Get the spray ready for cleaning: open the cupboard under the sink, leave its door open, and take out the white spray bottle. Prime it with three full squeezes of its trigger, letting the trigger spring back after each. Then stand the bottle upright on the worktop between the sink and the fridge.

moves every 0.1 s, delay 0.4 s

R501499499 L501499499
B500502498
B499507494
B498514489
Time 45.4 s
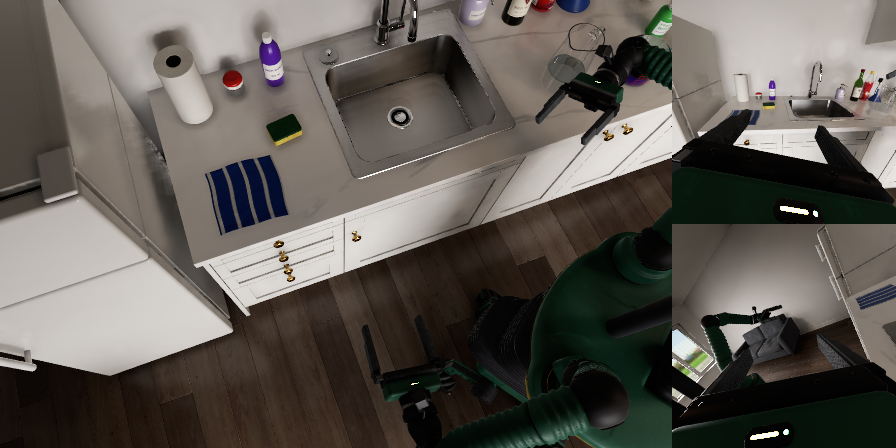C569 R630761410431515429437535569110e728746400 L530775301475517595596519521110e611728260

B497521483
B496528477
B495535472
B494541467
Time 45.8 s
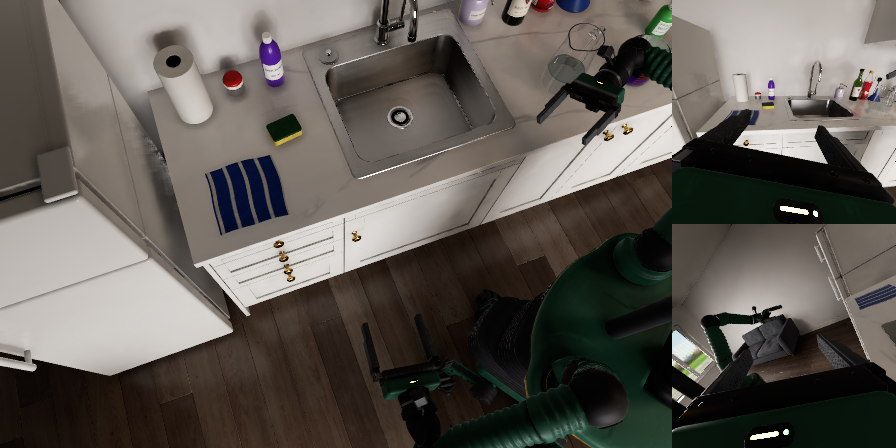C569 R631761410430514430438536570110e729746396 L529775302477517596596519519110e609728258

B493546462
B493551458
R500498498 B493556455
B493560452
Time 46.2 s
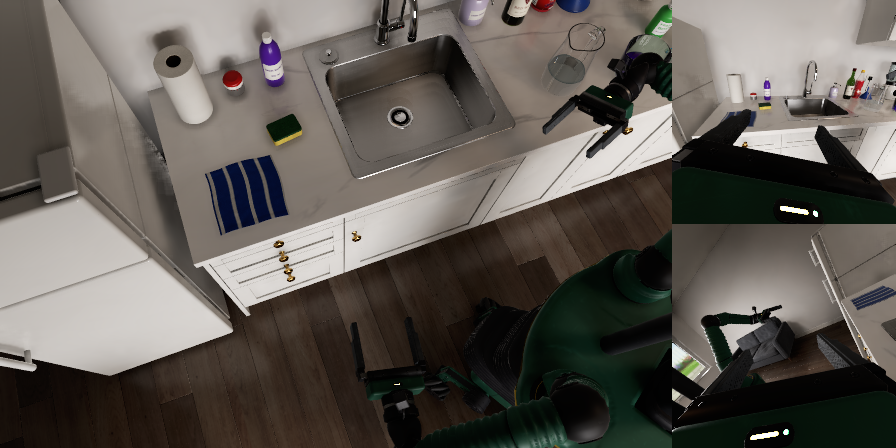C569 R632761401425515436443536574110e729746384 L523775301484517597597519513110e601728253

B493563448
B492566446
B492568445
B492569444
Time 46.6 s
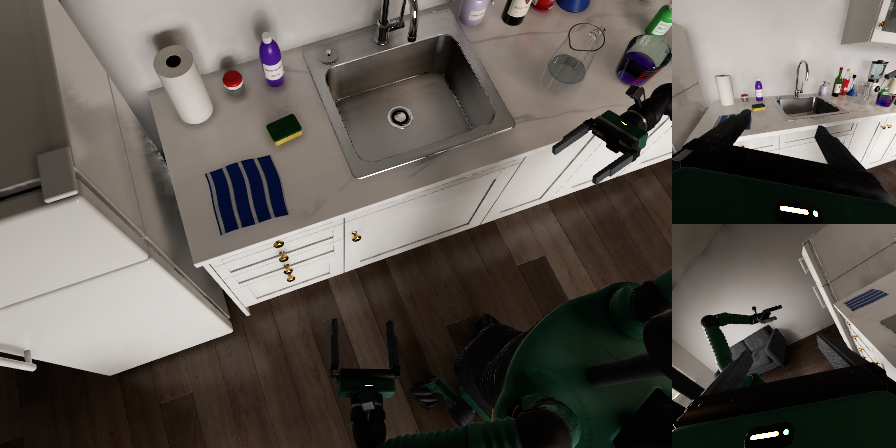C569 R634761386417514446454536581110e728746357 L512775301497517599598519499110e584728244

B492569443
B492569443
B492568444
B492567446
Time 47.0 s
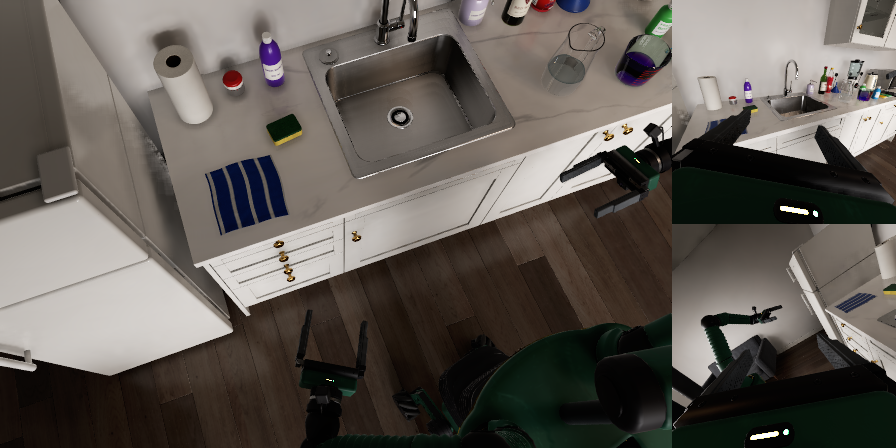C569 R633761364408515463470535589110e719746314 L497775304516517597596519481110e555728234

B493564448
B493561450
B493557453
B493553457
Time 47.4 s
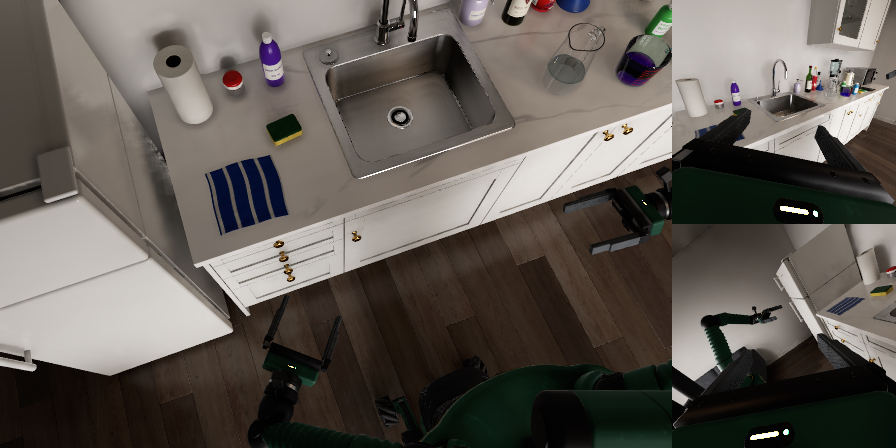C569 R629761347404515478484536592110e709746289 L486775309531517594592519466110e535728231

B494548461
B495542466
B495536471
B495530475
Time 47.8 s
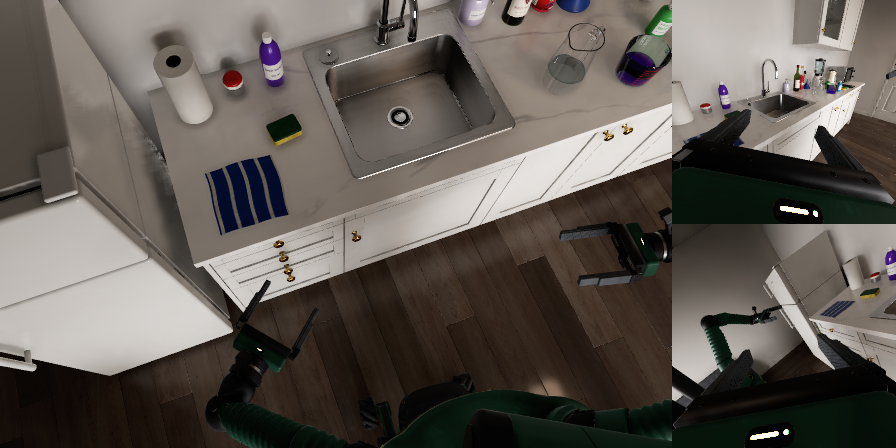C569 R622761329401515494500535593110e688746255 L474776316546516587585519451110e507728231

B496524480
L503497499 B498517486
B499510492
hold
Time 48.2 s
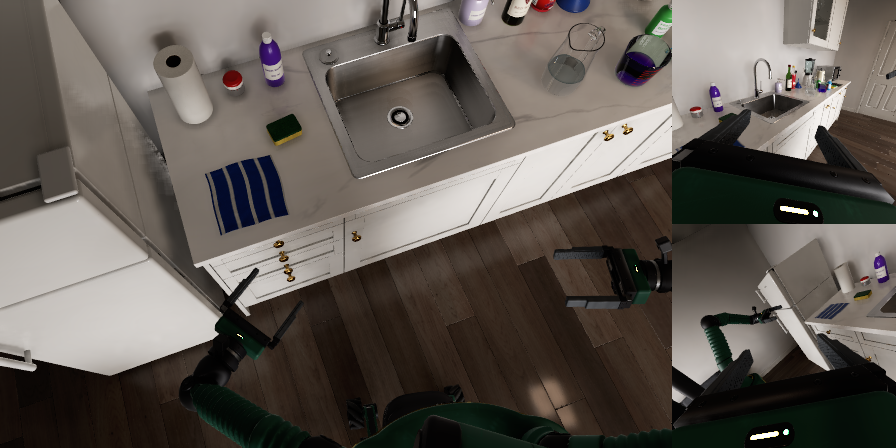C569 R616761321401515503508536593110e678746243 L468776320554516583581519444110e495728232

hold
hold
hold
hold
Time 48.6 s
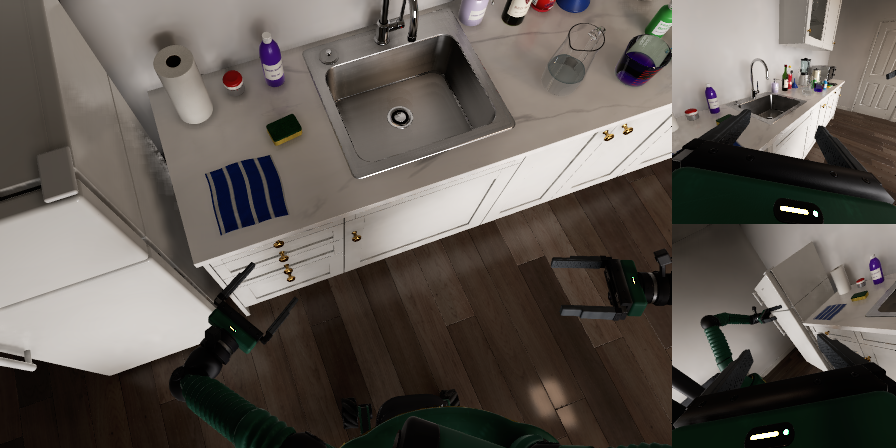C569 R614761317401515507512536593110e671747236 L466776323557516581578519441110e489728234

hold
hold
hold
hold
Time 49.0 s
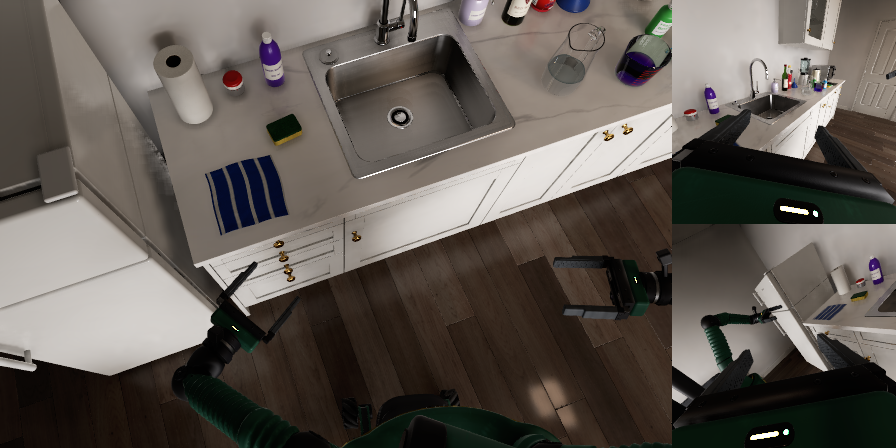C569 R615761318401515506511536593110e671746236 L467775323557517581578519441110e489728234

R500500499 L500500499
R500504499e500506500 L500504499e500506500
R500509499e500511500 L500509499e500511500
R500514499e500516500 L500514499e500516500
R500518499e500519500 L500518499e500519500
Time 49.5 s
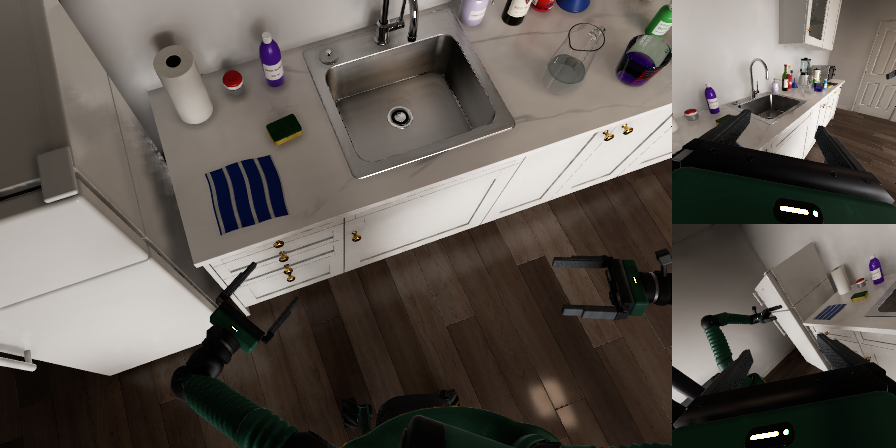C569 R615761318401515506511536593110e671746236 L467775323557517581578519441110e489728234

R500522498e500522500 L500522499e499522501
R499524498e501522500 L500524499e498522501
R500522499e501521500 L500522498e499521501
R500519499e500520501 L499519498e500520500
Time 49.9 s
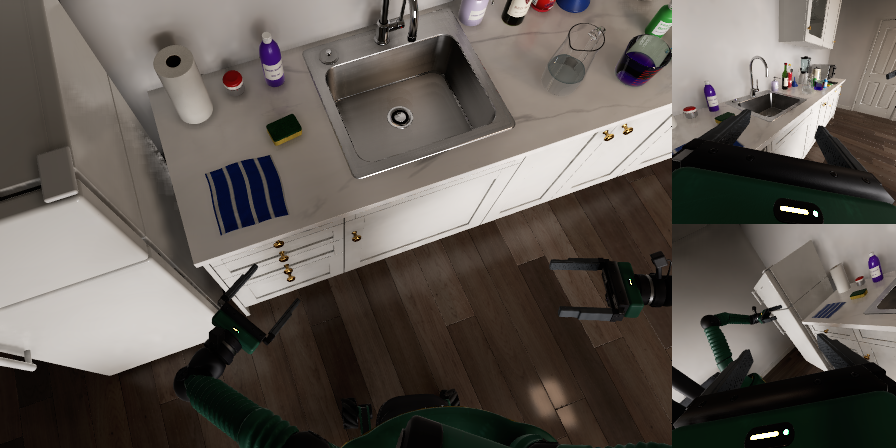C569 R615768318401515506511536593110e671753236 L467782323557517581578519441110e488735234

R500518499e500520501 L500518499e500520500
R500519499e500520500 L500519499e500520500
R500519499e500520500 L500519499e500520500
R500519498e500520500 L500519499e500520500
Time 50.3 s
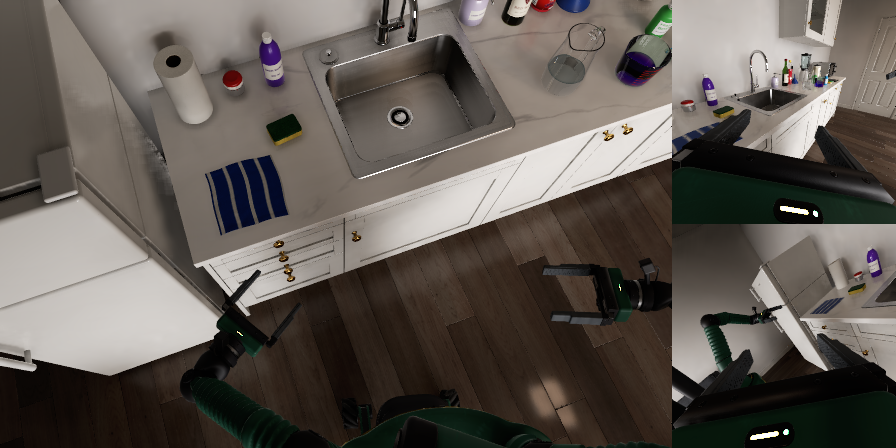C569 R615777318401515506511536593110e672760236 L467791322557517581578519441110e488742234

R500518498e500520500 L500518499e500520500
R500517499e500520500 L500517499e500520500
R500519499e500520501 L500519499e500520500
R499519499e500520500 L500519499e500520500
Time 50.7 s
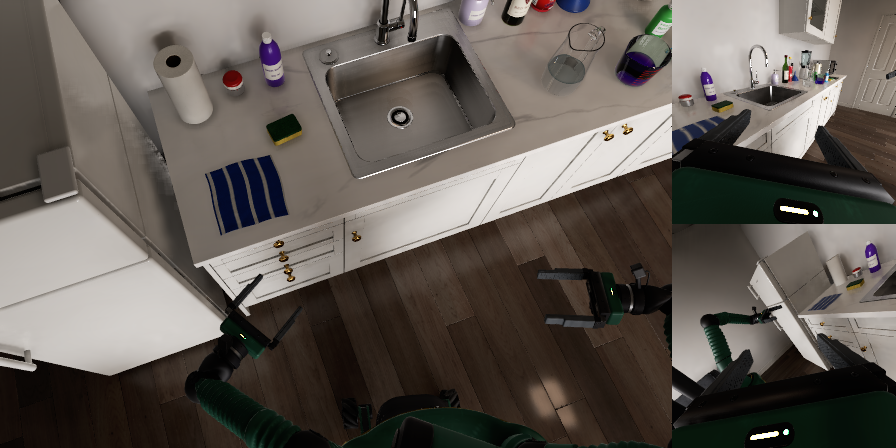C569 R615786318401515506511536593110e672769236 L467800323557517581578519441110e488750234

R499519499e500520500 L499519499e500520500
R500518499e500520500 L499517499e500520500
R500518499e500520500 L500518499e500520500
R500518499e500520500 L500518499e500520500
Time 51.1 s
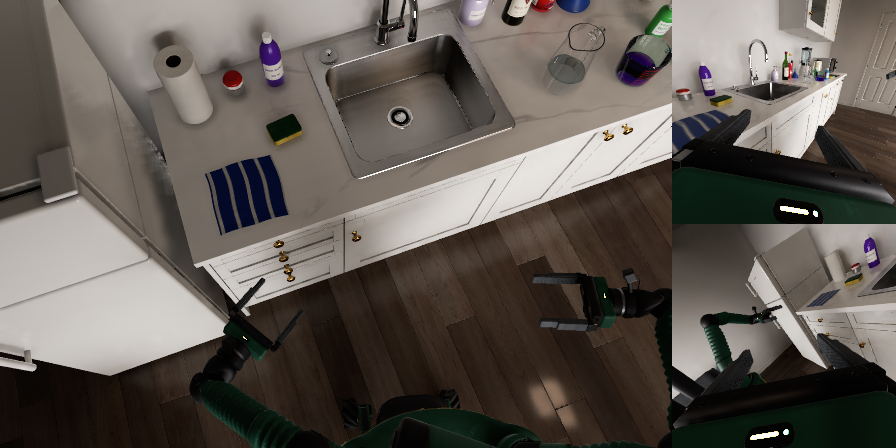C569 R615795318401515506511536593110e672778236 L467809323557517581578519441110e488759234

R500518499e500520500 L500518499e500520500
R500518499e500520500 L500519499e500520500
R500518499e500520500 L500519499e500520500
R500519499e500520500 L500519499e500520500
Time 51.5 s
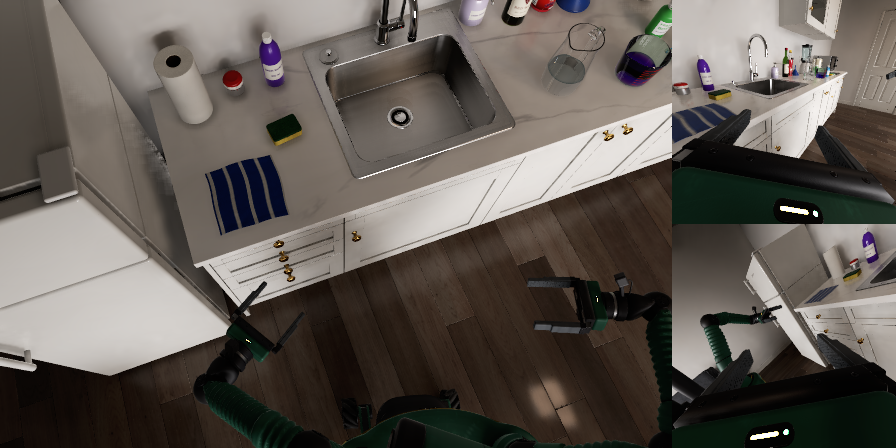C569 R615803318401515506511536593110e672786236 L467818323557517581578519441110e488768234

R500518499e500520500 L500518499e500520500
R499516499e499519500 L500516499e501520500
R499513498e498519500 L499513499e503519499
R500508498e499514500 L499508499e502514499
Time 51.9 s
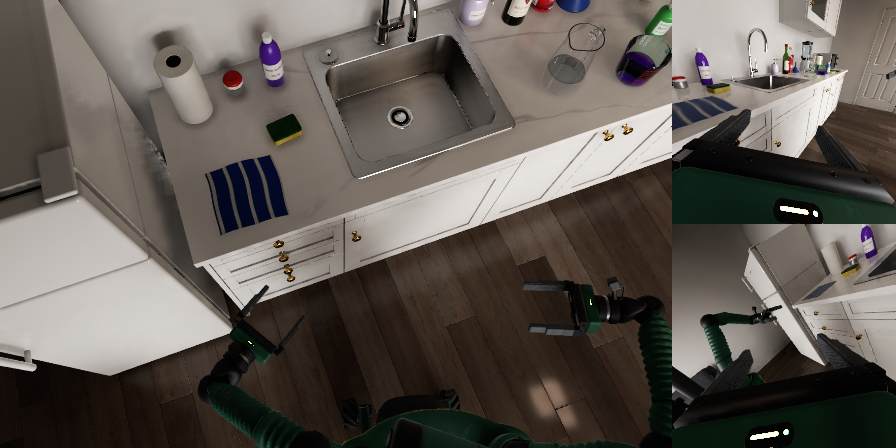C569 R615812318401515506511536593110e672795236 L467826323557517581578519441110e488777234

R500503499 L500503498
hold
hold
hold
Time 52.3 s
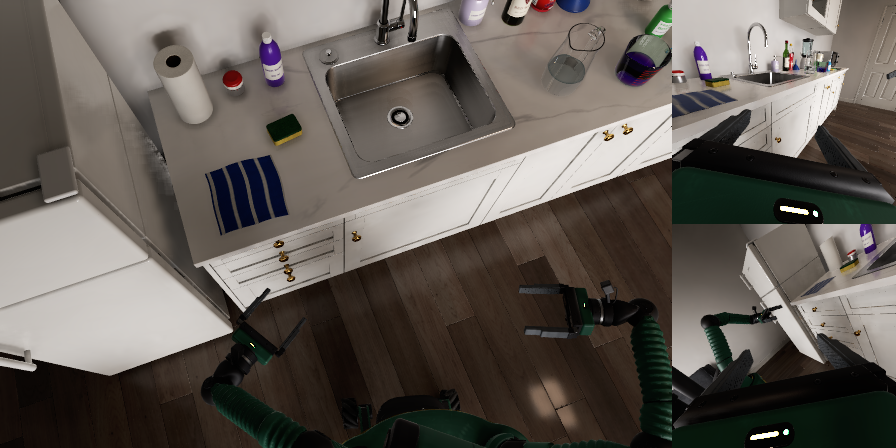C569 R615819317401515506511536593110e671803236 L466833323557517581578519441110e488785234

hold
R496501505501499497495
R490503512503499494489
R482507522504498490500
R475511530506497487495
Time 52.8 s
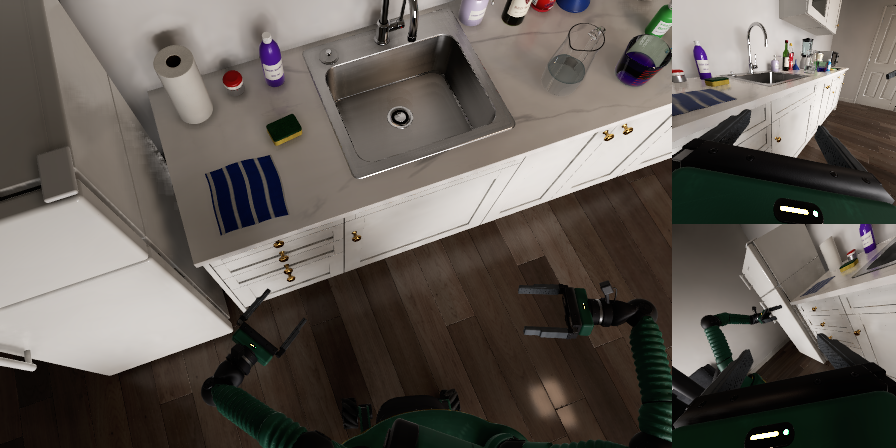C569 R615819318401515506511536593110e671805236 L467834322557517581578519441110e489787234

R468515535507498486500
R465519537508500486496
R464523536508503487500
R463525534507505489497
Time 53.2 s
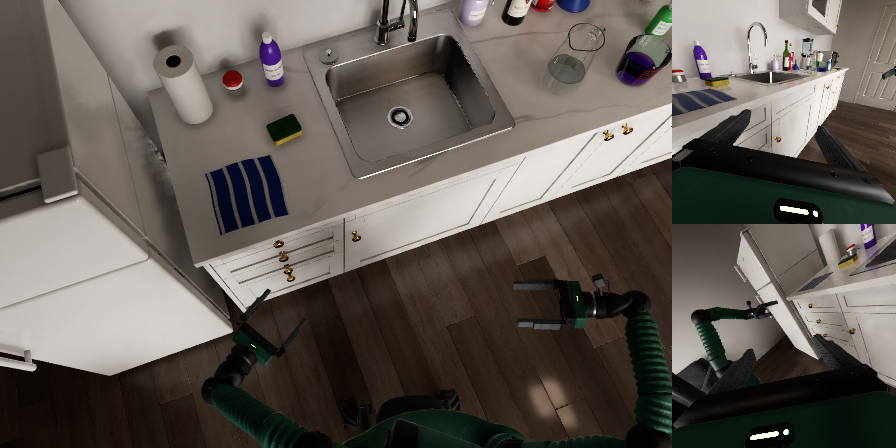C569 R611821323403523505512531594099e669804242 L467834322557517581578519441110e489787234

R462528532506507491500
R462531530506509492496e486497513
R463532529506510493500
R465532526505511495500
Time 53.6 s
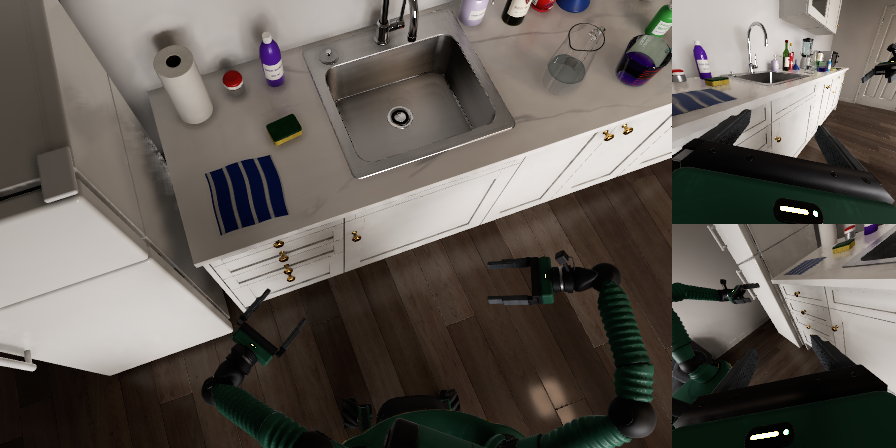C569 R597830339409541507516519597090e661802256 L467834322557517581578519441110e489787234

R472526520504510496500
R479520514503509497500
R482517512502508498500
R482517512501508499494
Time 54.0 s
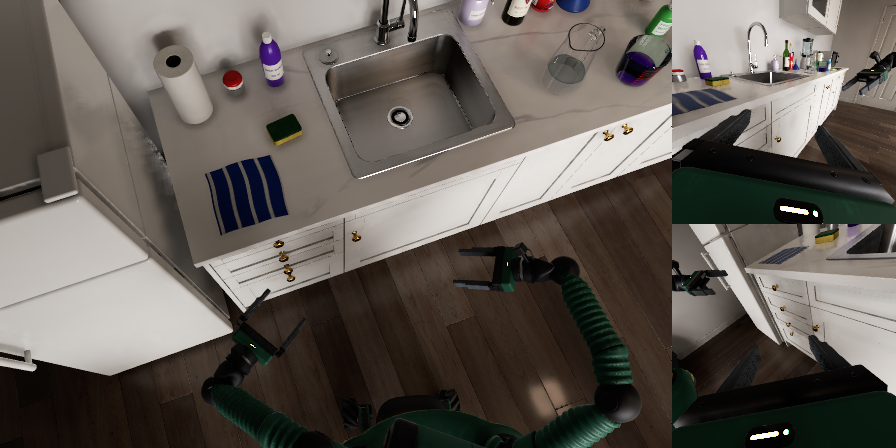C569 R580844353416550519527509596083e655802264 L466834322557517581578519441110e489787234

R483518511501508499500
R483518510501508499500
R483518510501507499500
R483518510501507499500
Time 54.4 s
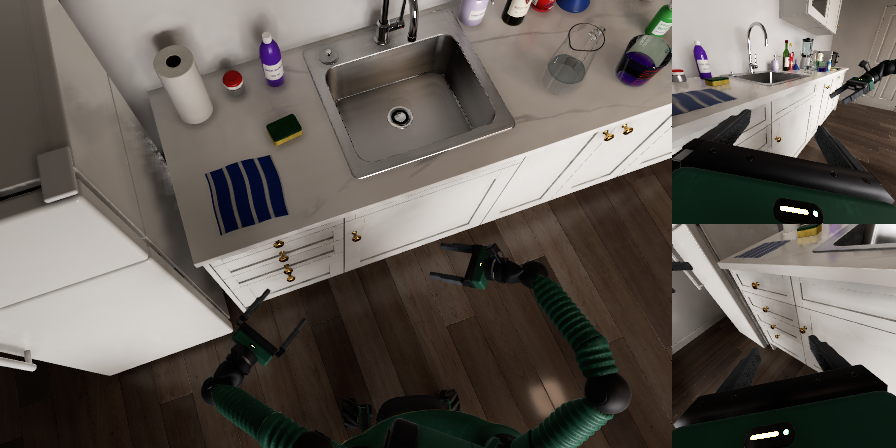C569 R569854360421553531539504592083e650801268 L466834322557517581578519441110e489787234

R483518510501508499500
R484518510501509499500
R483518510501509499497
R483518510501509499500
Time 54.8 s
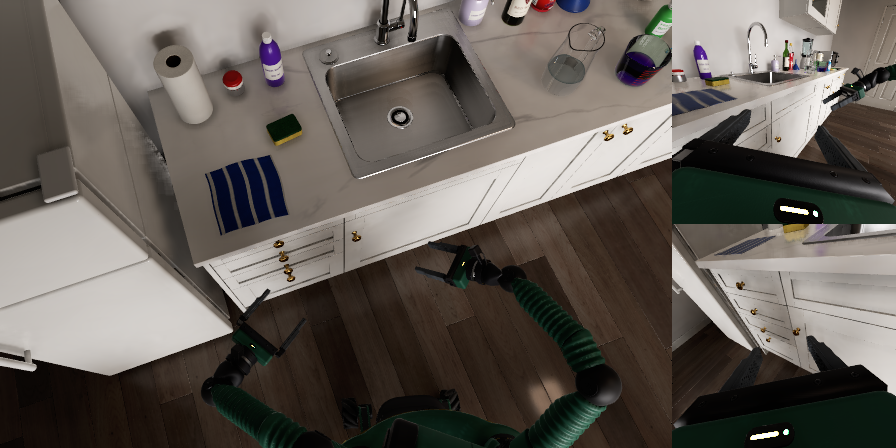C569 R561862366425554539548502588077e646802272 L466834322557517581578519441110e489787234

R484519509500508499500
R484519509500508499500
R484518509501509500500
R483518509500509500495
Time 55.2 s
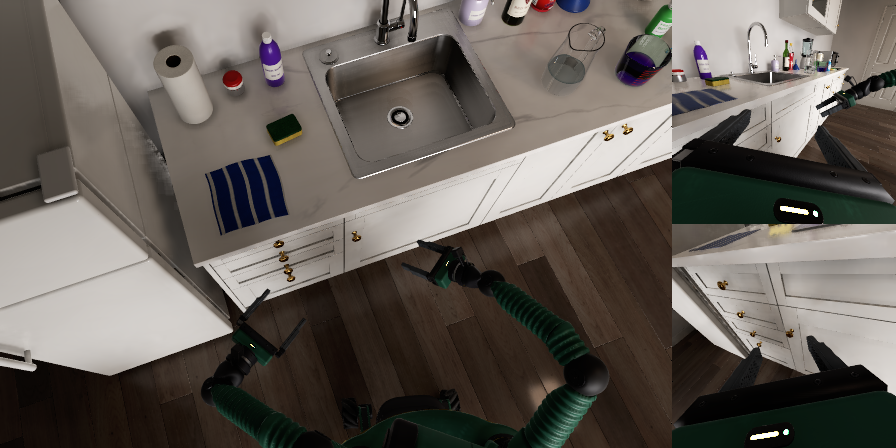C569 R553871371431554548558500582074e641804277 L466834322557517581578519441110e489787234

R484519508500509499500
R484519508500510499500
R484518509500510500500
R484519509500509500497
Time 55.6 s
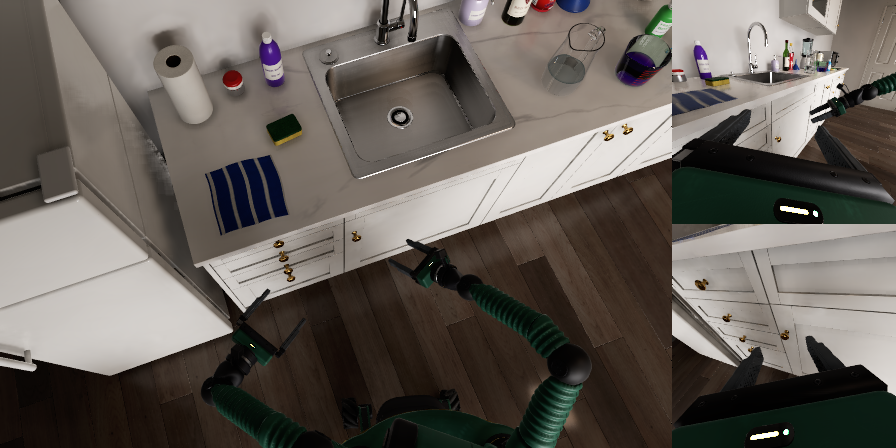C569 R545880376439554557568500573069e631807285 L466834322557517581579519441110e489787234

R484519508500509500500e468509509
R484519507500510500500e465509507
R484518508500510500500e466511506
R484520509499510499500e465515506
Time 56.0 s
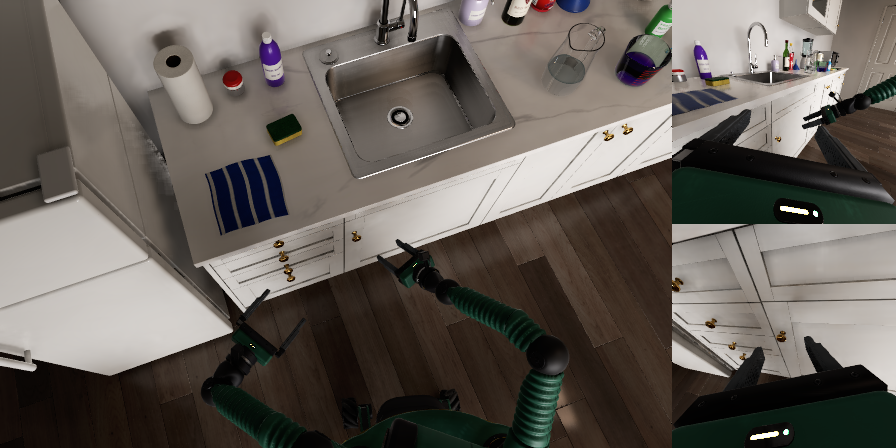C569 R537889380447555565577500564066e619811290 L466834322557517581579519441110e489787234

R479526511499513499500e456522506
R475530512499515500500
R478525509499513500500
R486517506499509499500
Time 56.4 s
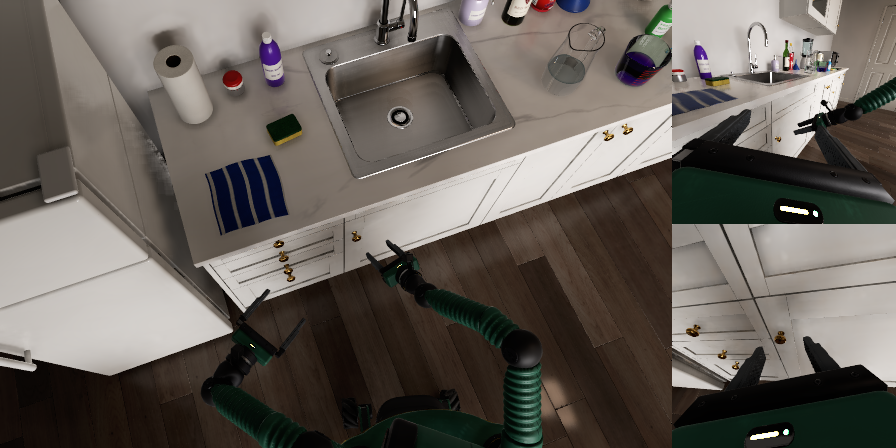C569 R531897383455555570584500554066e609814292 L466834322557517581579519441110e489787234

R495507502500505500500
R500501500
hold
hold
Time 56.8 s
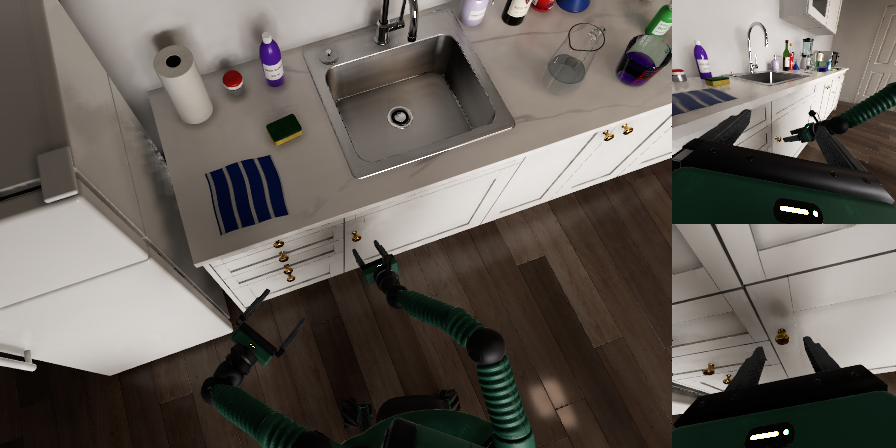C569 R521908388469557576592500538066e591824294 L466834323557517581579519441110e489787234

hold
hold
R501498499
R501497498
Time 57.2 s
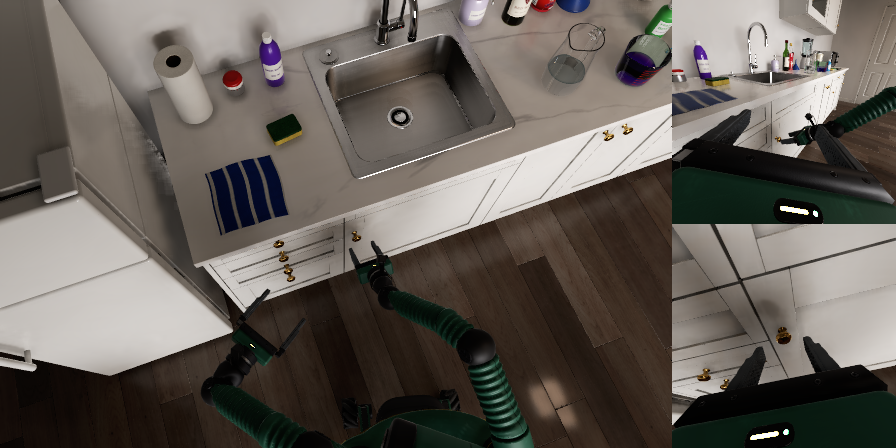C569 R519911389472557577594500534066e587827295 L466834322557517581578519441110e489787234

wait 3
R500500502500500500497
R499503506500500500496
R497507510
R495509514
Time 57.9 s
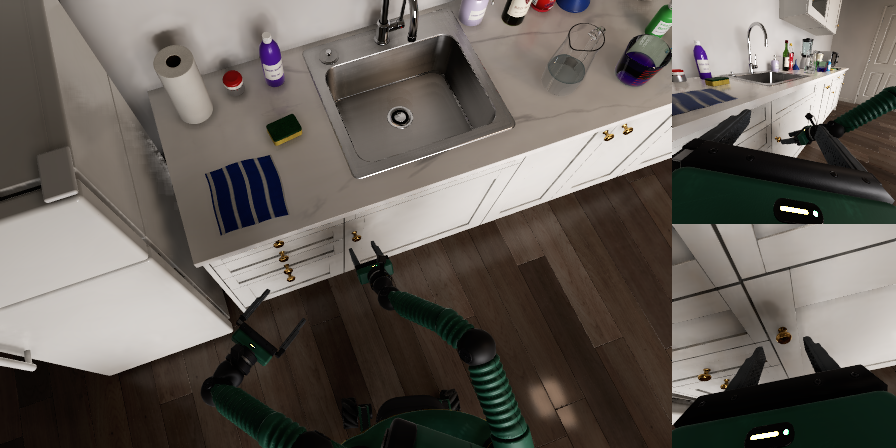C569 R519910389472557577594500534066e588827294 L466834322557517581578519441110e489787234

R494512517
R494513519
R494512519
R495510517
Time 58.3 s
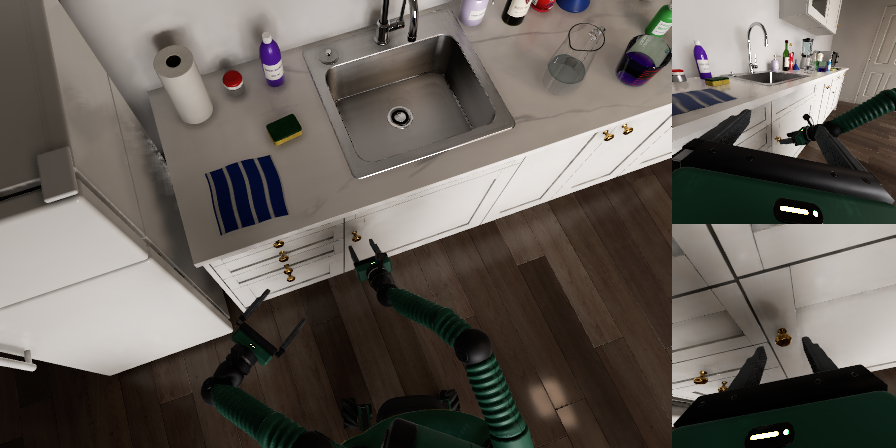C569 R518913393472558577594500534062e586830295 L466834322557517581578519441110e489787234

R496507512
R498504507
R499500503
hold
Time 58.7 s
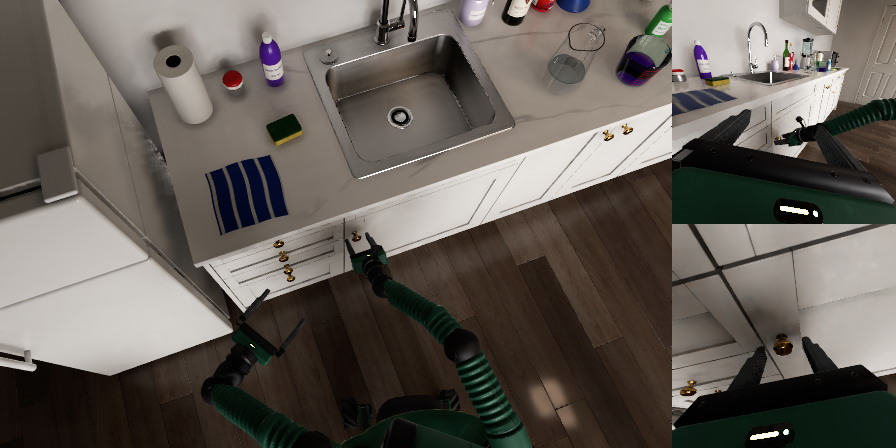C569 R515919401472558577594500534062e582842297 L466834322557517581578519441110e489787234

hold
R501498500500500500460
R501498500500500500460
R502498500500501500460
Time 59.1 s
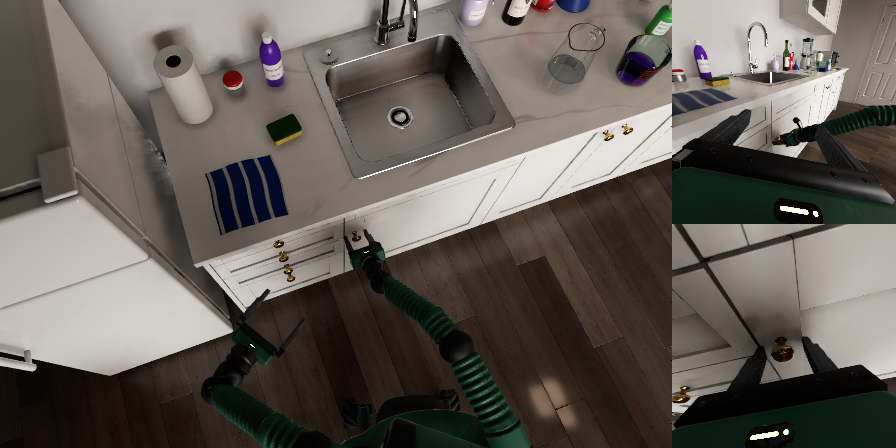C569 R514921404472557577594500534062e580850298 L466834322557517581578519441110e489787234

R504498500500501500460
R502498500
hold
hold
hold
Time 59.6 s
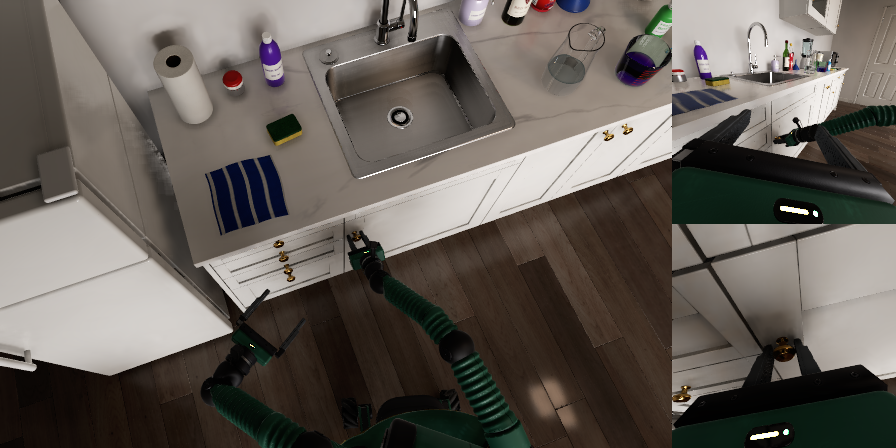C569 R514921404472558577594500534034e580850298 L466834322557516581578519441110e489787234

R503498497501500500500
R505498493501499500500
R508498486500498500500
R512499478500496500500
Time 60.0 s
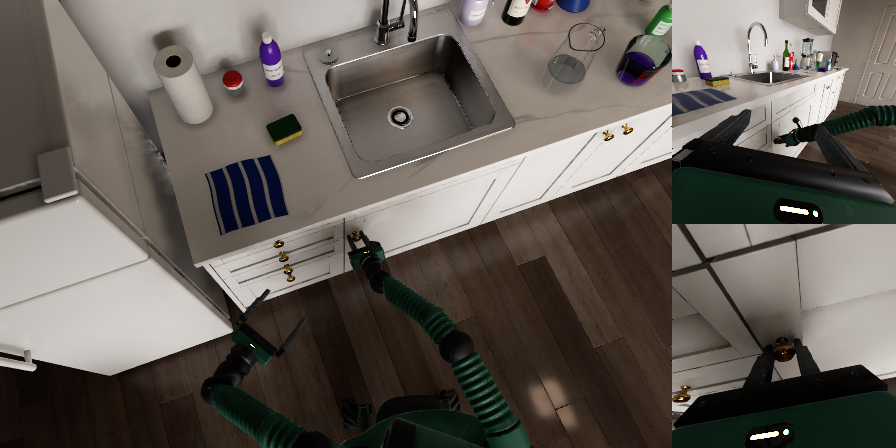C569 R514921404472558577594500534034e580850298 L466834322557517581578519441110e489787234

R518499469500494500500
R523499461499493500500
R527500457498492500500
R530500455498491500500
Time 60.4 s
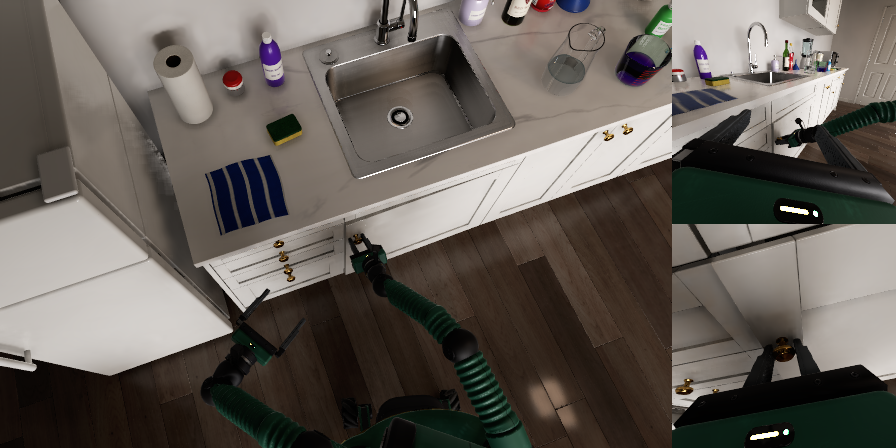C569 R515921400470557576593500537034e582845298 L466834323557517581578519441110e489787234

R532500456499491499500
R533500458499491499500
R534500460499491499500
R535500461499491498500
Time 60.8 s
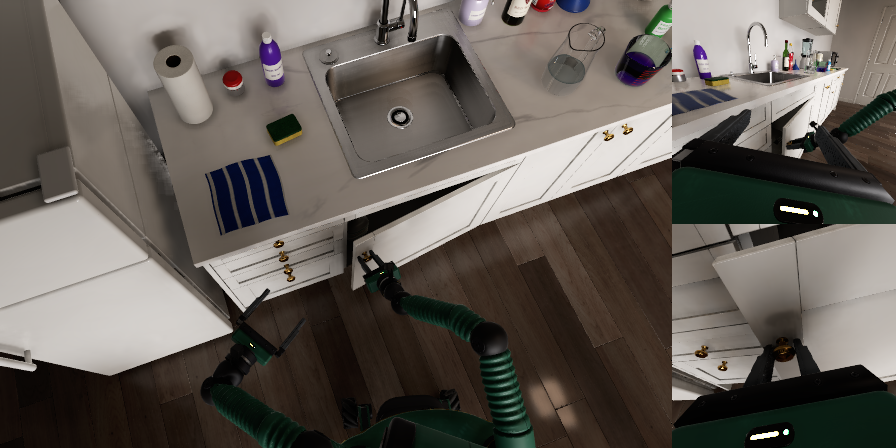C569 R524921383460556572587500549034e597832300 L466834322557516581578519441110e489787234

R537501462499491498500
R538501463499491498500
R540501464499491498500
R541501466499491498500
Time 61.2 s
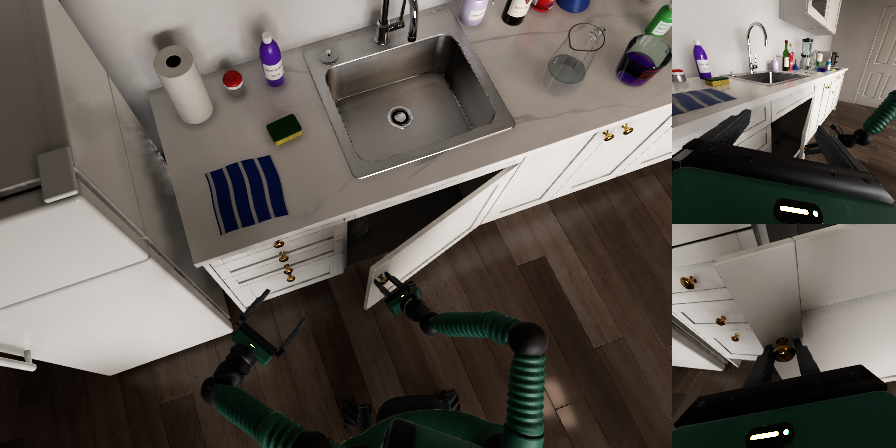C569 R537921363449556565578500562034e620826299 L466834322557516581578519441110e489787234

R542501468499491498500
R543501469499492497500
R545502470499492497500
R546502472499492497500
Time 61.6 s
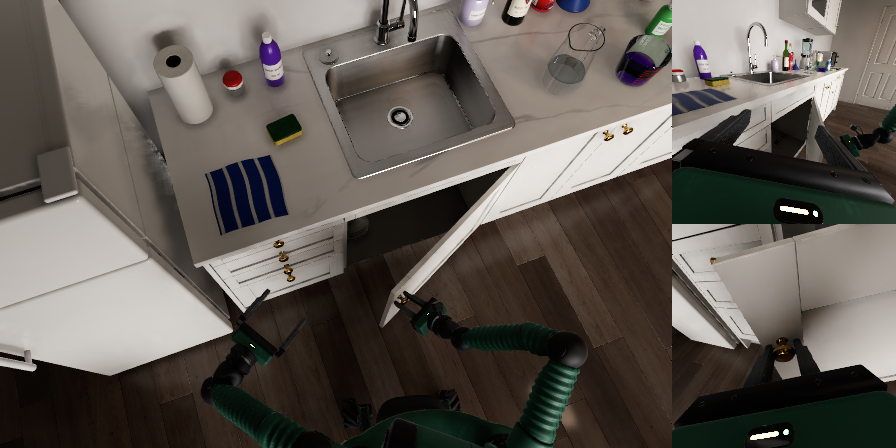C569 R553921346439556556568500574034e642825293 L466834322557516581578519441110e489787234

R547502474499492497500
R547502476499492498500
R548502478499492498500
R550502479499492497500
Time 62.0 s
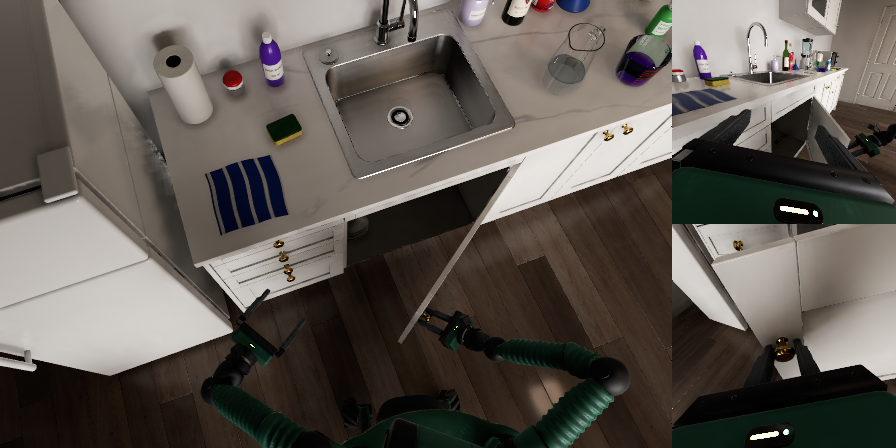C569 R574921330432559543553500585034e672829273 L466834322557516581578519441110e488787234

R550502481499493496500
R550502483499493496500 L500499500
R551502485499492497500
R552502486499492497500
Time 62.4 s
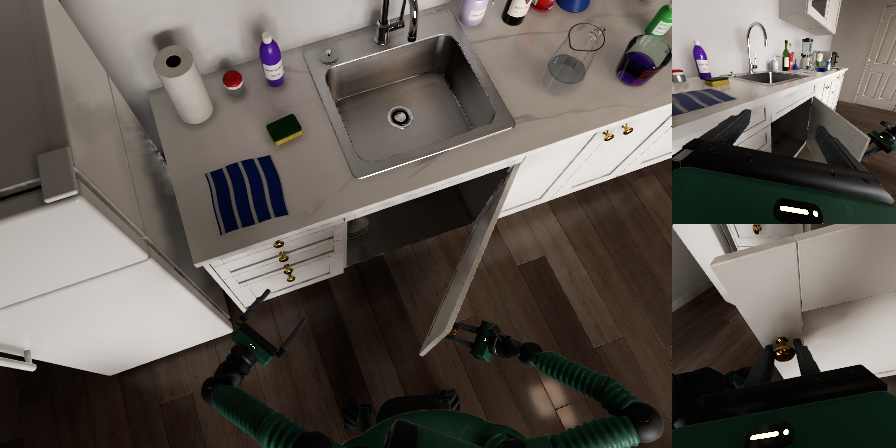C569 R592921320428561533541500591034e686838253 L466834322557517581578519441110e488787234

R552502488499492496500
R551502490499493496500
R552502492500492496500
R553501493500492496500
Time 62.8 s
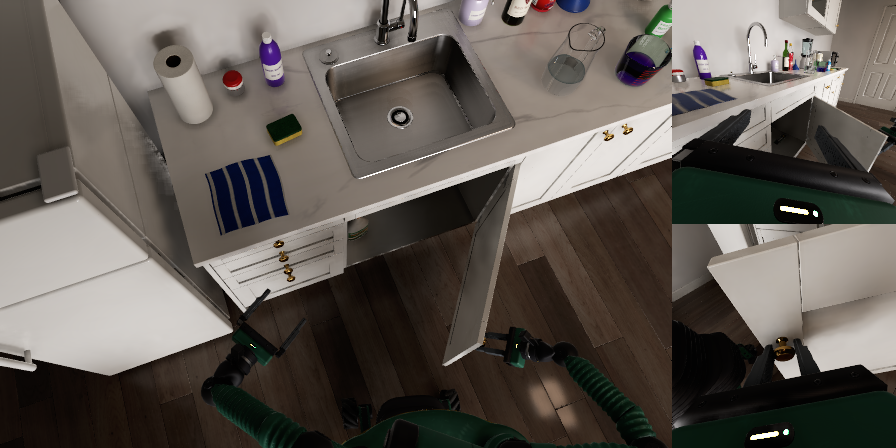C569 R614921312426563521527500596034e692846233 L466834322557517581578519441110e488787234

R553501495500492495500
R553501497500492495500
R553501498500491495500
R554500500500491494500
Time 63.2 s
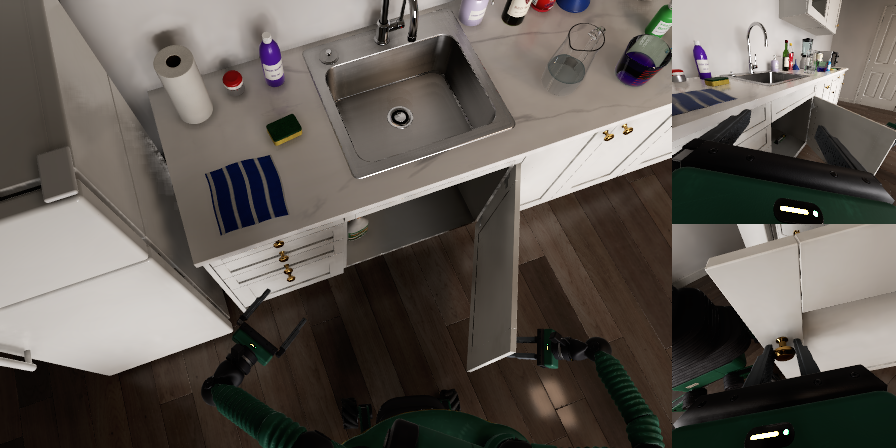C569 R637921308426566509512500599034e692847229 L467834323557517581578519441110e488787234

R552499502500491493500
R550498503501491494500
R544497503501492494500
R537496503501493495500
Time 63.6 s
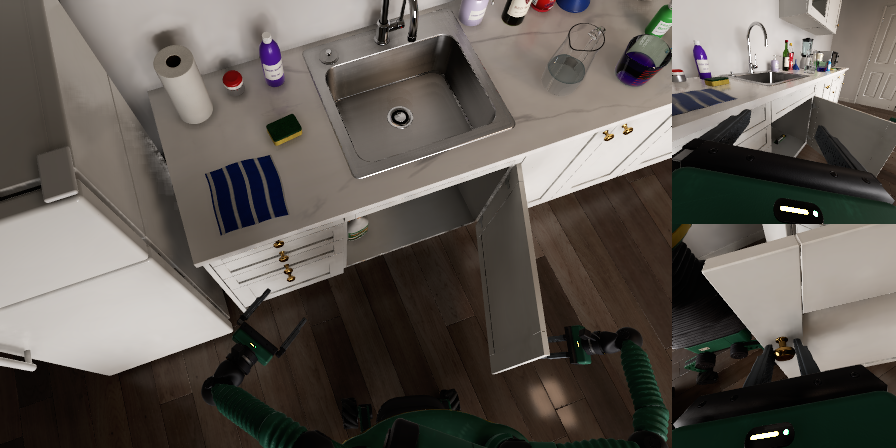C569 R661921307428570498497500600034e692848236 L467834323557517581578519441110e488787234

R528495502500493496500
R519495501500494497500
R510495499500496497500
R504495498500497498500
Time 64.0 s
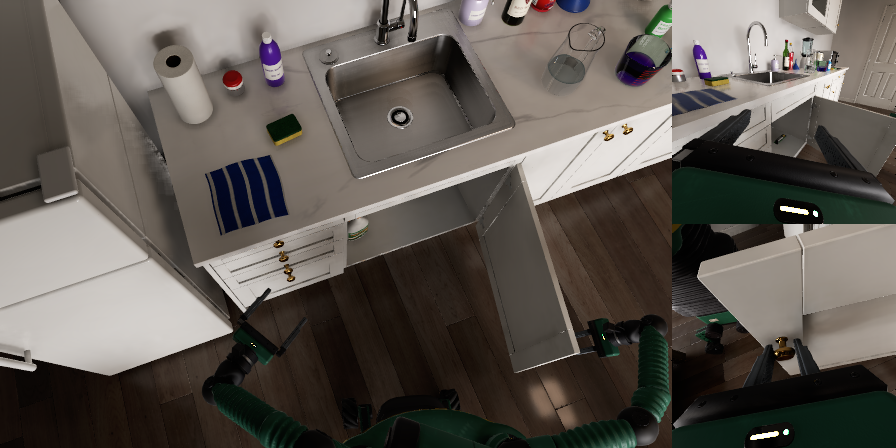C569 R681922310434574489483500599034e689850250 L467834323557517581578519441110e489787234

hold
hold
hold
R499497499500500500500
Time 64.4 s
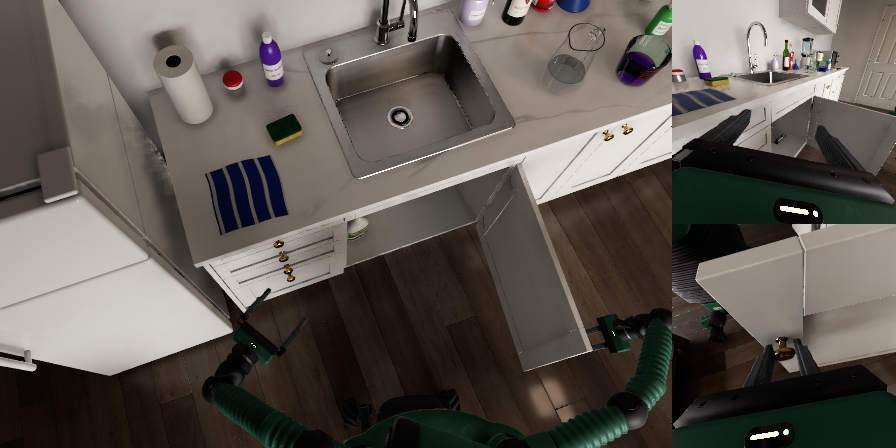C569 R688922311436576485478500598034e686853259 L467834323557517581578519441110e488787234

hold
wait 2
R499498499
hold
hold
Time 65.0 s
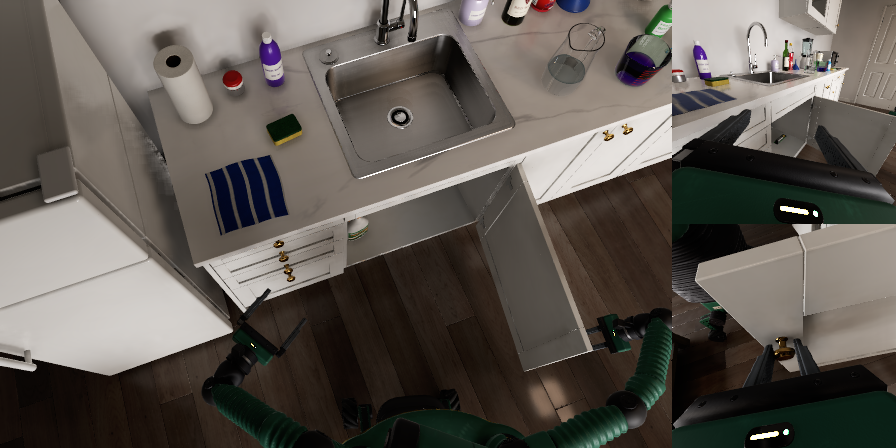C569 R689922311437576485478500598034e686854260 L467834322557517581578519441110e488787234

hold
R500498499500500500511 L505503502498500499500
R500498499500500500528 L512508507495499497496
L522515513491498495500
R499498500 L530521518488498494500
R500492498 L536526521486498493500
R501484496500500499500 L538528522485498493497
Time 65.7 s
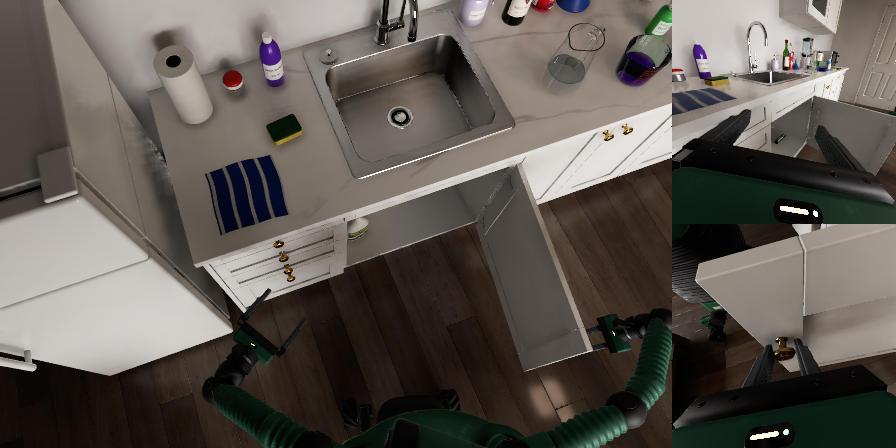C569 R689922311437576485478501598042e686854260 L468835323557517580578518441110e489787234

R502476495500501499500 L539528521484497494500
R502470496500504500500 L540529520484496494500
R502467493500507500500 L540530518484496495500
R502467489500510500500 L540531516484496496495
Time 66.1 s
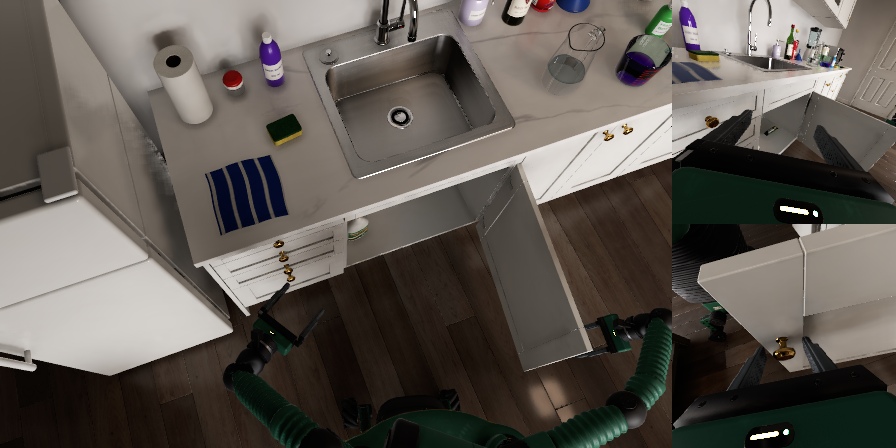C569 R689921311436576485478501598062e686853260 L480844331557525578581501441106e493785236

R501468484500513501500e505478463 L540531514484495497500
R500469480500516501500e505478456 L540531513484494498500
R500470478500518501500 L540532512484494499500
R500470478501518500500 L539534511485493500494
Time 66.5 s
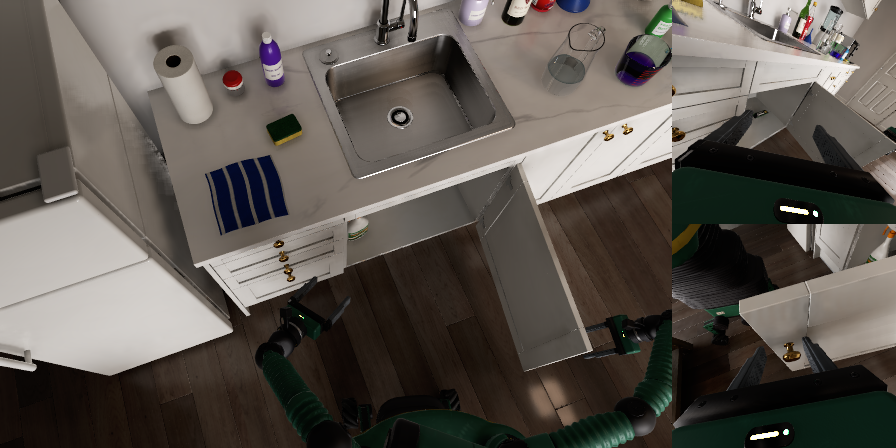C569 R690910309437577489484501599062e687845254 L498857340556538573582479447103e497785239

R500470478501518500500 L537535510485492502500
R500470478500518501503 L535535508485492504497
R500470478500518501500e487479461 L532536507486491506500
R499470482501517501506 L528536506488490508496
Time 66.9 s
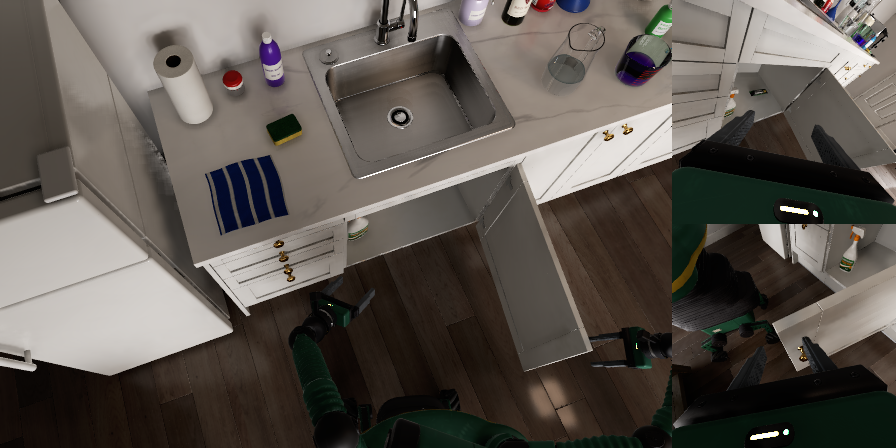C569 R690897301436577503507501600062e688834236 L516872346553553566585465460098e501786244

R492470492501514502500 L521534505491489510500
R484470504501511503506 L515532505493489512497
R476470518502507503500 L508529505496489513500
R471470528503504504505 L502525505500489514496
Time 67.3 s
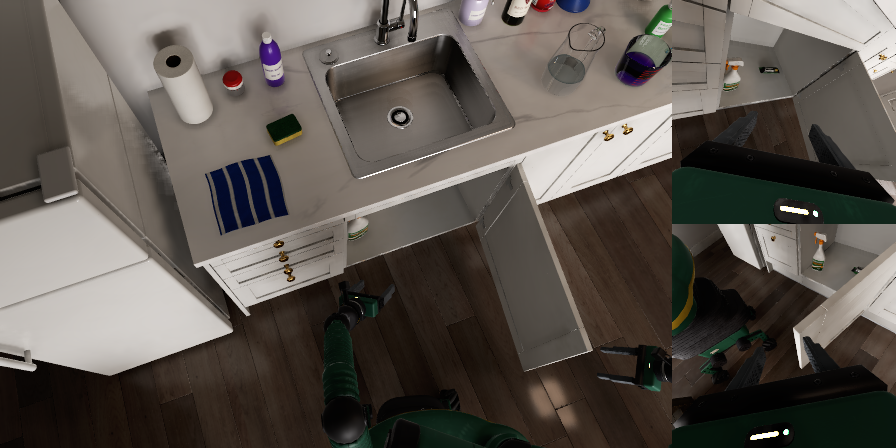C569 R690885292440577521533501594065e683822217 L532888350543569558590462479089e505788252

R467470533503502505500e497492511 L496521505504490515500
R466470535503502505506e497493513 L492518505507491515497
R465469535503502504500e496491514 L489514504510492513500e492513518
R465469535503502504505e496491514 L489509503513493510496e490514519
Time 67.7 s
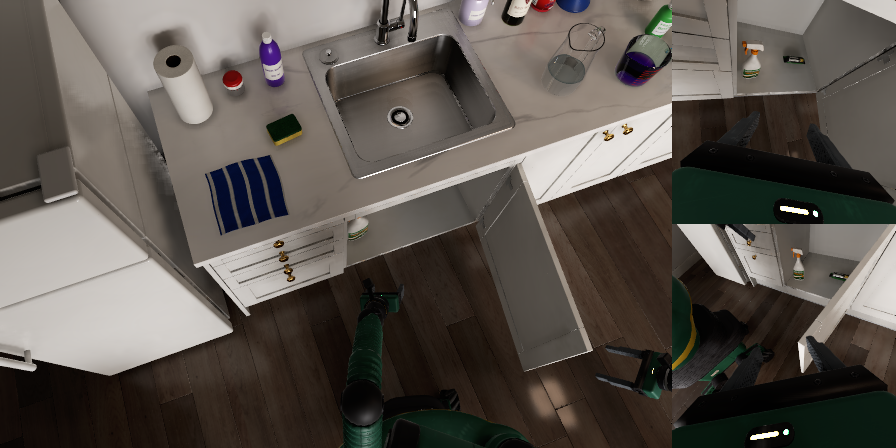C569 R684873294442575532549500587075e676813210 L539903352522581555597476497082e516792261

R465469534503502504500e496492515 L490503502516495508500
R467470534504502504506 L494501499517497506500
R467470534504503504500 L496498497517498503500
R466469534503503504505 L497496496516500501500
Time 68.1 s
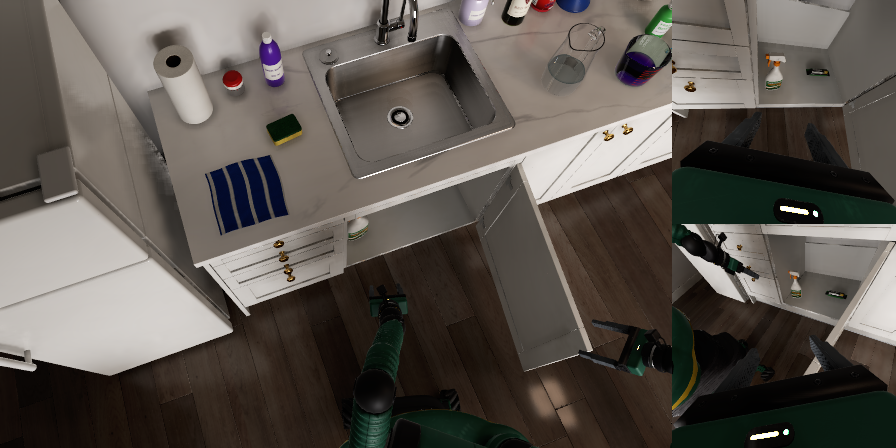C569 R671860309439570537552500586086e674809216 L537912354497577563600496509075e520797267

R466469534503502504500 L497496496513500500500
R466470534504502504506 L498497496508500500500
R467470535504503504500e495497521 L499498497504500500500
R467470534503503504500
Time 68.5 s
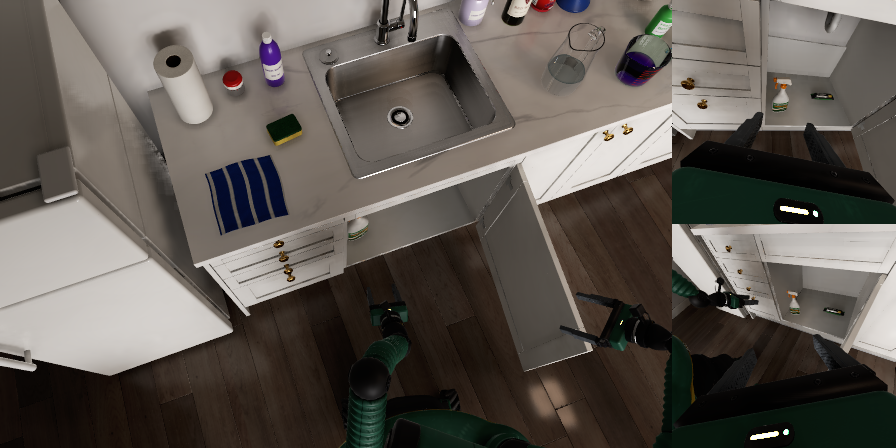C569 R656848324436565541554500584097e671804223 L534913354487560579599502514071e518803274

R468471532503502504500
R471473530503502504500
R478479522503502503500
R486486514
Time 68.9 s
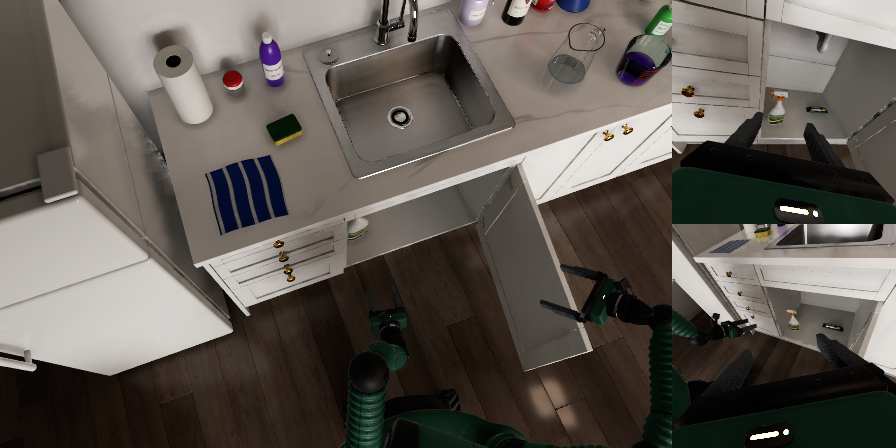C569 R640834342434559546557500582108e667801236 L534912353488549586599500514071e518806277

R494492506502501501500
R498497501
hold
hold
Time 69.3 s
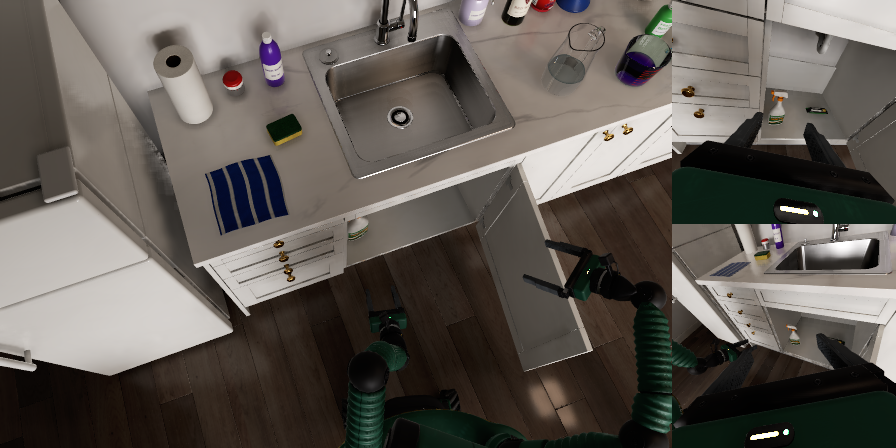C569 R629824353432555549559500581108e664799243 L534912353488549586599500514071e518806277

hold
hold
R498498498 L499498499
L499497499
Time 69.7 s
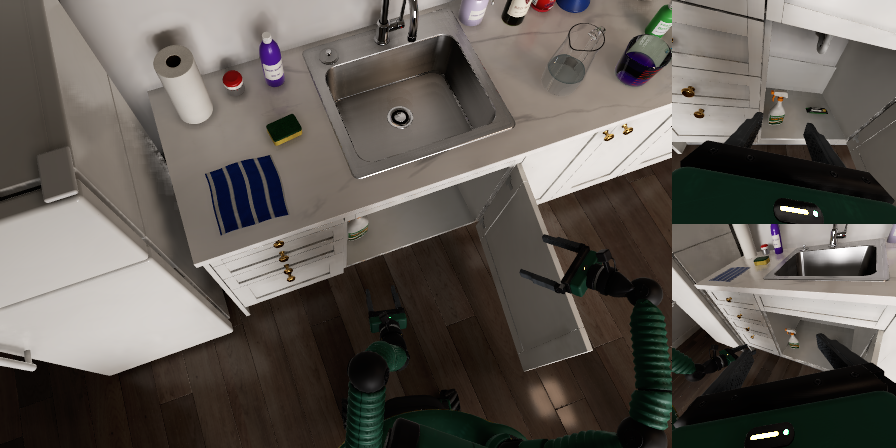C569 R628824354432554550560500580108e664800243 L534912353488549587599500514071e518806277

hold
hold
hold
R499500499 L499500499
R499504499e502507501 L499504499e500506501
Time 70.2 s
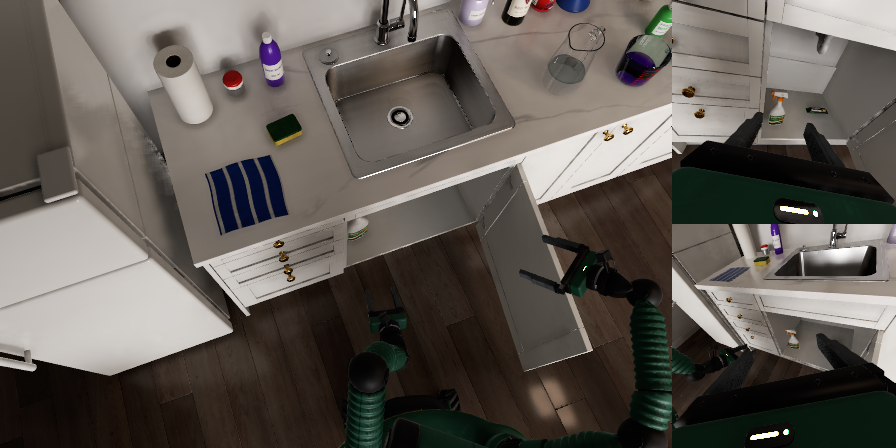C569 R628824354432553551560500580108e664799243 L533912353488549586599500514071e518806277

R499510499e501513501 L500511499e500513501
R499516499e500519501 L500517500e501519500
R499521499e501522501 L499521500e501523502
R499524499e502522500 L499524499e500525504
R499522499e501521500 L499522499e500523503
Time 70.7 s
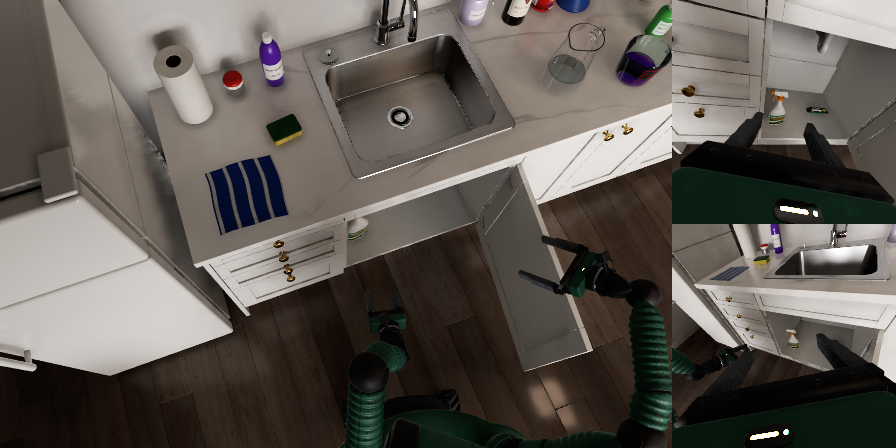C569 R628825354432553551560500580108e664800243 L533913353487549587599500514071e518807277

R499519499e500521501 L500519499e500521501
R499518499e500521501 L500518499e500521500
R499518499e500521501 L499519499e500521500
R499519499e500521501 L499519499e500521500
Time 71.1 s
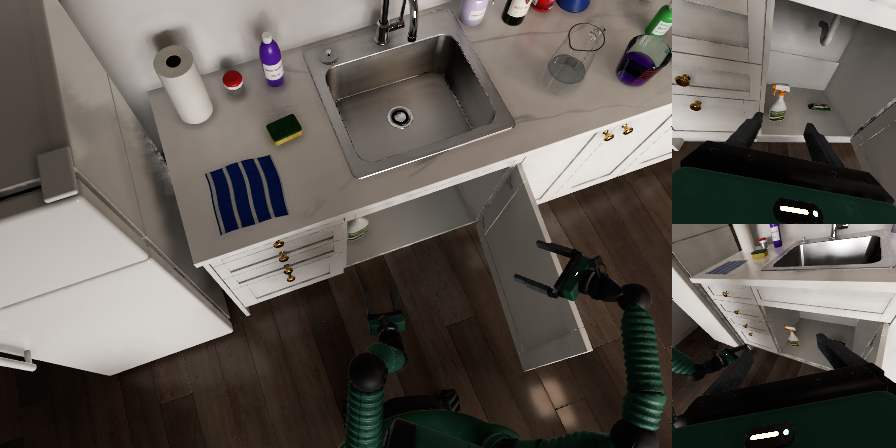C569 R628836354432553551560500580108e664809243 L533924353487549586599500514071e518816278

R499519499e500521501 L500519499e500521500
R499518499e500521501 L500519500e500521500
R499519499e500521501 L500520500e501522501
R499519499e501521501 L499519499e501521501
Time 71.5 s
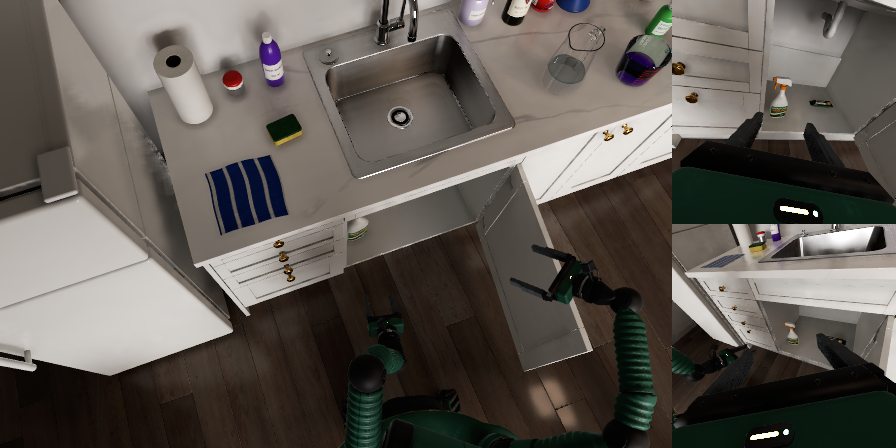C569 R628845354432553551560500580108e664818243 L533933353487549586599500514071e518825278

R500517499e500520501 L499517499e500519499
R500517498e500520501 L499517500e500520499
R499517498e500521501 L500518500e500520499
R499514499e499521502 L500515499e500517497
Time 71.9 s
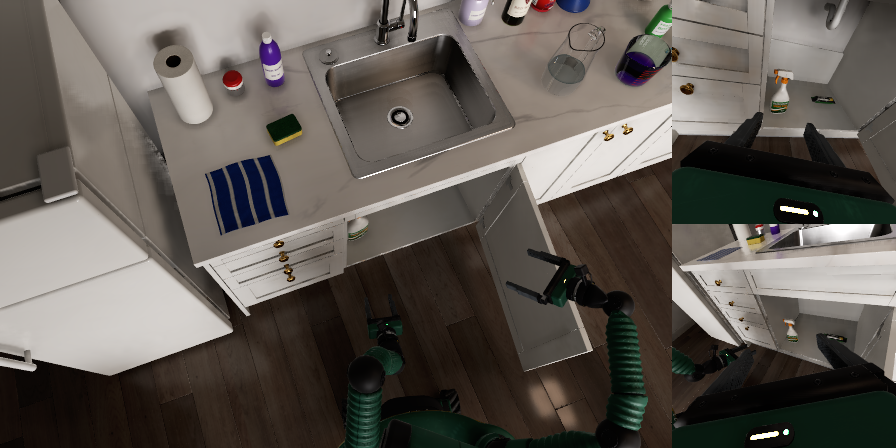C569 R628854354432554551560500580108e664827243 L534942353488549586599500514071e518835278

R499509499e499515502 L499509499e500511496
Re500507501
hold
hold
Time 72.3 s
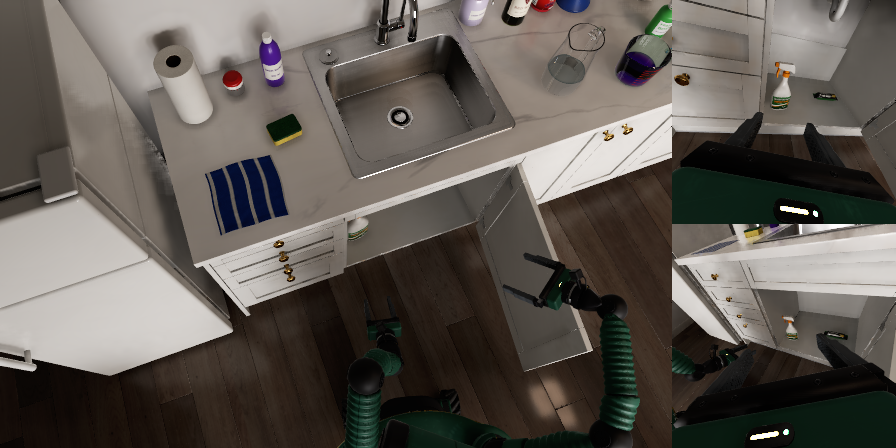C569 R628862354432553551560500580108e664836243 L534950353488549586599500514071e518843278

hold
hold
B501500500
B507499499
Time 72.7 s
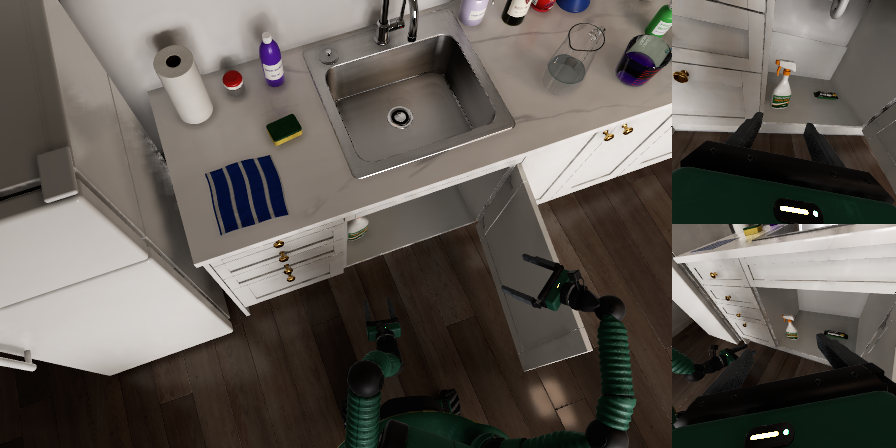C569 R628864354432553551560500580108e664840243 L533952353488549586599500514071e518846277

B518497497
B530496494
B540494493
L500499500 B549493492
B555492490
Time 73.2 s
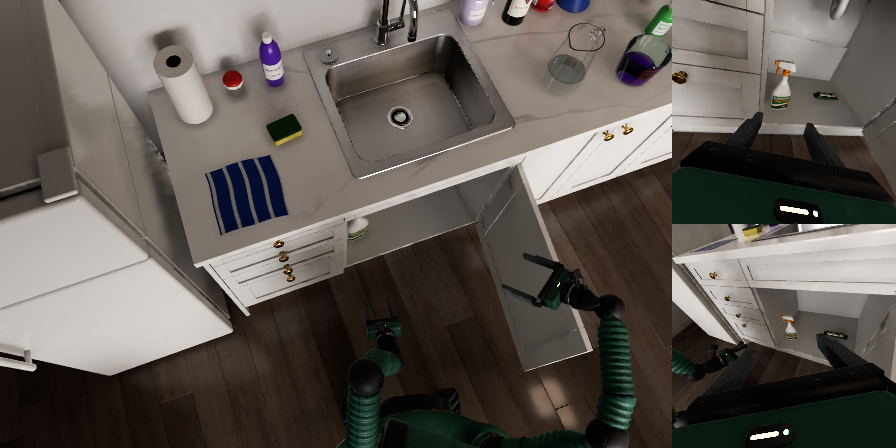C569 R628863356432553551560500580108e664840244 L534951355488548587599500514071e518846278

B560491489
B562491489
B561491489
B557491490
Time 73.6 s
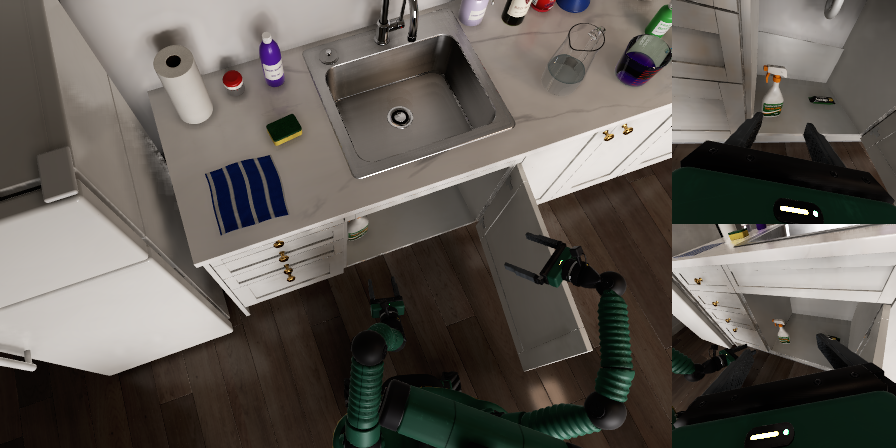C569 R633864374434553552562500579108e666840260 L538951376490549587599500512071e521846297

B552492491
B545494492
B535495494
B524496496
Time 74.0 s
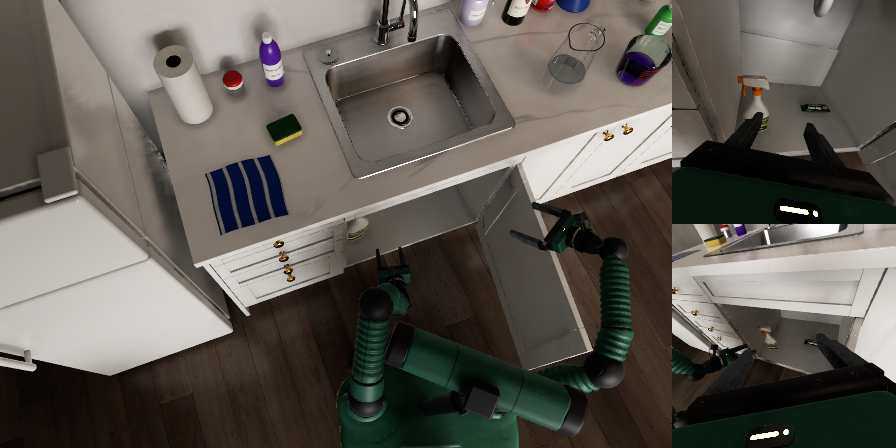C569 R640864400435554555564500576108e669840283 L546952404493549587600500508071e525846325

B512498498
hold
hold
hold
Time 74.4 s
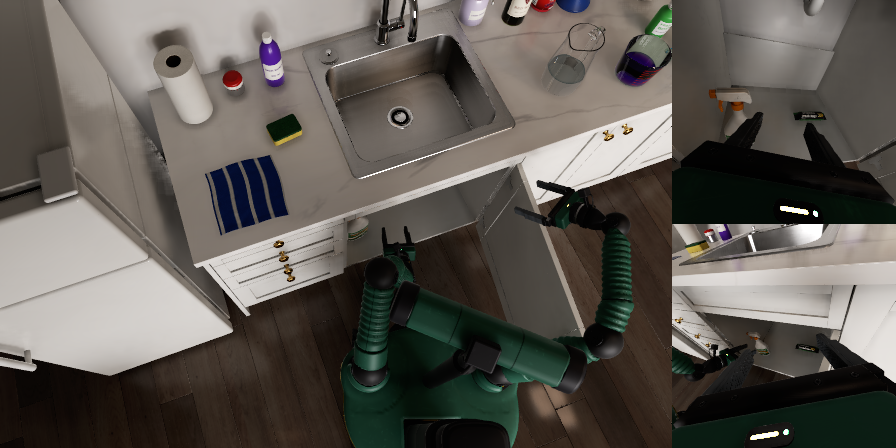C569 R645864416437554556566500575108e672840301 L551952423495549587600500506071e530846347

hold
hold
hold
L496502501500498500492
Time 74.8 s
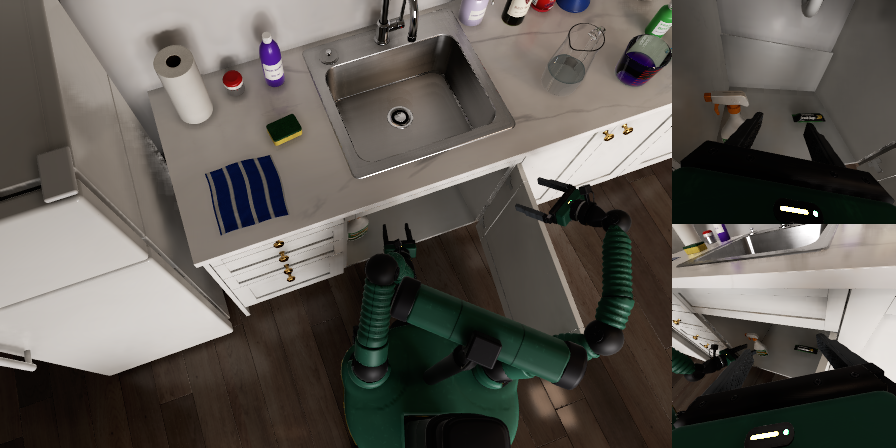C569 R646864418437553556566500575108e673840304 L552951424495549587600500506071e530846350

L491506504500495500484
L485512507500491500500
L480517509501488500495
L475521511501487500500
L471523512501486500495
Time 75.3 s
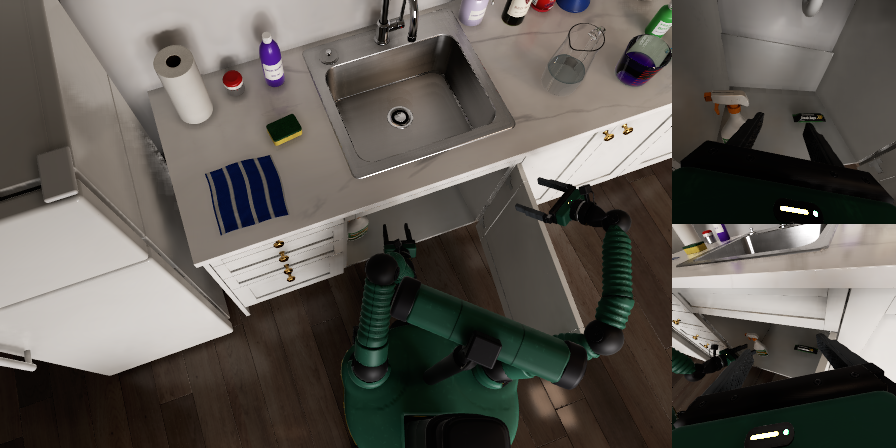C569 R646864418437553556566500575108e673840304 L551952425493549587600500508056e531847351

L468524512501485500500
L468524511500486500500
L469522510500488500500
L472519509501490500500
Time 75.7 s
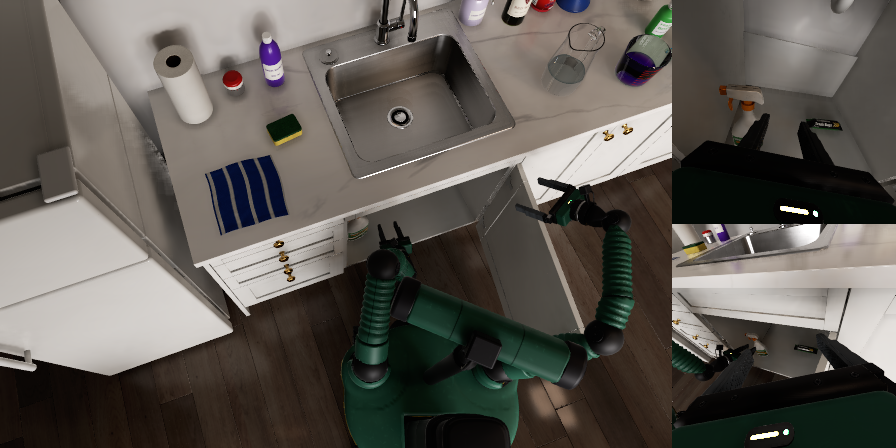C569 R646864418437554556566500575108e673840304 L543960429480548585597500523050e532854356

L479514506501492500500
L486508503500495500500
L493503501
hold
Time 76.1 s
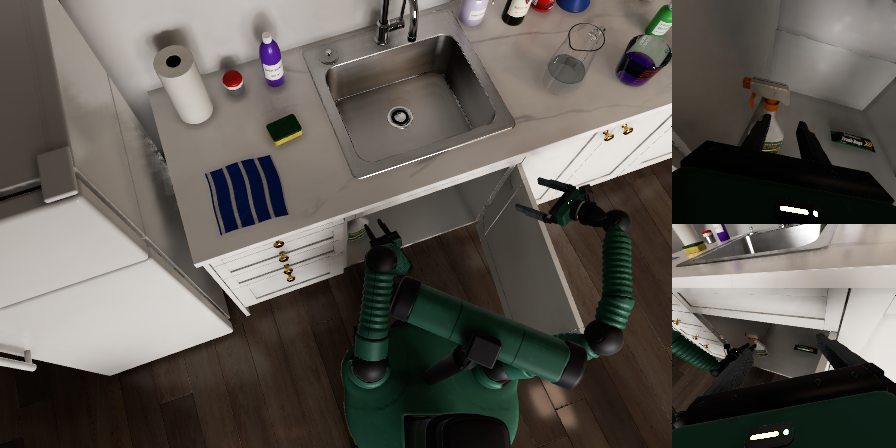C569 R646864418437554556566500575108e673840304 L530970434463548580591500542045e531865363

hold
hold
hold
L500498500
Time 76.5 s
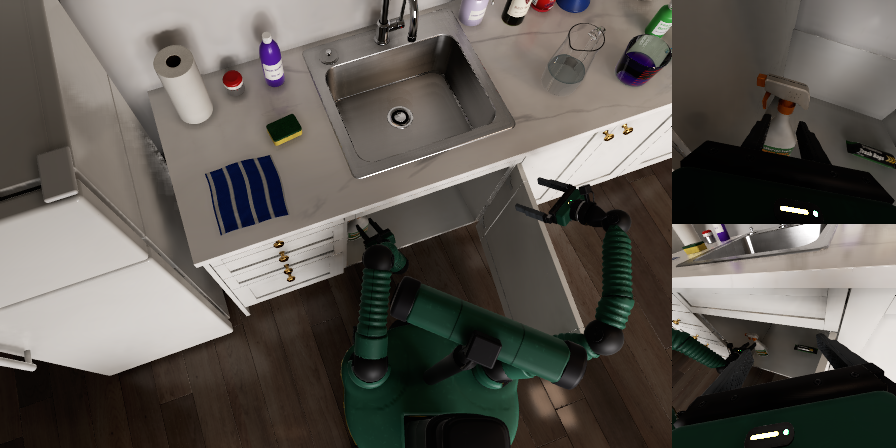C569 R646864418437553556566500575108e673840304 L523975436456547577587500550045e530871365

L501498501
hold
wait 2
L497500502
L495503506
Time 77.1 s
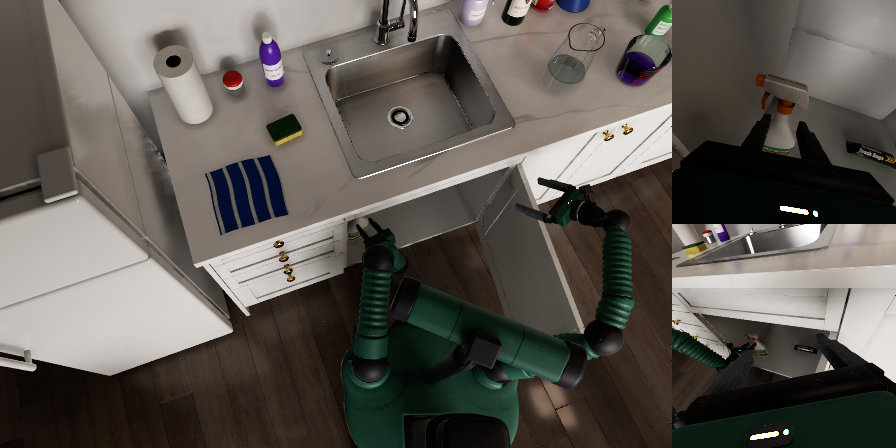C569 R646864418437553556566500575108e673840304 L523975437456547577587500550045e530871365

L492506511
L489509515
L487510517
L488510518500500500500
L490509517e500514504
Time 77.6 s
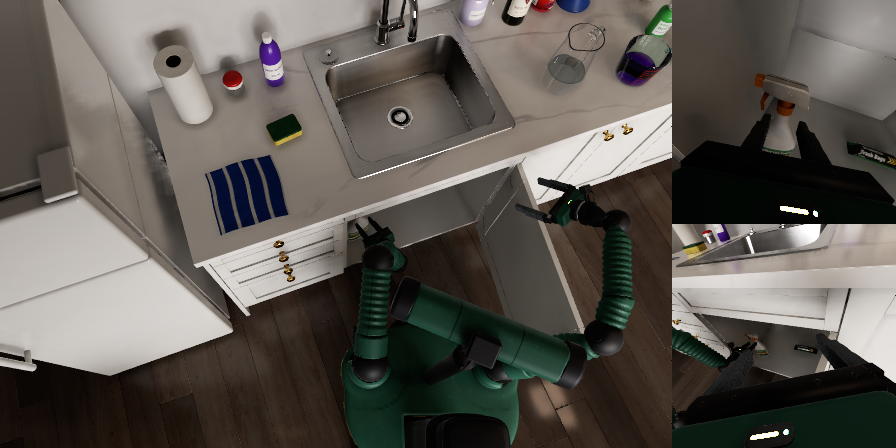C569 R646864418437553556566500575108e673840304 L522976439456547577587500550045e529872366

L491508514
L494505510
L496502506
L498500503
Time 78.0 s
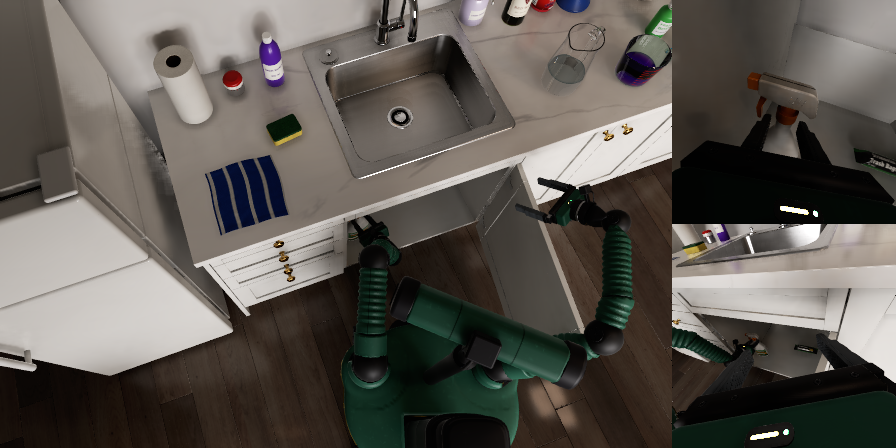C569 R646864418437554556566500575108e673840304 L517981446456547576587500550045e527877368

hold
hold
L499499499500500500460
L499499499500500500460
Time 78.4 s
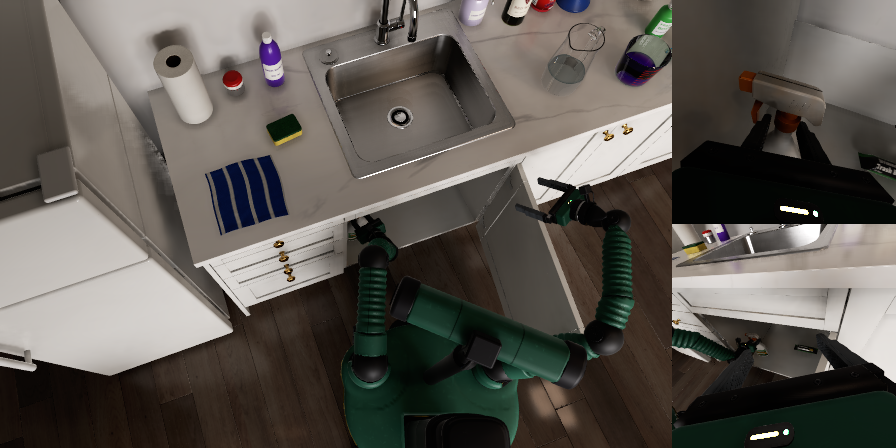C569 R646864418437553556566500575108e673840304 L515984451456547576587500550045e527881369

L500499500500500500463
hold
hold
hold
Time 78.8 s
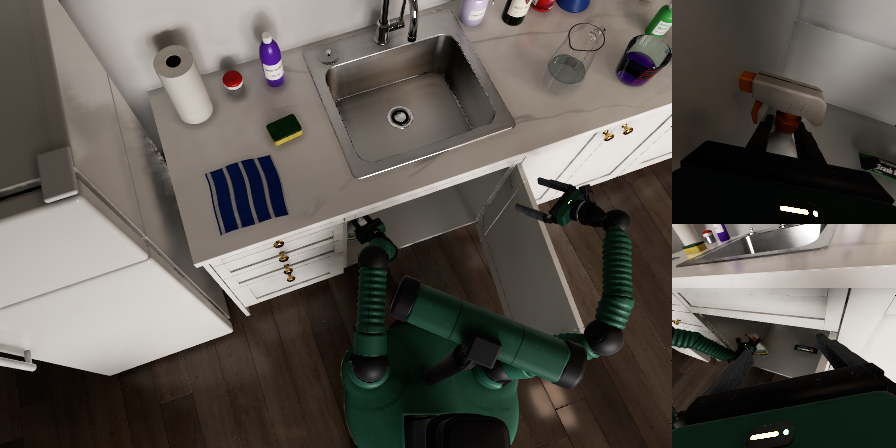C569 R646864418437553556566500575108e673840304 L515984451456547576587500550031e527881369

L500494498
L501489496
L505480493
L511473490
L520472485
L527474481
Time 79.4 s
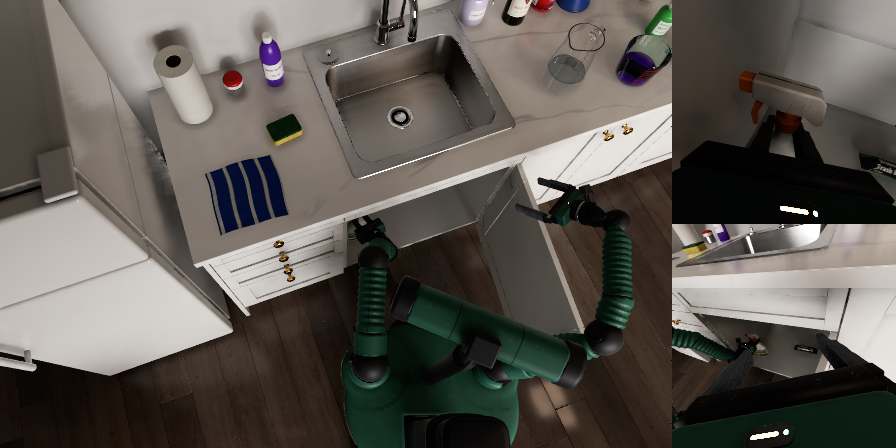C569 R646864418437554556566500575108e673840304 L515984450456547576587500550031e527881369

L532476479
L534478478501500500500
L536479478
L536479477
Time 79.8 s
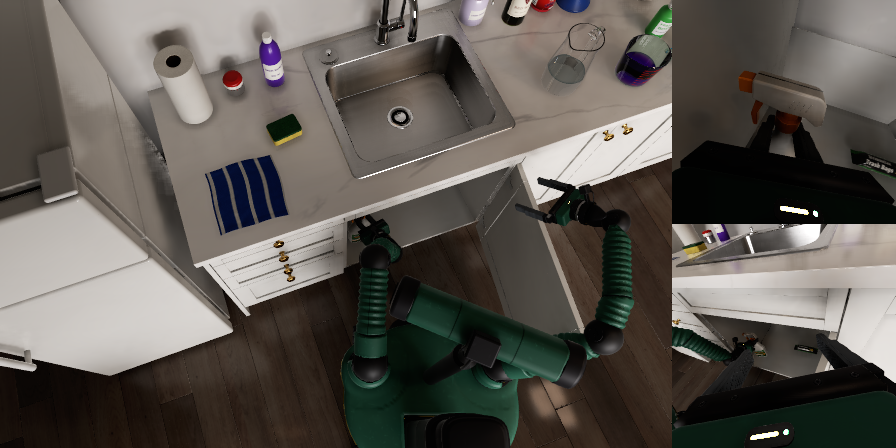C569 R646864418437554556566500575108e673840304 L520976446456548576587501550031e528873366

L536479477
L536479477
L536479478501500499500
L536479477
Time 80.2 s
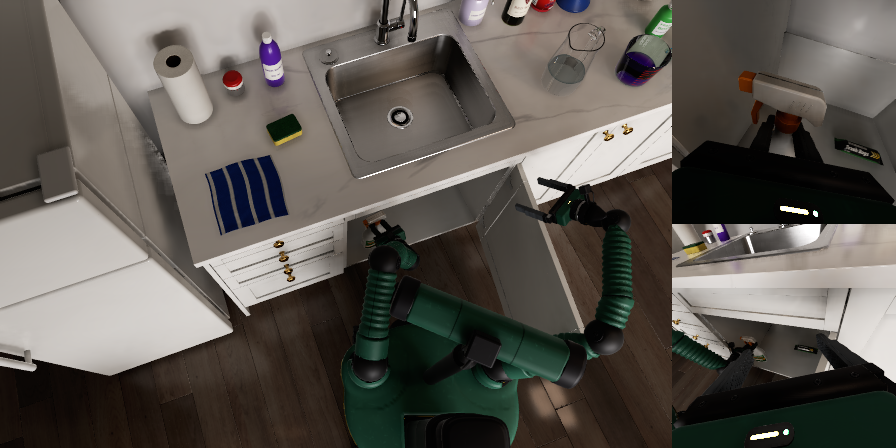C569 R646864418437553556566500575108e673840304 L534968436456548576587501550031e535865362

L536478477501501500500
L537477478501502500500
L538476478501504499500
L538474478501505499500
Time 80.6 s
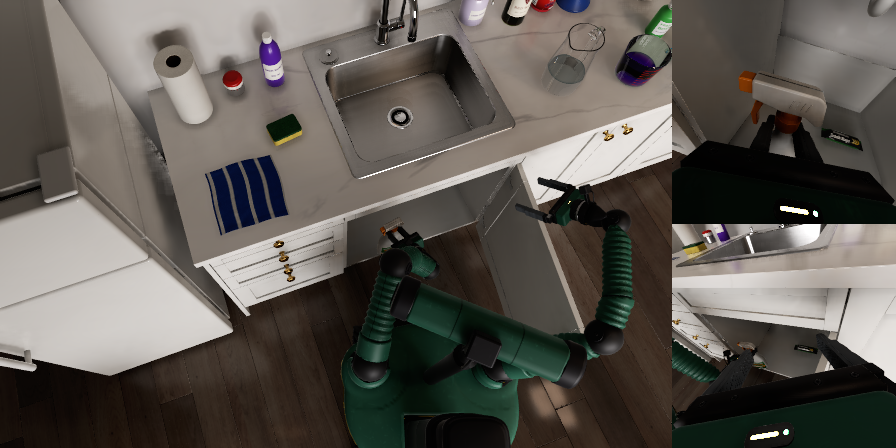C569 R646864418437553556566500575108e673840304 L550960426456549576587500550031e542860358

L538472477500506500500
L539471478501507500500
L539471478501507500500
L539471478501507500500e507491488
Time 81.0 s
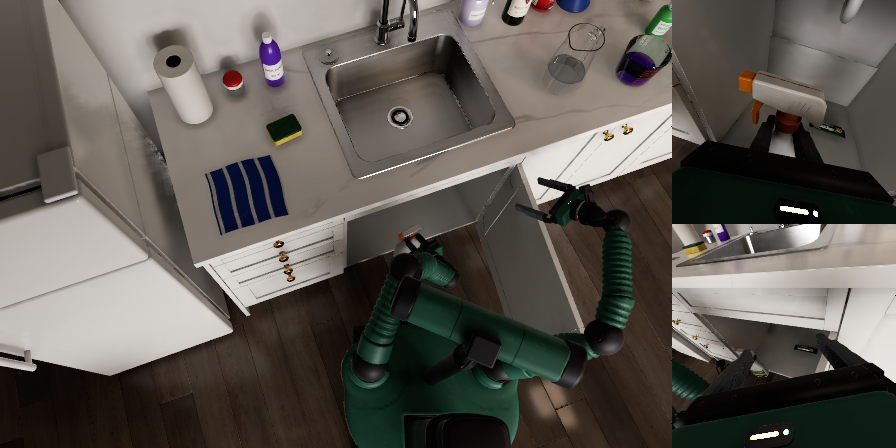C569 R646864418437553556566500575108e673840304 L566952416459549577588500547031e549855353

L540471478501507499500e504495493
L539471478501508499500e502499498
L539471478501508499500e502503501
L538472478501507499500e505505502
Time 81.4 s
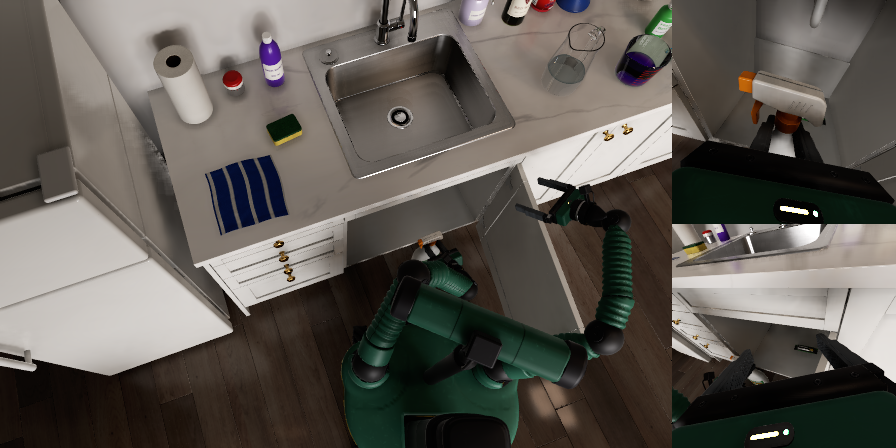C569 R646864418437553556566500575108e673840304 L582941406466549580592501538031e553849346

L536473479501507499500e506507503
L533475481501506500500e507509504
L525480486501505500500e506510505
L516486490501504499500e504509506
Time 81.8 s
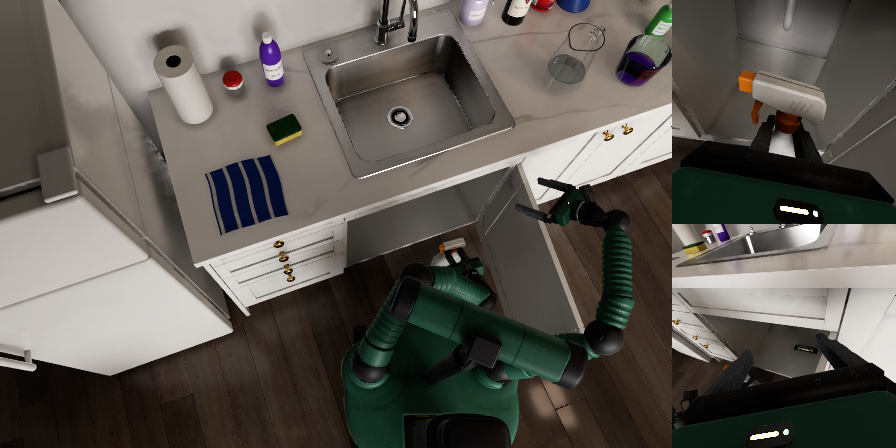C569 R646864418437553556566500575108e673840304 L599930397476550583596501528031e554848344

L507492495
hold
L500497499500500500500
hold
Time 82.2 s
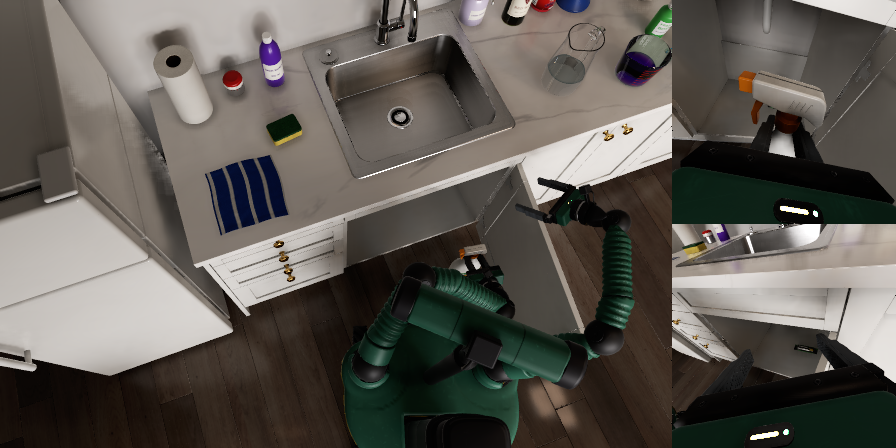C569 R646864418437553556566500575108e673840304 L613921389483550585598501519031e557851346

L499496499
R499496499 L499495499
R499493499e501496501 L499492499e501496500
R499489498e501491501 L499487499e501491500
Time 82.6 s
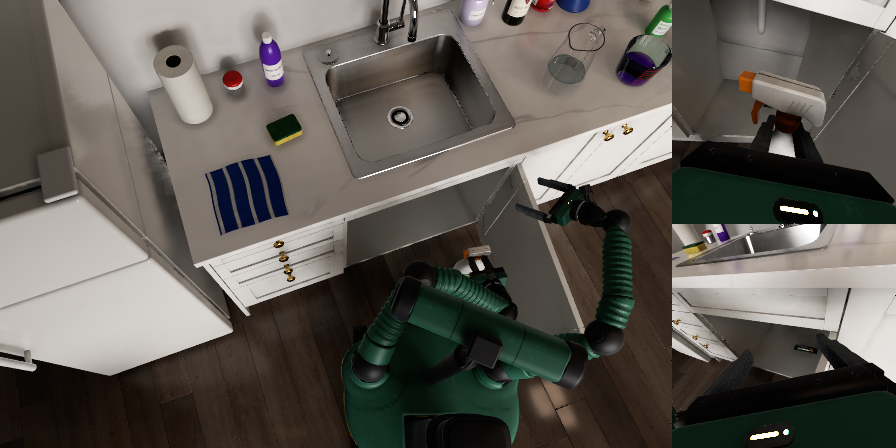C569 R646864418437553556566500575108e673839304 L615920388485550585598500518031e557853347

R499485498e501488500 L499484498e501487500
R499482499e501485501 L499481498e501485500
R499479499e501482501 L500478499e501481500
R499476499e500480501 L500475499e501479499
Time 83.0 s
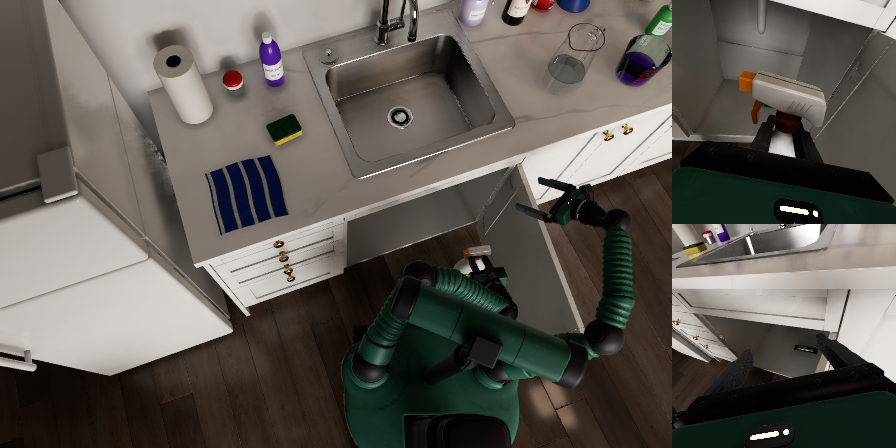C569 R646863418437553556566500575108e673839304 L615919388485550585598500518031e557852347

R499473498e500479502 L499471498e500478498
R498473498e500480502 L499471498e499477499
R498476499e501480501 L499475499e501479499
R499477499e501480501 L499476499e501479500
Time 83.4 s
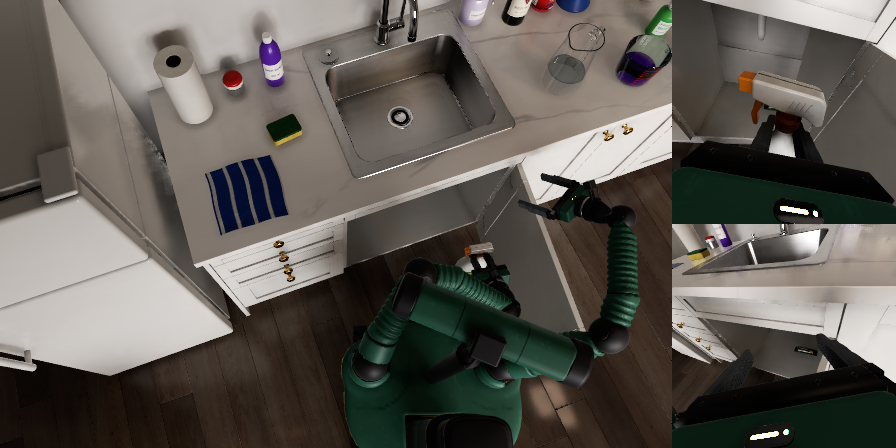C569 R646856418437553556566500575108e673832304 L615912388485550585598500518031e556845347

R500477499e501480501 L499476499e501479500
R499477498e501480501 L499475499e501479500
R499477499e501480501 L499475499e501480500
R499476499e500480501 L500475498e501479499
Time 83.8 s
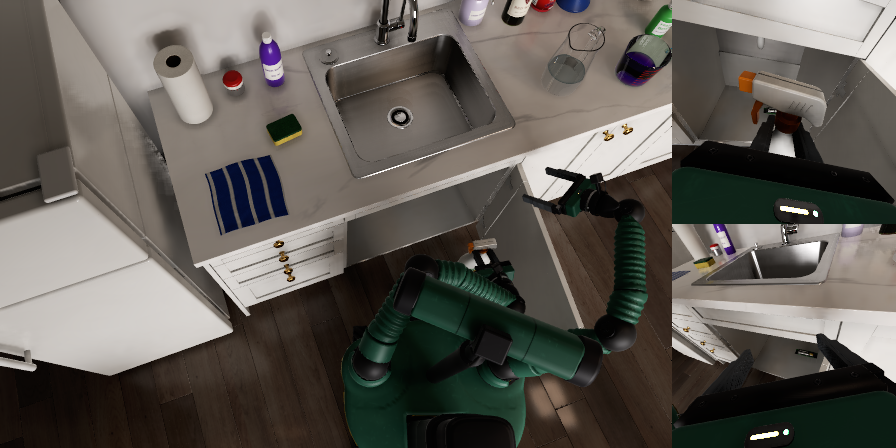C569 R646845418437554556566500575108e672822304 L615902388485550585598500518031e556835346

R499477498e501480501 L500477498e502480499
R499477498e501480501 L499476498e501480500
R499478499e501480501 L499476499e501480500
R498477499e501480501 L499475499e501479499
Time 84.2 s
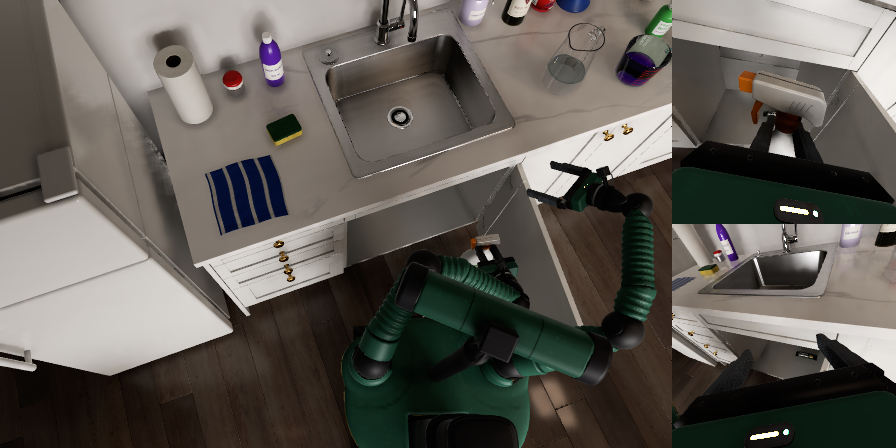C569 R646836418437553556566500575108e672813304 L615892388485550585598500518031e556826347

R498477498e501480501 L499476498e501479499
R499478498e501481501 L499476498e501480500
R499478499e501481501 L499477499e501481500
R499478499e501481501 L499477499e501481500
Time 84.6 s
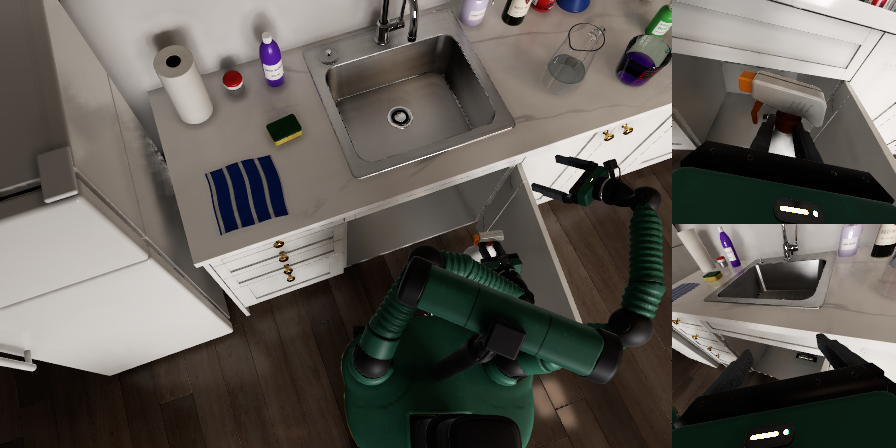C569 R646827418437554556566500575108e672804304 L615883388485550585598500518031e556817346

R499477498e501481501 L499476498e501480500
R499477498e501481501 L499476498e501480500
R499478498e501481501 L499477498e502480500
R498478499e501481501 L499476499e501480499
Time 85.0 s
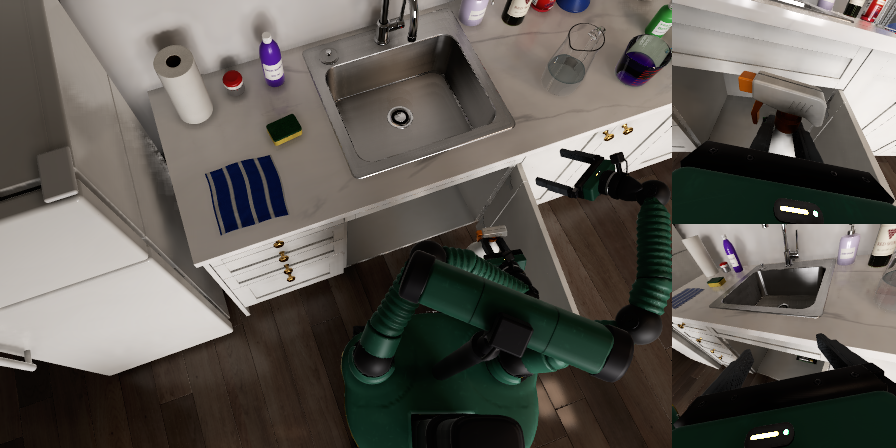C569 R646818418437553556566500575108e672795304 L615874388485550585598500518031e556808346

R498478499e501481501 L499477498e501480500
R499477498e501481501 L499476498e501480500
R499477498e501481501 L499476498e501480500
R499477498e501481501 L499476499e501480499
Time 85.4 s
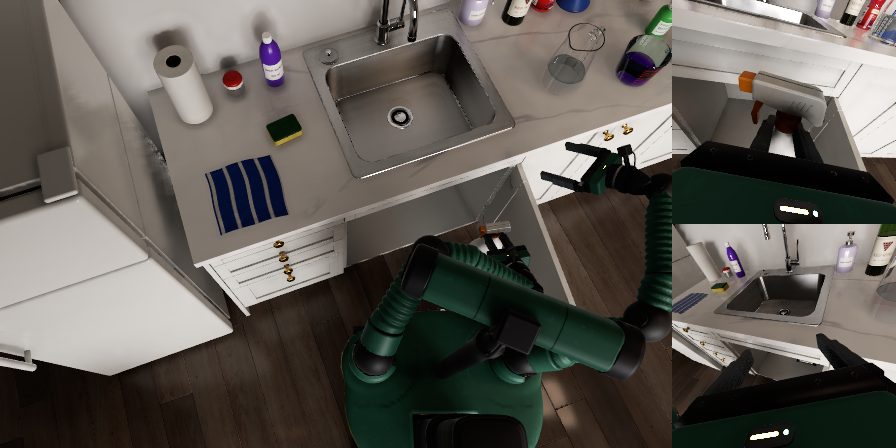C569 R646809418437554556566500575108e672786304 L615865388485550585598500518031e556799346

R498479498e501481501 L499478499e502481500
R498479498e501481501 L499477498e502481500
R499478499e501481502 L499476498e501480500
R499477498e501481502 L499476498e501480500
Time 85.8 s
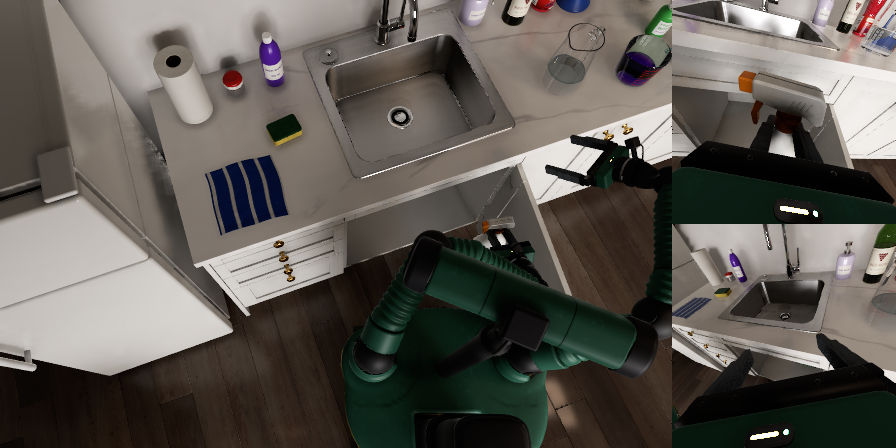C569 R646800418437554556566500575108e672777304 L615856388485550585598500518031e556790346

R498478498e501481501 L499477498e502480500
R499478498e501481501 L499477498e502480500
R499477498e501481501 L499476498e501480500
R498478498e502481501 L499477498e501481500
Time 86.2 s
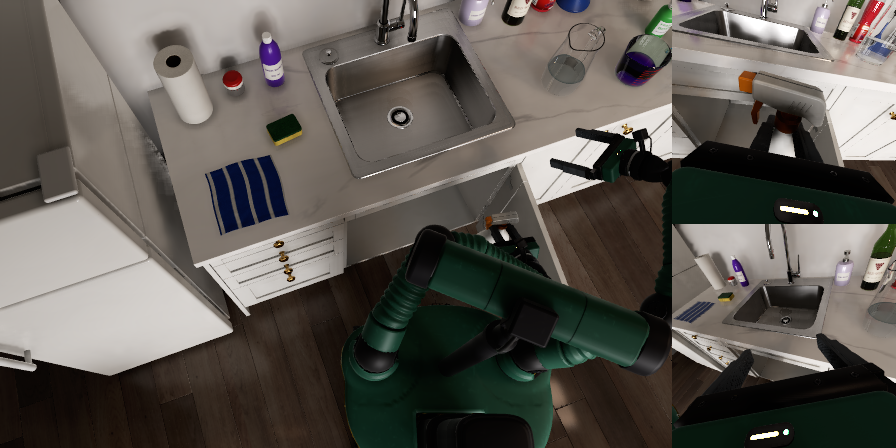C569 R646792418437554556566500575108e672769304 L615848388485550585598500518031e556781346

R498482498e502482501 L499480498e502482500
R499486499e503484500 L499484498e503484501
R499489499e502489501 L499487499e503490501
R499492498e501495501 L499491499e502495501
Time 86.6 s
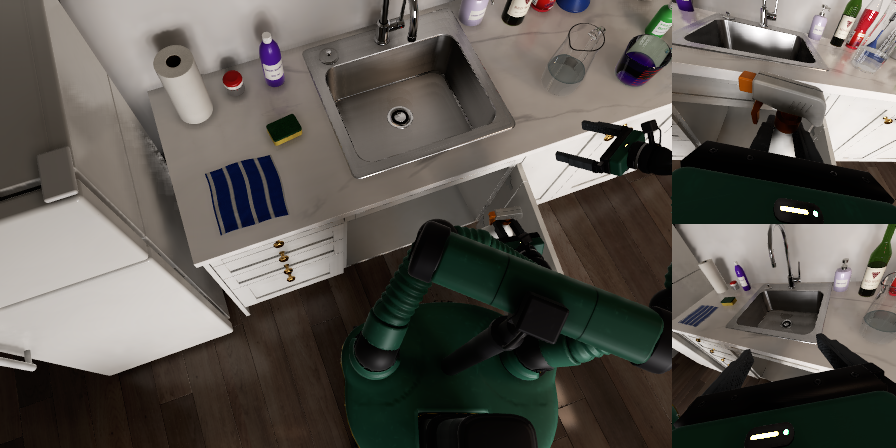C569 R646783418437553556566500575108e672760304 L615839388485550585598500518031e556773346

hold
hold
L499496500500503500500
L499496502500506500500
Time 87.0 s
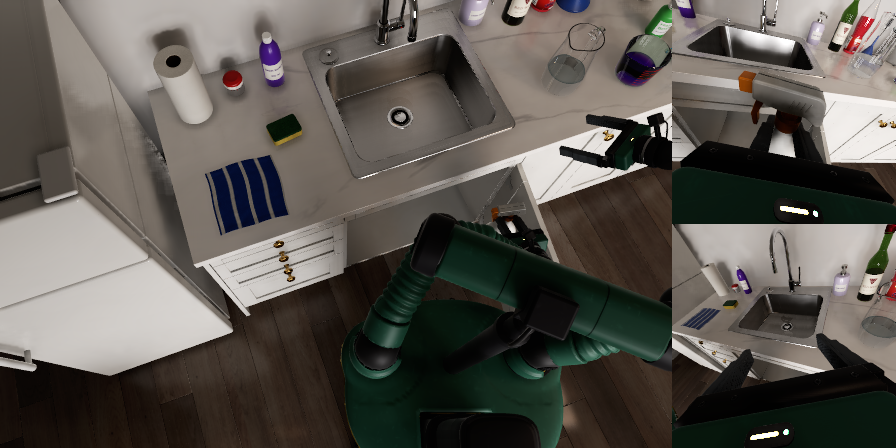C569 R646777418437553556566500575108e673752304 L615833388485550585598500518031e557766347

L498497506501510500500
L498497509501515500500
L498497510500517500500
L498497510500518501500
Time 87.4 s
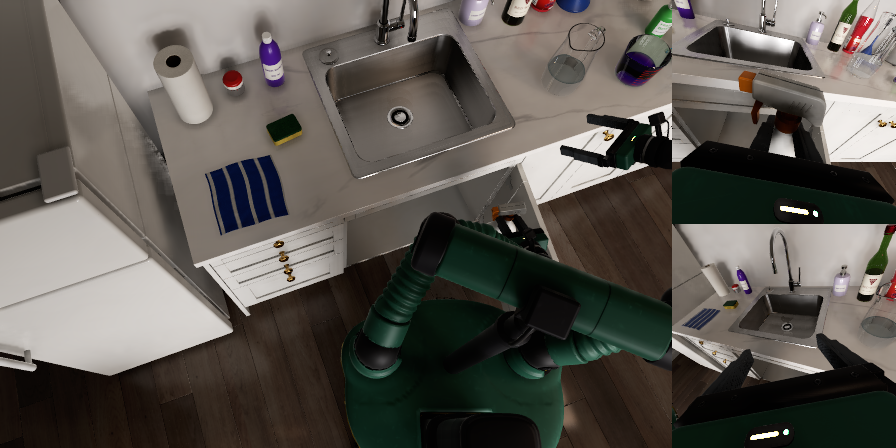C569 R646777418437553556566500575108e673752304 L615833388486550585599500516031e556765347

L498498510500518501500
L498498510500518501500
L498497510500519501500
L498497510500519501500
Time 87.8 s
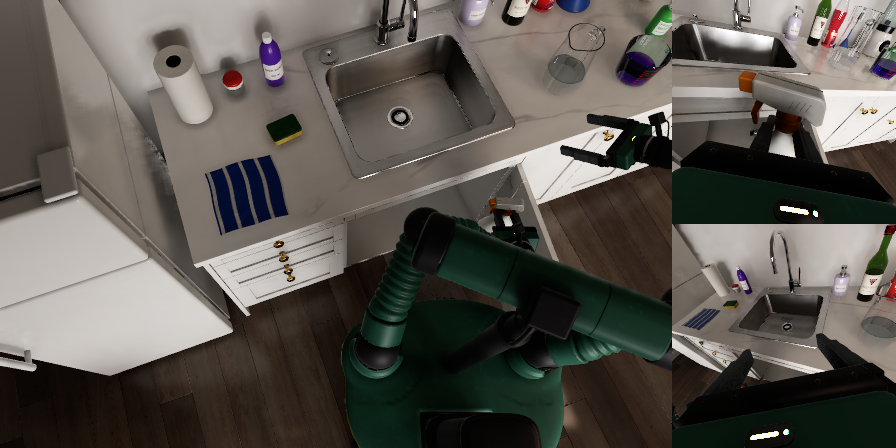C569 R646777418437553556566500575108e673752304 L615833393504550587600499496031e546761348

L498498508501519500500
L497498505501519500500
L495499500500518501500
L494498495500518501500
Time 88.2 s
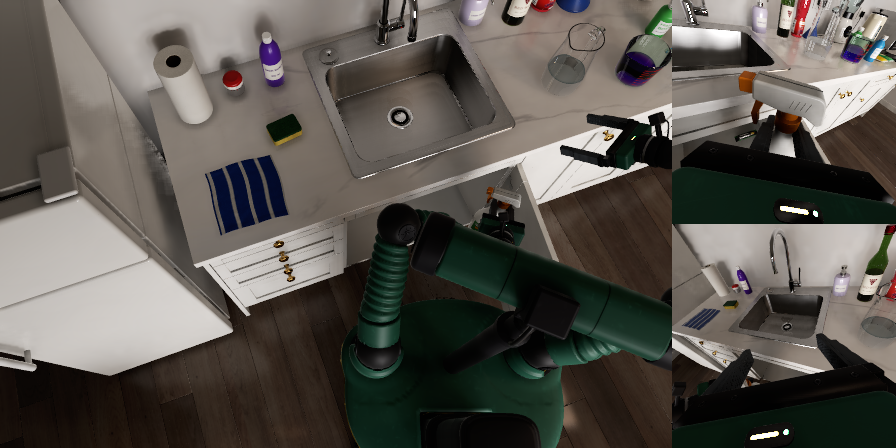C569 R646777418437553556566500575108e673752304 L615834398528550582595500468031e530757349

L494498492501519500500
L493498491501519500500
L493495493500517500500
L492490494500515500500
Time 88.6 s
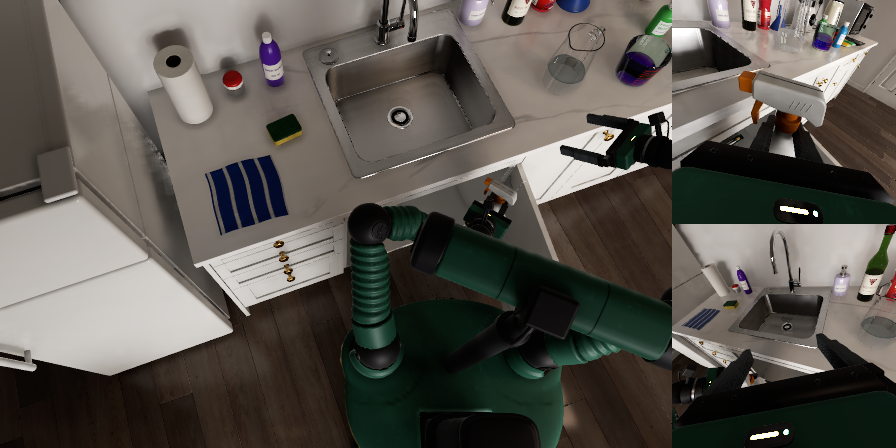C569 R646777418437553556566500575108e673752304 L614835401550550571582500443031e515757348

L490477499501510499500
L487463504502506499500
L486451509502502499500
R498498498 L486444512502499498500
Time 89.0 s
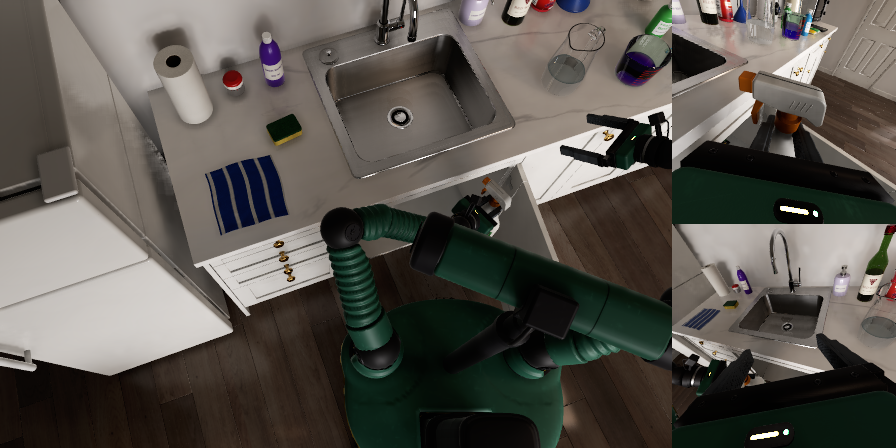C569 R646776418437553556566500575108e673752304 L612835398567551554563500422031e501759346

R492503499500501500500 L486441513503497498500
R485509500500502500500 L485442514503497498500
R474517502501503500500 L484447517
R464524503501505500500 L483454521502498498500
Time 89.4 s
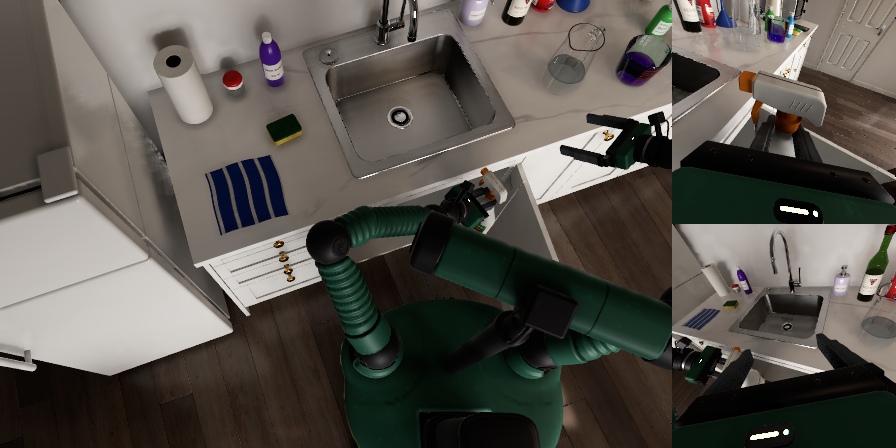C569 R646776418437553556566500575108e673752304 L606820400573550547554499416031e496748330

R457529505501505500500 L479466529e500500500
R456531505501506500500 L475478536e493507515
R454532505501506501500 L473487540e492511522
R455533505501506501500 L473491541501499498500e494512525
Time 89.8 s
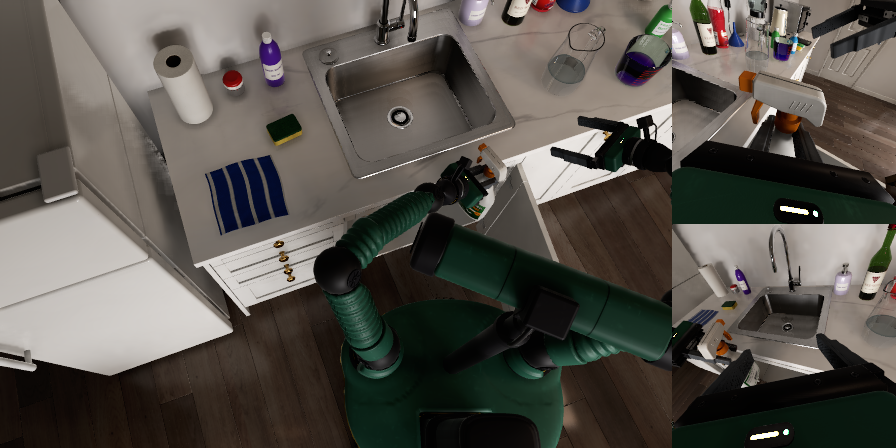C569 R640781419438553558568500573108e672751302 L600800405572549549556500417031e501740317

R455532504501506501500 L474493539e495513525
R456531503501505500500 L476494535e496513523
R456529502501505500500 L481494525
R457526500501505500500 L487494516
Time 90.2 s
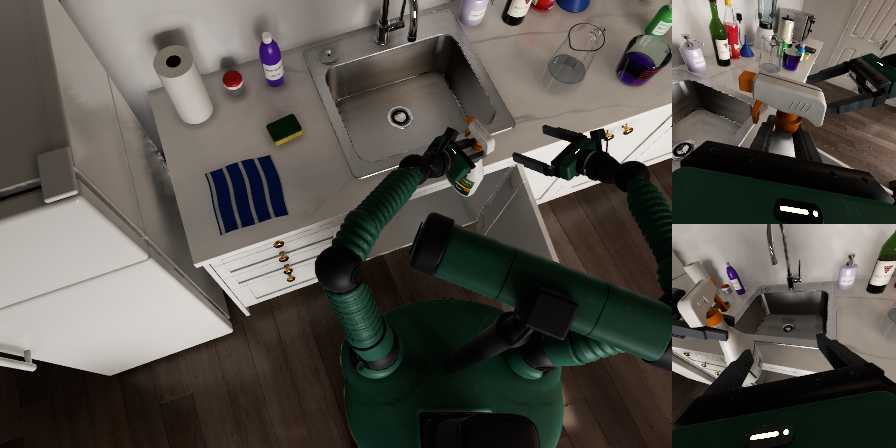C569 R622795422442552563574500567108e668748301 L591792420572548550557500418031e501742320

R460519496 L494495506
R464512493501502500500 L498495500
R473506492
R482501493
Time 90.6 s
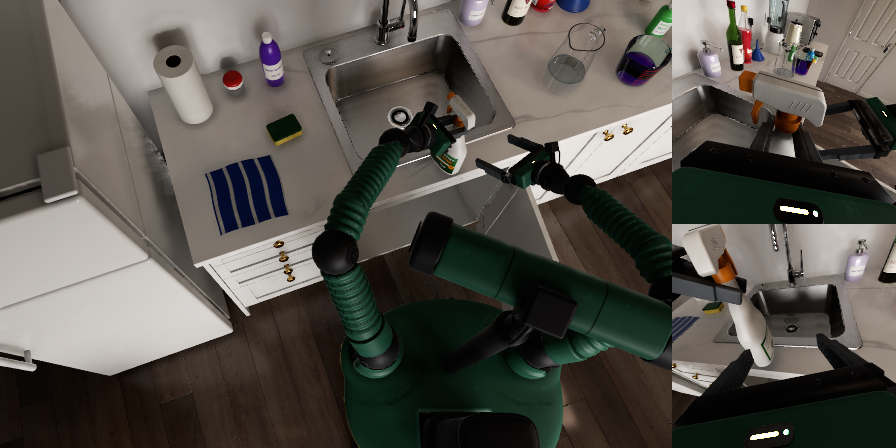C569 R603810425447551568579500561108e666748309 L581791435572548550557500418031e499747330

R491499496
hold
R500498498
hold
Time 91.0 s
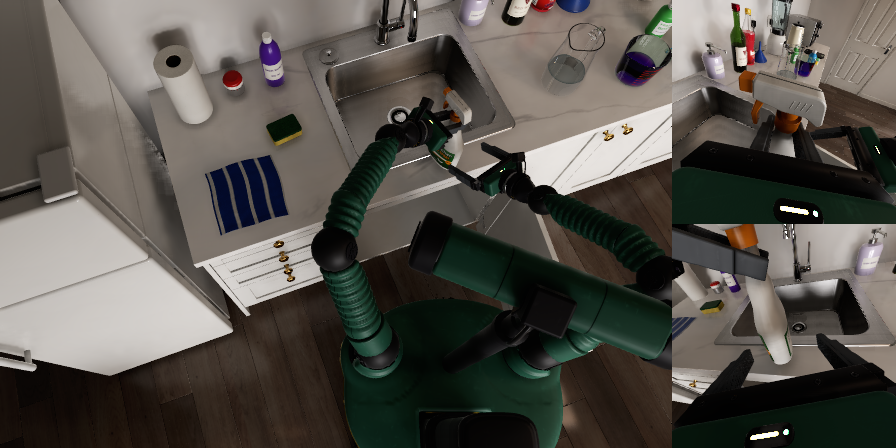C569 R588817423450550570581500559108e662748317 L580791438572547551558500418031e499748331

hold
hold
L499496497
R500497498 L499496496
hold
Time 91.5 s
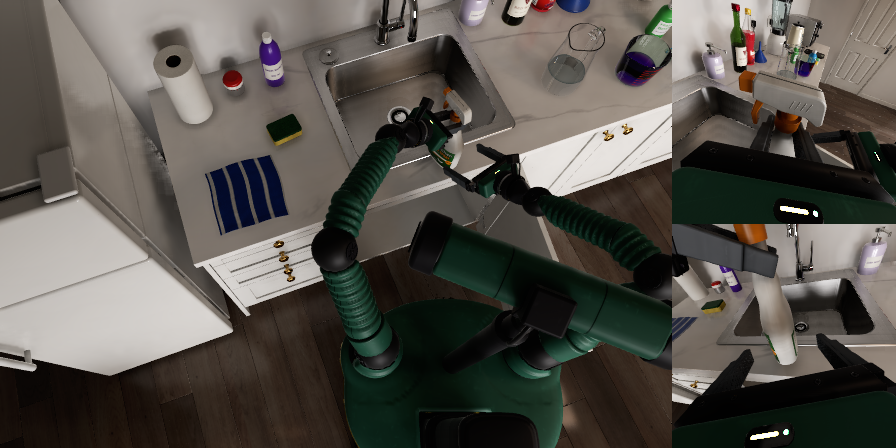C569 R586817423449550570581500559108e661747318 L580791437572547551558500418031e499748331

hold
hold
R498499501500500500496 L499496498
R495500505500500500489
R491501510
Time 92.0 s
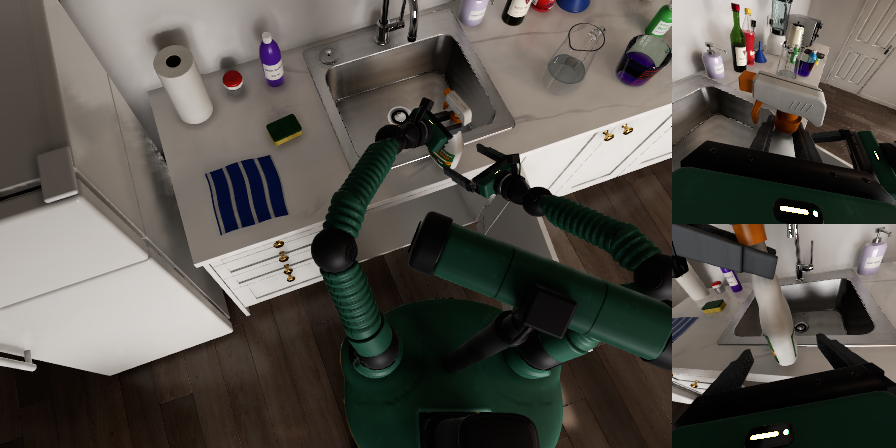C569 R586817423449550570581500559108e660747317 L580790437572547551558500418031e499747331

R488502514500500500494
R485504517
R484504519
R485503518
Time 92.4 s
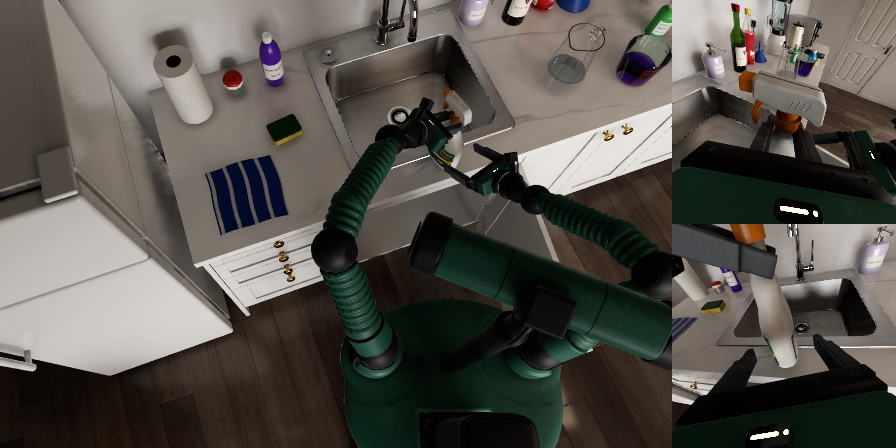C569 R584818426449550570581500559097e659748321 L580790437572547551558500418031e499747331

R486502515
R490501511
R494500506
R498499502
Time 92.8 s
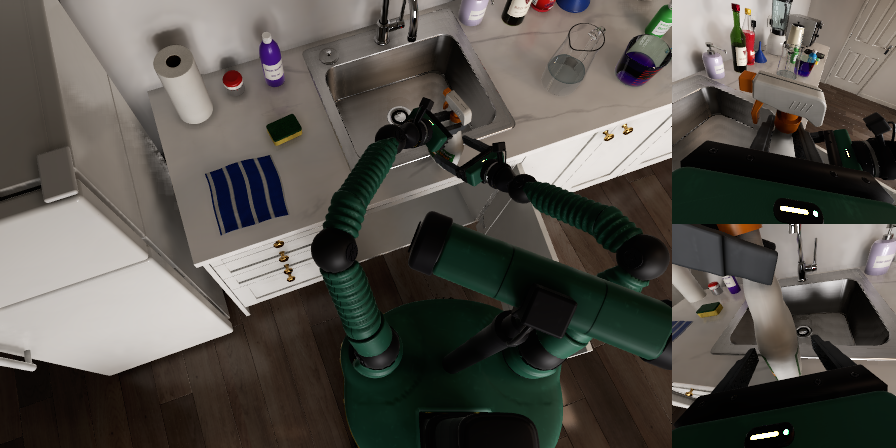C569 R578820433449550570581500559091e655749328 L580790437572547551558500418031e499747331

hold
R500498498500500501500
R500498498500500501460
R500498498500500500460
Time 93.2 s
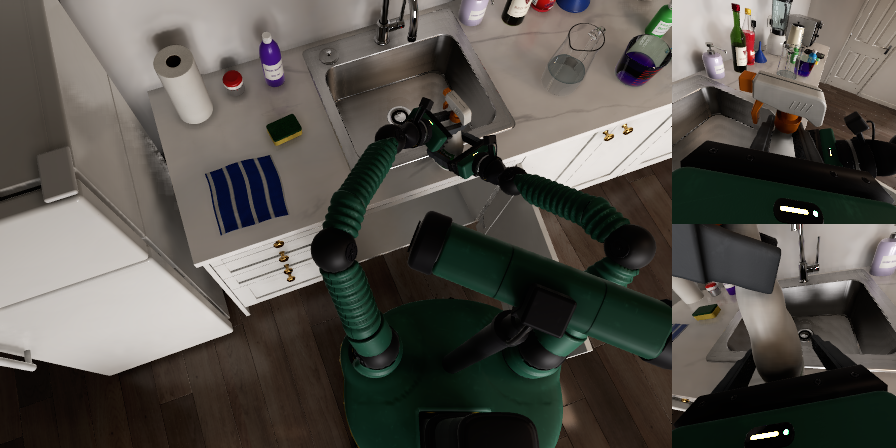C569 R574821438449550570581500559091e651751334 L580790437572547551558500418031e499747331

R500498498500500500460
R500498498500500500460
R501498499500501500460
R501498499500501500490
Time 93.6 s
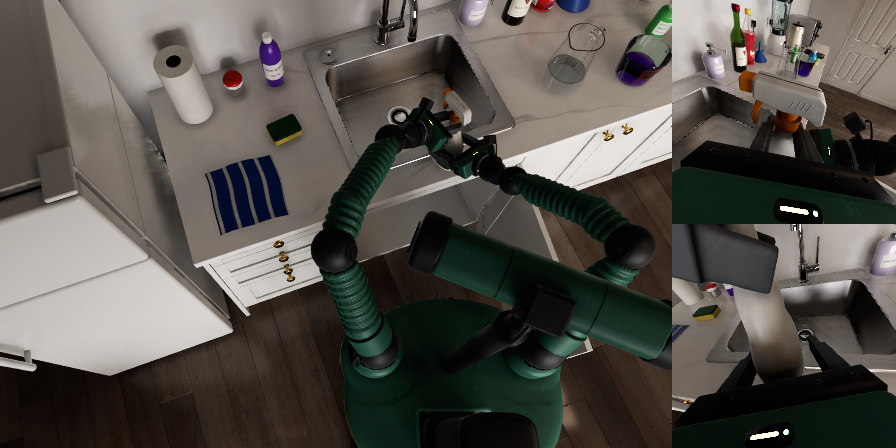C569 R574821438449550570581501559074e651751335 L580790437572547551558500418031e499747331

R501498499500500500490
R501498499500500500490
hold
hold
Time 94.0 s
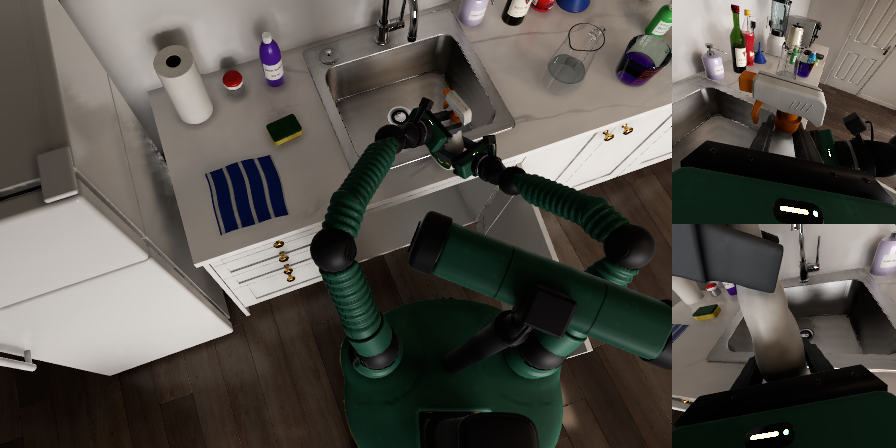C569 R574821438449550570581500559056e650751335 L580790437573546551557500418031e499748331

hold
hold
L499498497500500500513
hold
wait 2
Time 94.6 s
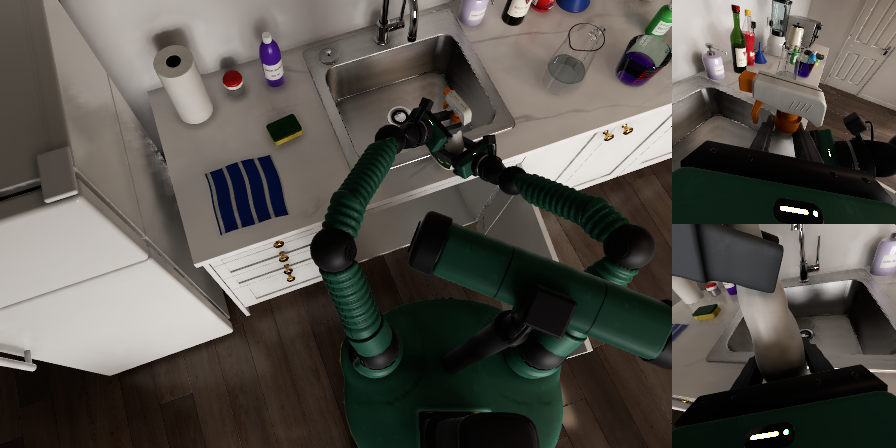C569 R574821438449550570581500559056e650751335 L580790437572546551557500418031e499748331

L496496494
L488490488
L481486484
L479485483
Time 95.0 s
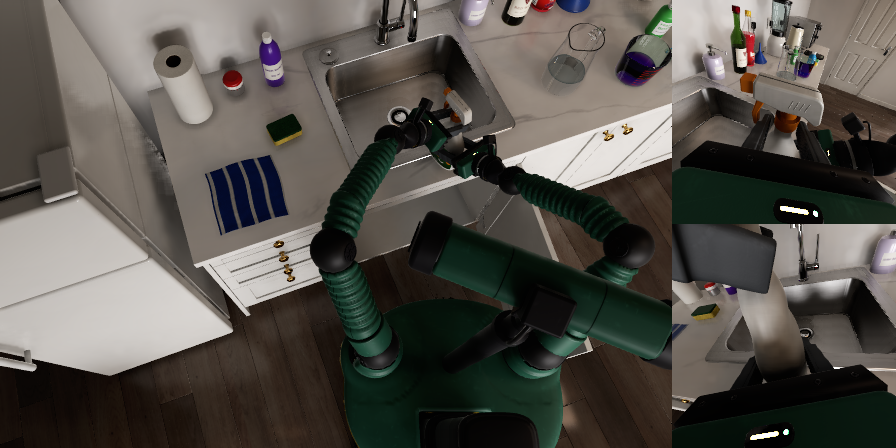C569 R574822439449551570581501559056e650751335 L580790437572546551558500418044e498748331

L483485487498500499540
L492487493493500496540
L498488498489500492540
L500486501487500490540
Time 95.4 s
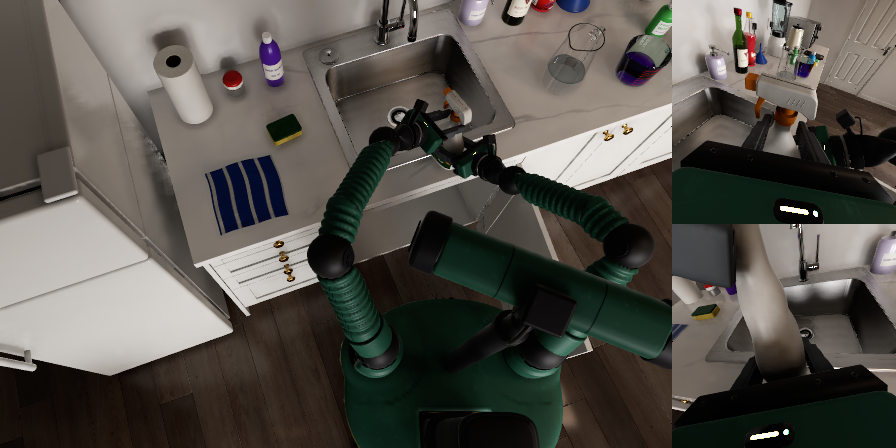C569 R574822439449551570581501559056e650751335 L575787434572547551558500418044e497745326

L499485501487500490534
L500487499488500491500
L500490498492500494507
hold
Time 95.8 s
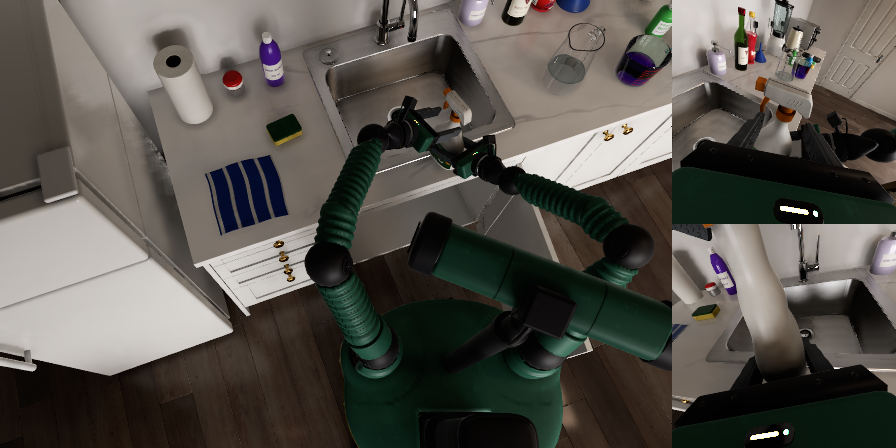C569 R574822438449551570581500559056e650751335 L571782431575546547558489419074e496744323

L502498500
L507501501500500500500
L512505504
L517508507
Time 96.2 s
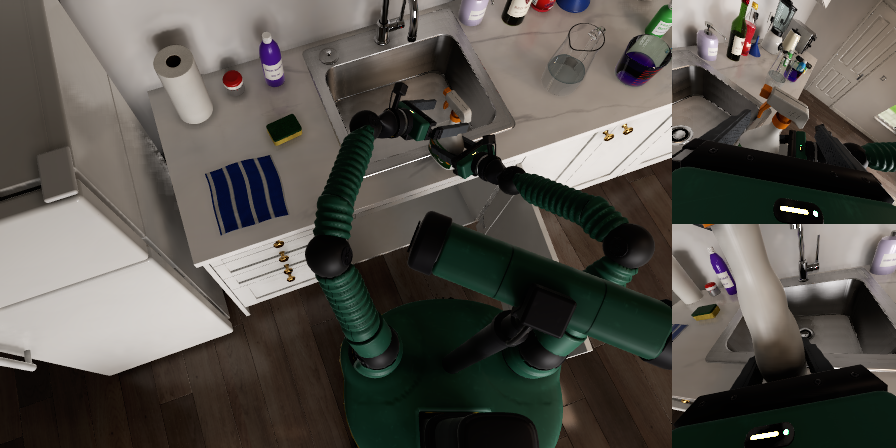C569 R574822439449551570581500559056e650751335 L570777432580544539555469423110e496747328

L518508507
L515505505
L508502502
L503500499
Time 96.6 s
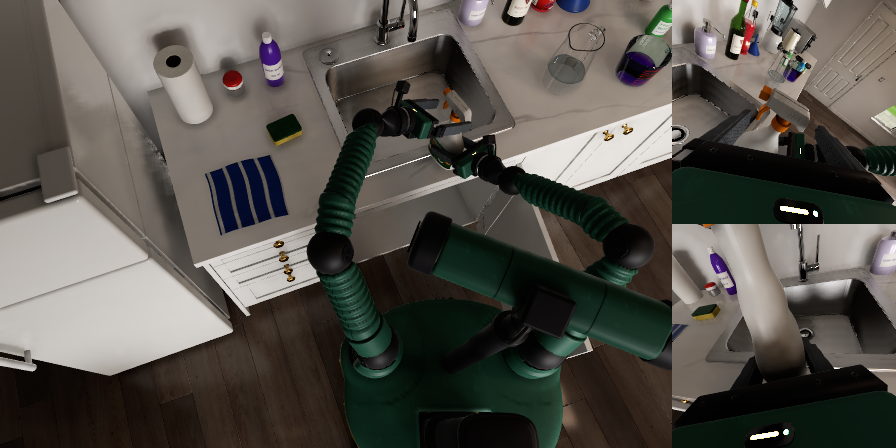C569 R574822438449551570581500559056e650751335 L574779434581544539555468423110e498749332

hold
hold
hold
L500498498500499500460
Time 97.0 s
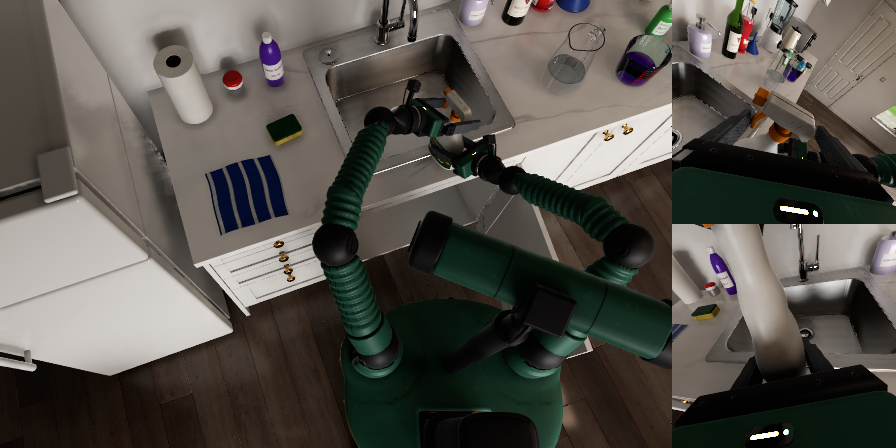C569 R574822439449551570581501559056e650751335 L579782436581544539555468423110e500750335

L500498497500500500460
L500498497500500500463
L500498498
hold
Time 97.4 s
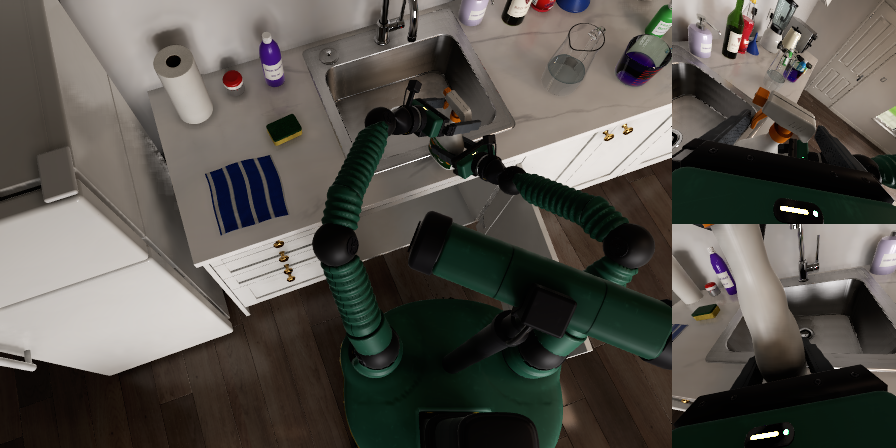C569 R574822439449551570581501559056e650751335 L579782436581544539555468423108e500750335

hold
hold
hold
L499499498501500500526
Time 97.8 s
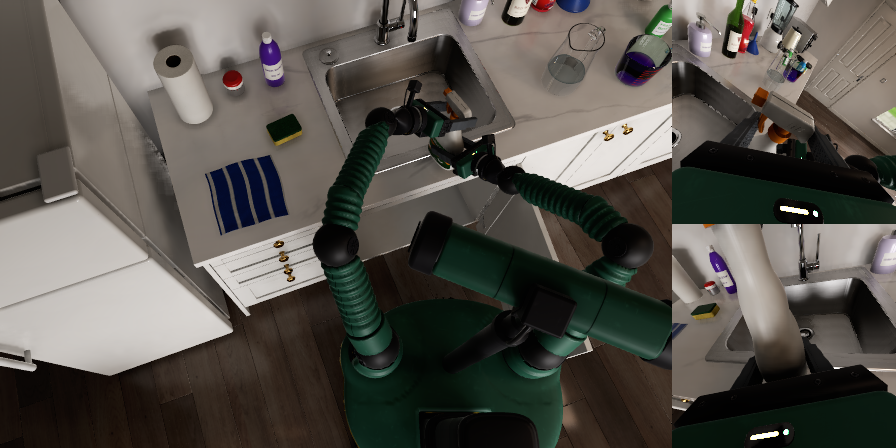C569 R574822439449551569581500559056e649751335 L580782436581544539555467424077e500749334

hold
hold
hold
hold
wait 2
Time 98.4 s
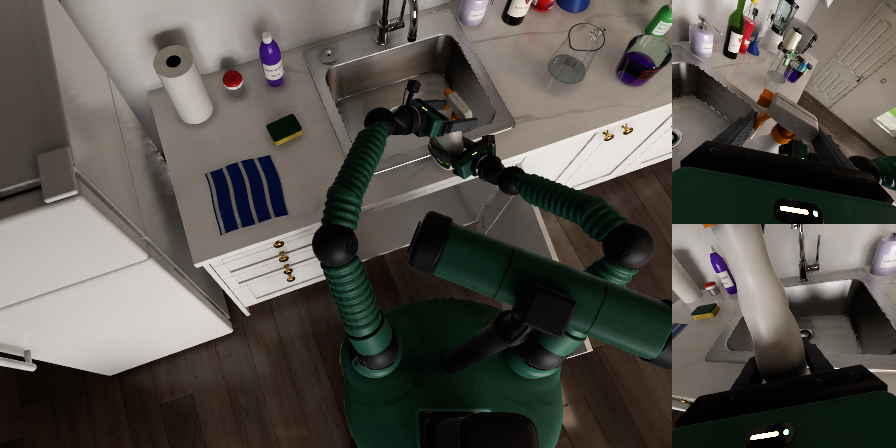C569 R574822438449550570581500559056e650751335 L579782436581544539555467423097e499750334

hold
L500498498500500500461
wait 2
L500498498
hold
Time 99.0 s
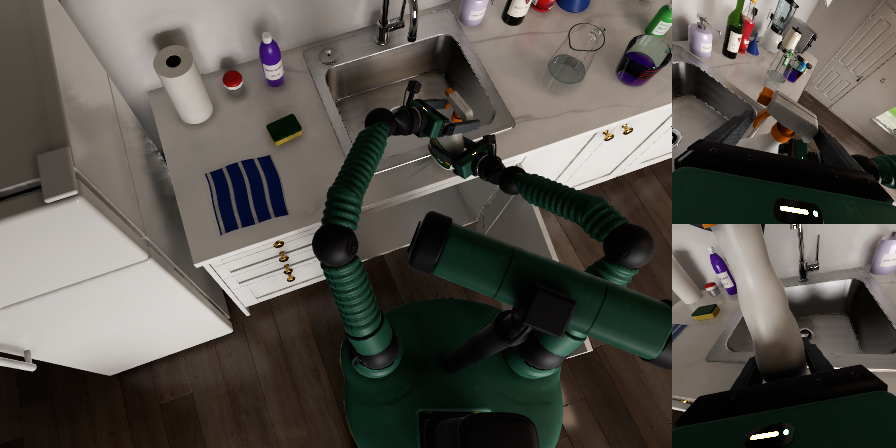C569 R574822439449551570581501559056e650751335 L579782436581544539555467423103e499750334

hold
hold
hold
L499498499501500501525
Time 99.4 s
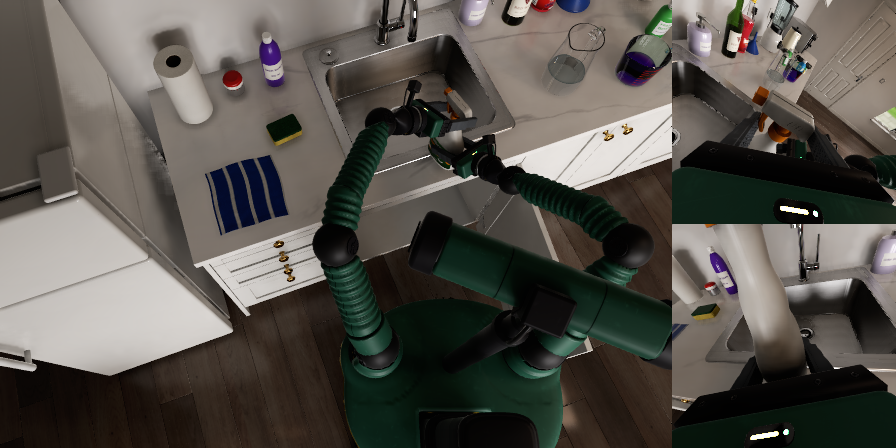C569 R574822439449551569581501559056e650751335 L580782436581544539555466424077e500750334

hold
hold
L501498497
hold
hold
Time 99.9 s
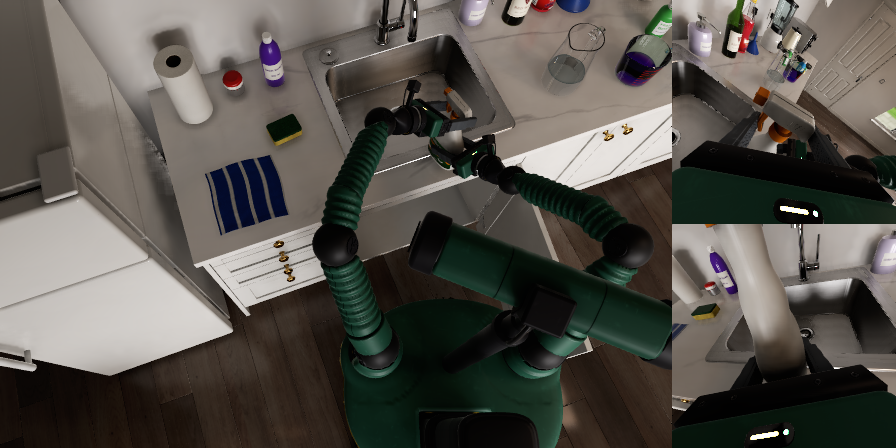C569 R574822438449551570581500559056e650751335 L579782437581544539555467424088e500750335

hold
L500498498501500500462
hold
hold
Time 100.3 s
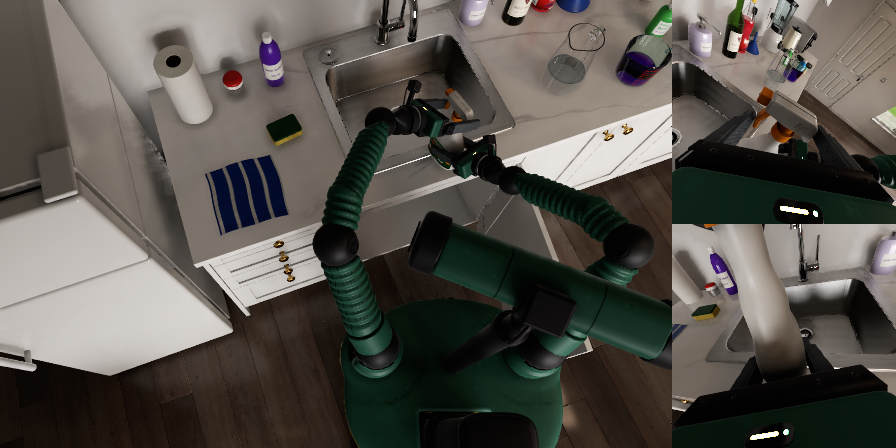C569 R574822439449551570581501559056e650751335 L579782436581544539555467423102e500750335

hold
hold
hold
hold
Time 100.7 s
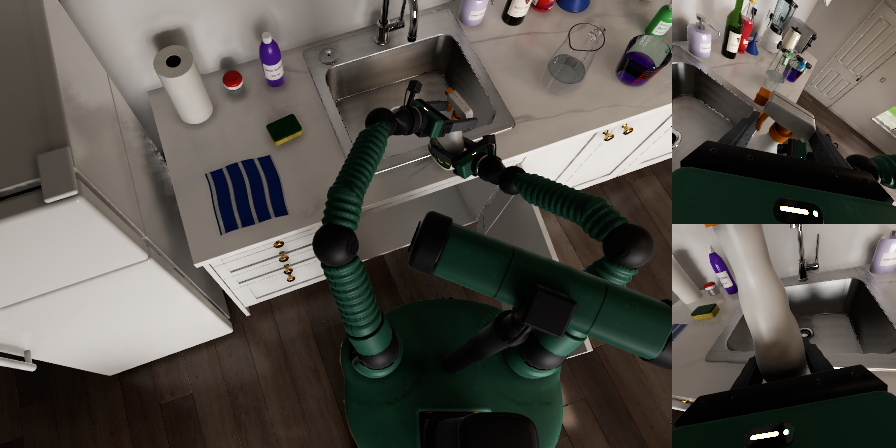C569 R574822439449551570581501559056e650751335 L580782436581544539555467423078e500750334

hold
L499499499501500500530
hold
L500499498500500500500
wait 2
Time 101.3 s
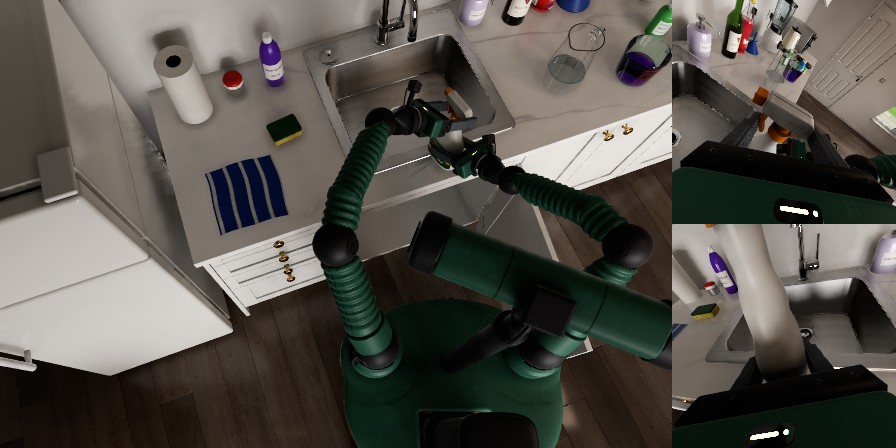C569 R574822439449551570581500559056e649751335 L579782436581544539555467423083e499750334

hold
hold
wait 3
L497496496
L492493494
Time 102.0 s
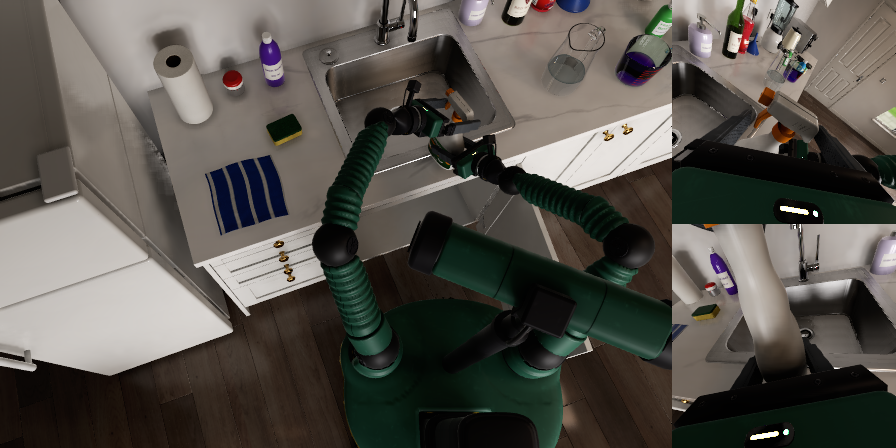C569 R574822439449551570581501559056e650751335 L579782436581544539555467423107e499750335

L484489490
L475484485
L467481481501500501500e489493480
L462481477
L469485480501501501500
L486492489
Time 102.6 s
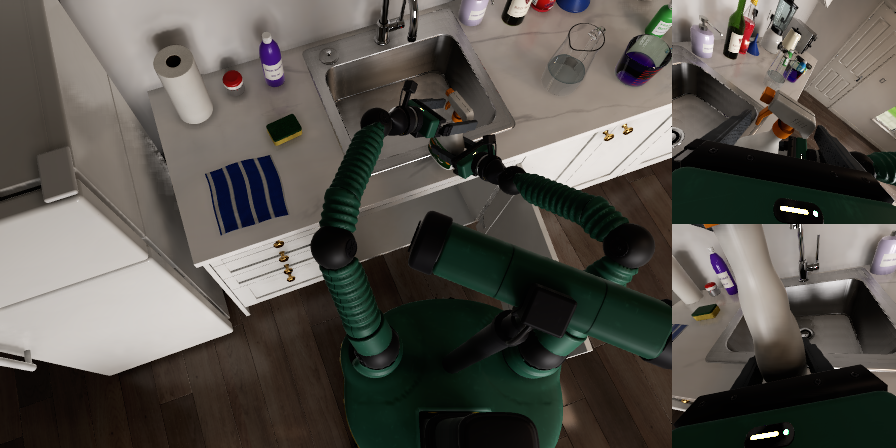C569 R574822439449551570581501559056e650751335 L576780435581544539555467423107e498748332

Re506504502
L501499499
Re509507503
L498497496
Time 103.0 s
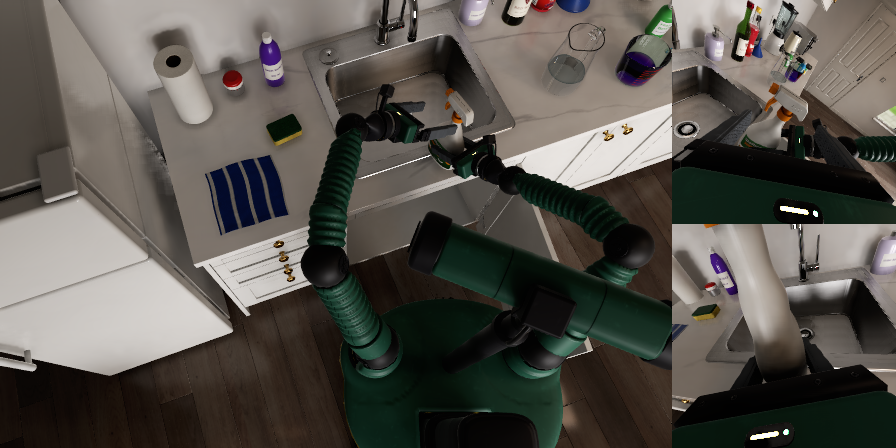C569 R574822438449551570581500559056e650751335 L561773427580545540556469423107e494744322

R495496496 L483493486502500502500
R485495495501498500500e498504507 L465489475503500503500
R471495493501497500500e492504511 L454487469504500504500
R461495492501496501500e484502513 L452487467504501504500
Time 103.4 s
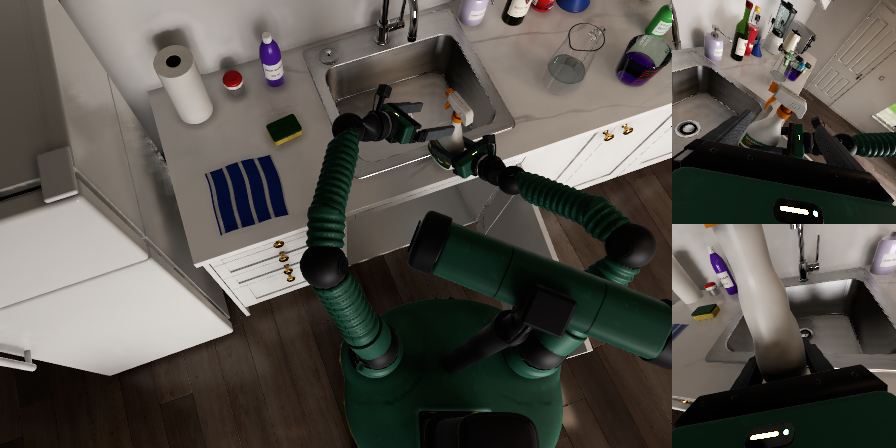C569 R574822439449551570581501558056e653753336 L561773427580545540555469423107e494745321

R453495490501495501500e478501514 L453487468504501505500
R451495490501495500500e474501514 L453487468504501505500
R450494490500495500500e471502513 L454488467503501504500
R450493490501495500500e470502512 L454488467503502504500
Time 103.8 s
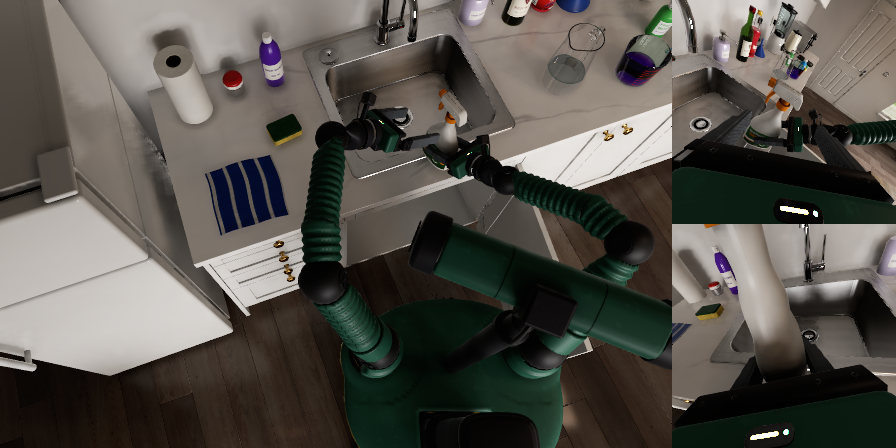C569 R568822438448550569580500560056e652754338 L548770419578546542557475422107e494741311

R450494490501495501500 L454487467504502505500e491503484
R450494490501494501500 L454487468504501505500e489504484
R450494490501494500500 L454487468504501504500
R451493490501495500500 L455487467503501504500
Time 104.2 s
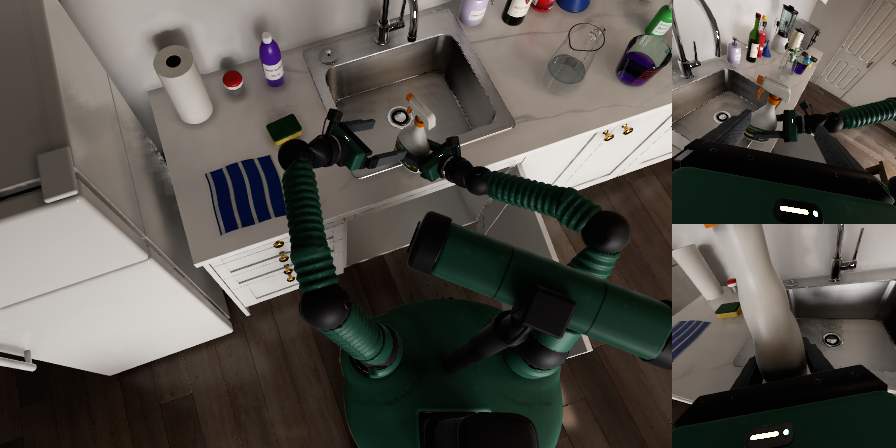C569 R546821435443550565575501566056e640755344 L527765406575549545559483421107e495738299

R450492489501495501500 L456487468503501504500
R451491489501495501500 L460488471503501504500
R452491490501495501500 L470491477503501504500
R452491491502494501500 L481493484
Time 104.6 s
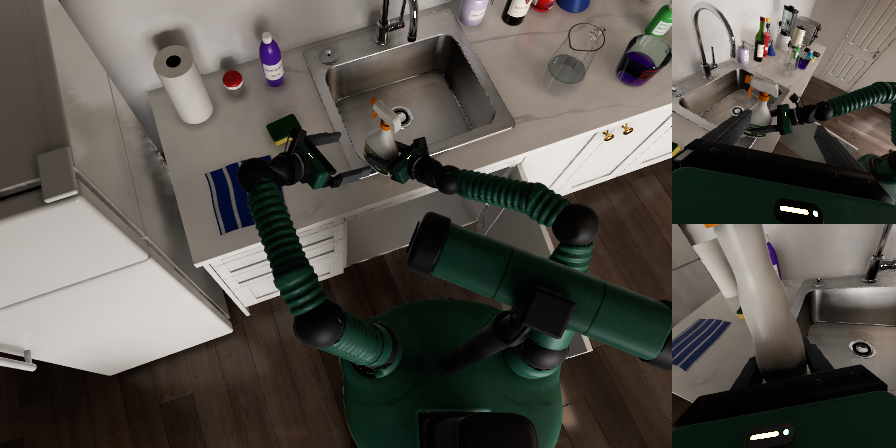C569 R524821432438550560569500572056e625756348 L507760393572551548559492420107e492739291

R452492492501495501500 L492496491
R453492493501495502500
R460496493501495502500 L502498498
R469501493501496502500
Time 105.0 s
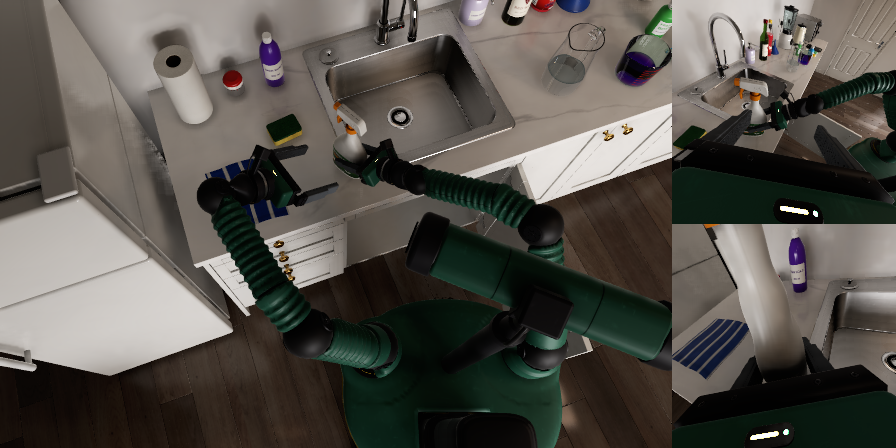C569 R502820428433550555564500577056e608758349 L489756382569552550559500419107e488742287

R482506495
R492510497501499501500
R500509499
R502505498
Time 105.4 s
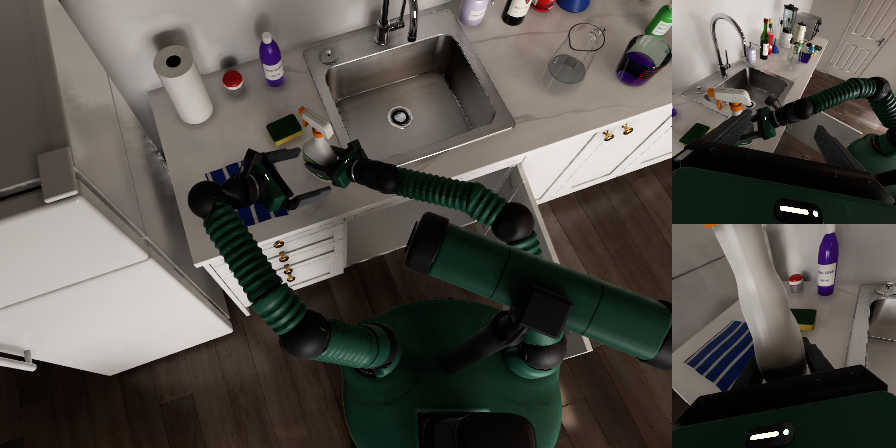C569 R481820425429550550557500582056e598770355 L487756381569553550558500419107e487742287

R502500497
R502497498
hold
hold
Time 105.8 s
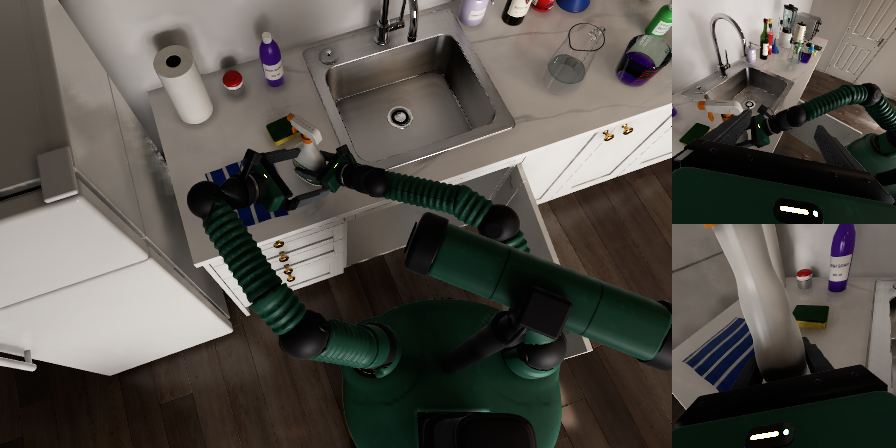C569 R475826425428549548556500583056e593775356 L486755380569553550558500419107e486742287

hold
hold
R503496497 L503498498
R504496497 L504498498
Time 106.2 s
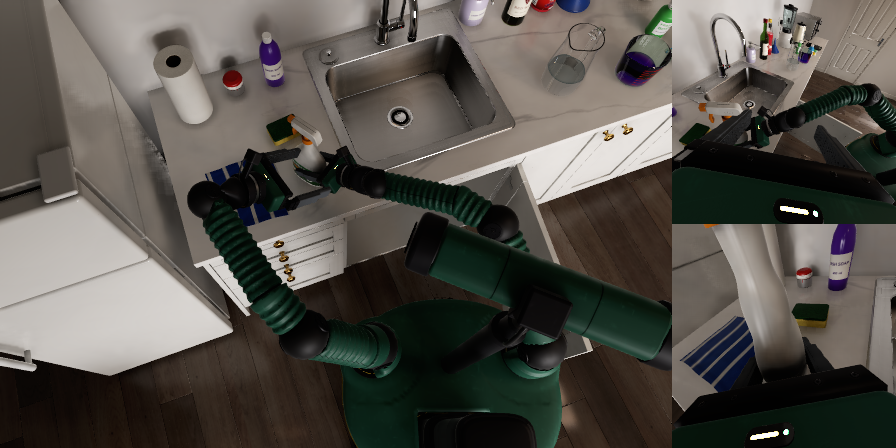C569 R475827425428549548556500583056e593775356 L487755380569553549558500419107e486742287

L504498497
hold
hold
hold
hold
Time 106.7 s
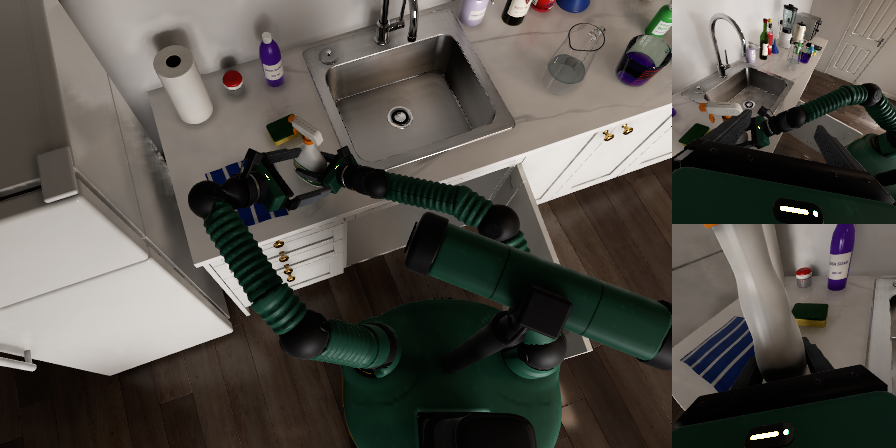C569 R476827424428549548556500583056e593774356 L487756380569553549558500419107e487742287

R502498498
R502501498
R502502498
R502502498
R502502497
R502503497
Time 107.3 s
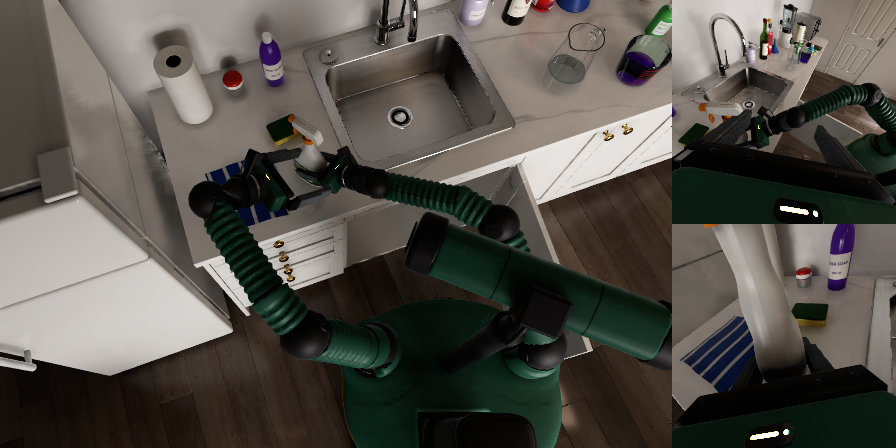C569 R476827424428549548556500583056e593774356 L487756380569553549558500419107e487742287

R502496498
hold
hold
hold
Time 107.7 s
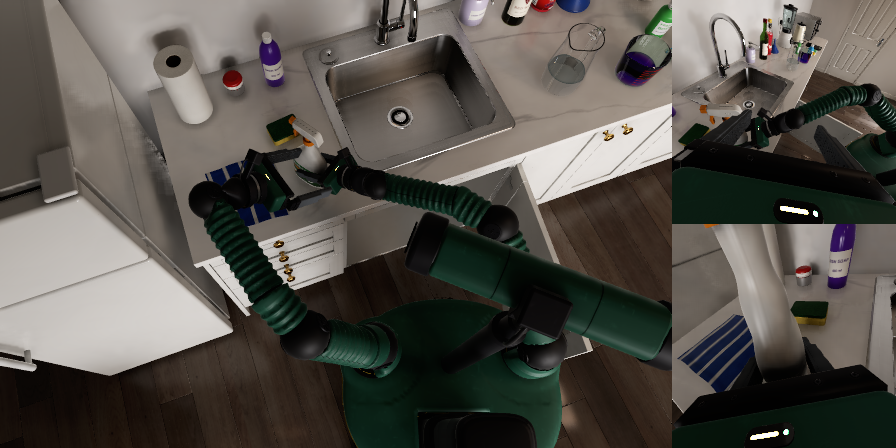C569 R476829424428549548556500583056e593774356 L487755380569553549558500419107e487742287

hold
hold
R501497498
R501499499501500501539
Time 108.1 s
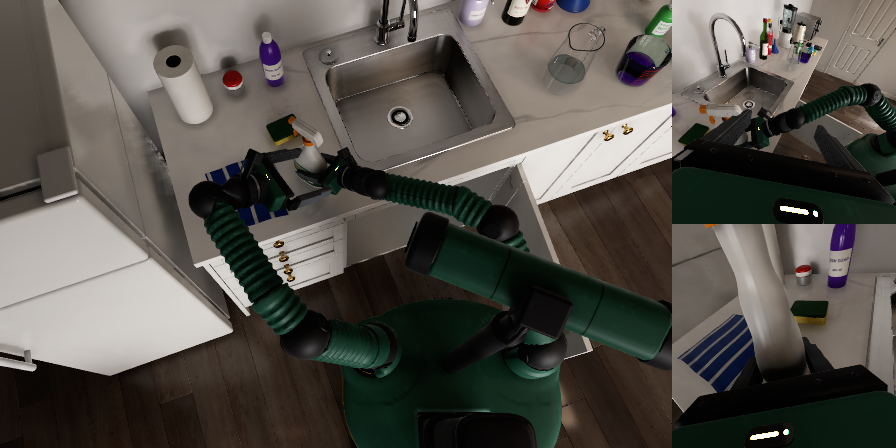C569 R476829424428550548556500583056e593775356 L487756381569553549558500419107e487742287

hold
hold
hold
hold
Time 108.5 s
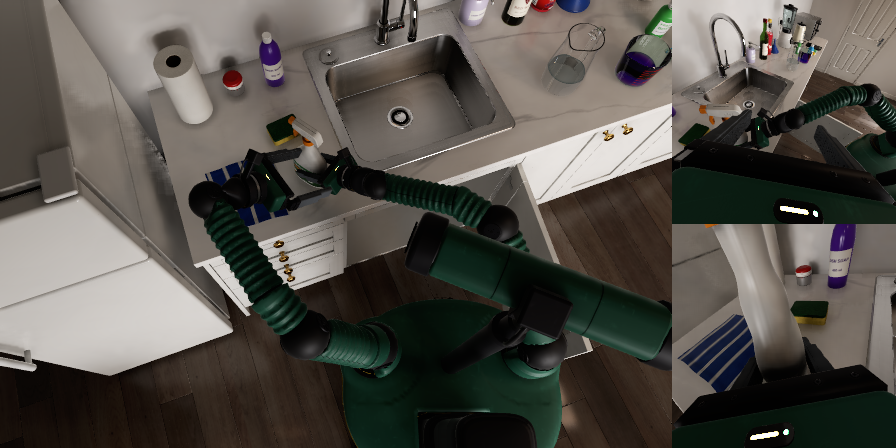C569 R476829424428549549556500583056e593774355 L487755380569553549558500419107e487742287

hold
R502498498500500500505
R506496495
R511494492500500500505
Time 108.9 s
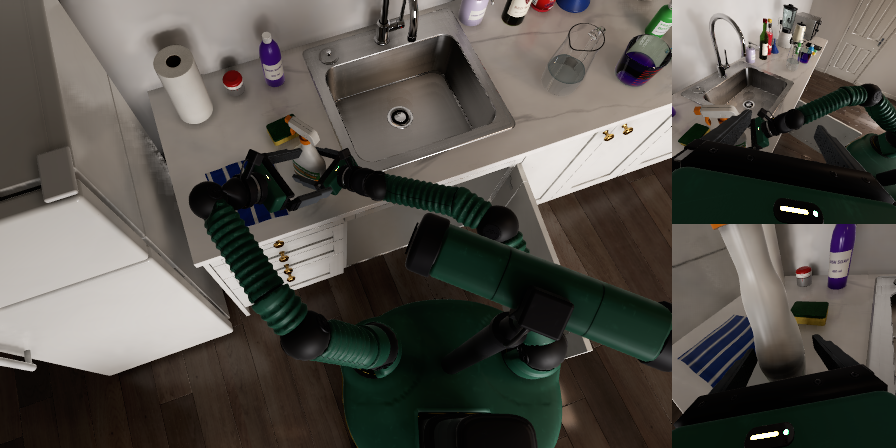C569 R476829425427548549556500583095e592774355 L487755380569553550558500419107e487742287

R519490486
R526486481500500500505
R531484478
R534484476
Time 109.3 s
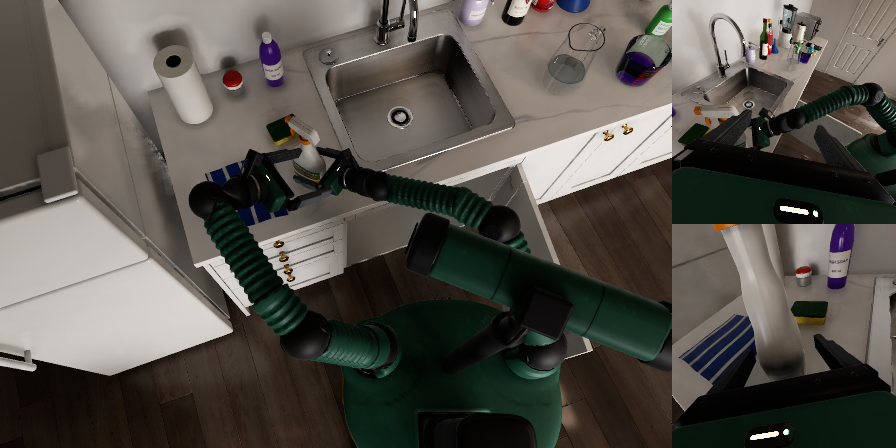C569 R477828424427549549556500583105e593773355 L487755380569553549558500419107e487742287

R537484479
R540482482
R543480486
R546479489
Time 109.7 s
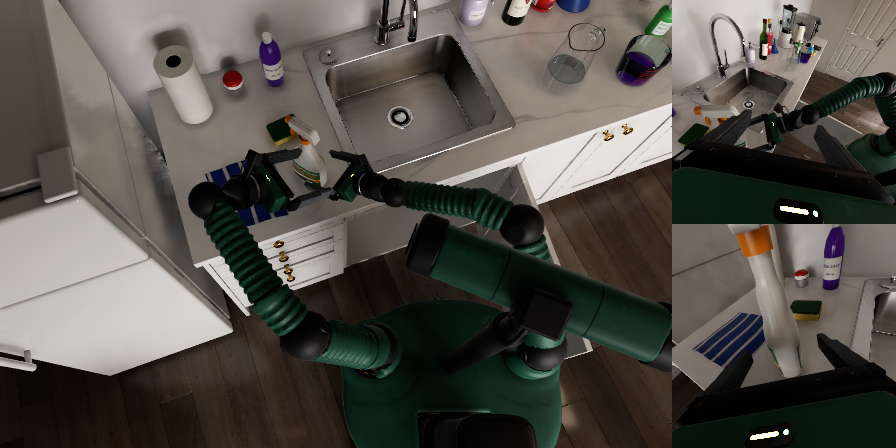C569 R488823416427548549556500583110e602763351 L487755380569553549558500419107e487742287

R545480492
R541481493
R531486495
R521490497
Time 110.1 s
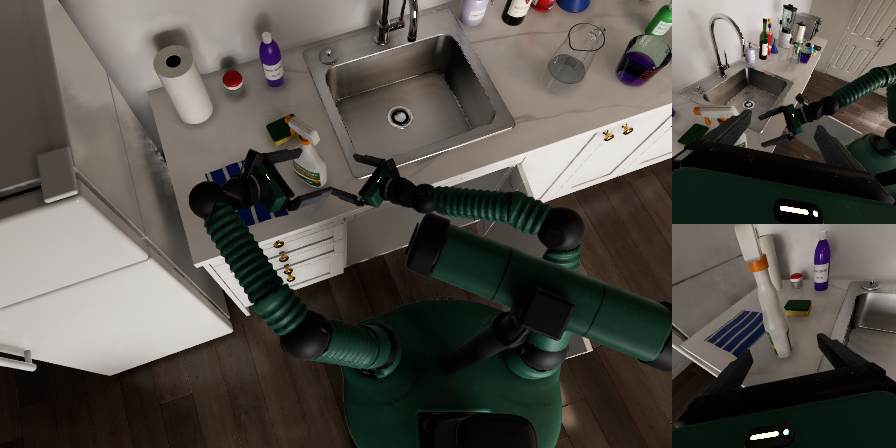C569 R506815409427548549556500583110e618753345 L487755380569553549558500419107e487742287

R510494498
hold
R501499499
hold
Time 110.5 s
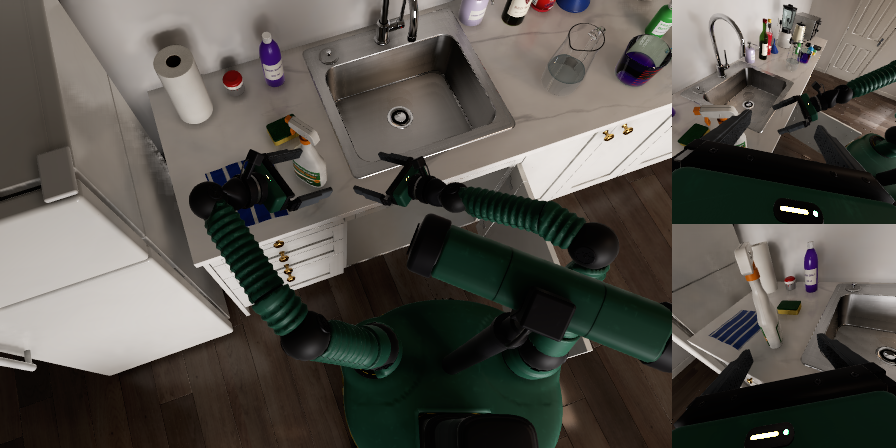C569 R521808407427549549556500583110e629744333 L488755380569553549558500419107e487742287

hold
hold
hold
R501499499
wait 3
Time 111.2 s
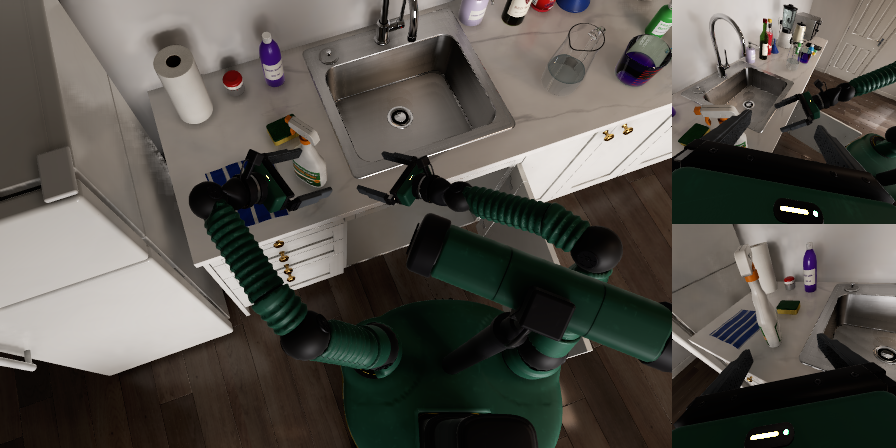C569 R522807407427549549556500583110e630743331 L487755380569553550558500419107e487742287

hold
hold
hold
hold
hold
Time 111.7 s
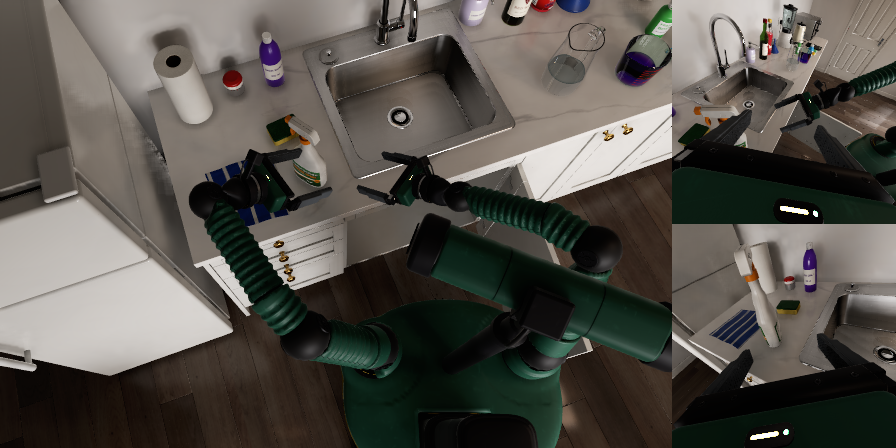C569 R522807407427549549556500583110e630743331 L487755380569553550558500419107e487742287

hold
hold
hold
hold
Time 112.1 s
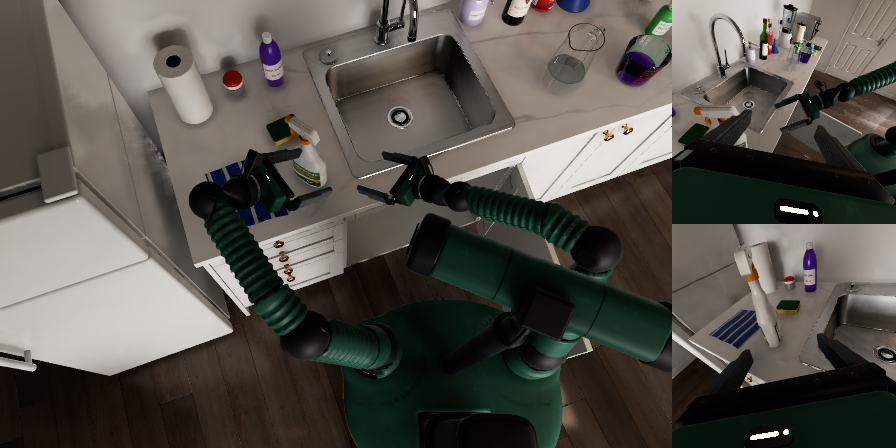C569 R522807407427549549556500583110e630743331 L487755380569553550558500419107e487742287

done
